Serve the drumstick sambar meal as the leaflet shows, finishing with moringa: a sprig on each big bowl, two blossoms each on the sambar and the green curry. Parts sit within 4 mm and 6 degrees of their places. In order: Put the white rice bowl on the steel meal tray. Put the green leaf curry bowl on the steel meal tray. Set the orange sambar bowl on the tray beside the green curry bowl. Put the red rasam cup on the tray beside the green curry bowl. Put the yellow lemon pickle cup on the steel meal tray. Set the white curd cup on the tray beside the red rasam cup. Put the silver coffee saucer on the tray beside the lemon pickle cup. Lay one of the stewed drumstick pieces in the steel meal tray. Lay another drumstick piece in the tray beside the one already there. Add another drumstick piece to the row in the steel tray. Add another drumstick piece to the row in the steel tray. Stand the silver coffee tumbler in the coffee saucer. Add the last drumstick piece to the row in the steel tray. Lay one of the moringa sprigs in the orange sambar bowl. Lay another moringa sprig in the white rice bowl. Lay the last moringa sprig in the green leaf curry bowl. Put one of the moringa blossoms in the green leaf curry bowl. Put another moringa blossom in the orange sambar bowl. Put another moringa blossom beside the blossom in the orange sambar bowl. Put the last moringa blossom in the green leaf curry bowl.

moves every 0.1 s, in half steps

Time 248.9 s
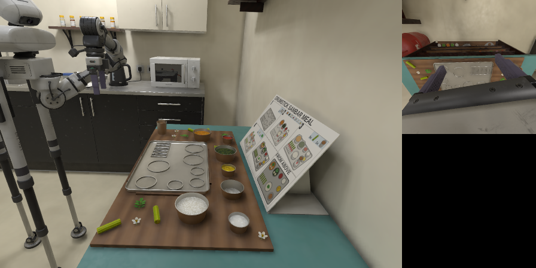C523 R400547468499600500479500598110e387521551

hold
B502498500
B506494498
B512487496
B519481495
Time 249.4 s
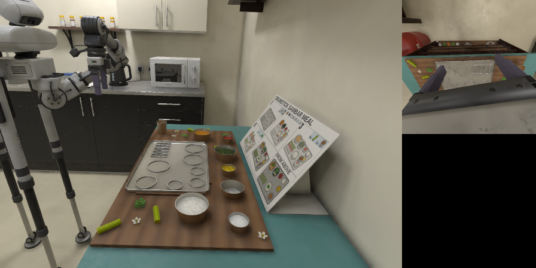C523 R404547464500600500480500598110e391521548

B525475494
B530470492
B533466491
B536462490
B538460489
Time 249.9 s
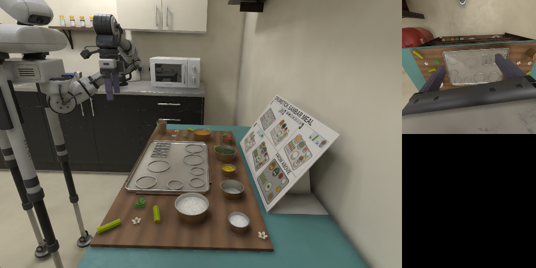C523 R424547446499600500483500599110e412521531

B540459489
B540459489
B540459489
B538461489
B535464490
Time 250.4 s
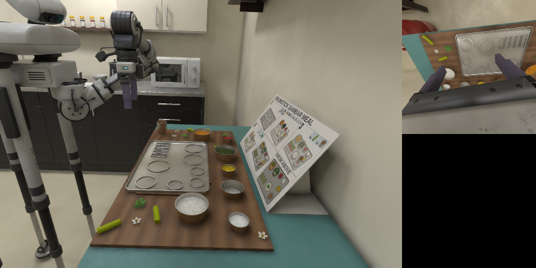C523 R447548421499600500487500599110e438521507

B531468491
B527472493
B522478494
B516484496
B510490497
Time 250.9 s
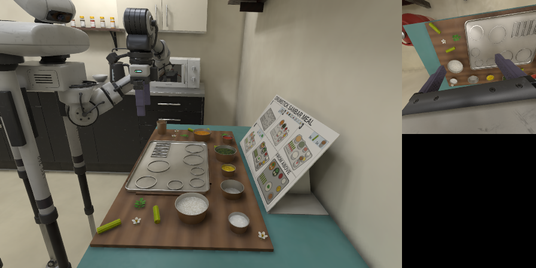C523 R460548407499600500490500599110e455521492

hold
hold
hold
hold
hold
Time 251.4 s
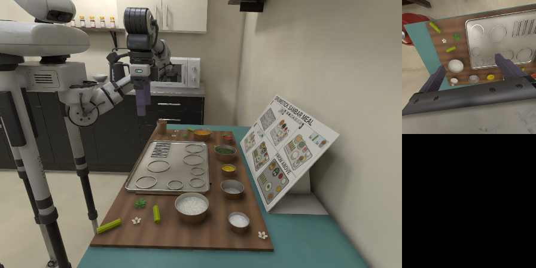C523 R460547407499600500490500599110e456521491

hold
hold
E509504
E532515
E561530
E582540
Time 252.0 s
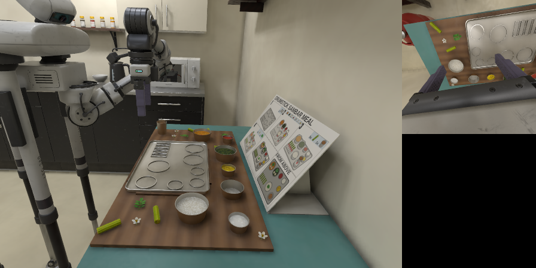C523 R460547407499600500490500599110e456521490

E583540
E562530
hold
hold
hold
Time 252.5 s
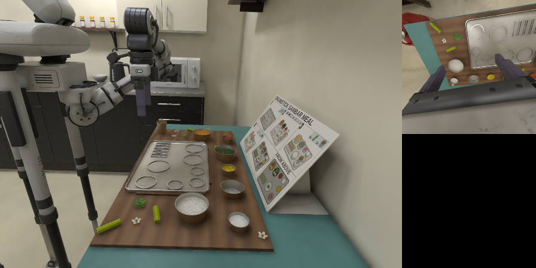C523 R460547407499600500490500599110e456521490

hold
hold
hold
R515500489500498500500
R531500478500496500500
R552500463500494500500
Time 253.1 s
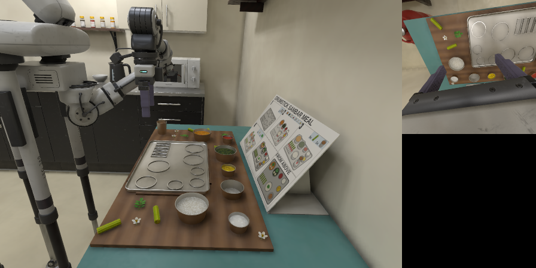C523 R464547404499600500488500599110e457521488

R567500452500492500500
R579504442500490498500
R586510439500490498500
R584532441498490498500
R575558448498492498500
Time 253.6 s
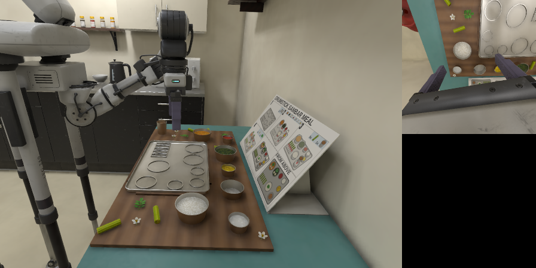C523 R484551390499600501480499598110e464522472

R560582459498492498500
R544596468500494498500
R531604478500496498500
R523608483
R517610489
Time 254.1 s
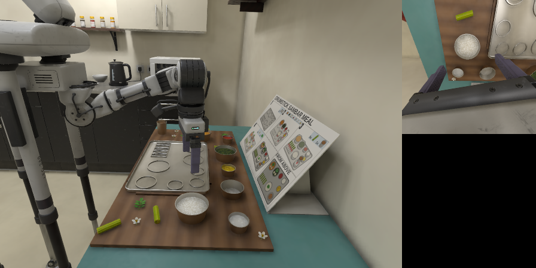C523 R496580382499600501475499597110e470534466

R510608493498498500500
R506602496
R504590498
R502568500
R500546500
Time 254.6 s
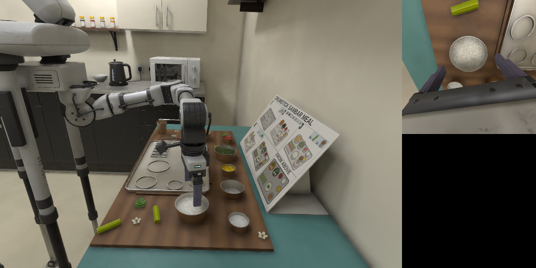C523 R497603381499600500474499597110e473546468

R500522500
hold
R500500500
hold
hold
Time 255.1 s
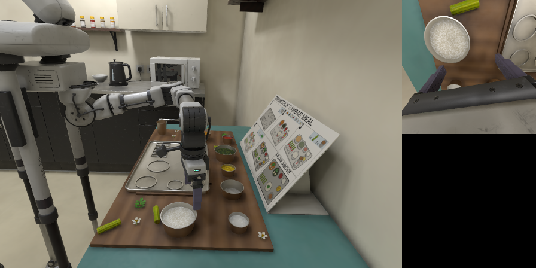C523 R497605381500600500474500597110e474547468

hold
R493500490
R481498475
R470498458
R463500450
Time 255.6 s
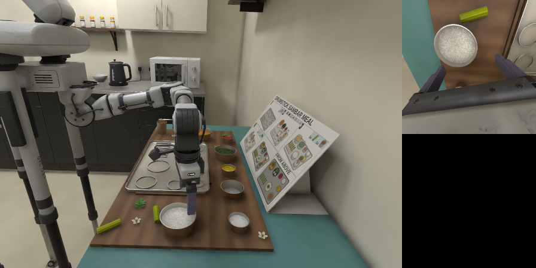C523 R492605374500600500474500597110e474547464

R468504456
R478504471
R489504485
hold
R500500500
hold
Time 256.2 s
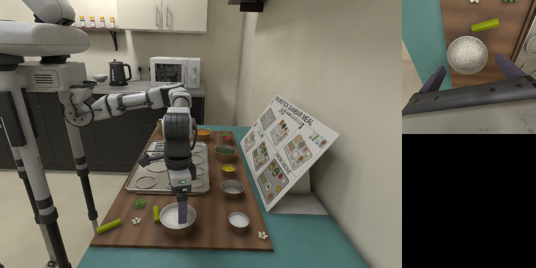C523 R488605369500600500474500597110e475547458

R500502500
R498520498500500502500
R496538494
R498544496
R498542498
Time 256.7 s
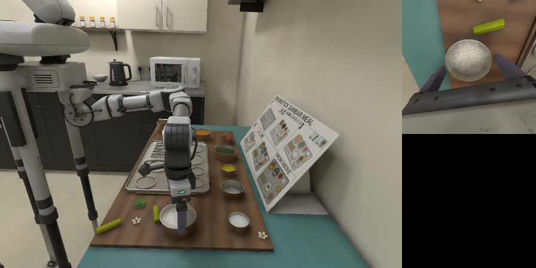C523 R488612368499600500474499597110e475550457

R500532500
R500518500500500500485
hold
hold
hold
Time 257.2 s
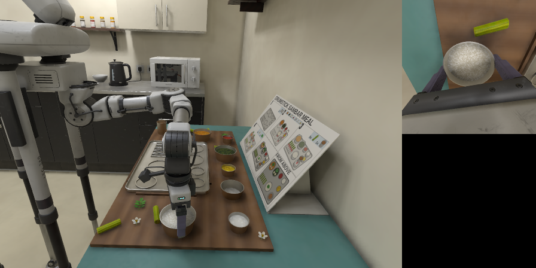C523 R488616368499600500474499597099e476552457

hold
hold
R500498500500500500495
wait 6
R500480500
R500458502
R498436508
R493426520
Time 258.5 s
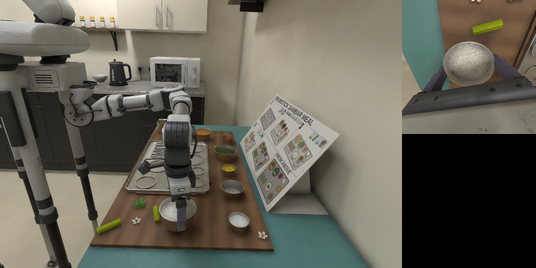C523 R488611368499600501474499597099e475549458

R481442553
R469466584
R464484602
R462494606
R462500606
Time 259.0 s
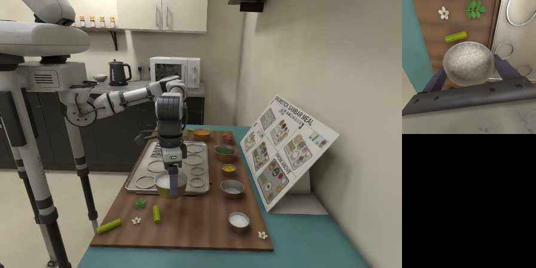C523 R480600390499600500474500597099e470543480

R462500606
R462500606
R462500606
R462502606
R462502606
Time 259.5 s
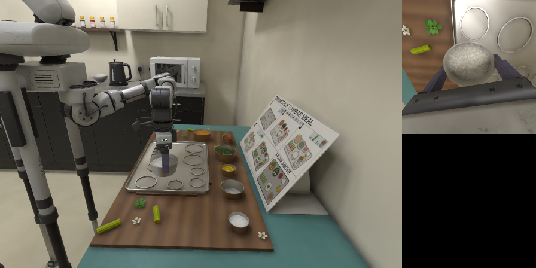C523 R470600418500600500474500597099e455544507

R462506606
R464512604
R467522594
R471528578
R481530553
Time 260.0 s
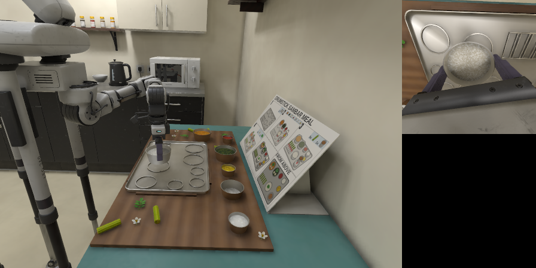C523 R461604444499600500474500597099e431551529

R490528529
R495518512
hold
hold
hold
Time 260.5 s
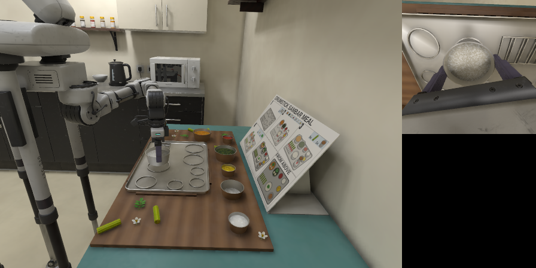C523 R459608448499600500474500597099e427554532

R500518500
R500536500
R500532498
R502518498500500498511
R500508500
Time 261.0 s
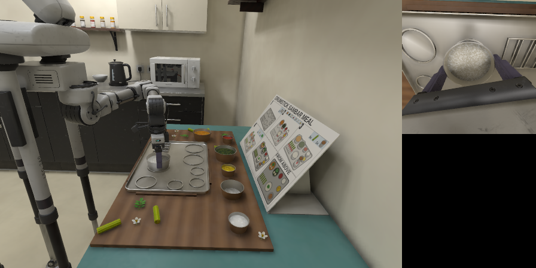C523 R459615448500600500474500597099e428557532

hold
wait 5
R502502500
hold
hold
hold
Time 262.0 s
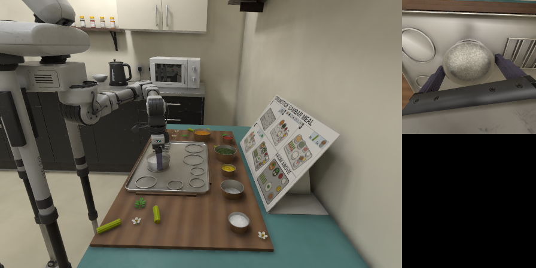C523 R459615448500600500474500597110e427557532

R498482500
R502464502
R520448507500498500500
R539444512500496500500
R567458520500494500500
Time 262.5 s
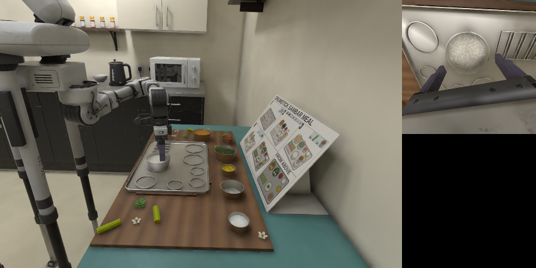C523 R463605449500600500473500596110e427552532

R590480529500490500500
R600494534500488500500
R602498536500490500500
R604500536502490500500
R604502534502490498500
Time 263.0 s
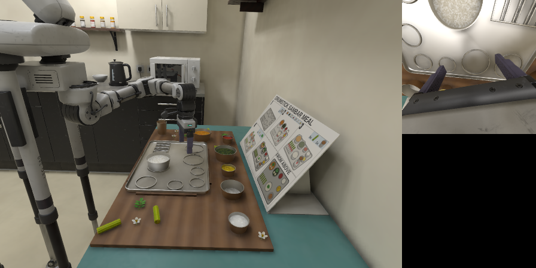C523 R489602458498600500464499593110e434552528

R604502534500490498500
R604502534500488498500
R604502534500488498500
R602504534502490498500
R594506533502490498500
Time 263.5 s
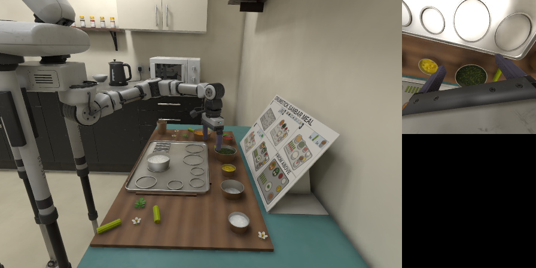C523 R517603468498600500454499589110e445552520

R584506529500492498500
R563510522500494498500
R541512512
R522508507502498498500
hold
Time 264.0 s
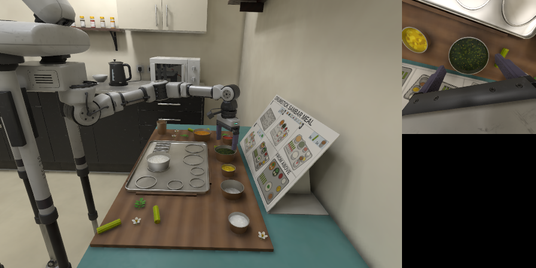C523 R531605473498600500450499587110e452553513

hold
hold
R500520498
R498540498
R496550498498500500500
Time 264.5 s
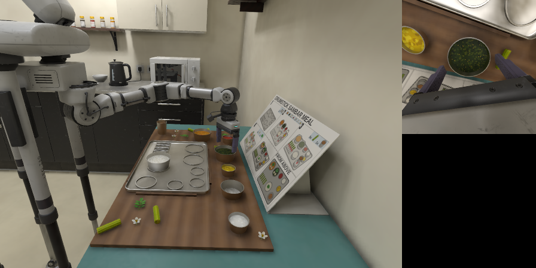C523 R531608473499600500450499586110e452555514

R498546500
R500532500
R500518500500500500485
hold
hold
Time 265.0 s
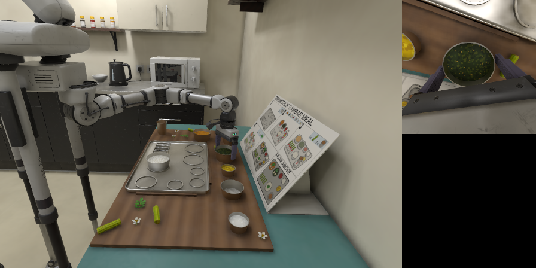C523 R531617473499600499450500586110e452559514

hold
R500498498
hold
hold
R500498500500500498496
hold
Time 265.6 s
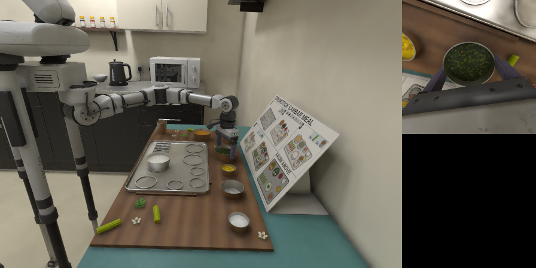C523 R531617472499600500450500586098e451559515

R500498500500500500500
hold
hold
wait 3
R500496500
hold
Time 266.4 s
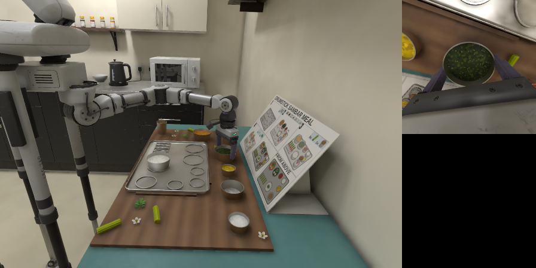C523 R531617472499600500450500586098e451559514

hold
hold
R498484500
R492470498
R472462494
R451462489
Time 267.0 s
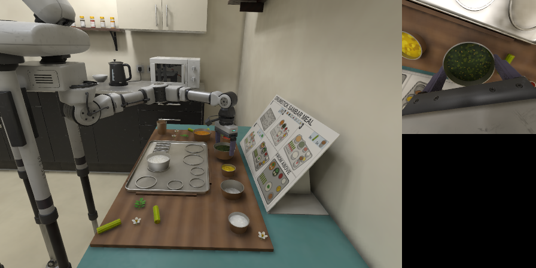C523 R528612472499600500450500586098e450556516

R431470486
R419484481
R413494481
R413498481500500502500
R419500481
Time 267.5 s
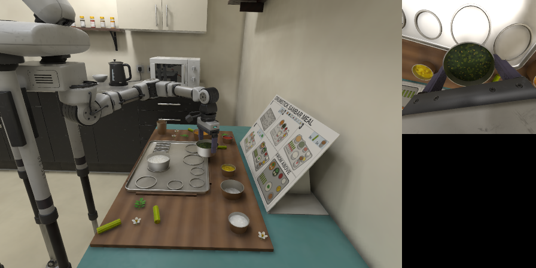C523 R507608467500600500450500586098e439553525

R429504484e469508522
R447506489
R466508492
R484506495
R494502498
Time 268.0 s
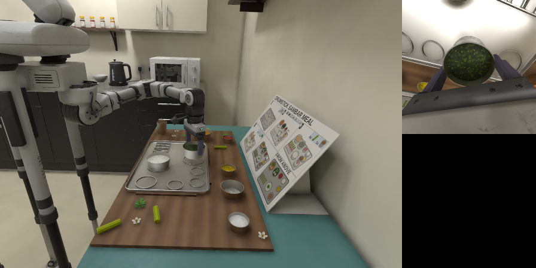C523 R495609464499600500450500586098e433555529

hold
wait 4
R502500500
hold
hold
hold
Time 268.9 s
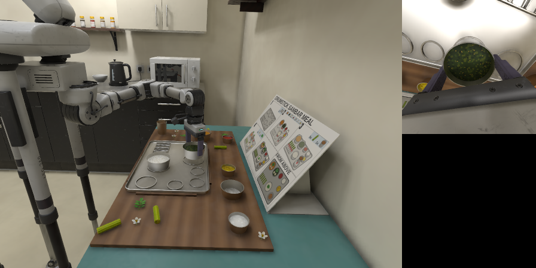C523 R495609464499600500450500586098e433555529

R498516500
R496534500
R498530500
R500516500500500500512
R500506500
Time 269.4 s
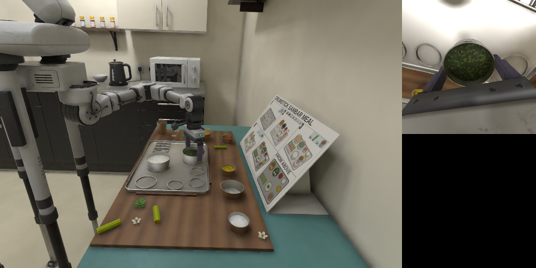C523 R495615464499600500450499586098e433558529

hold
R500500500
hold
hold
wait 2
R500484500
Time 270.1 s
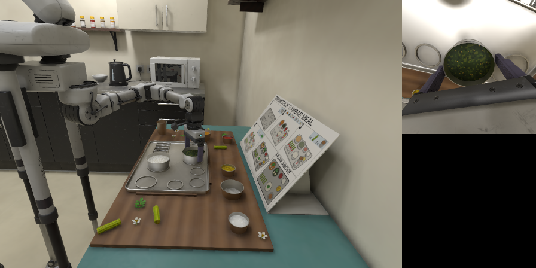C523 R495616464499600500450500586110e433558529

R500466500
R502446504
R503436514500498500500
R507448545500494500500
R512468575500490500500
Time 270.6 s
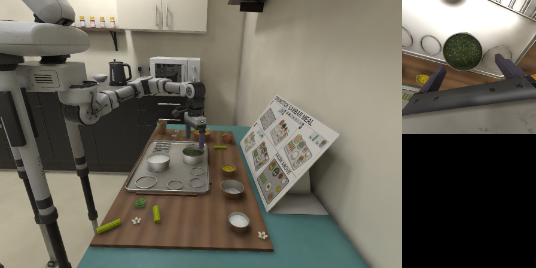C523 R496602471499600500447500585110e430552530

R515484591500490500500
R515494595500490500500
R514500597502488502500
R514502597502488502500
R517500595500488500500
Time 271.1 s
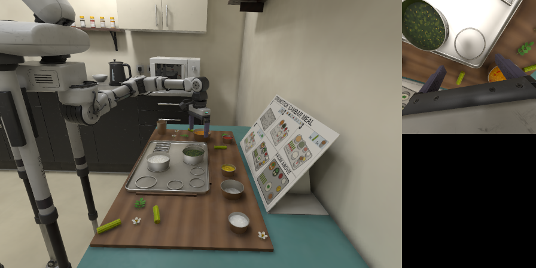C523 R499601494498600500439499580110e421552535

R517500595500488498500
R514500597502488498500
R515500595502490500500
R513504587502490500500
R512512577502490500500
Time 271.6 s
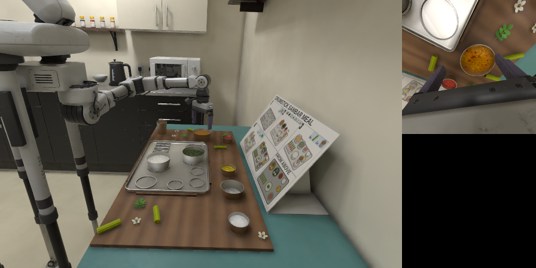C523 R503601521498600500431499572110e416552537

R509520553
R504522528500496500500
R501514510
hold
R500502500
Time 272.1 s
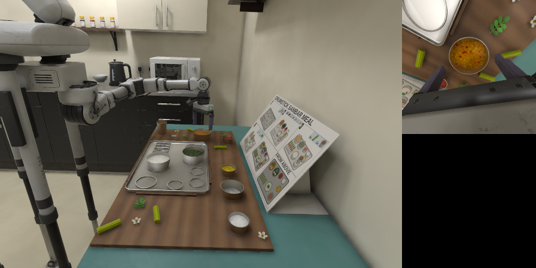C523 R504605527498600500429499570110e416554537

hold
R500500500
hold
R500510500
R500530500500502498500
R500544500
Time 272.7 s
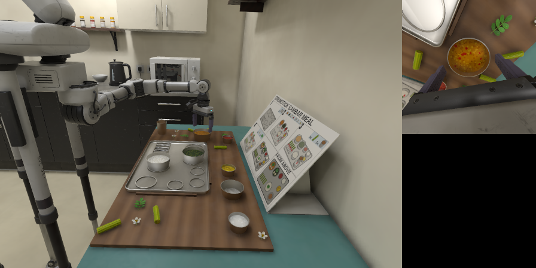C523 R504609527499600500429499571110e416556537

R500546498
R500538500
R500526500
R500512500500500500485
hold
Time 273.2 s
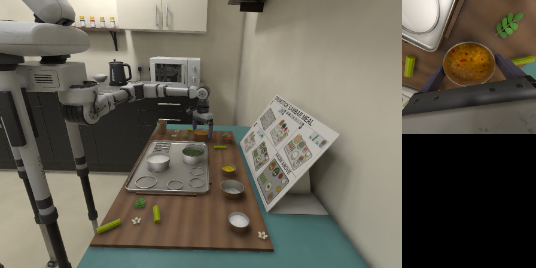C523 R504617527499600500429499571110e415560538

R500498500
hold
hold
hold
R500498500500500500497
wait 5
R498496500
hold
hold
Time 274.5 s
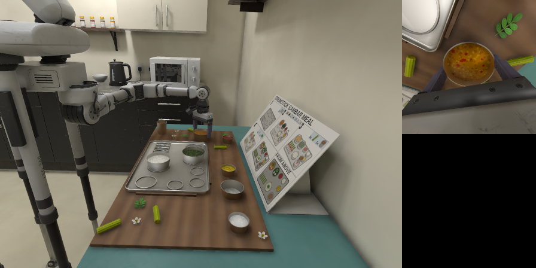C523 R504616527499600500429499571098e415560538

hold
R500486500
R498472494
R493462476
R489460455
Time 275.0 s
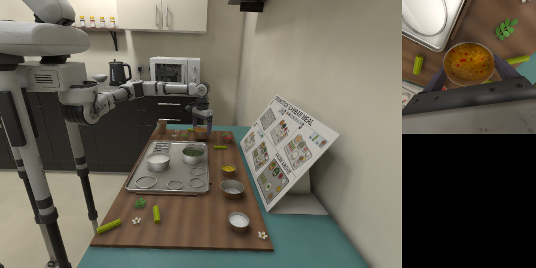C523 R503611523499600500429500571098e415558538

R482470435
R478484423e500500500
R477494417e506504498
R477500417
R478500425
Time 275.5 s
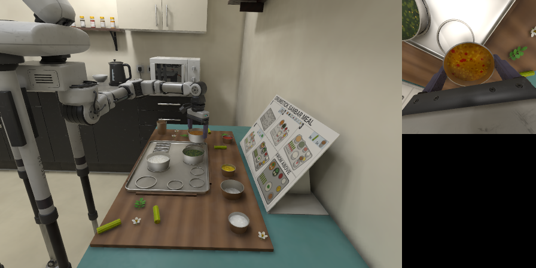C523 R498608505499600500429499571098e415556537

R482502433
R487506449
R490508467
R495504484500498502500
hold
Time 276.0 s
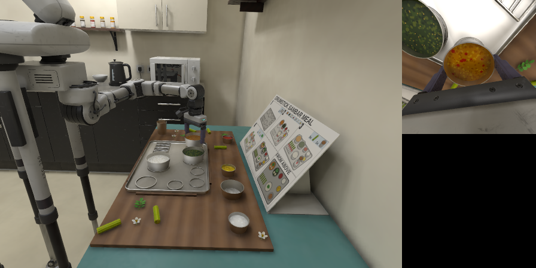C523 R495609493499600500429499570098e417556537

R500498500500500500500
hold
R500502502
R500518502
R500532502498500498500
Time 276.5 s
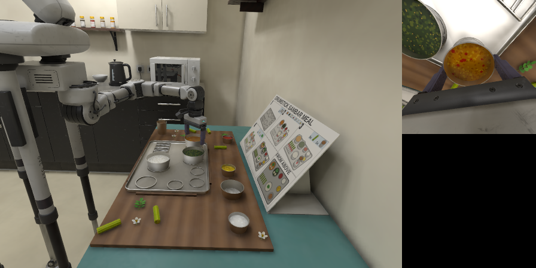C523 R495612493499600500429499571098e417557537

R498530500
R500518500500500500512
R500506500
hold
hold
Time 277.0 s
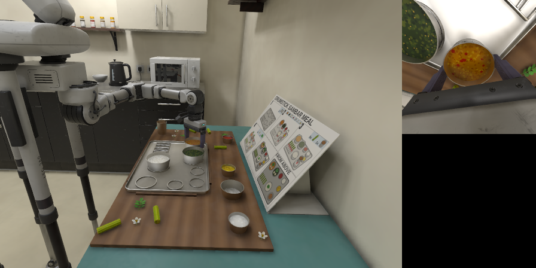C523 R495615493499600500429500570106e417559537

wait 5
R500502500
hold
R500502500
hold
hold
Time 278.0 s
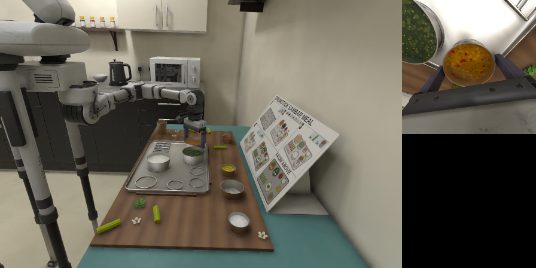C523 R495616493499600500429500571110e417560537

hold
R500482500
R502462500
R510442507500498500500
R525434513500496500500
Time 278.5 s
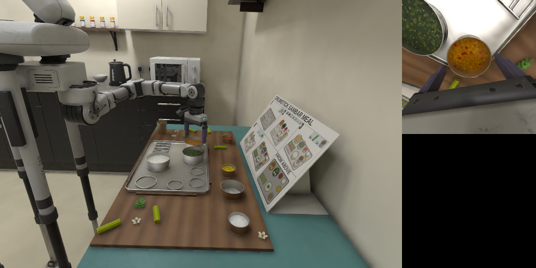C523 R496606494499600500428500570110e417556537

R554450531500492500500
R584476545500486500483
R597492554500484500500
R599500556500484500468
R599504556500482500500
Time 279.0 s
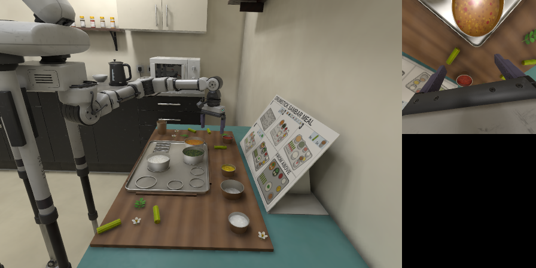C523 R519601507498600499420499560100e431552530

R597508556502482498468
R589518551502486498500
R576524542502488498500
R552530531502490498500
R529532518
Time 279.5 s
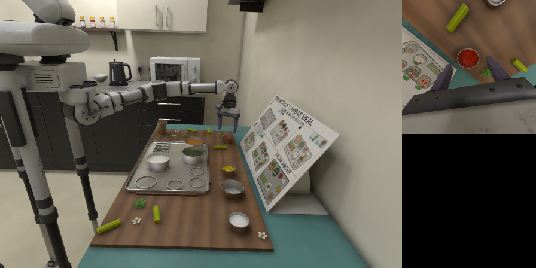C523 R538607517498600499413499550076e448555517

R512520509
R504508502
hold
hold
R500518500
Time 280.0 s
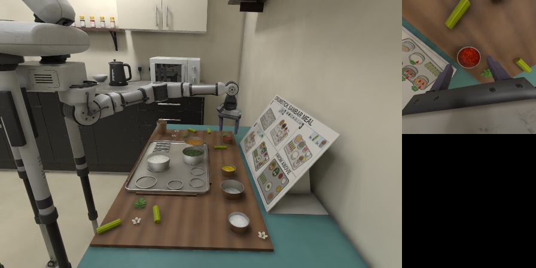C523 R539609518499600500413499550076e449556516

R500536498500498502500
R500544498
R500538498
R498528500
R498516502500500500478
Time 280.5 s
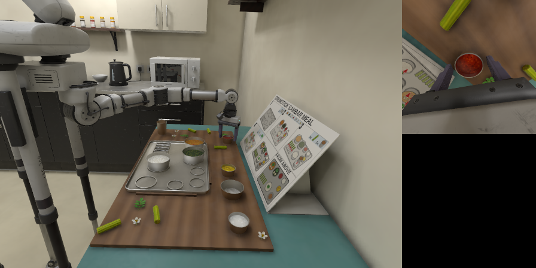C523 R538619518498600499413498549076e449560517

R500506500
R500500500
hold
R500498500
hold
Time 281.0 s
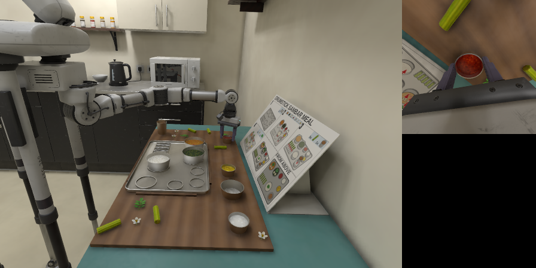C523 R538619518498600499413498549057e449561517

hold
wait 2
R500482500
R498464496
R493446484
R486436469
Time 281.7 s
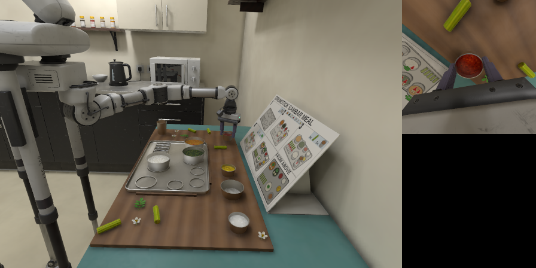C523 R538614517498600500413498549057e449557517

R475438446
R462450428500500500500
R457466415
R455478409
R453490407
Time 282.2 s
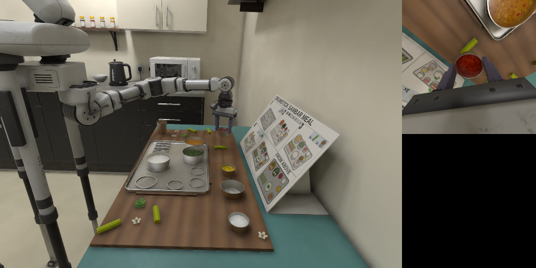C523 R529600497499600500413499549057e443550521

R451496407e492502508
R453498405
R453500405
R453500407
R453500407
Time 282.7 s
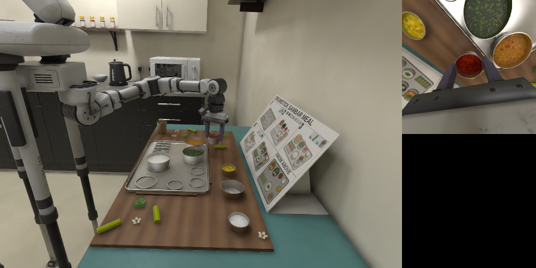C523 R516599472499600501413499549057e442550522

R453500405
R453502407
R453506409
R455514411
R464534430
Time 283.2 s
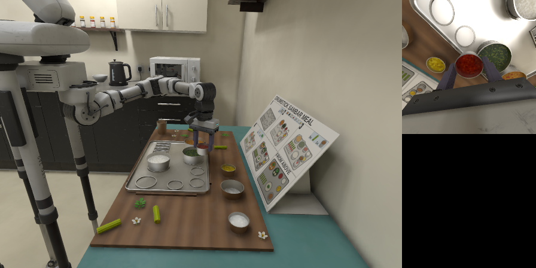C523 R504601447499600501413499549057e448548516

R475552452
R486552473
R495540490
R498520498
hold
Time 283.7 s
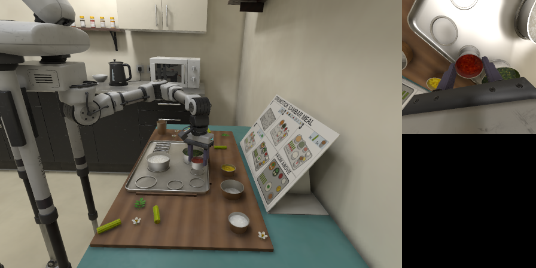C523 R500612440499600501413499549057e451553515

hold
R500516500
R500532500
R500528500
R500516500500502500513
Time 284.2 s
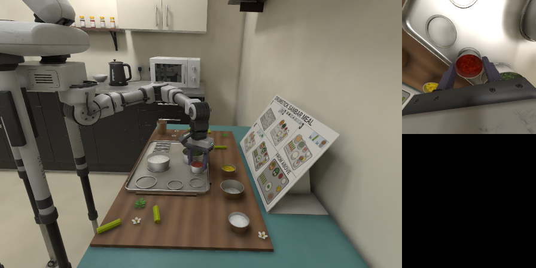C523 R500616440499600501413498549057e451556515

R500506500
R500502500500500500500
hold
hold
hold
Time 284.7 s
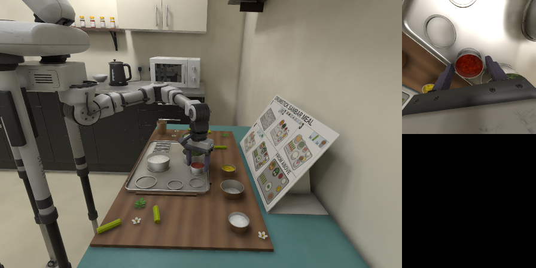C523 R500617440499600501413499550070e451556515

hold
hold
R500486500
R502470500
R508452498
R520446497
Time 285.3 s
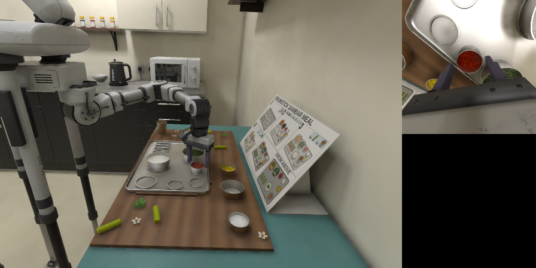C523 R501613440499600501413499550070e451553514

R548456497
R572476496500500500504
R586490497
R586500497500500500506
R580506497
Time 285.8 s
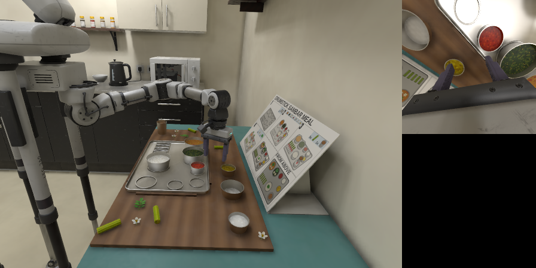C523 R519605439498600500413498550070e459551505

R570512496500500498500
R552516497
R532518498
R514514501
hold
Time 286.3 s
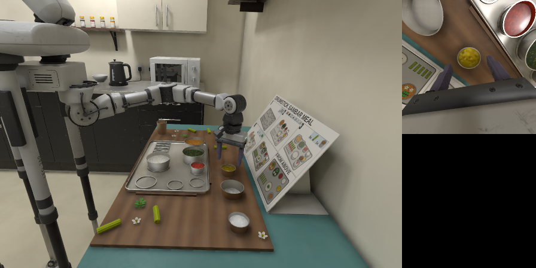C523 R531609439498600500413498550076e464553497

hold
hold
hold
hold
R500516498
R500534498
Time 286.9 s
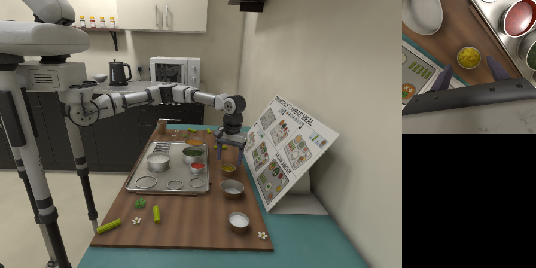C523 R531610439499600500413499550076e464554498

R498542500
R500536500
R500526500
R500516500500500500478
hold
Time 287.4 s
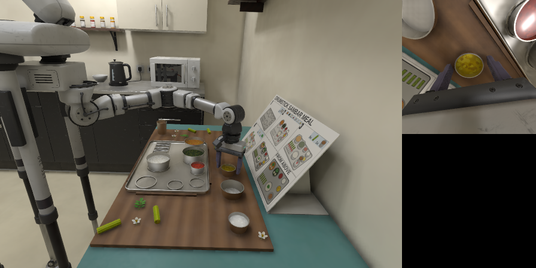C523 R531618439498600501413498550076e464558498

R500500500
hold
R500498500
hold
hold
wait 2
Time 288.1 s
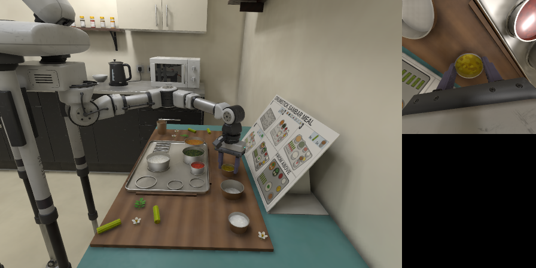C523 R531618439498600500413498550056e464558498

R498484500
R494468498
R480454491
R463450482
R441458473e489482513
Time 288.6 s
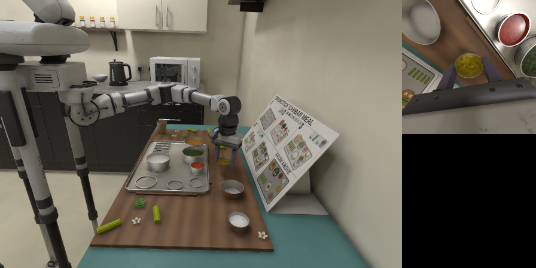C523 R525608436499600500413499550056e463553499

R426468466
R416482463
R414490461
R414498461
R414502459
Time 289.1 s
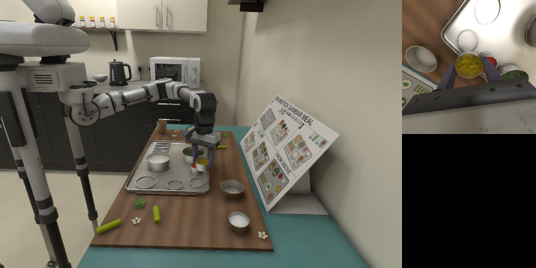C523 R503605426499600501413499550056e459550504

R412506461
R414508463
R422514465
R434520470
R453524479
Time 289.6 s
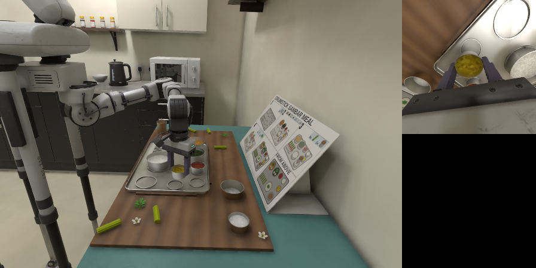C523 R482608416500600501413499550056e459549503

R473524488
R488514495
R498504498
hold
R500500500
R500504500
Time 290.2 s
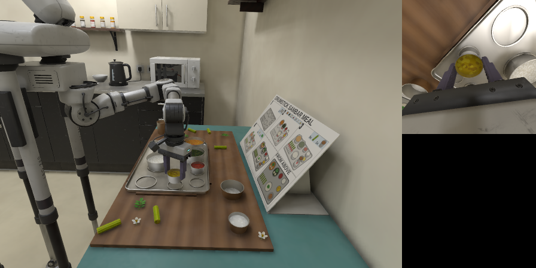C523 R480611415499600501413499550056e460550503

R500518500
R500532500
R500530502
R500518500500500500513
R500506500
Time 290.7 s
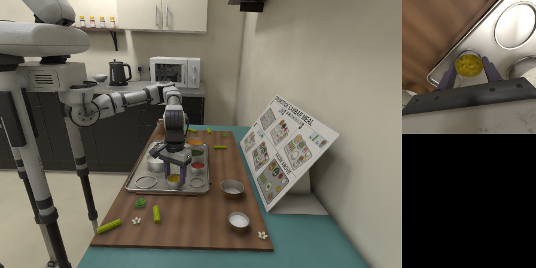C523 R480617415499600501413499550056e460553503

hold
hold
hold
hold
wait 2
R500484500
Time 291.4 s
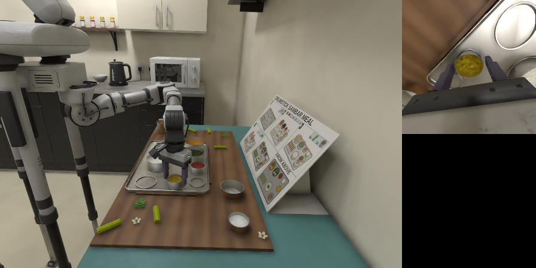C523 R480617415499600501413499550069e460553503

R502466498
R508448492
R519442481
R540456462
R561476441500500500503
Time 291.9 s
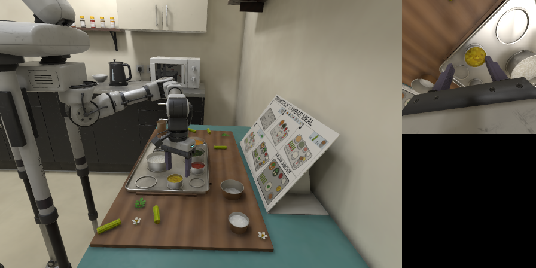C523 R485605411499600501413499550069e462547498

R572492432
R574500430500500500504
R574502430
R574502432500500498503
R574502432
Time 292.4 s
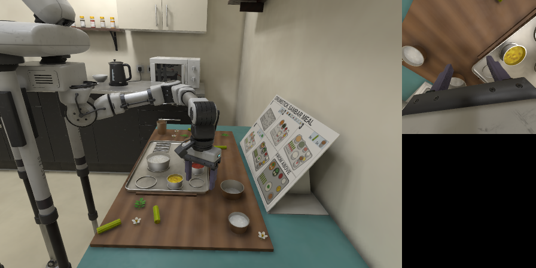C523 R504604393498600501413498550075e472548476

R574502430
R574506430
R574508432
R568510438
R559514445
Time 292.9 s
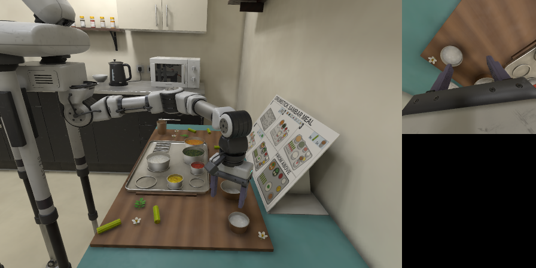C523 R523606375497600502413497550075e476551449

R544518460
R529518476
R515512489
hold
hold
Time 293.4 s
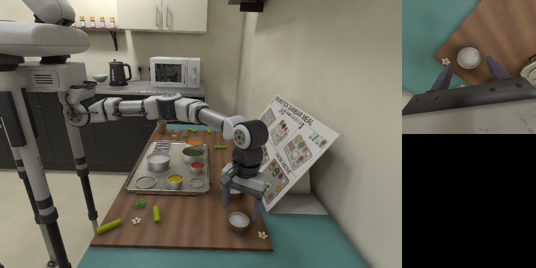C523 R530609369498600501413497550075e475554438

hold
R500518500
R500534500
R500540500
R502536500
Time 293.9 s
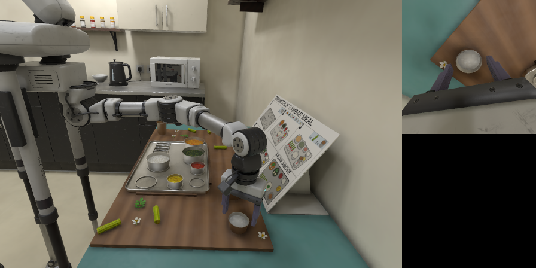C523 R530615369498600501413498550075e475556439

R500526500
R500516500498500500479
hold
R500500500
hold
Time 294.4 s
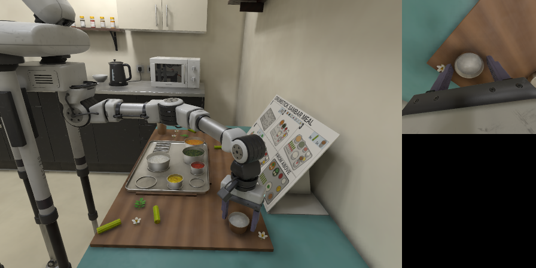C523 R530619369498600501413498550072e476558439

hold
hold
hold
hold
R498482504
R493466512
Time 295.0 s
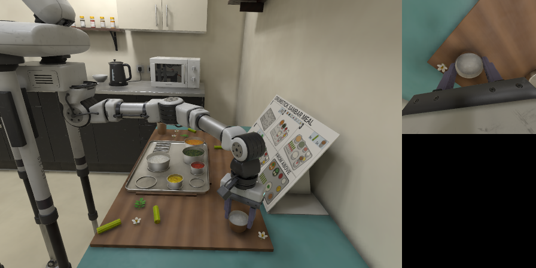C523 R530618369498600501413498550056e476558440

R480460535
R464466560
R453474581
R447484593502500500500
R444494597e483494617
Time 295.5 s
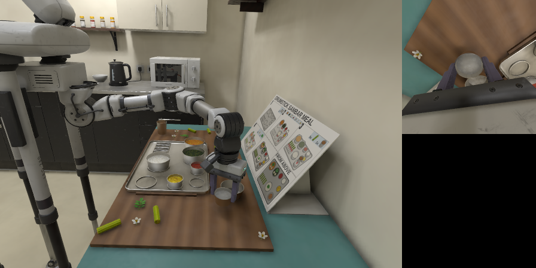C523 R519609388500600501413499550056e475552463

R444498597
R442500599
R444500597
R449504589
R453506579
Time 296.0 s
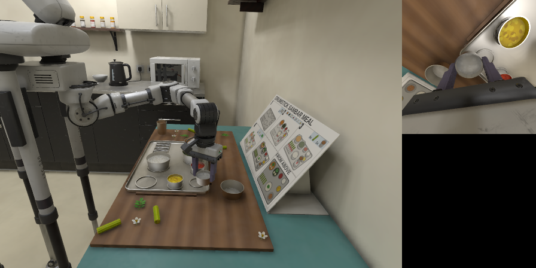C523 R505610413500600501413500550056e466551492

R464510560
R476510539
R489508519
hold
hold
hold
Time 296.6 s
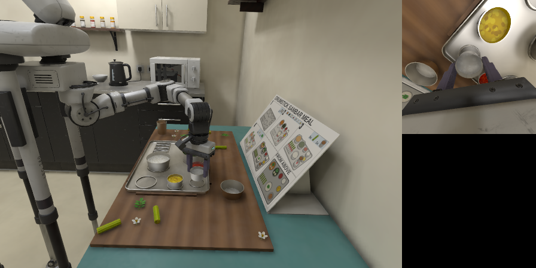C523 R500611420499600501413499550056e461551501

R498518500
R498534500
R498532500
R500518500498500500514
hold
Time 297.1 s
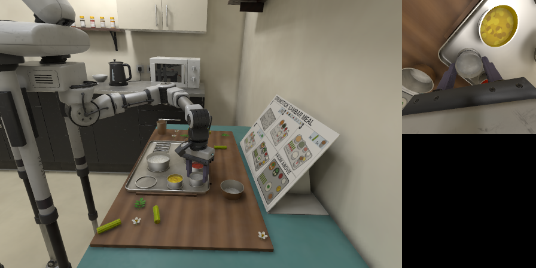C523 R500617420499600500413499550056e461554501

R500502500500500500500
hold
hold
hold
R500500500
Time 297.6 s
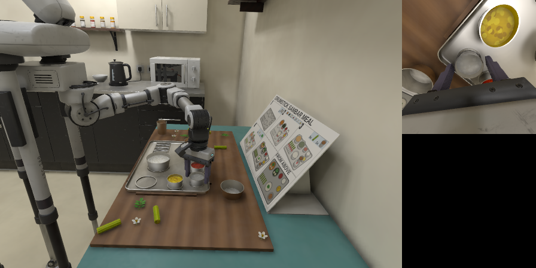C523 R500617420499600501413499550070e462554501

hold
hold
hold
R500484500
R502466500
R508450496
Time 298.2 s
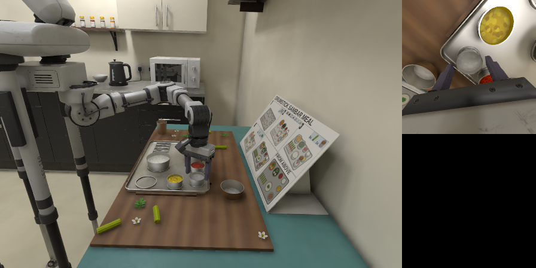C523 R500612420499600500413499550070e461553501

R519442491
R545454479
R572476466500500500517
R586494461
R586500461500500500528
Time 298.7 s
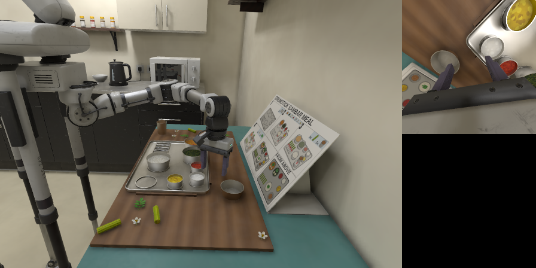C523 R517604413498600500413498550070e467549490

R580506465
R570512468
R551518477
R531520486
R514514495
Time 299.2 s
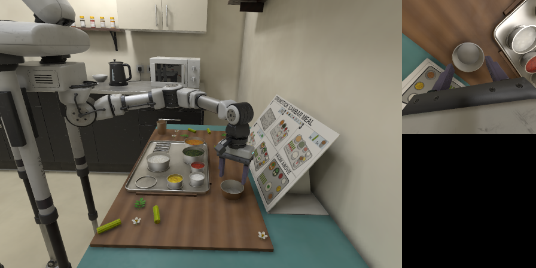C523 R530608406498600500413498550077e473552475

hold
hold
hold
hold
hold
R500518500502500500500
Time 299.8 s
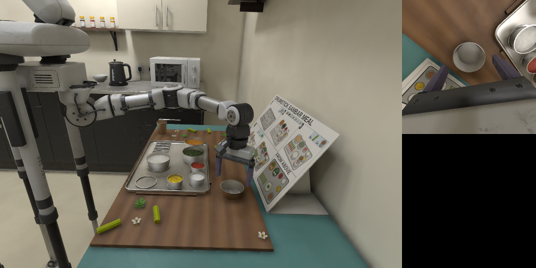C523 R531609406499600501413499550098e473552475

R500536500
R500542500
R500538500500502500500
R500528502
R500518500500500500477
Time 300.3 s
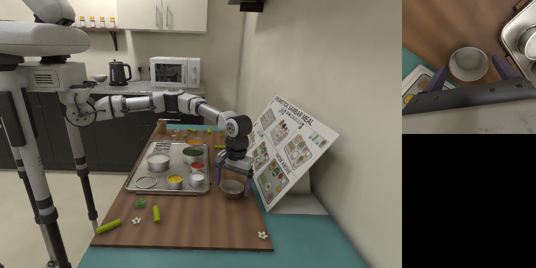C523 R530618407498600501414498551098e473556475

hold
R500500500
hold
hold
hold
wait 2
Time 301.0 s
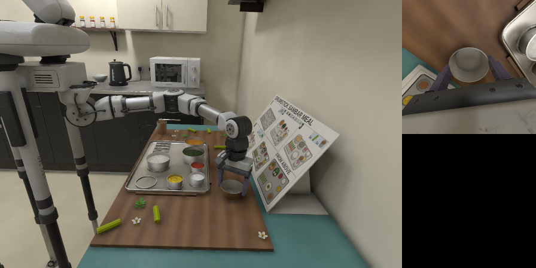C523 R530619407498600501414498550079e473557475

R498482500
R492462502
R470450504
R441450509
R417460513
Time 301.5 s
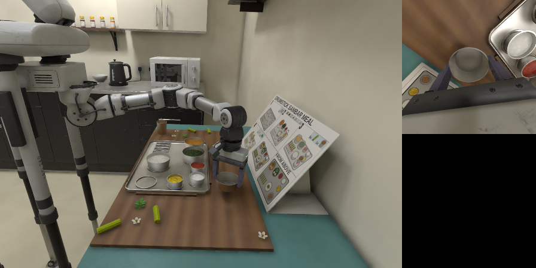C523 R524609407499600501414498550079e471551480

R399472516e474488563
R391484518e472492563
R389492518
R389496518
R389500518
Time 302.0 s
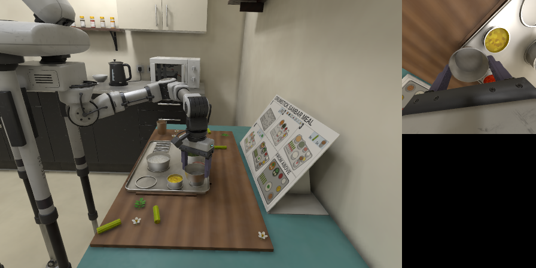C523 R496604412500600501414499550079e464548495

R389500518
R389500518
R389500518
R391502518
R399510516
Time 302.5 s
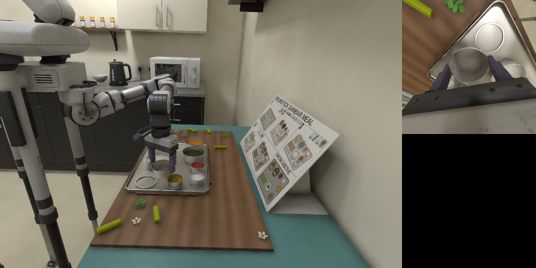C523 R469604416500600501414499550079e457545505

R413520513
R443528511
R470530506498500502500
R488520501
hold
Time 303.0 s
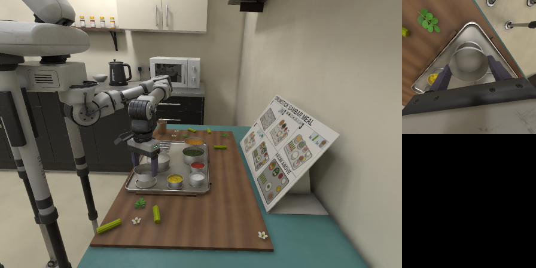C523 R453610419500600500414499550079e455547508

hold
hold
R502520500502500500500
R502536500
R502532500
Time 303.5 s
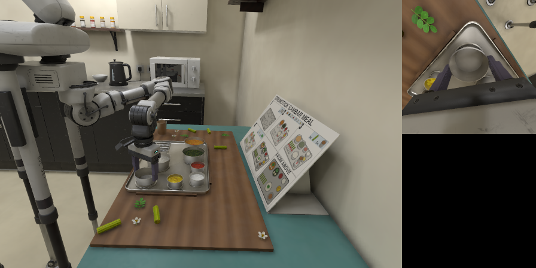C523 R453615419499600501414499550079e456549508

R500518500500500500513
hold
hold
hold
hold
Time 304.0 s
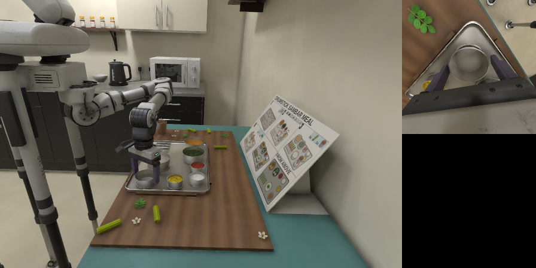C523 R453617419499600501414499550092e456550508

hold
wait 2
R500484500
R500466498500498500500
R505448490500494500500
R509440477500488500496
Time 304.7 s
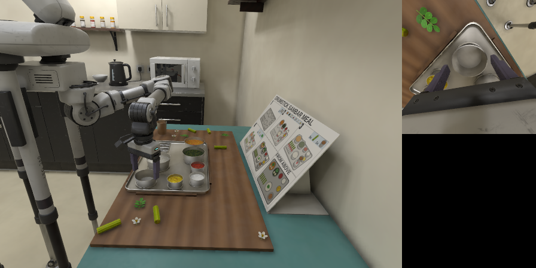C523 R454610418499600501413499548092e456546507

R521456447500472500500
R535478422500456500471
R539492408500450500500
R539498406500448498460
R539506406500448498460e537492406
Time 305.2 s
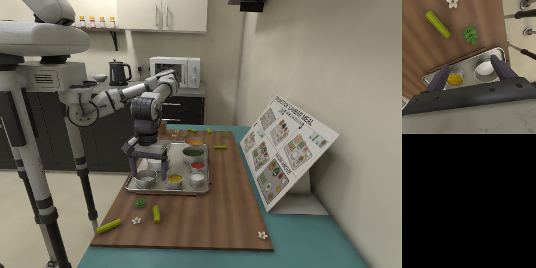C523 R462604398499600502401499512092e466538487

R539512408498450498460e533504412
R535522418498456498500e527510421
R528530431498462500460e520512433
R519534455498474500464e513514457
R511532479500488498500
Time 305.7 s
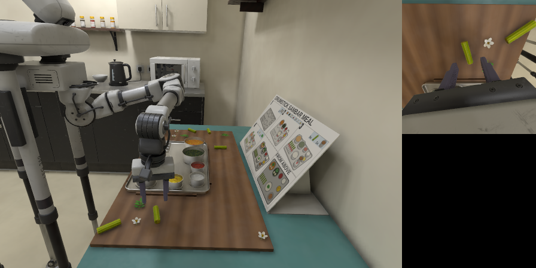C523 R470610378499600501403499475043e472541467

R504520494500496498500
hold
hold
hold
hold
hold
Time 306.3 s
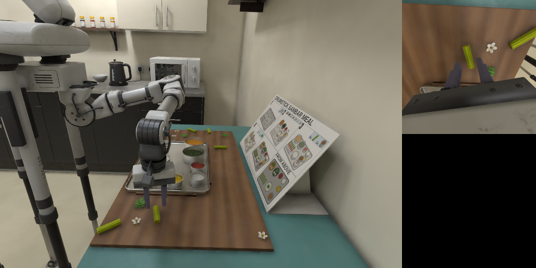C523 R471612377499600501404500473034e473542466

R500516500
R500532500498500500500
R500538500
R500536500
R500526500
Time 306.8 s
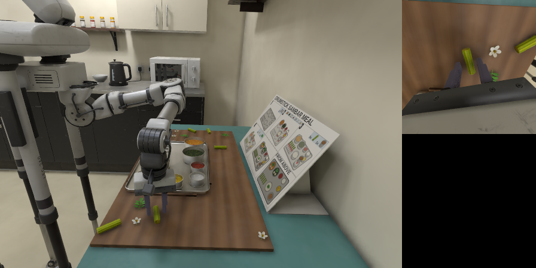C523 R471619377499600500404500473034e474545466

R500516500500500500479
hold
R500500500
hold
R500498500
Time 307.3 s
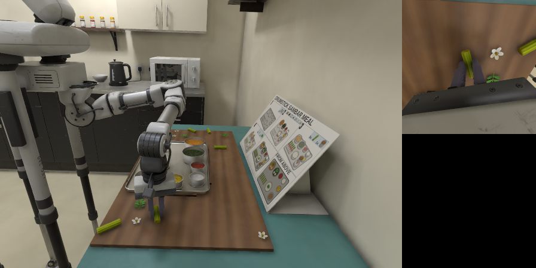C523 R471622377499600500404500473016e474546466

hold
hold
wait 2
R500482502500498500500
R500464508
R497448526500492500500
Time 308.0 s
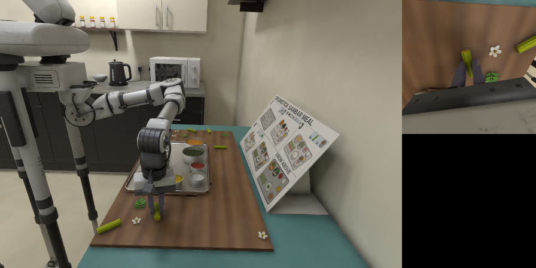C523 R471618378500600500404500472015e473544467

R493442550500484500500
R492450578500478500500
R490466598502472502500
R488480605502468502500
R486488609500466500500
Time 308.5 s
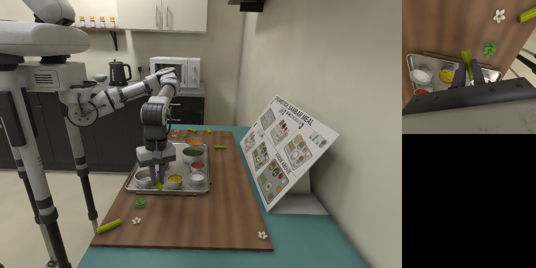C523 R468606399499600500412500452015e464536488

R486496611500466500500
R488500611502468502500
R488500609502468502500
R486500609502466500500
R486500611502466500500
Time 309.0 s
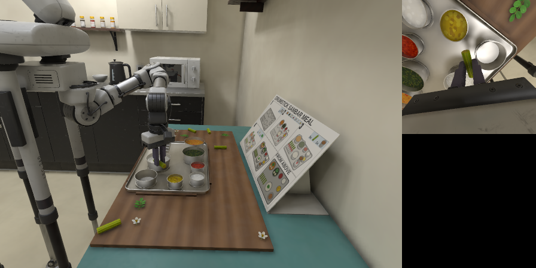C523 R464605429500600500432500427015e443533516

R488500609500468502500e397510578
R488500609500468502500e392514570
R488500609502468500500e386510562
R488500609502468500500
R486500609502466500500
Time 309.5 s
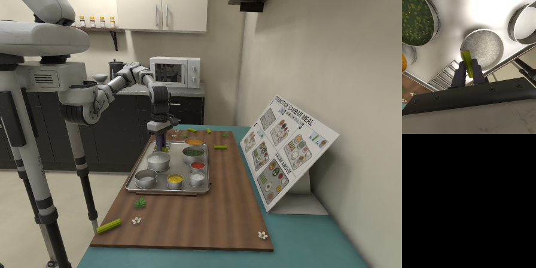C523 R461605459499600500457500410015e412536534

R486502609502466500500
R488504609500468500500
R488508609500468500500
R488514609502468500500
R488520599502470500500
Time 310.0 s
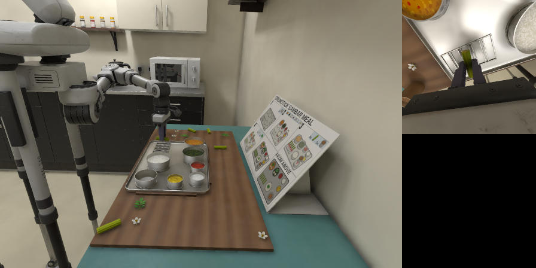C523 R457607489499600500487500401015e383540539

R489526584502476500500
R493532556502484500500
R498530530500490500500
R499518510
R500506502
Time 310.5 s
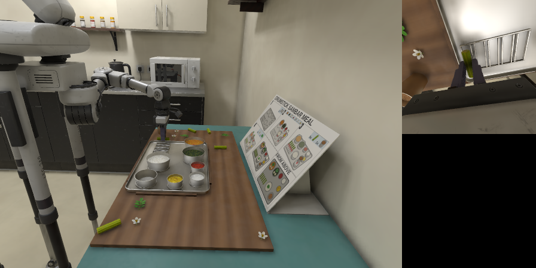C523 R455614502499600499501499400015e374544539

hold
hold
R502516500502502500500
R502530500502502498500
R502528500
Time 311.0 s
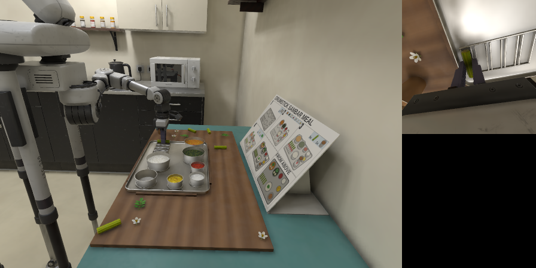C523 R455618502500600501500501400015e375545540

R500516500500500500505
hold
hold
hold
hold
hold
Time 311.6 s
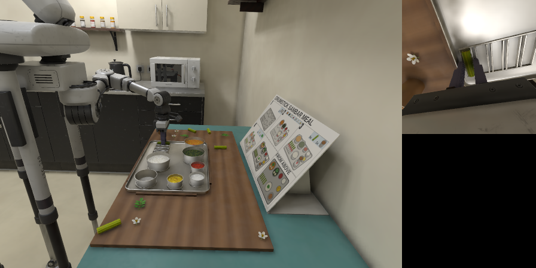C523 R455620502500600501500501400020e375546540

R500484500
R502468504500502500500
R513458521500508500500
R528456540500516500500
R543468559500526500500
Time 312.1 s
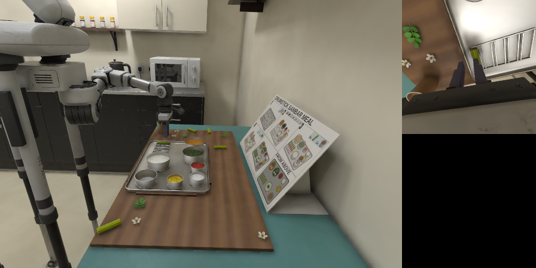C523 R459610508500600500491500400020e375543539

R552486573500532500506
R555498581500536500500
R557500583500536500511
R557500583500536500500
R555502583500536500503
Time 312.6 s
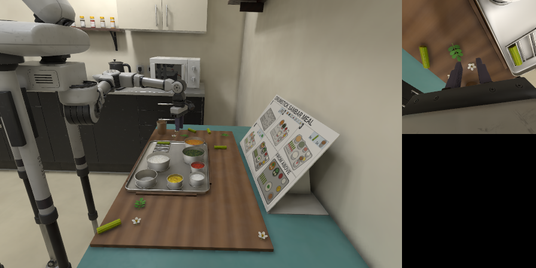C523 R474610530499600499459499409034e384547541

R555504583502536500500
R555504581502534498500
R552504575502532498500
R546506569502528500500
R535510552502522500500
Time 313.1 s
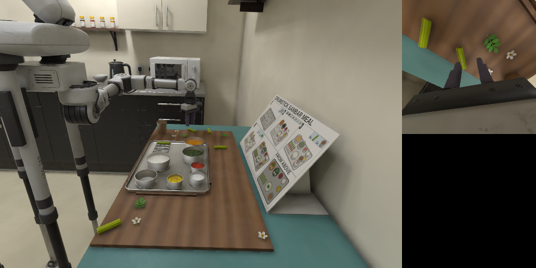C523 R487611550499600499434498425034e397551541

R522512533502514500500
R511508517
R504502504500502498500
hold
R500500500
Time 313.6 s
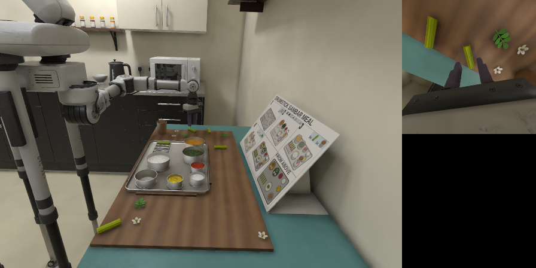C523 R489613553499600499431499428034e401552541

R500504500
R500518500
R498532500502502502500
R498538500
R500536500500500500500
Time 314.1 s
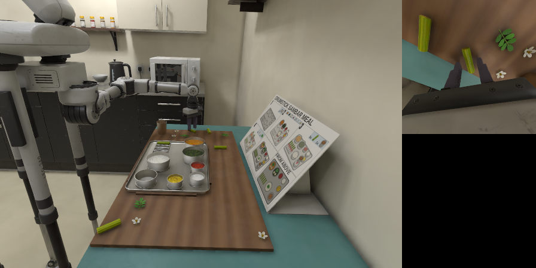C523 R489619553498600500430499429034e401555541

R500526500
R500516500500500500479
hold
R500500500
hold
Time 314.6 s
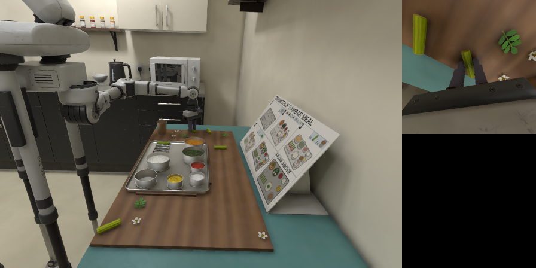C523 R489622553498600500430499428016e401557541

R500498500
hold
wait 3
R498484496500498500500
R493468490500496500500
R480462467500488500500
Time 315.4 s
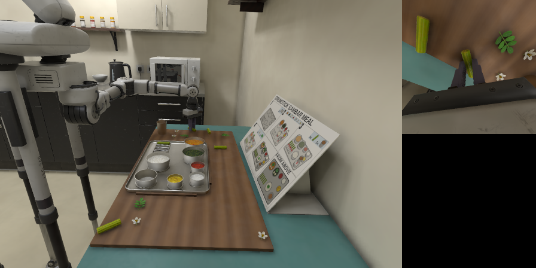C523 R489619552499600500431499428015e400555541

R467468444500478500500e460486504
R456476423500472500500e454488503
R449486413498468500500e450482501
R447492409498466500500e452480499
R445494409498464500500e458482498
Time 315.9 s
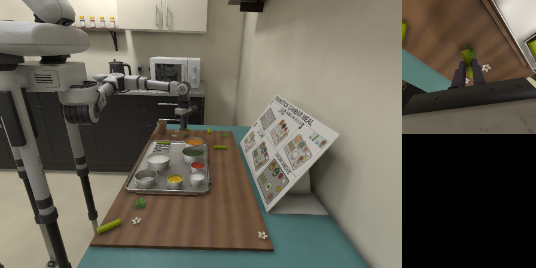C523 R477613532499600500452500412015e388550541

R445498407498464500500e460488498
R445500407500464502500
R445500409500464502500
R447500409498466500500
R451502417498468500500
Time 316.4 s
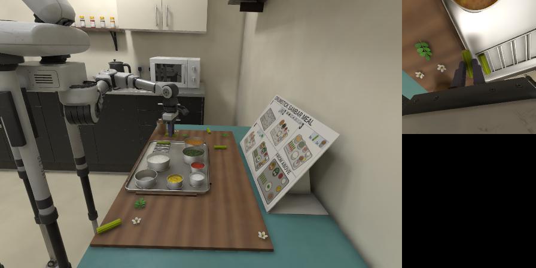C523 R463612507500600501483501401015e379545540

R456506427498472500500
R467512446498480500500
R478514465498486502500
R491510483
R498504494
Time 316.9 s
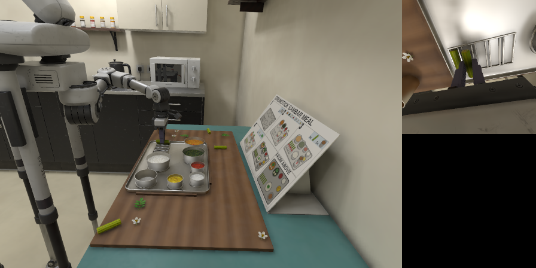C523 R455614495499600500500500400015e378544540

R500500498500500500500
hold
hold
R500516502
R500530502500502498500
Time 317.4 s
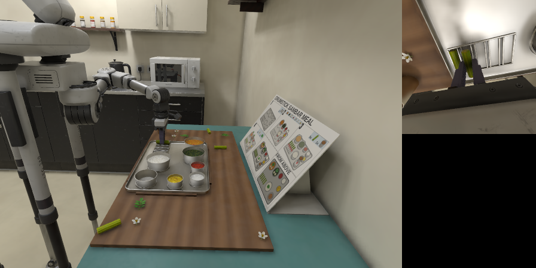C523 R455616495499600500500500400015e379544540

R500528500
R500516500500500500505
R500506500
hold
hold
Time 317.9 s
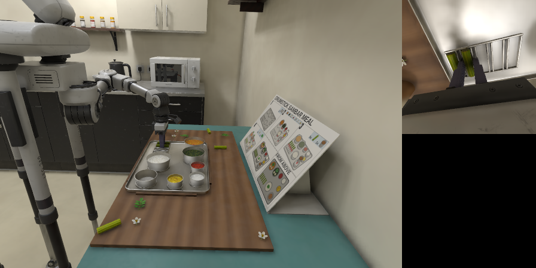C523 R455620495500600500500500400020e379546540

hold
hold
R500484500
R504466502500502500500
R517456517500512500500
R534456534500524500500
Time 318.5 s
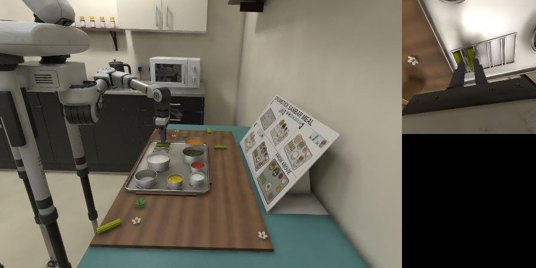C523 R458613497500600500494500400020e379544540

R555470549500536500500
R569486562500544500504
R572498568500548500500
R572500570500548498508
R574500568500548498500
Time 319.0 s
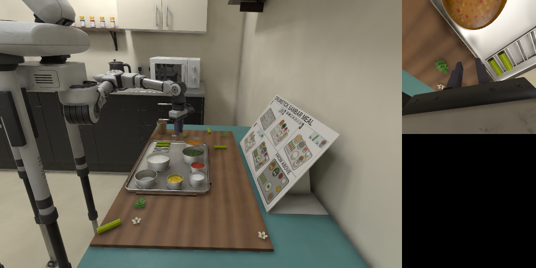C523 R474610512500600499458499409029e388547541

R574502568502548500503
R572502570502548500500
R572500570502550498500
R572500570502550498500
R574502570502548498500
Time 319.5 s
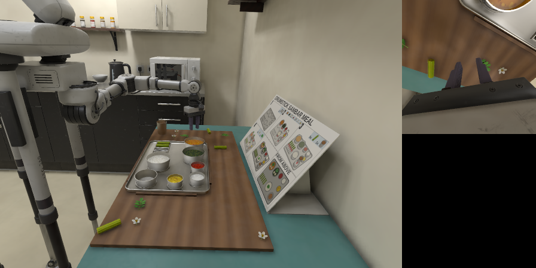C523 R495610533499600498419499441032e404551540

R574504570502548500500
R572504570502548500503
R566504564502544498500
R557506557502540498500
R544508545502530500500
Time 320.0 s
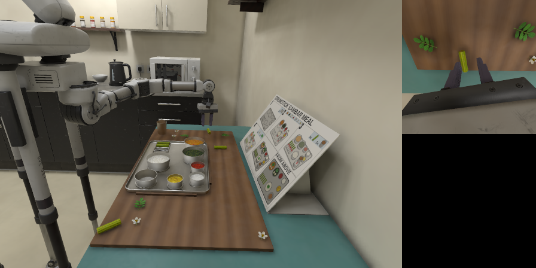C523 R512612550499600498402498478035e423555534

R530510530502520500500
R515508515
R504504504502502498500
hold
hold
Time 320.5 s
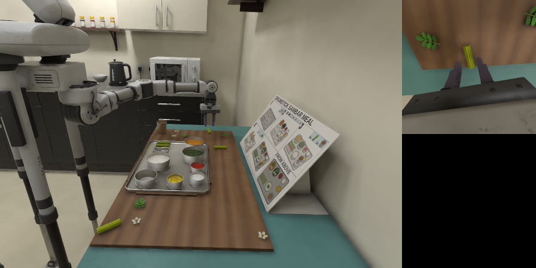C523 R515613552499600499401499484035e427556532

R500516500
R500532500
R500540500
R498536500
R498526500
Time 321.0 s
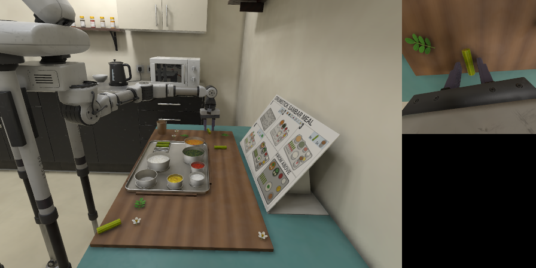C523 R514621552499600499401499484035e427559533

R500514500500502500479
hold
hold
hold
hold
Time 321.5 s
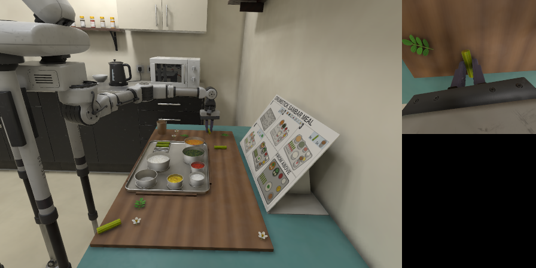C523 R514622552499600499401499485016e427560533

hold
hold
R498484498500498500500
R492468492500494500500
R474462472500482500500
R457468451500470500500
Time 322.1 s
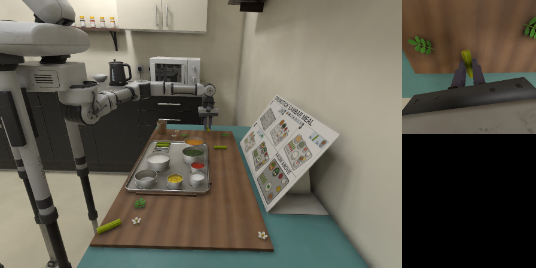C523 R512617549499600499402499478015e424557534

R442476437500460500500
R434486426498456500500
R430492422498454502500
R431496420498452502500
R431498420498452500500e439494513
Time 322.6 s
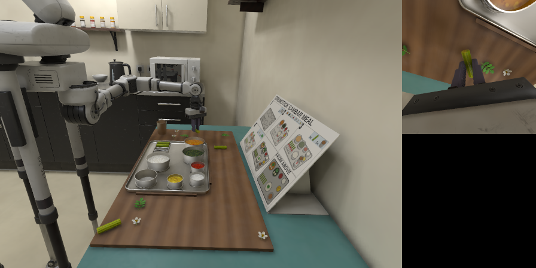C523 R493612528499600500421499438015e406552539

R428500422498452500500
R428500422498452502500
R428500422498452502500
R430500422498450500500
R430500424500450500500
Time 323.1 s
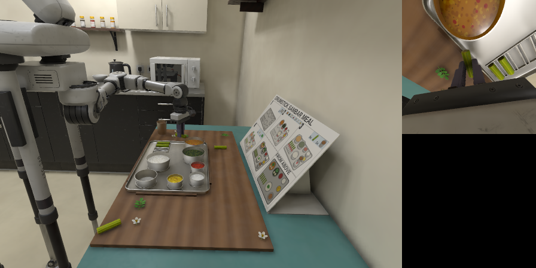C523 R475612508500600500457500410015e392549541

R428500424500452502500
R430500424498454502500
R434502428498456502500
R441504439500460502500
R459510454500472500500
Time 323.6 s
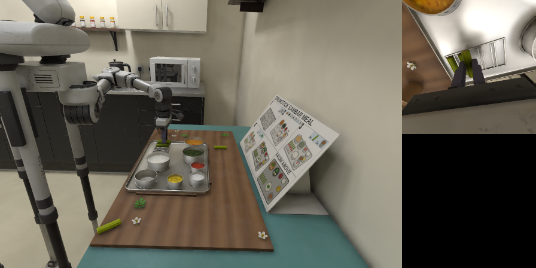C523 R458612489499600501495501400015e385543540

R474514470498482500500
R487510487
R496504496
hold
R500500500
R500502500
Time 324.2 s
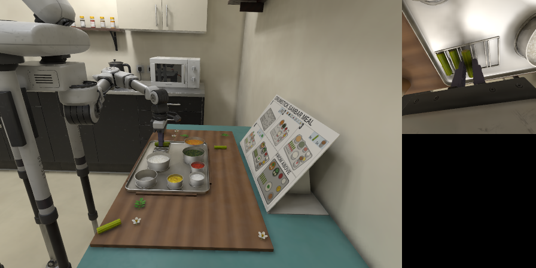C523 R455614487499600500500500400015e384543540

R500516500
R500530500
R500528500e502520506
R500516500500500500505
R500506500
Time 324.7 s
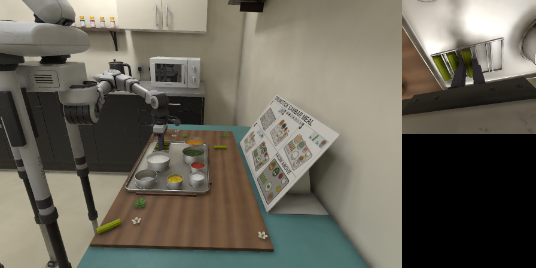C523 R455620487499600500500500400015e385547541

hold
R500500500
hold
hold
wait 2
R500484500
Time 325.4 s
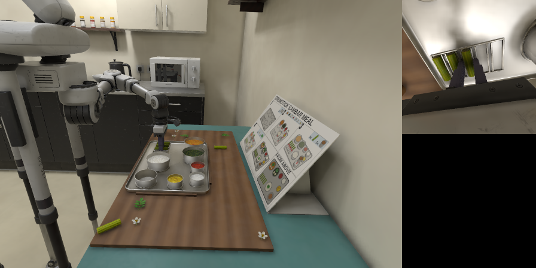C523 R455620487499600500500500400020e385547541

R504466500
R524452503
R548448507
R574456510500498500500
R591470513500498500505
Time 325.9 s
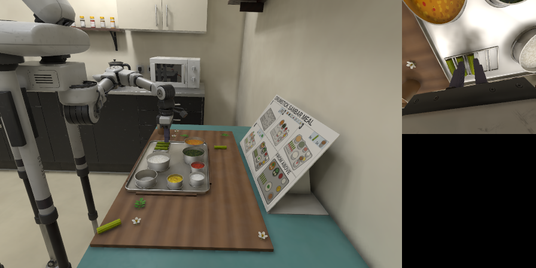C523 R465608488499600500501500400020e391541539

R601482514
R603490516500500500509
R603496516502498498500
R605500514502498498513
R605502514
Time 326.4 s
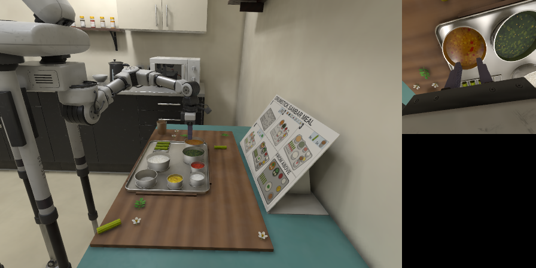C523 R492606492499600500502500400033e414541535

R605506516
R603508516500498498500
R601510516
R595514516
R581520513
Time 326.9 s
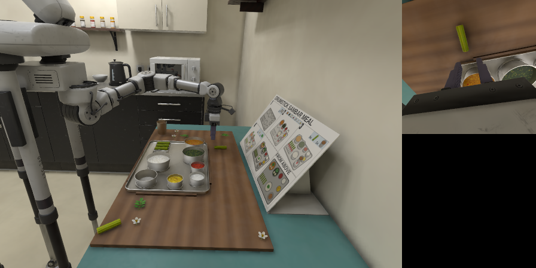C523 R520608496498600499503499400033e435546526

R558524509502498498500
R534526506
R516518503
hold
hold
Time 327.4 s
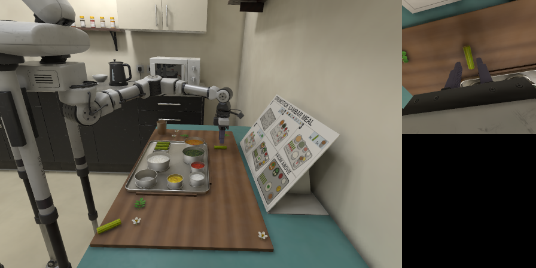C523 R528613497499600500504500400033e442549522

R498500502500500500500
R500502502
R498516500
R498532500500502500500
R498538500
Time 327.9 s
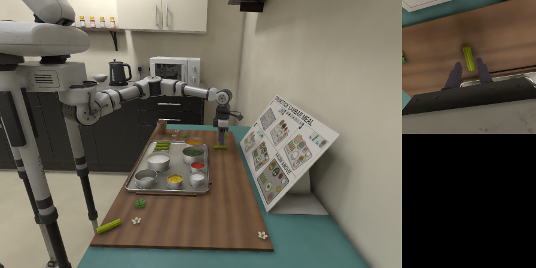C523 R528615497499600500503500400033e442551522

R498536500
R498526500
R500514500500500500480
hold
hold
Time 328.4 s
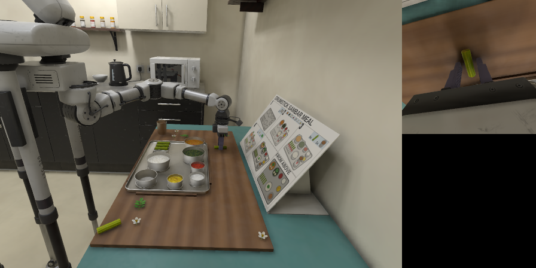C523 R528622497499600500503500400033e442554522

hold
hold
hold
hold
hold
R500484500
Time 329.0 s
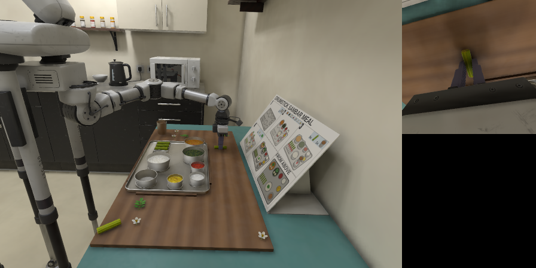C523 R528622497499600500503500400015e442554522

R496466500
R484446497
R468436492
R447440487
R425450482e444472531
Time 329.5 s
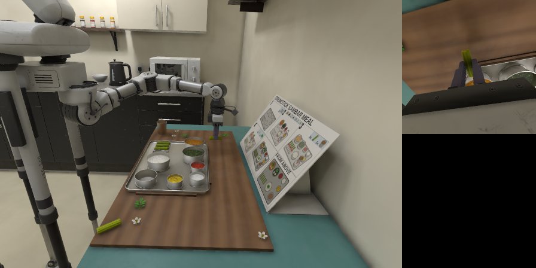C523 R521608496499600500503500400015e436546525

R411464479
R407478477
R403488474498502502500
R401496474
R403500476
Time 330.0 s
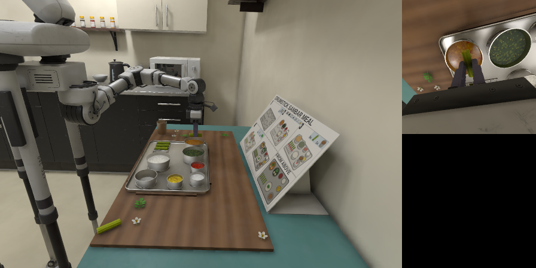C523 R494602489500600500502500400015e418540534

R403502476
R401506474
R401510474500502502500
R403516474
R407522477
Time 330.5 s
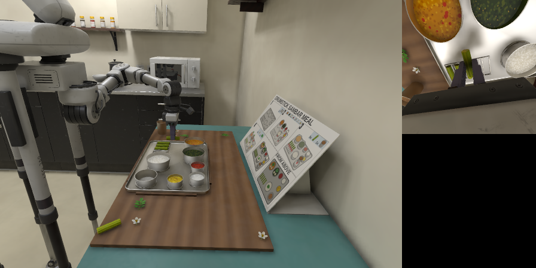C523 R468605482500600500501500400015e399538538

R419532479
R433540482498500500500
R457540487
R480534495e492522506
R494520500
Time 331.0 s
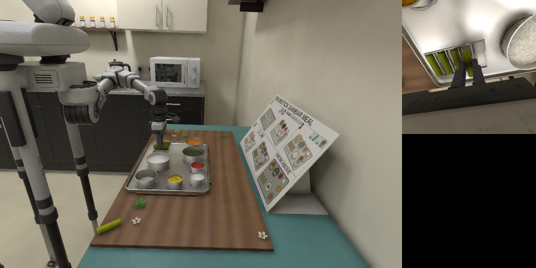C523 R455614479500600500501500400015e390542540

R498508500
hold
hold
R500516500500502500500
R500530500
R500528498500502500500
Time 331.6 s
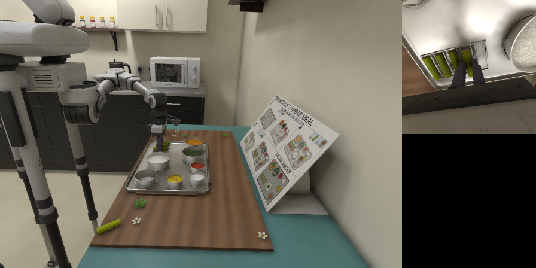C523 R455618479500600500500500400015e390544540

R500516498500502500505
R500506500
hold
hold
hold
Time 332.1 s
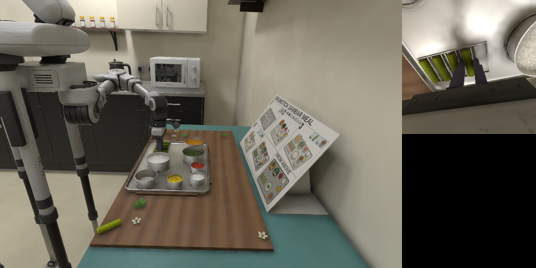C523 R455620479500600500499500400020e391545540

hold
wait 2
R500484500
R500466502
R500446508500498500500
R499432518500496500500
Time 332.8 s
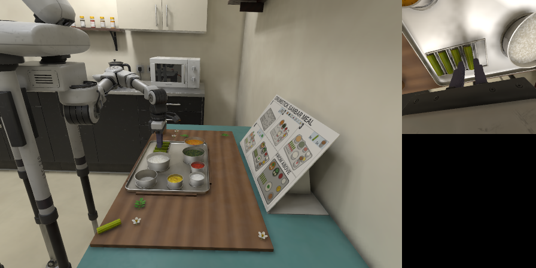C523 R455611480500600500500500400020e389542540

R496428540502494500500
R493432560500492500513
R489446580500492502500
R489464592500490502529
R486480597500488500500
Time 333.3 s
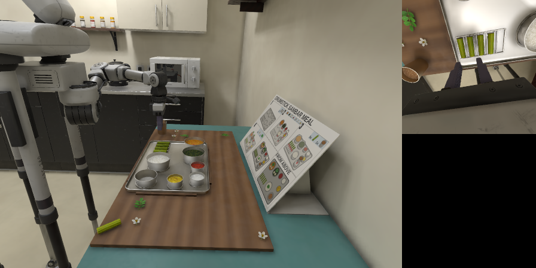C523 R452596499499600500508500400040e373538538

R486490599500488500533
R486498601502488500500
R486502601502488500514
R486502599500488500500
R486502599500488500500
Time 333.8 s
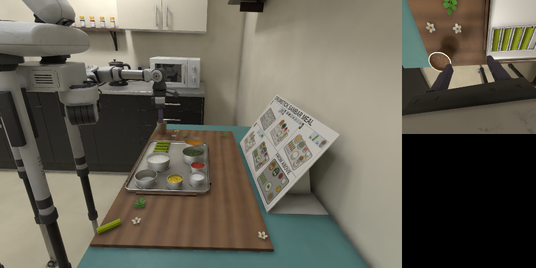C523 R448596527500600499519499402076e360542536

R487504593502488500500
R489506580502490500500
R493510560502494500500
R494510540502496500500e498512502
R497506520e498510502
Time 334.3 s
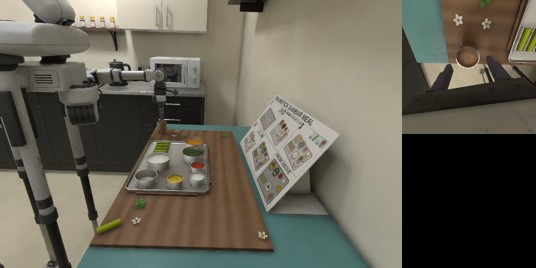C523 R446598543499600499526499403076e356545535

R500502506
hold
hold
R502520500
R502540500498498500500
R500550500
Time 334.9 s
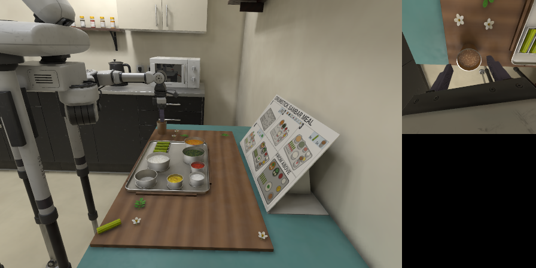C523 R446601544499600500526500403076e357547536

R498546498500500500500
R500532498
R500518500500500500478
hold
hold
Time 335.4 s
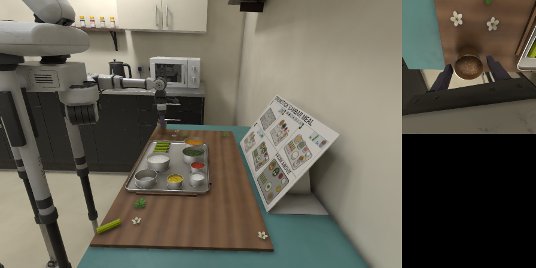C523 R446610543499600499526499404076e356551536

R500498500
hold
hold
hold
hold
R500482500
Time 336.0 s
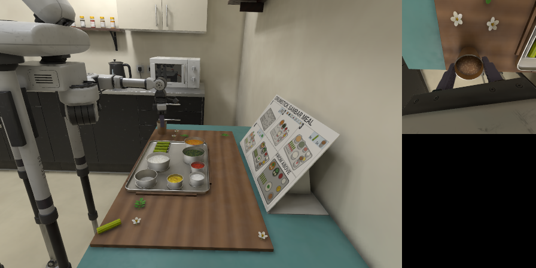C523 R446610543499600499526499404057e356551536

R502462496
R505442482
R512432465500498500500
R519434441500496500500
R525446419500494500500
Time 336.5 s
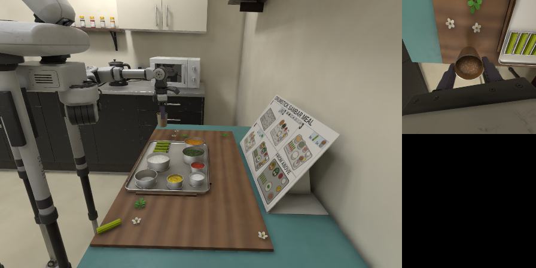C523 R449594534500600499529500404057e359543536

R526464403500494500500
R524478397500494500500
R524488395498494500500
R522494393498494500500
R518500393500494500500
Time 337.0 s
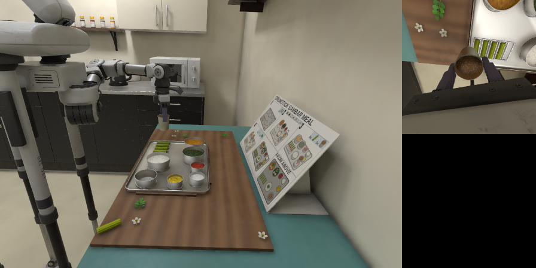C523 R456589506500600500534500406057e369534536

R514500393500494500500e564496508
R512500393498494500500e571512512
R510500392498494500500e576498504
R506498392500494500500e584496499
R504498390500494500500e594500495
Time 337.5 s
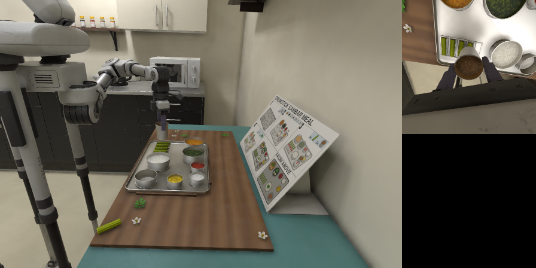C523 R458589476500600501540501408057e389533537

R502500392498494500500e595494487
R498500392498494500500e603500482
R494500391500492500500e610500472
R492500393500492500500e614506465
R490498393498494500500e611500452
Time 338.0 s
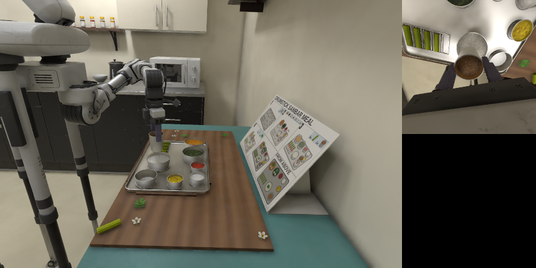C523 R458589447500600501545501411057e418532530

R488498393498494500500e614506442
R486504395500494500500e610502430
R484512399500494500500e607512424
R485532417e586518433
R487550441498496500500e559516449
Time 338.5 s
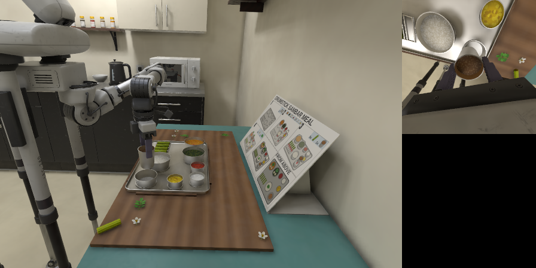C523 R454594421500600501550501413057e447534512

R492552469
R497540488
R500520498
R500506502
hold
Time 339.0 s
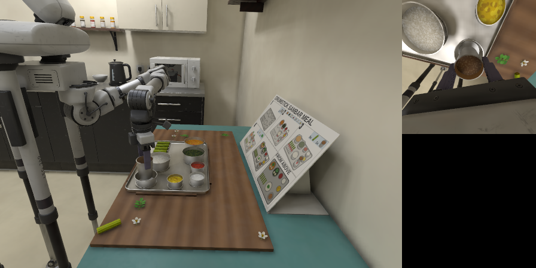C523 R453602419500600500551500414057e451536508

hold
R500516500
R500530500
R500528500
R500516500500500500515
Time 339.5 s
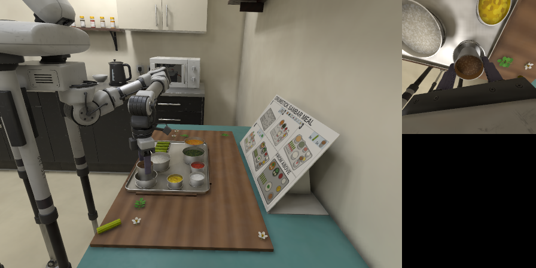C523 R453607419500600500550500414057e452538508

R500506500
hold
R500500500
hold
hold
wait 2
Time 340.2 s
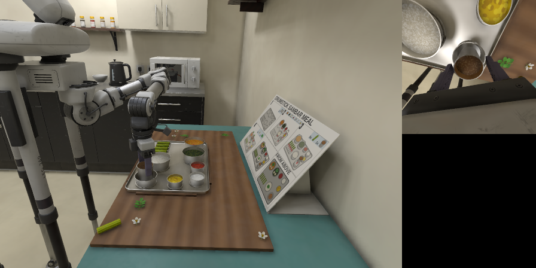C523 R453608419500600500551500414072e453538508

R500484500
R500466498
R498446494
R495436486
R489444455500498500500e529488456
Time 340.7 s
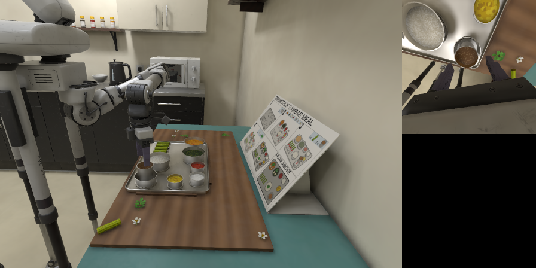C523 R453595416500600500551500414072e451533507

R482462425500494500487e557502421
R479480409502494500500e560492401
R475492404500494500474e550484393
R475498404500494500500e552508391
R475504404500494500479e546516390
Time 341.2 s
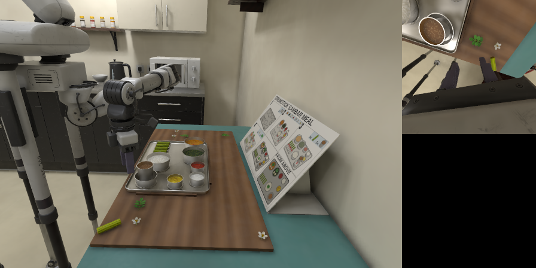C523 R446591391500600501556501417039e466533481

R477514405500492500500e530502392
R477522407498492500500e518496397
R479536415498494500500e514506403
R482552423498496500500e513518415
R487564443
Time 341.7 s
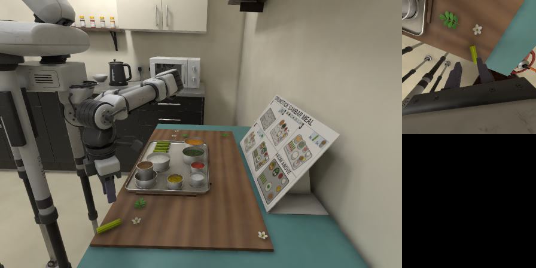C523 R441601368500600501560501420034e472535454

R490566465498498500500
R495556484
R498540494
R500522498
hold
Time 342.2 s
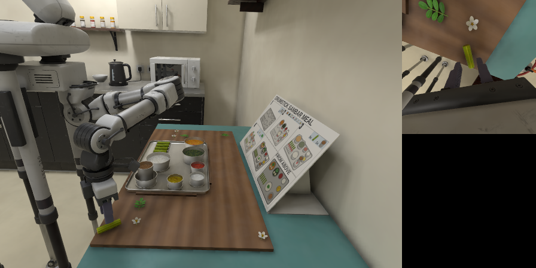C523 R440612364500600501561501421034e473540447

hold
hold
R502514500
R502530500
R500538502
R500536502
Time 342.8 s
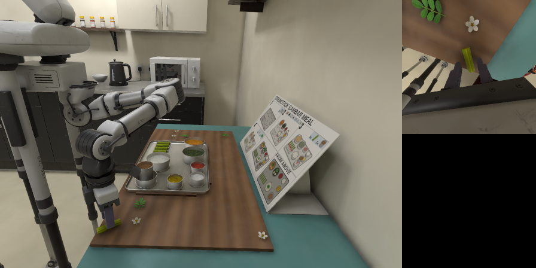C523 R440618364500600501561500421034e474542446

R500526500
R500514498500500500480
R502504500
hold
hold
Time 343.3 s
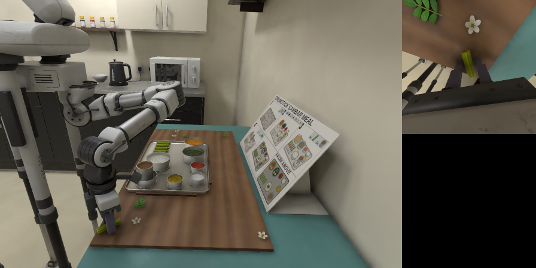C523 R440621365500600501561501421032e474544446

hold
hold
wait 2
R500482500
R500464502
R505444512
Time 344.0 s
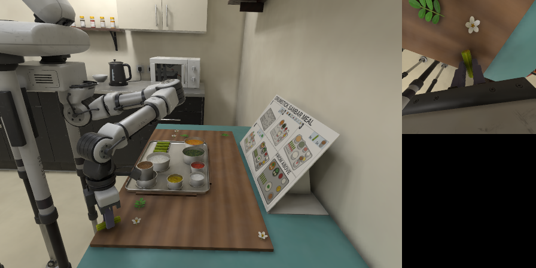C523 R440617365500600501561501421016e474542447

R513430525500504500500
R523430545500510500500e492476564
R530438566500512500500e491486584
R537454582500514500500
R539470590502518500500
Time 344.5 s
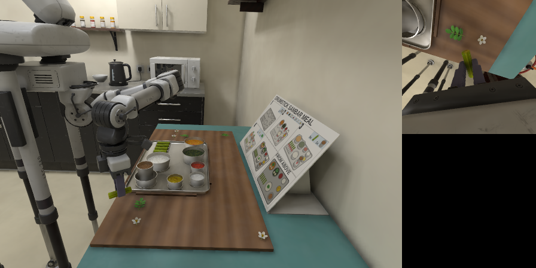C523 R447601379500600500554500416016e471536466

R537484596502518500500
R534492598500518500500
R530496602500518500500e462522610
R526500602502518500500e458530606
R522500601502518500500
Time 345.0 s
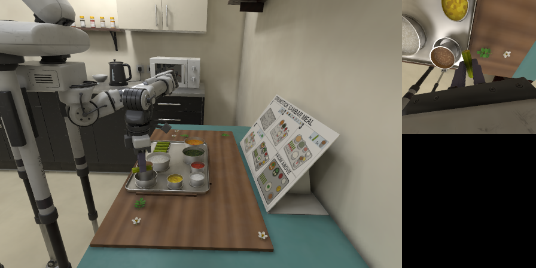C523 R456598406500600500539500408016e462541496

R518500603502518500500
R514500605502518500500
R510502605500518500500
R506502605500518500500e413538587
R502504604502518500500e411544577
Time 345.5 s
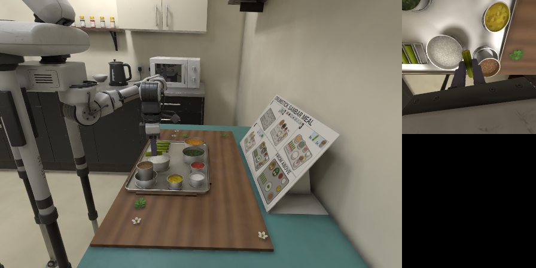C523 R459598435500600500522500403016e441550522

R498508604502518500500e400536572
R494514604502518500500e386506562
R490522602502518500500e383508553
R488532595500516500500e387532544
R489544580500514500500
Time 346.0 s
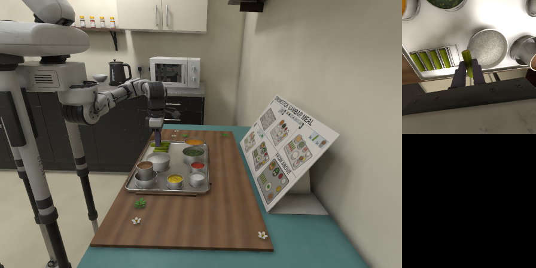C523 R457603462500600500506500400016e411557539

R490552562502510500500
R494548536502506500500
R497538516
R498522504500502500500
hold
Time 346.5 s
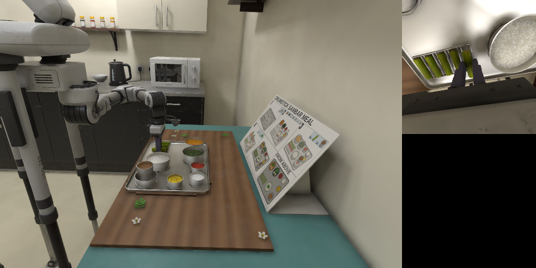C523 R455614471500600500500500400016e400565541

R500500500
hold
R502502500
R502516502500498500500
R502530502500496500500
R500526502
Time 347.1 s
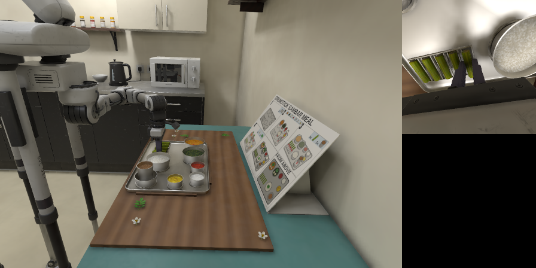C523 R456619472500600500502500400016e399567541

R500516500500498500505
hold
hold
hold
hold
hold
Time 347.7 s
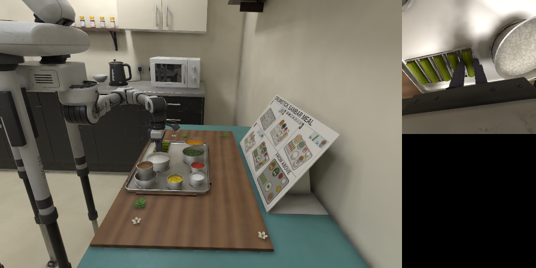C523 R456620472500600500503500400021e399567541

R500484500
R500468502
R505454512500502500500
R512448529500504500500
R523460555500508500500e474494502
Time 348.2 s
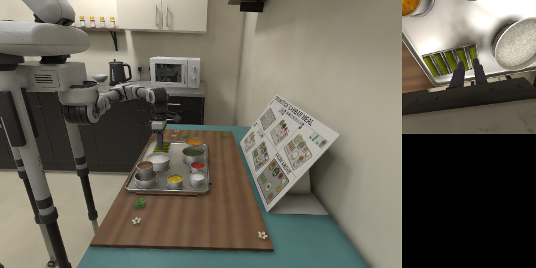C523 R458609476500600500500500400021e398563542

R532478578500512500509
R535490588500512500500e462488502
R537494590500512500517
R537496592502512500500
R537500592502514500525
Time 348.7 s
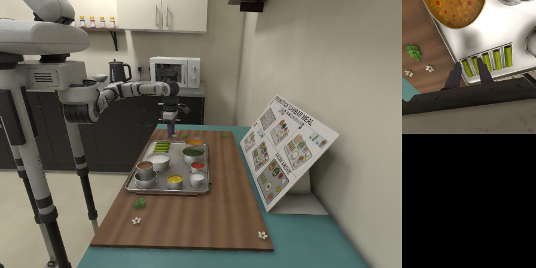C523 R467607500499600500488500401042e389562542

R537502592500514500500
R535504590500512500500
R535506590502512500500
R535510588502512498500
R533514582502512498500
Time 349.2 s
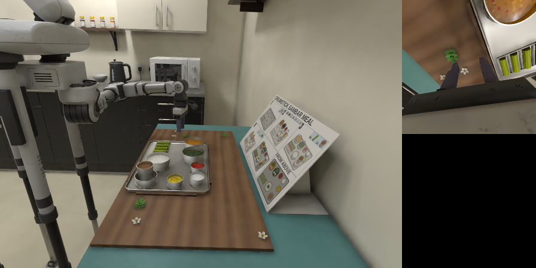C523 R476609524499600499477499403046e389562542

R528520570502510500503
R519524547500506500500
R512524529500504498500e508520502
R505516512
hold
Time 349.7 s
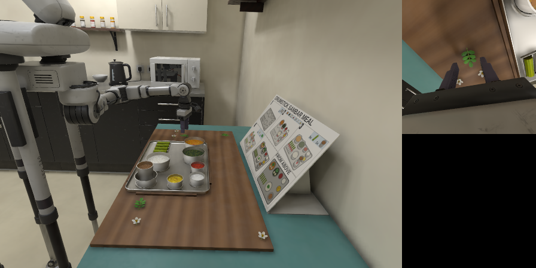C523 R480614534499600499472499404049e391566542

hold
hold
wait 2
R500514500
R498528500
R498534500
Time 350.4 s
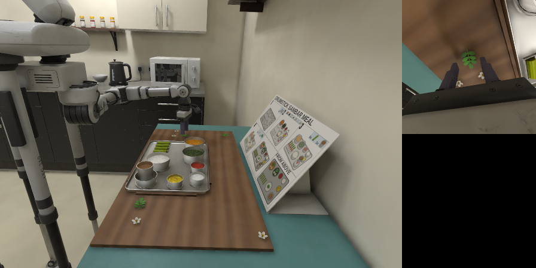C523 R479617534499600499472499404049e390567542

R500532500
R500524500
R500514500500500500481
hold
R500498500
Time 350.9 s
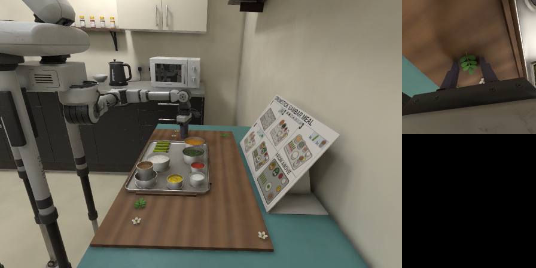C523 R479623534499600499472499404039e390570542

hold
hold
hold
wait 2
R500484498500498500500
R500466496500496500500
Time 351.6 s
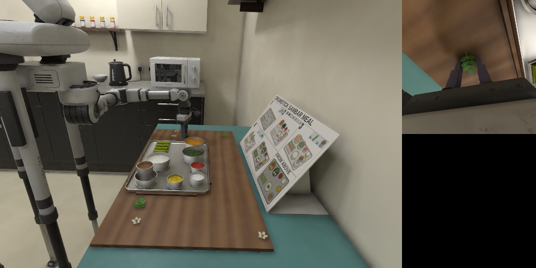C523 R479621534499600499473499404031e390569542

R507446486500484500500
R513438475500468502500
R520446463500452500500
R523462455500442500500
R523476451500438500500
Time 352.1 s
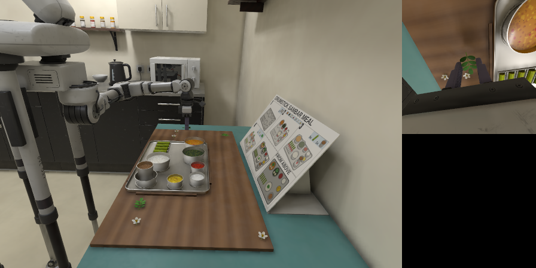C523 R484607525499600500512500401031e396561542

R523484451500436500500
R523492451500436500500
R525496451498438500500e534498494
R523500451498438500500e532500494
R523500451500436500500e535494492
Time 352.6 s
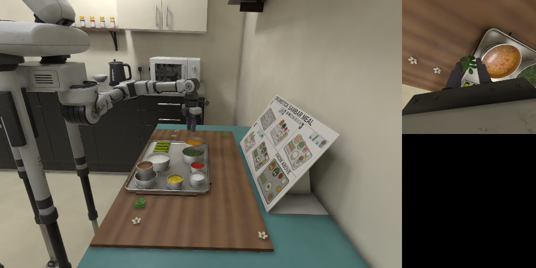C523 R490605511499600499565500424031e405559540

R523500453500436500500e539496490
R523502453500436500500e537496490
R523502453500436500500
R523504451500438500500
R521504455500442500500
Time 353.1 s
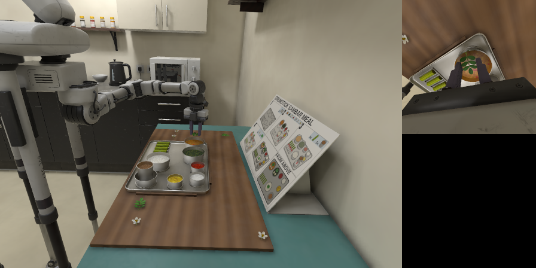C523 R496606499499600500596501474031e415557537

R518506461500448500500
R514508471500462500500
R509510480500474500500
R505506490498486500500
hold
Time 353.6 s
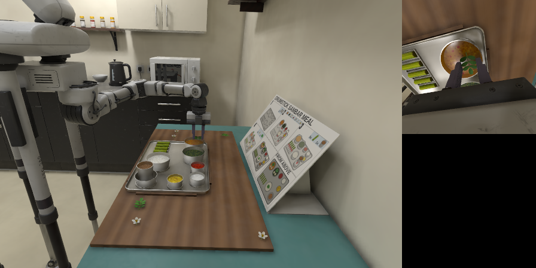C523 R499608493499600499600501500031e421556535

R500500500500500500500
hold
R500502500
R498518502
R496532502
R498530502502500498500
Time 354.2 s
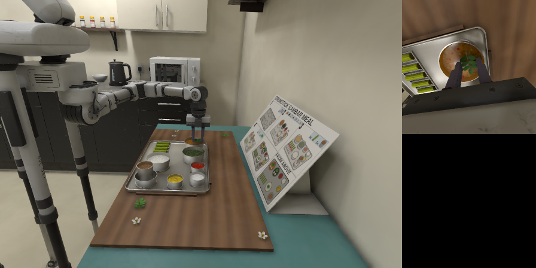C523 R499611493499600500600501500031e420558536

R500518500502500500504
R500506500
R500502500
hold
hold
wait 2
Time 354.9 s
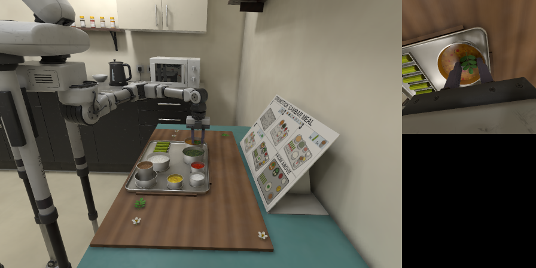C523 R499614493499600501600501500035e420559536

R500482500
R502466502500504500500
R515464517500522500500
R530474536500540500500
R541484548500556500500
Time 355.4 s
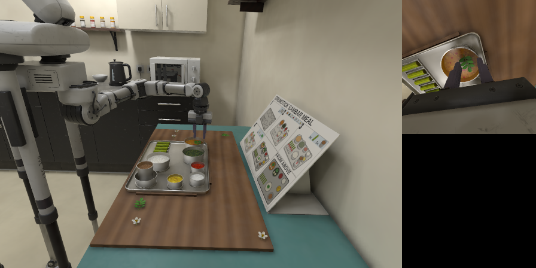C523 R502607497499600500599501485035e421556535

R547492553500564498505
R549496555500566498500
R549498557500568500508
R547500557502568500500
R547500555502568498503
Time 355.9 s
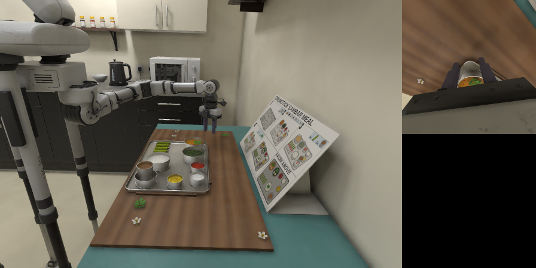C523 R515606512499600500572501430043e428556532

R547500557500568498500
R549502557500568500500
R547504557502568500500
R547506555502568498500
R547508557500568498500
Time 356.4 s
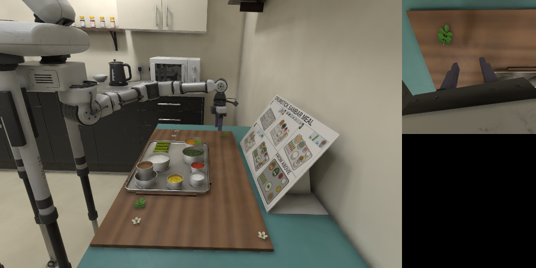C523 R526607525499600499522500402046e438557526

R545512557500566500503
R543518553502562500500
R537524546502554500500
R526530534502538500500
R517532519502524498500
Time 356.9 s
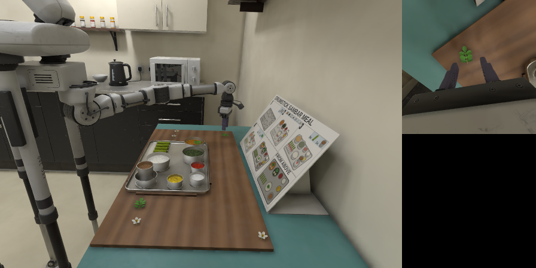C523 R536612539498600498467498405049e452559514

R508520508
R502506504
R500500502500500500500
hold
hold
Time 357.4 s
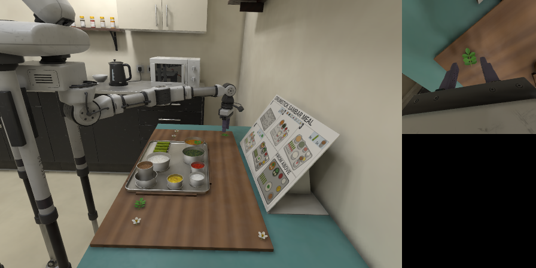C523 R538615541499600499461498408049e453560513

R500514498
R500528498
R500536498
R498532498
R498522500
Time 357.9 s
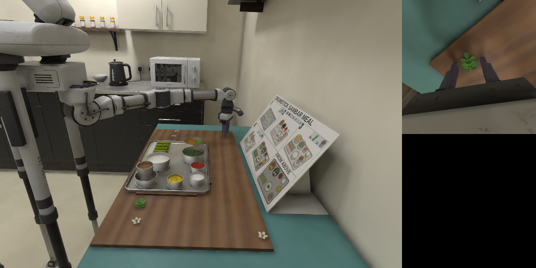C523 R538621540499600499461498408049e452563514

R500512502500500500480
hold
hold
hold
hold
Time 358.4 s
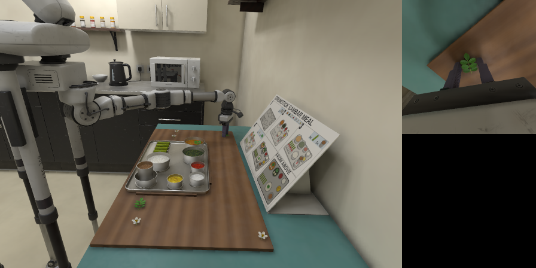C523 R538623540498600499461498408036e452564514

hold
hold
hold
R498482498
R496464496500502500500
R487446483500506500500
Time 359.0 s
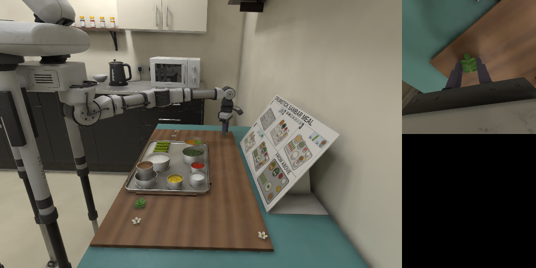C523 R537618540499600499460499409031e452562515

R472440466500512500500
R455446447500518500500
R440458430500524502500e435488552
R432474422500528502500
R429486420498530502500
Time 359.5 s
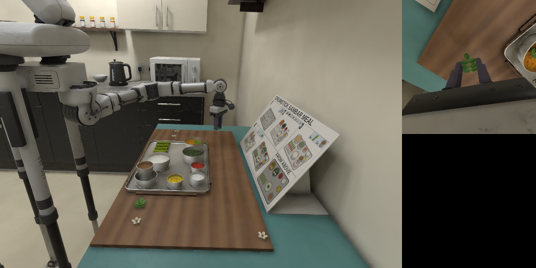C523 R525607525499600500444500417031e436557527

R429494418498530502500
R429498416498530502500
R429500416498530502500
R429500418498530502500
R429500418498530502500
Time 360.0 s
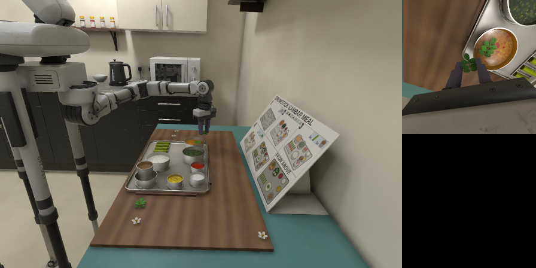C523 R504605501499600500422499438031e423557534

R429502416498528502500
R431502418498528502500e481512509
R431500418500530502500
R429500418500530500500
R431500416498530500500
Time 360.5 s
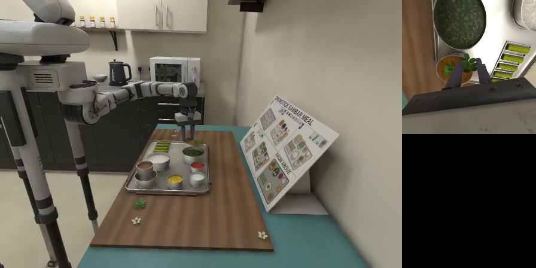C523 R486605479500600501408500461031e418558537

R431500416498530502500
R431500416498530502500
R431502418498530502500
R431502420500528502500
R436504424500526500500
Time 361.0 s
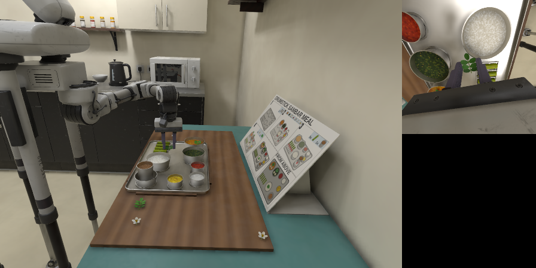C523 R467605457500600501401500487031e422558535

R444506433498524500500
R459510450498518502500
R474510466498512502500
R487506483
R494502496500502500500
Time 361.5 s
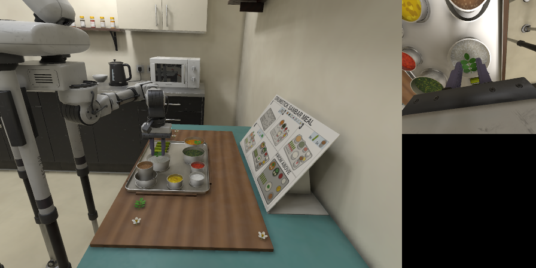C523 R459607448500600500400500499031e429558532

hold
hold
R502518500
R504534500
R502530498
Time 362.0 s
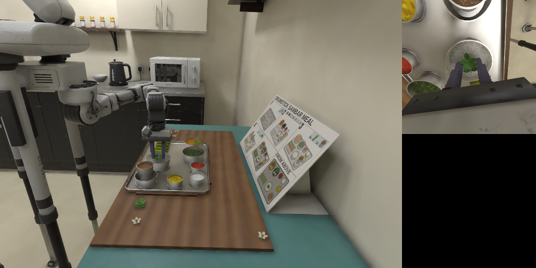C523 R460612448499600501400499500031e429559532

R500516498500500500504
R500508500
hold
hold
hold
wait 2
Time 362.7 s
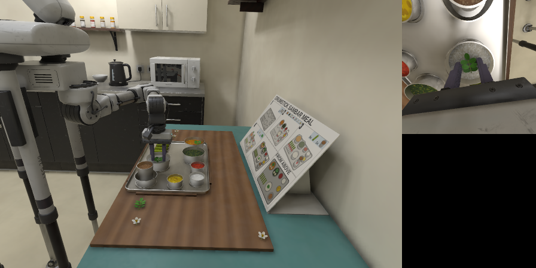C523 R460613448499600501400499500035e429561532

R500482500e500500502
R500462496
R499448480
R496442460
R494454432500498500500
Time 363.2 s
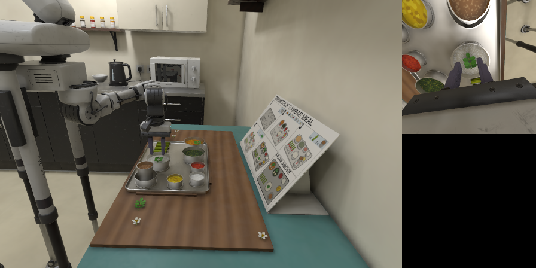C523 R459603443500600501400500500035e434555529

R493470405500496500506
R492484393500496500500
R490494393500496500511
R490502393
R492508393498496500512
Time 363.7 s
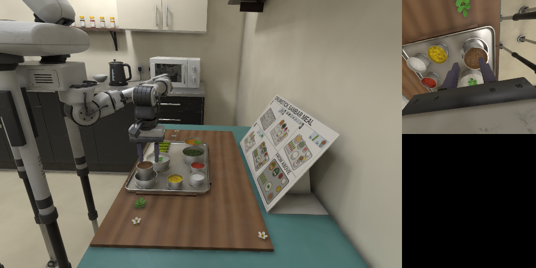C523 R457599416500600501400500497046e457545505

R492518393
R492530399498498500500
R493546417498498500500
R496556438498498500500
R498552466
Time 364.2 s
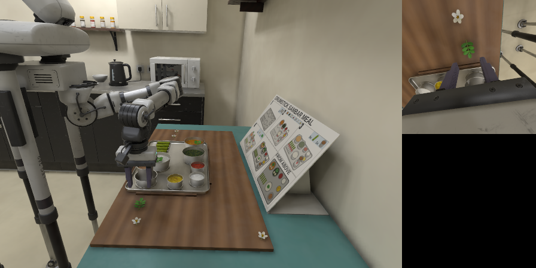C523 R455607393499600501400500494048e470545480

R499540486
R500522496
hold
hold
hold
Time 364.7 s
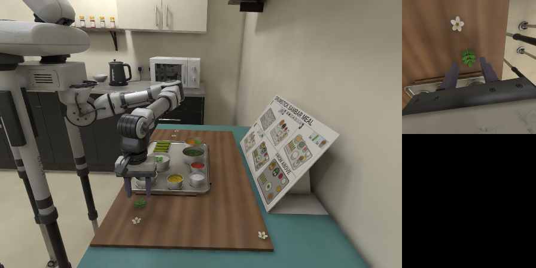C523 R455614389500600500400500494048e471548478

R500516502500498500500
R502530502e504524502
R502534502e504526502
R500530502e502516498
R498522500
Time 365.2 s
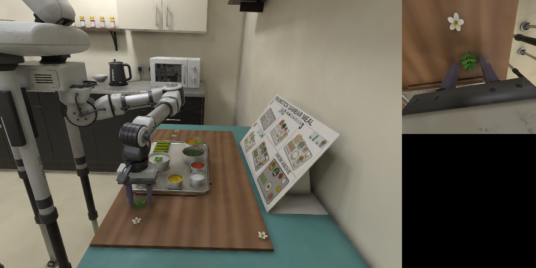C523 R455621390500600501400500493048e472552478

R500514500500500500482
R500506500
R500498500
hold
hold
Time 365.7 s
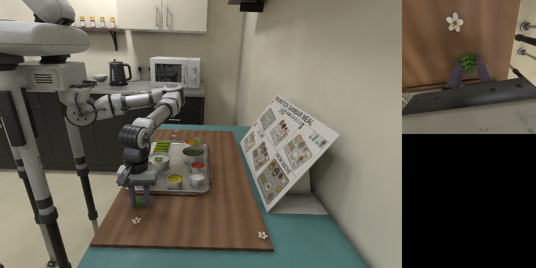C523 R455622390500600501400500493031e472553478

hold
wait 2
R500484500
R502464500500498500500
R506444508500488500500
R513434519500476500500
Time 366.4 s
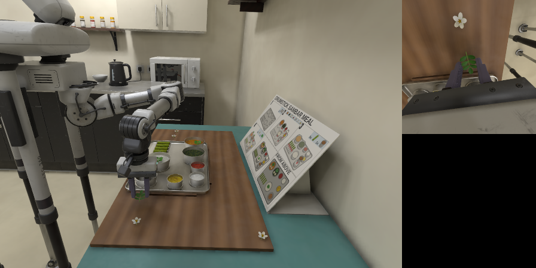C523 R456613391500600500401500487031e471549479

R522444535500458500500
R529460548500444500500
R533474554502436500500
R533482554502434500500
R533488554500436500500
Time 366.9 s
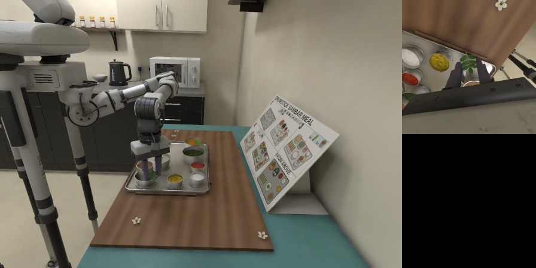C523 R464604404500600501422500437031e464541493

R533492554500436500500
R533496554502436500500
R533498554502436500500e467492544
R533498554500436500500
R533500554500436500500
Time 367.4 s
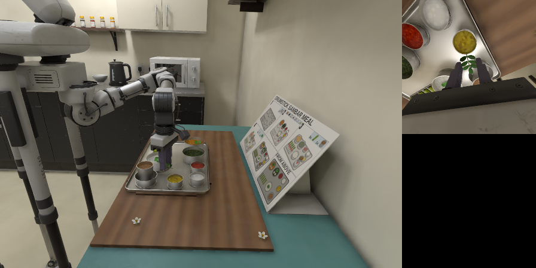C523 R473603419499600500472500404031e454538506

R533500554502436498500
R533500554502436498500
R533500554500436500500
R531500554500436500500
R531500554500436500500
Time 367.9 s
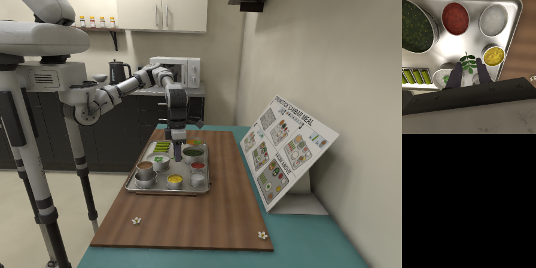C523 R481603432499600501526501404031e445534514

R533500554500434500500e473500524
R533502554500436498500e480526527
R535502554502436498500e483526525
R533504554502436500500
R533504554500436500500
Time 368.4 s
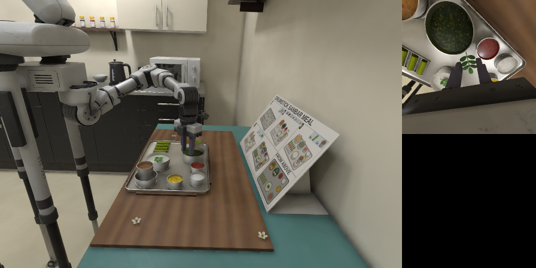C523 R490604447499600501577501437031e439537521

R533504554500436500500
R533504552500436500500
R531508548500442498500
R526510544500448498500
R520514533500460500500
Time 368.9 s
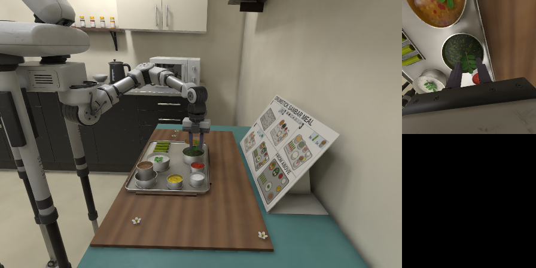C523 R498606462499600500600501492031e434535523

R513514521500474500500
R507510510
hold
R500500500500500500500
hold
R500502500
R498518500
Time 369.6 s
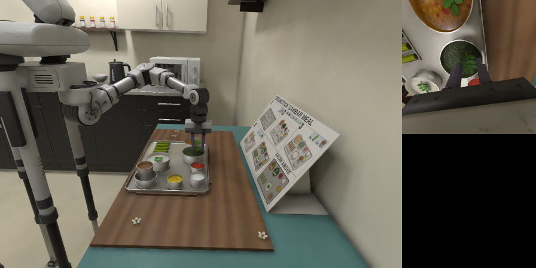C523 R500608464499600500600501500031e434536524

R496532500
R496528500
R498516500500498500504
R500508500
hold
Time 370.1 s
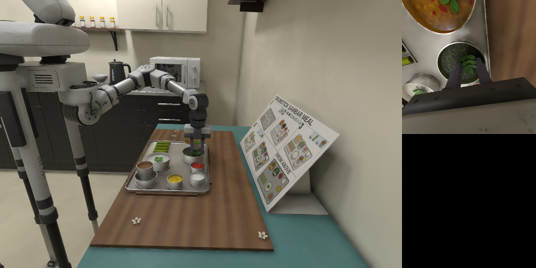C523 R499613464499600500600501501031e434538524

hold
hold
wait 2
R500482500
R502466496500504500500
R514464471502520500500
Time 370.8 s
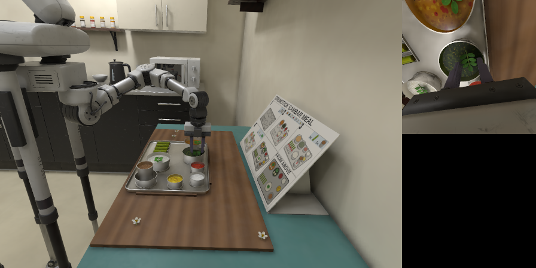C523 R499610464499600500600501500035e434536524

R527474441502540500500e550504465
R539484418502556498500
R543492406502564498500
R546498402504566498500
R546500402504568498503
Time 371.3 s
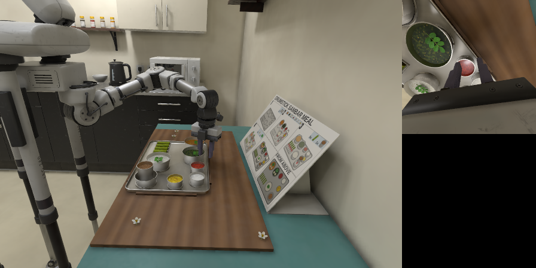C523 R508606445500600502590501457035e451539509

R546500402502568496500
R544500400502566496500
R544500400500566496500
R546500400500568496500
R546502402500568494500
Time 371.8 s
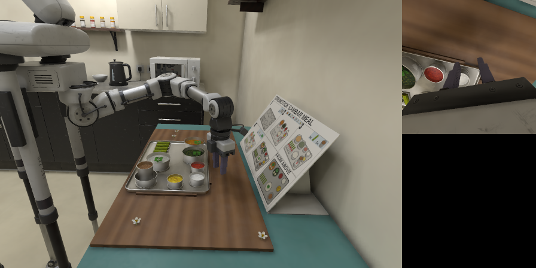C523 R520606418503600503547501412038e467543487

R544502402500568494500
R544500402500566494500
R546500402500566494503
R546502402498568496500
R546504402498568496500
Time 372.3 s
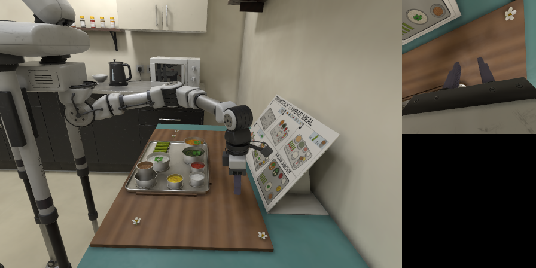C523 R533607389507600499479500402041e475548462

R546508402498566494500
R546512402496566494500
R541518410496560496500
R536524424498552496500
R525528449498536496500
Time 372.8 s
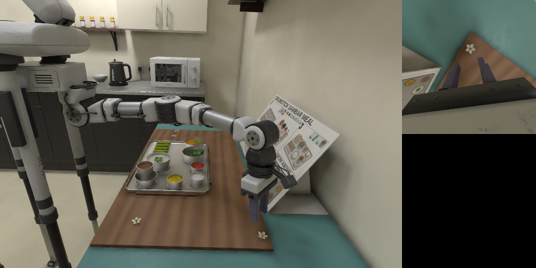C523 R544611364507599492428499430041e474556431

R516528473498520496500
R509518490498508498500
R504506498
hold
hold
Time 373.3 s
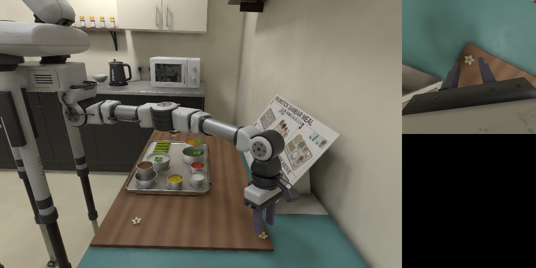C523 R546615361507599490422499437041e472559424

R502514500500498500500
R502528500
R500536500500498500500
R500532500
R500522500
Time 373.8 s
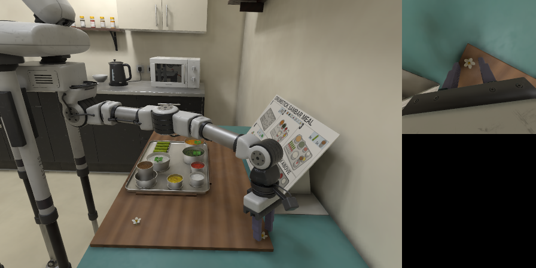C523 R546622361507599490423499436041e472562425

R500512500500500500481
hold
hold
hold
hold
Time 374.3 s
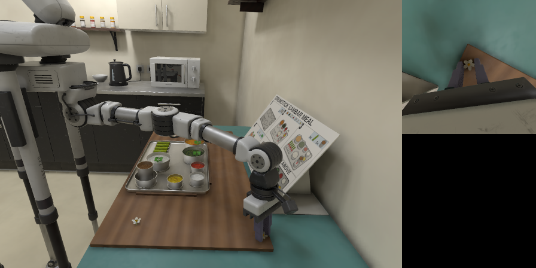C523 R546623361507599490423499436024e472562425

hold
hold
R500482500
R498464504
R489448519
R480440539
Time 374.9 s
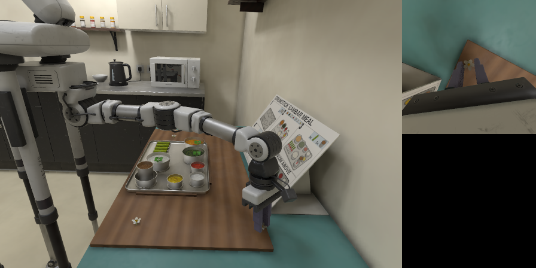C523 R545617362507599490423499436024e473559429

R470446562
R459458580500502500500
R453474589
R451486593
R450494595500502502500
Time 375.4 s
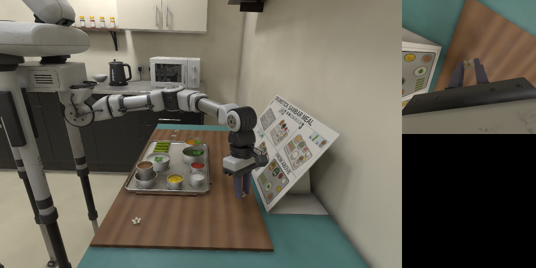C523 R533606386509599490422500437024e475551461

R450498595
R450500595
R450500595500502502500
R450500595
R450500595500502502500
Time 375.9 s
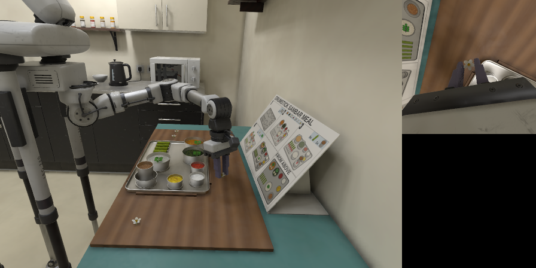C523 R520605411509599490421500438024e467548490

R450500595e449506593
R450500595500502502500
R452502595
R450502595500502502500
R450500595
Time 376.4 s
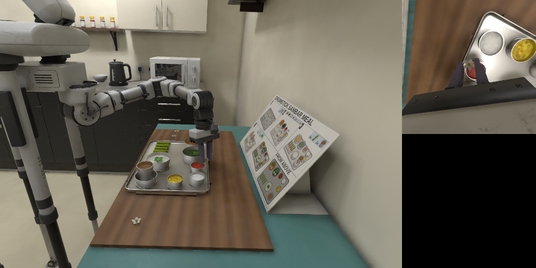C523 R507605437508599489420500439024e451549514

R452500595
R453502593500502502500
R453504591
R455504586502502500500
R460506576
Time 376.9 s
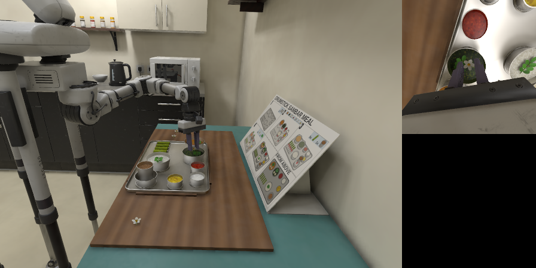C523 R494606461508599489420500441024e428551531

R471508556
R482510537
R491508518
hold
hold
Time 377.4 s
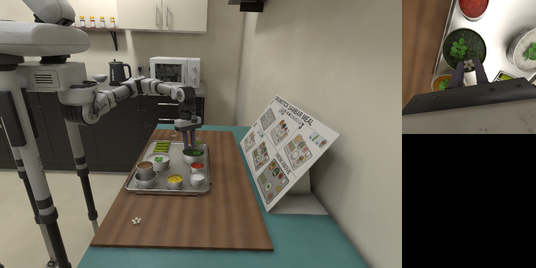C523 R491608468508599489419500441024e420552535

R502518504500500502500
R502532506
R502530504
R500516502500500500504
hold
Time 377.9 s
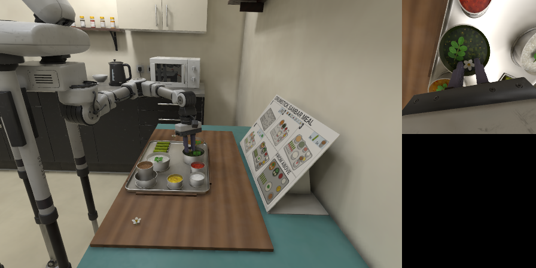C523 R491613469507599489419499441024e420555536

R500502500
hold
hold
hold
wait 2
R500482500
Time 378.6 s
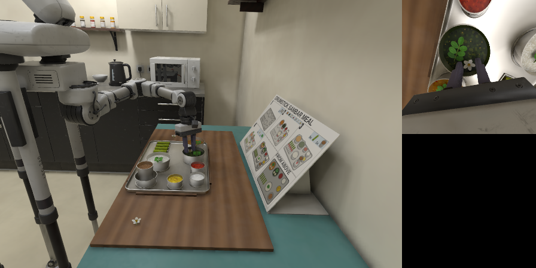C523 R491613469507599489419499441028e420555536

R498466504
R488462529502494502500
R477470559502486502503
R467482582504482504500
R460494598506480504506e421502521
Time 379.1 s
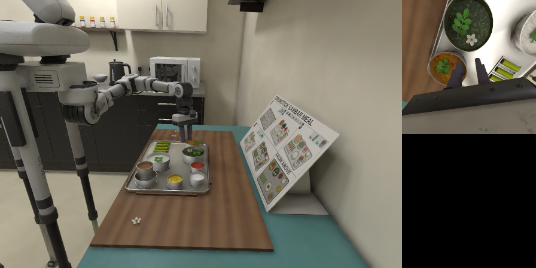C523 R485605483506599492426499433028e410551538

R458500604506476504500e415504519
R458502604504476504510
R458502604504478506500
R458504602506478506500
R458508602506476506500
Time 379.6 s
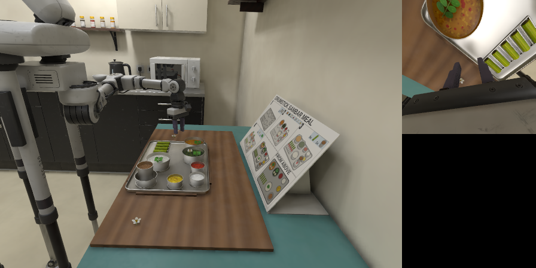C523 R473606511503600497442499418038e388551542

R458512602504476506500
R463518592504480504500
R467526578504484504503
R477530551504488504500
R488530527502492502500
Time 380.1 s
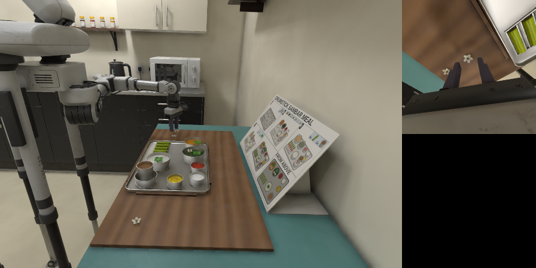C523 R465612530499600499456499410038e376553541

R495518510
R500506504
hold
hold
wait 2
R500514500500502500500
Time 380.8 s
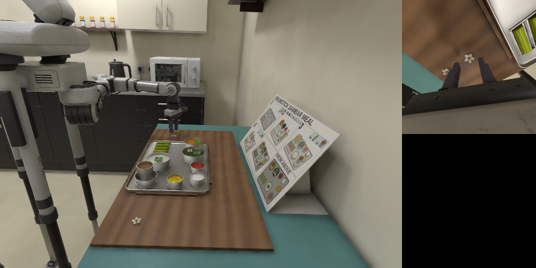C523 R465614531499600499457499410041e376554541

R498528498
R498536498500502500500
R500532500
R500524500
R500512500500500500481
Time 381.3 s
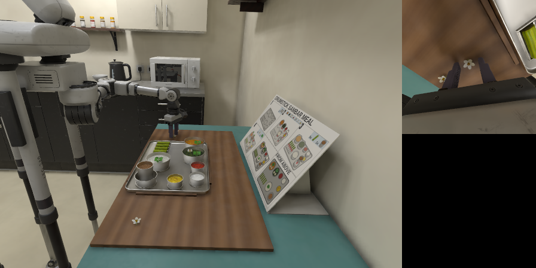C523 R465621531499600499456499410041e376557542

hold
hold
hold
hold
hold
hold
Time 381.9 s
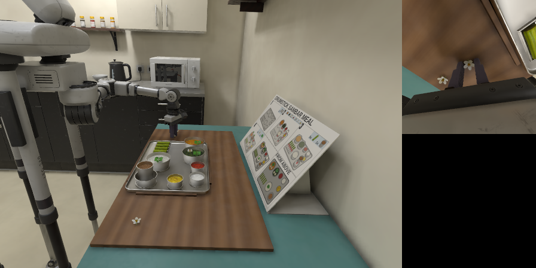C523 R464622531499600499456499410024e376558542

R500484500
R502468498
R509450490500504500500
R517440479500508500500
R528444462500516500500
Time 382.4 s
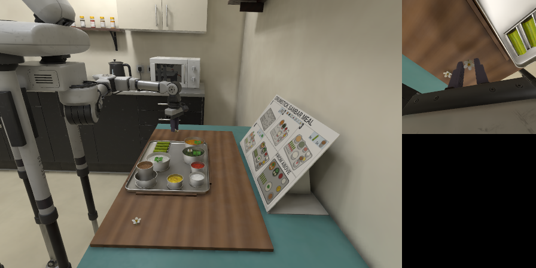C523 R467611528499600500452499412024e377552541

R541454444500524500500
R550472433500528500500
R554486427500528500500
R556496425500528500500
R554500427500530500500
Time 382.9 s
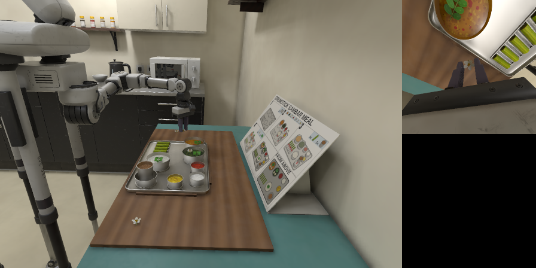C523 R481605509499600500431499428024e395548541

R550504433500528500500e571512492
R543506442500524500500e565514490
R533510456498518500500e547508491
R522510471498510498500
R511506485500506498500
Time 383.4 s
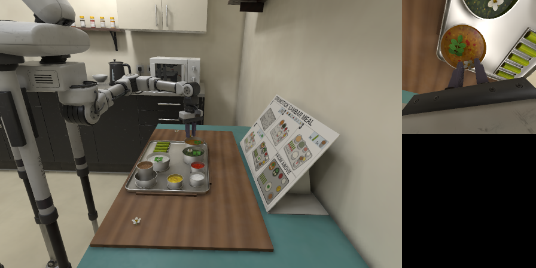C523 R490607497499600500419499441024e410550538

hold
R500500500500500500500
hold
R500502502
R502518502500498500500
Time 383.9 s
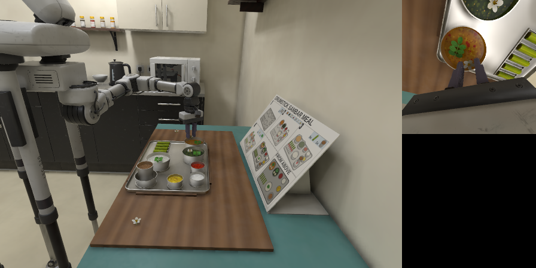C523 R490608497499600500419499441024e411550538

R502532504500496500500
R500530504
R500518502500500500504
hold
hold
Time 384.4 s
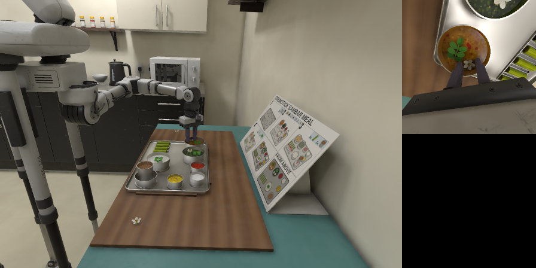C523 R491613498499600500420499440028e411553538

hold
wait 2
R500486500
R498470504
R489466523500508500500
R479470547500516500503
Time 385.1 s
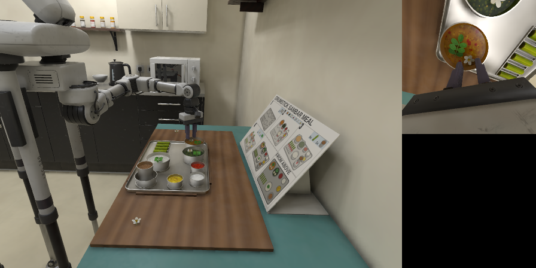C523 R490608499499600500419499442028e409551539

R470480570500522500500
R463490582500526500506
R459496588500530500500
R459498590500530500509
R461500590500528500500
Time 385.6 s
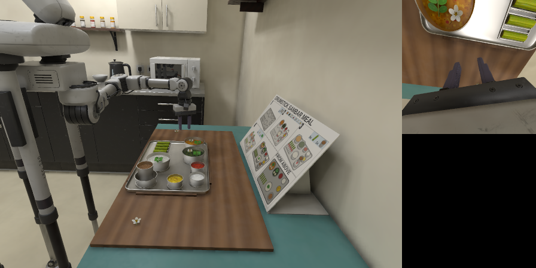C523 R480605521500600499407499464038e392552541

R461504588500528500500
R459508588500530500500
R459512586502530502500
R465520578502526502500
R470528564500520500503
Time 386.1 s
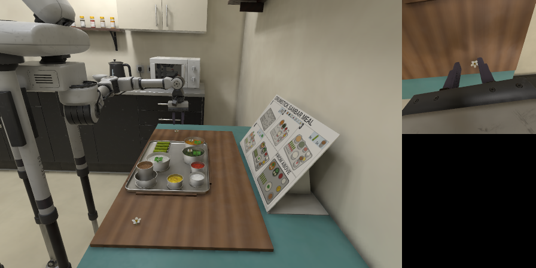C523 R469608544499600499401499489038e380555542

R479532543500514500500
R489528521502508500500
R498518508
hold
hold
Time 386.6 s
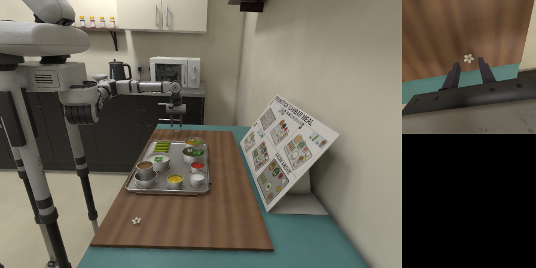C523 R466614550499600499400499496041e377559542

hold
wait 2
R500514500
R500530500
R500536500
R500532500
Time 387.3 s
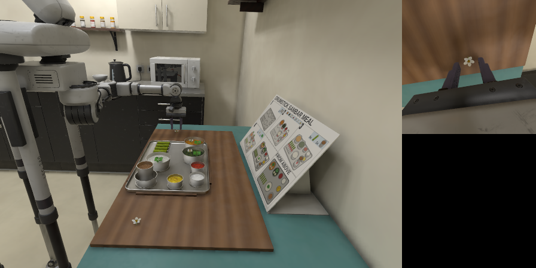C523 R466619550499600499400499496041e377561542

R500522500
R500512500500500500482
hold
hold
hold
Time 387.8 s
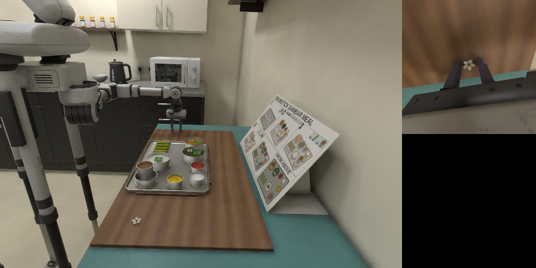C523 R466622550499600499400499496029e377562542

hold
hold
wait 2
R500482498
R502462494500502500500
R509446478500508500500e510482501
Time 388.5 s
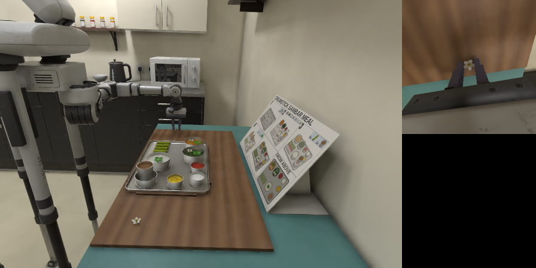C523 R466620550499600499400499496024e377560542

R518438459500514500500
R526446433500520500500
R533460414500526500500
R538474402498530502500
R540486400498530502500
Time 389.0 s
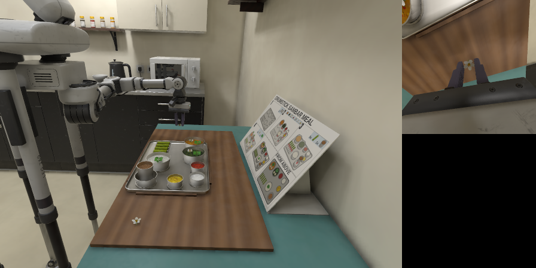C523 R474606531499600500401499517024e385555542

R540496398500532500500
R540500398500532500500
R538502398498532500500
R538502398498530500500
R535504406500528498500
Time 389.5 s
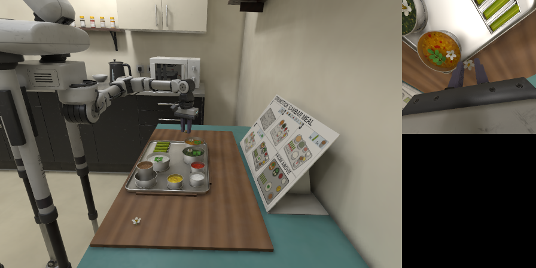C523 R485605504498600500411499545024e403554540

R531506418500526498500
R524510439498520500500
R516510459498512500500
R509506480500506500500
R502502494
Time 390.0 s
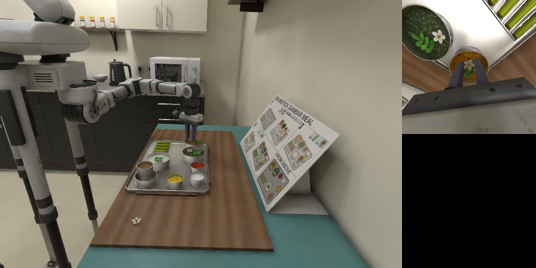C523 R490607489499600500419499559024e415554537

hold
hold
R500518500
R502534500
R502532502500502500500
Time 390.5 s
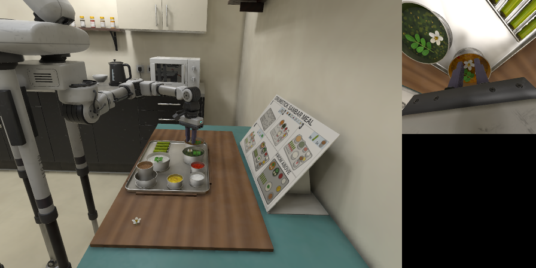C523 R491612489499600500419499559024e415556537

R500518500500502500504
hold
R500502500
hold
hold
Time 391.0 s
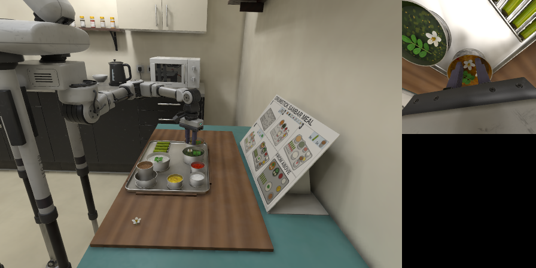C523 R491613489499600500420499559028e415557537

hold
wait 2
R500482500
R498464496
R493448478500502500500
R487444453500504500500
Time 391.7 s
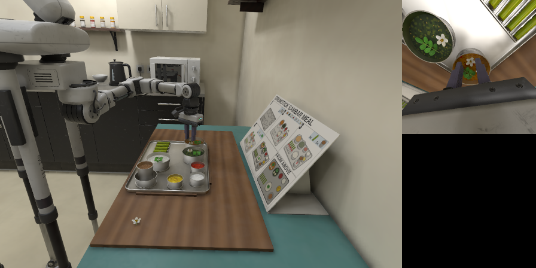C523 R490605486499600500420499560028e416553537

R478456425500506500500
R473472406500508500503
R470484394500508500500
R470492392500508500505
R468498392498508500500
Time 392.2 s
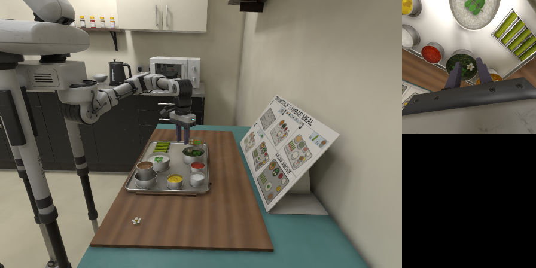C523 R482599459500600501425499566033e427547531

R468500394498510502500
R468500394500510502500
R470500392500508500504
R468500392498508500500
R468500392498510500500
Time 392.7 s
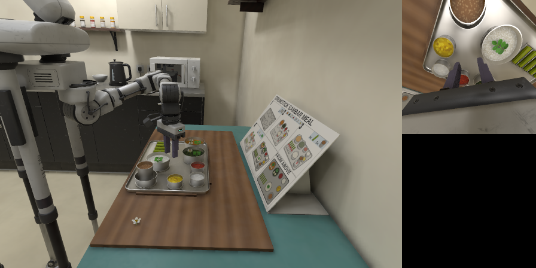C523 R474599430499600501430499572037e445543517

R470500394500510500500
R470500394500508500503
R470500392498508500500
R468502392498510500500
R468506394500510500500
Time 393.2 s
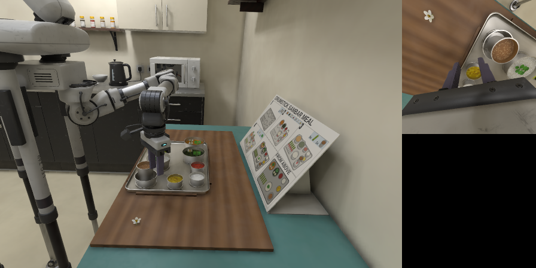C523 R466599401500600501437499578040e463539493

R470510394500508500500
R472516394498508500500
R472526398498508500500
R475540414498508500500
R480550433498506500500
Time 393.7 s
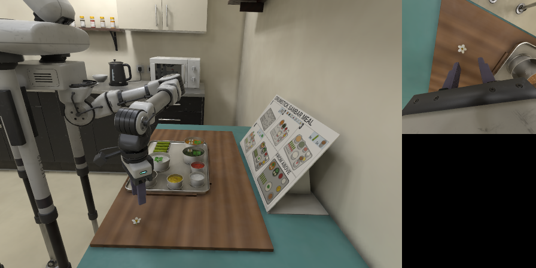C523 R459605376499600501442499582040e473540465

R488548459
R495540482
R498522496
R500506500500502500500
R500500500
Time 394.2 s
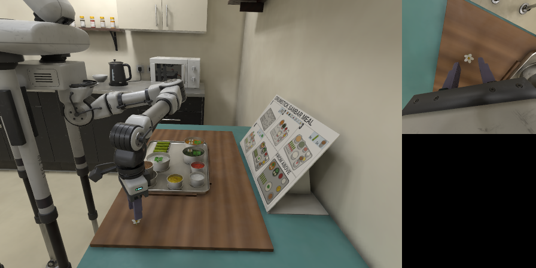C523 R457614371500600501444499583040e474544458

hold
R500502500
R500514500
R500528500500498500500
R500534500
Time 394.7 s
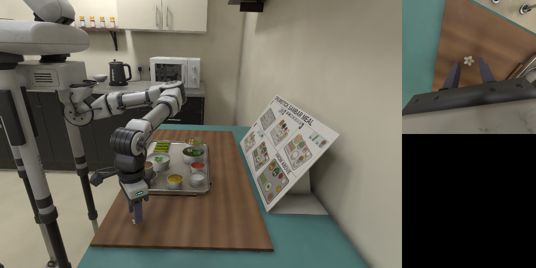C523 R457618370499600501443499582040e475546458

R500532500
R500524500
R500514500500500500482
hold
R500500500
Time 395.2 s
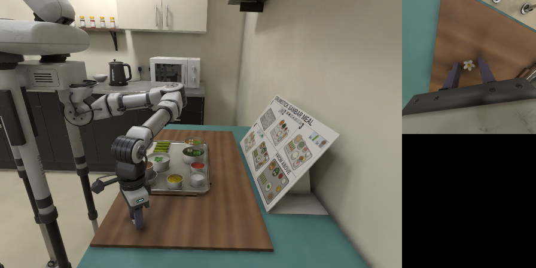C523 R457622370499600501443499582040e475548457

R500498500
hold
hold
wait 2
R500484502
R502464504
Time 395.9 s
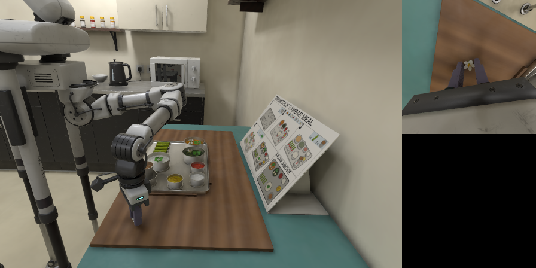C523 R457620371499600501443499582024e475548457

R509448519500498500500
R514442537500496500500
R523448561500494500500
R531458580500490500500
R535472592500490500500
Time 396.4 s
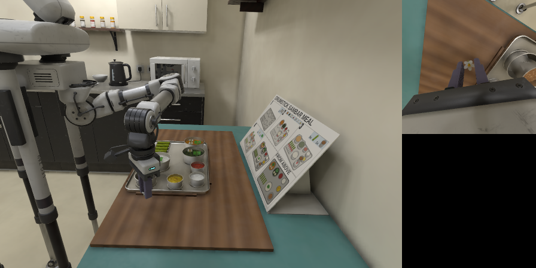C523 R462607383500600500439499579024e471541472

R535486596500490500500
R537494596500490500500e463510594
R537498596502488502500
R537500596502488502500
R537500596500490500500
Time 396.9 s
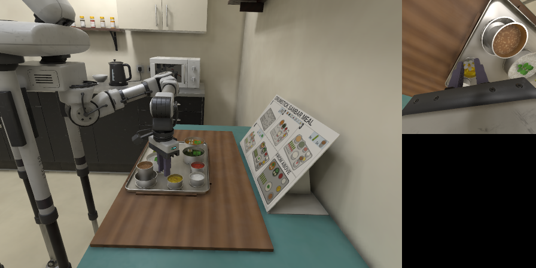C523 R473605412499600500431499572024e460542499

R537500596500490500500
R537500596502490500500
R537500596502490500500
R537502596500490500500
R539502596500488498500
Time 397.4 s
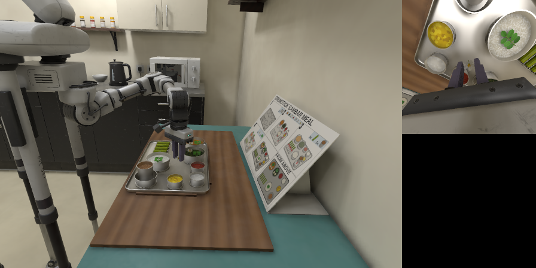C523 R483605439499600499424499565024e445545518

R537502594502488498500
R533504588502490500500
R530506578500492500500
R523510557500494500500
R516510539
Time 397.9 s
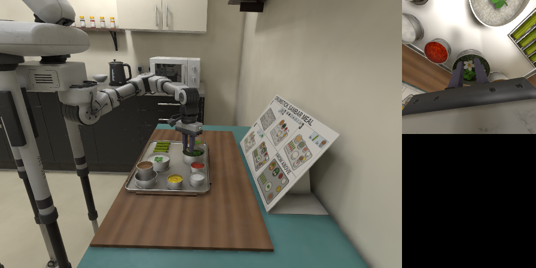C523 R490607459499600499419499559024e433547528

R507506518502498500500
R502502506
hold
hold
R500518498
R502534498
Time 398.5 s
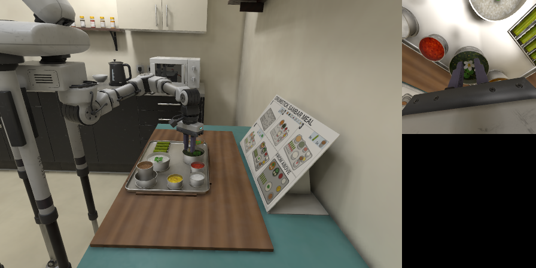C523 R491609460499600500419499559024e432548528

R502530498
R500516500498500500504
R498508500
hold
R500500500
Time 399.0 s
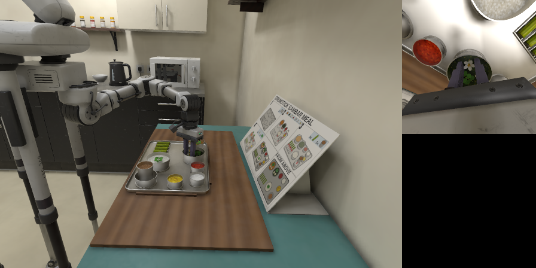C523 R491613460499600500419499559028e433551529

hold
hold
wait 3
R500486500
R500470500
R502452500
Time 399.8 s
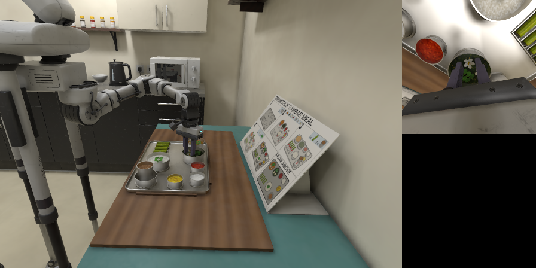C523 R491610460499600500419499559028e432549528

R502438498500500500540
R506426498502500500540
R510420499502500500540
R514424501500500500540
R516434501500500500540
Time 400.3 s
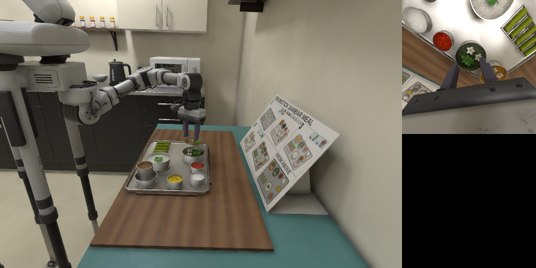C523 R492593460499600500419499559046e432540526

R516452499500500500540
R512466499500500500540
R508484500500498500528
hold
R500500500
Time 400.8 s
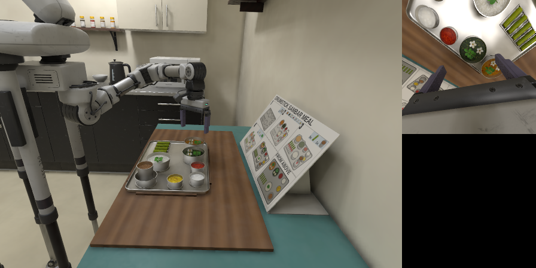C523 R495583460499600500418499558110e434536524

hold
R500500500
hold
hold
hold
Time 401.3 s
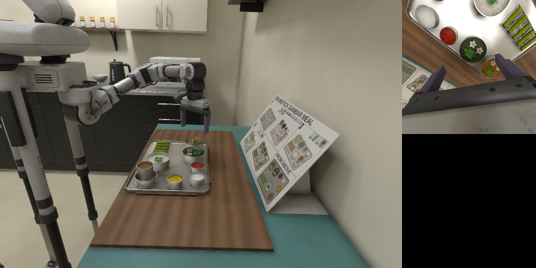C523 R495583460499600500418499558110e434536524

hold
hold
hold
hold
hold
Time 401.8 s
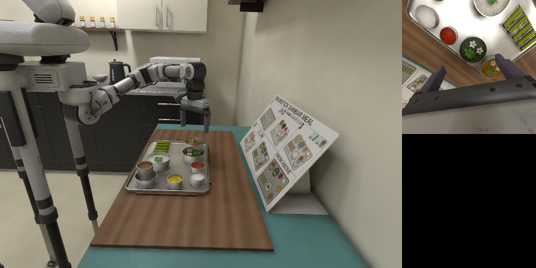C523 R495583460499600500418499558110e434536524

done
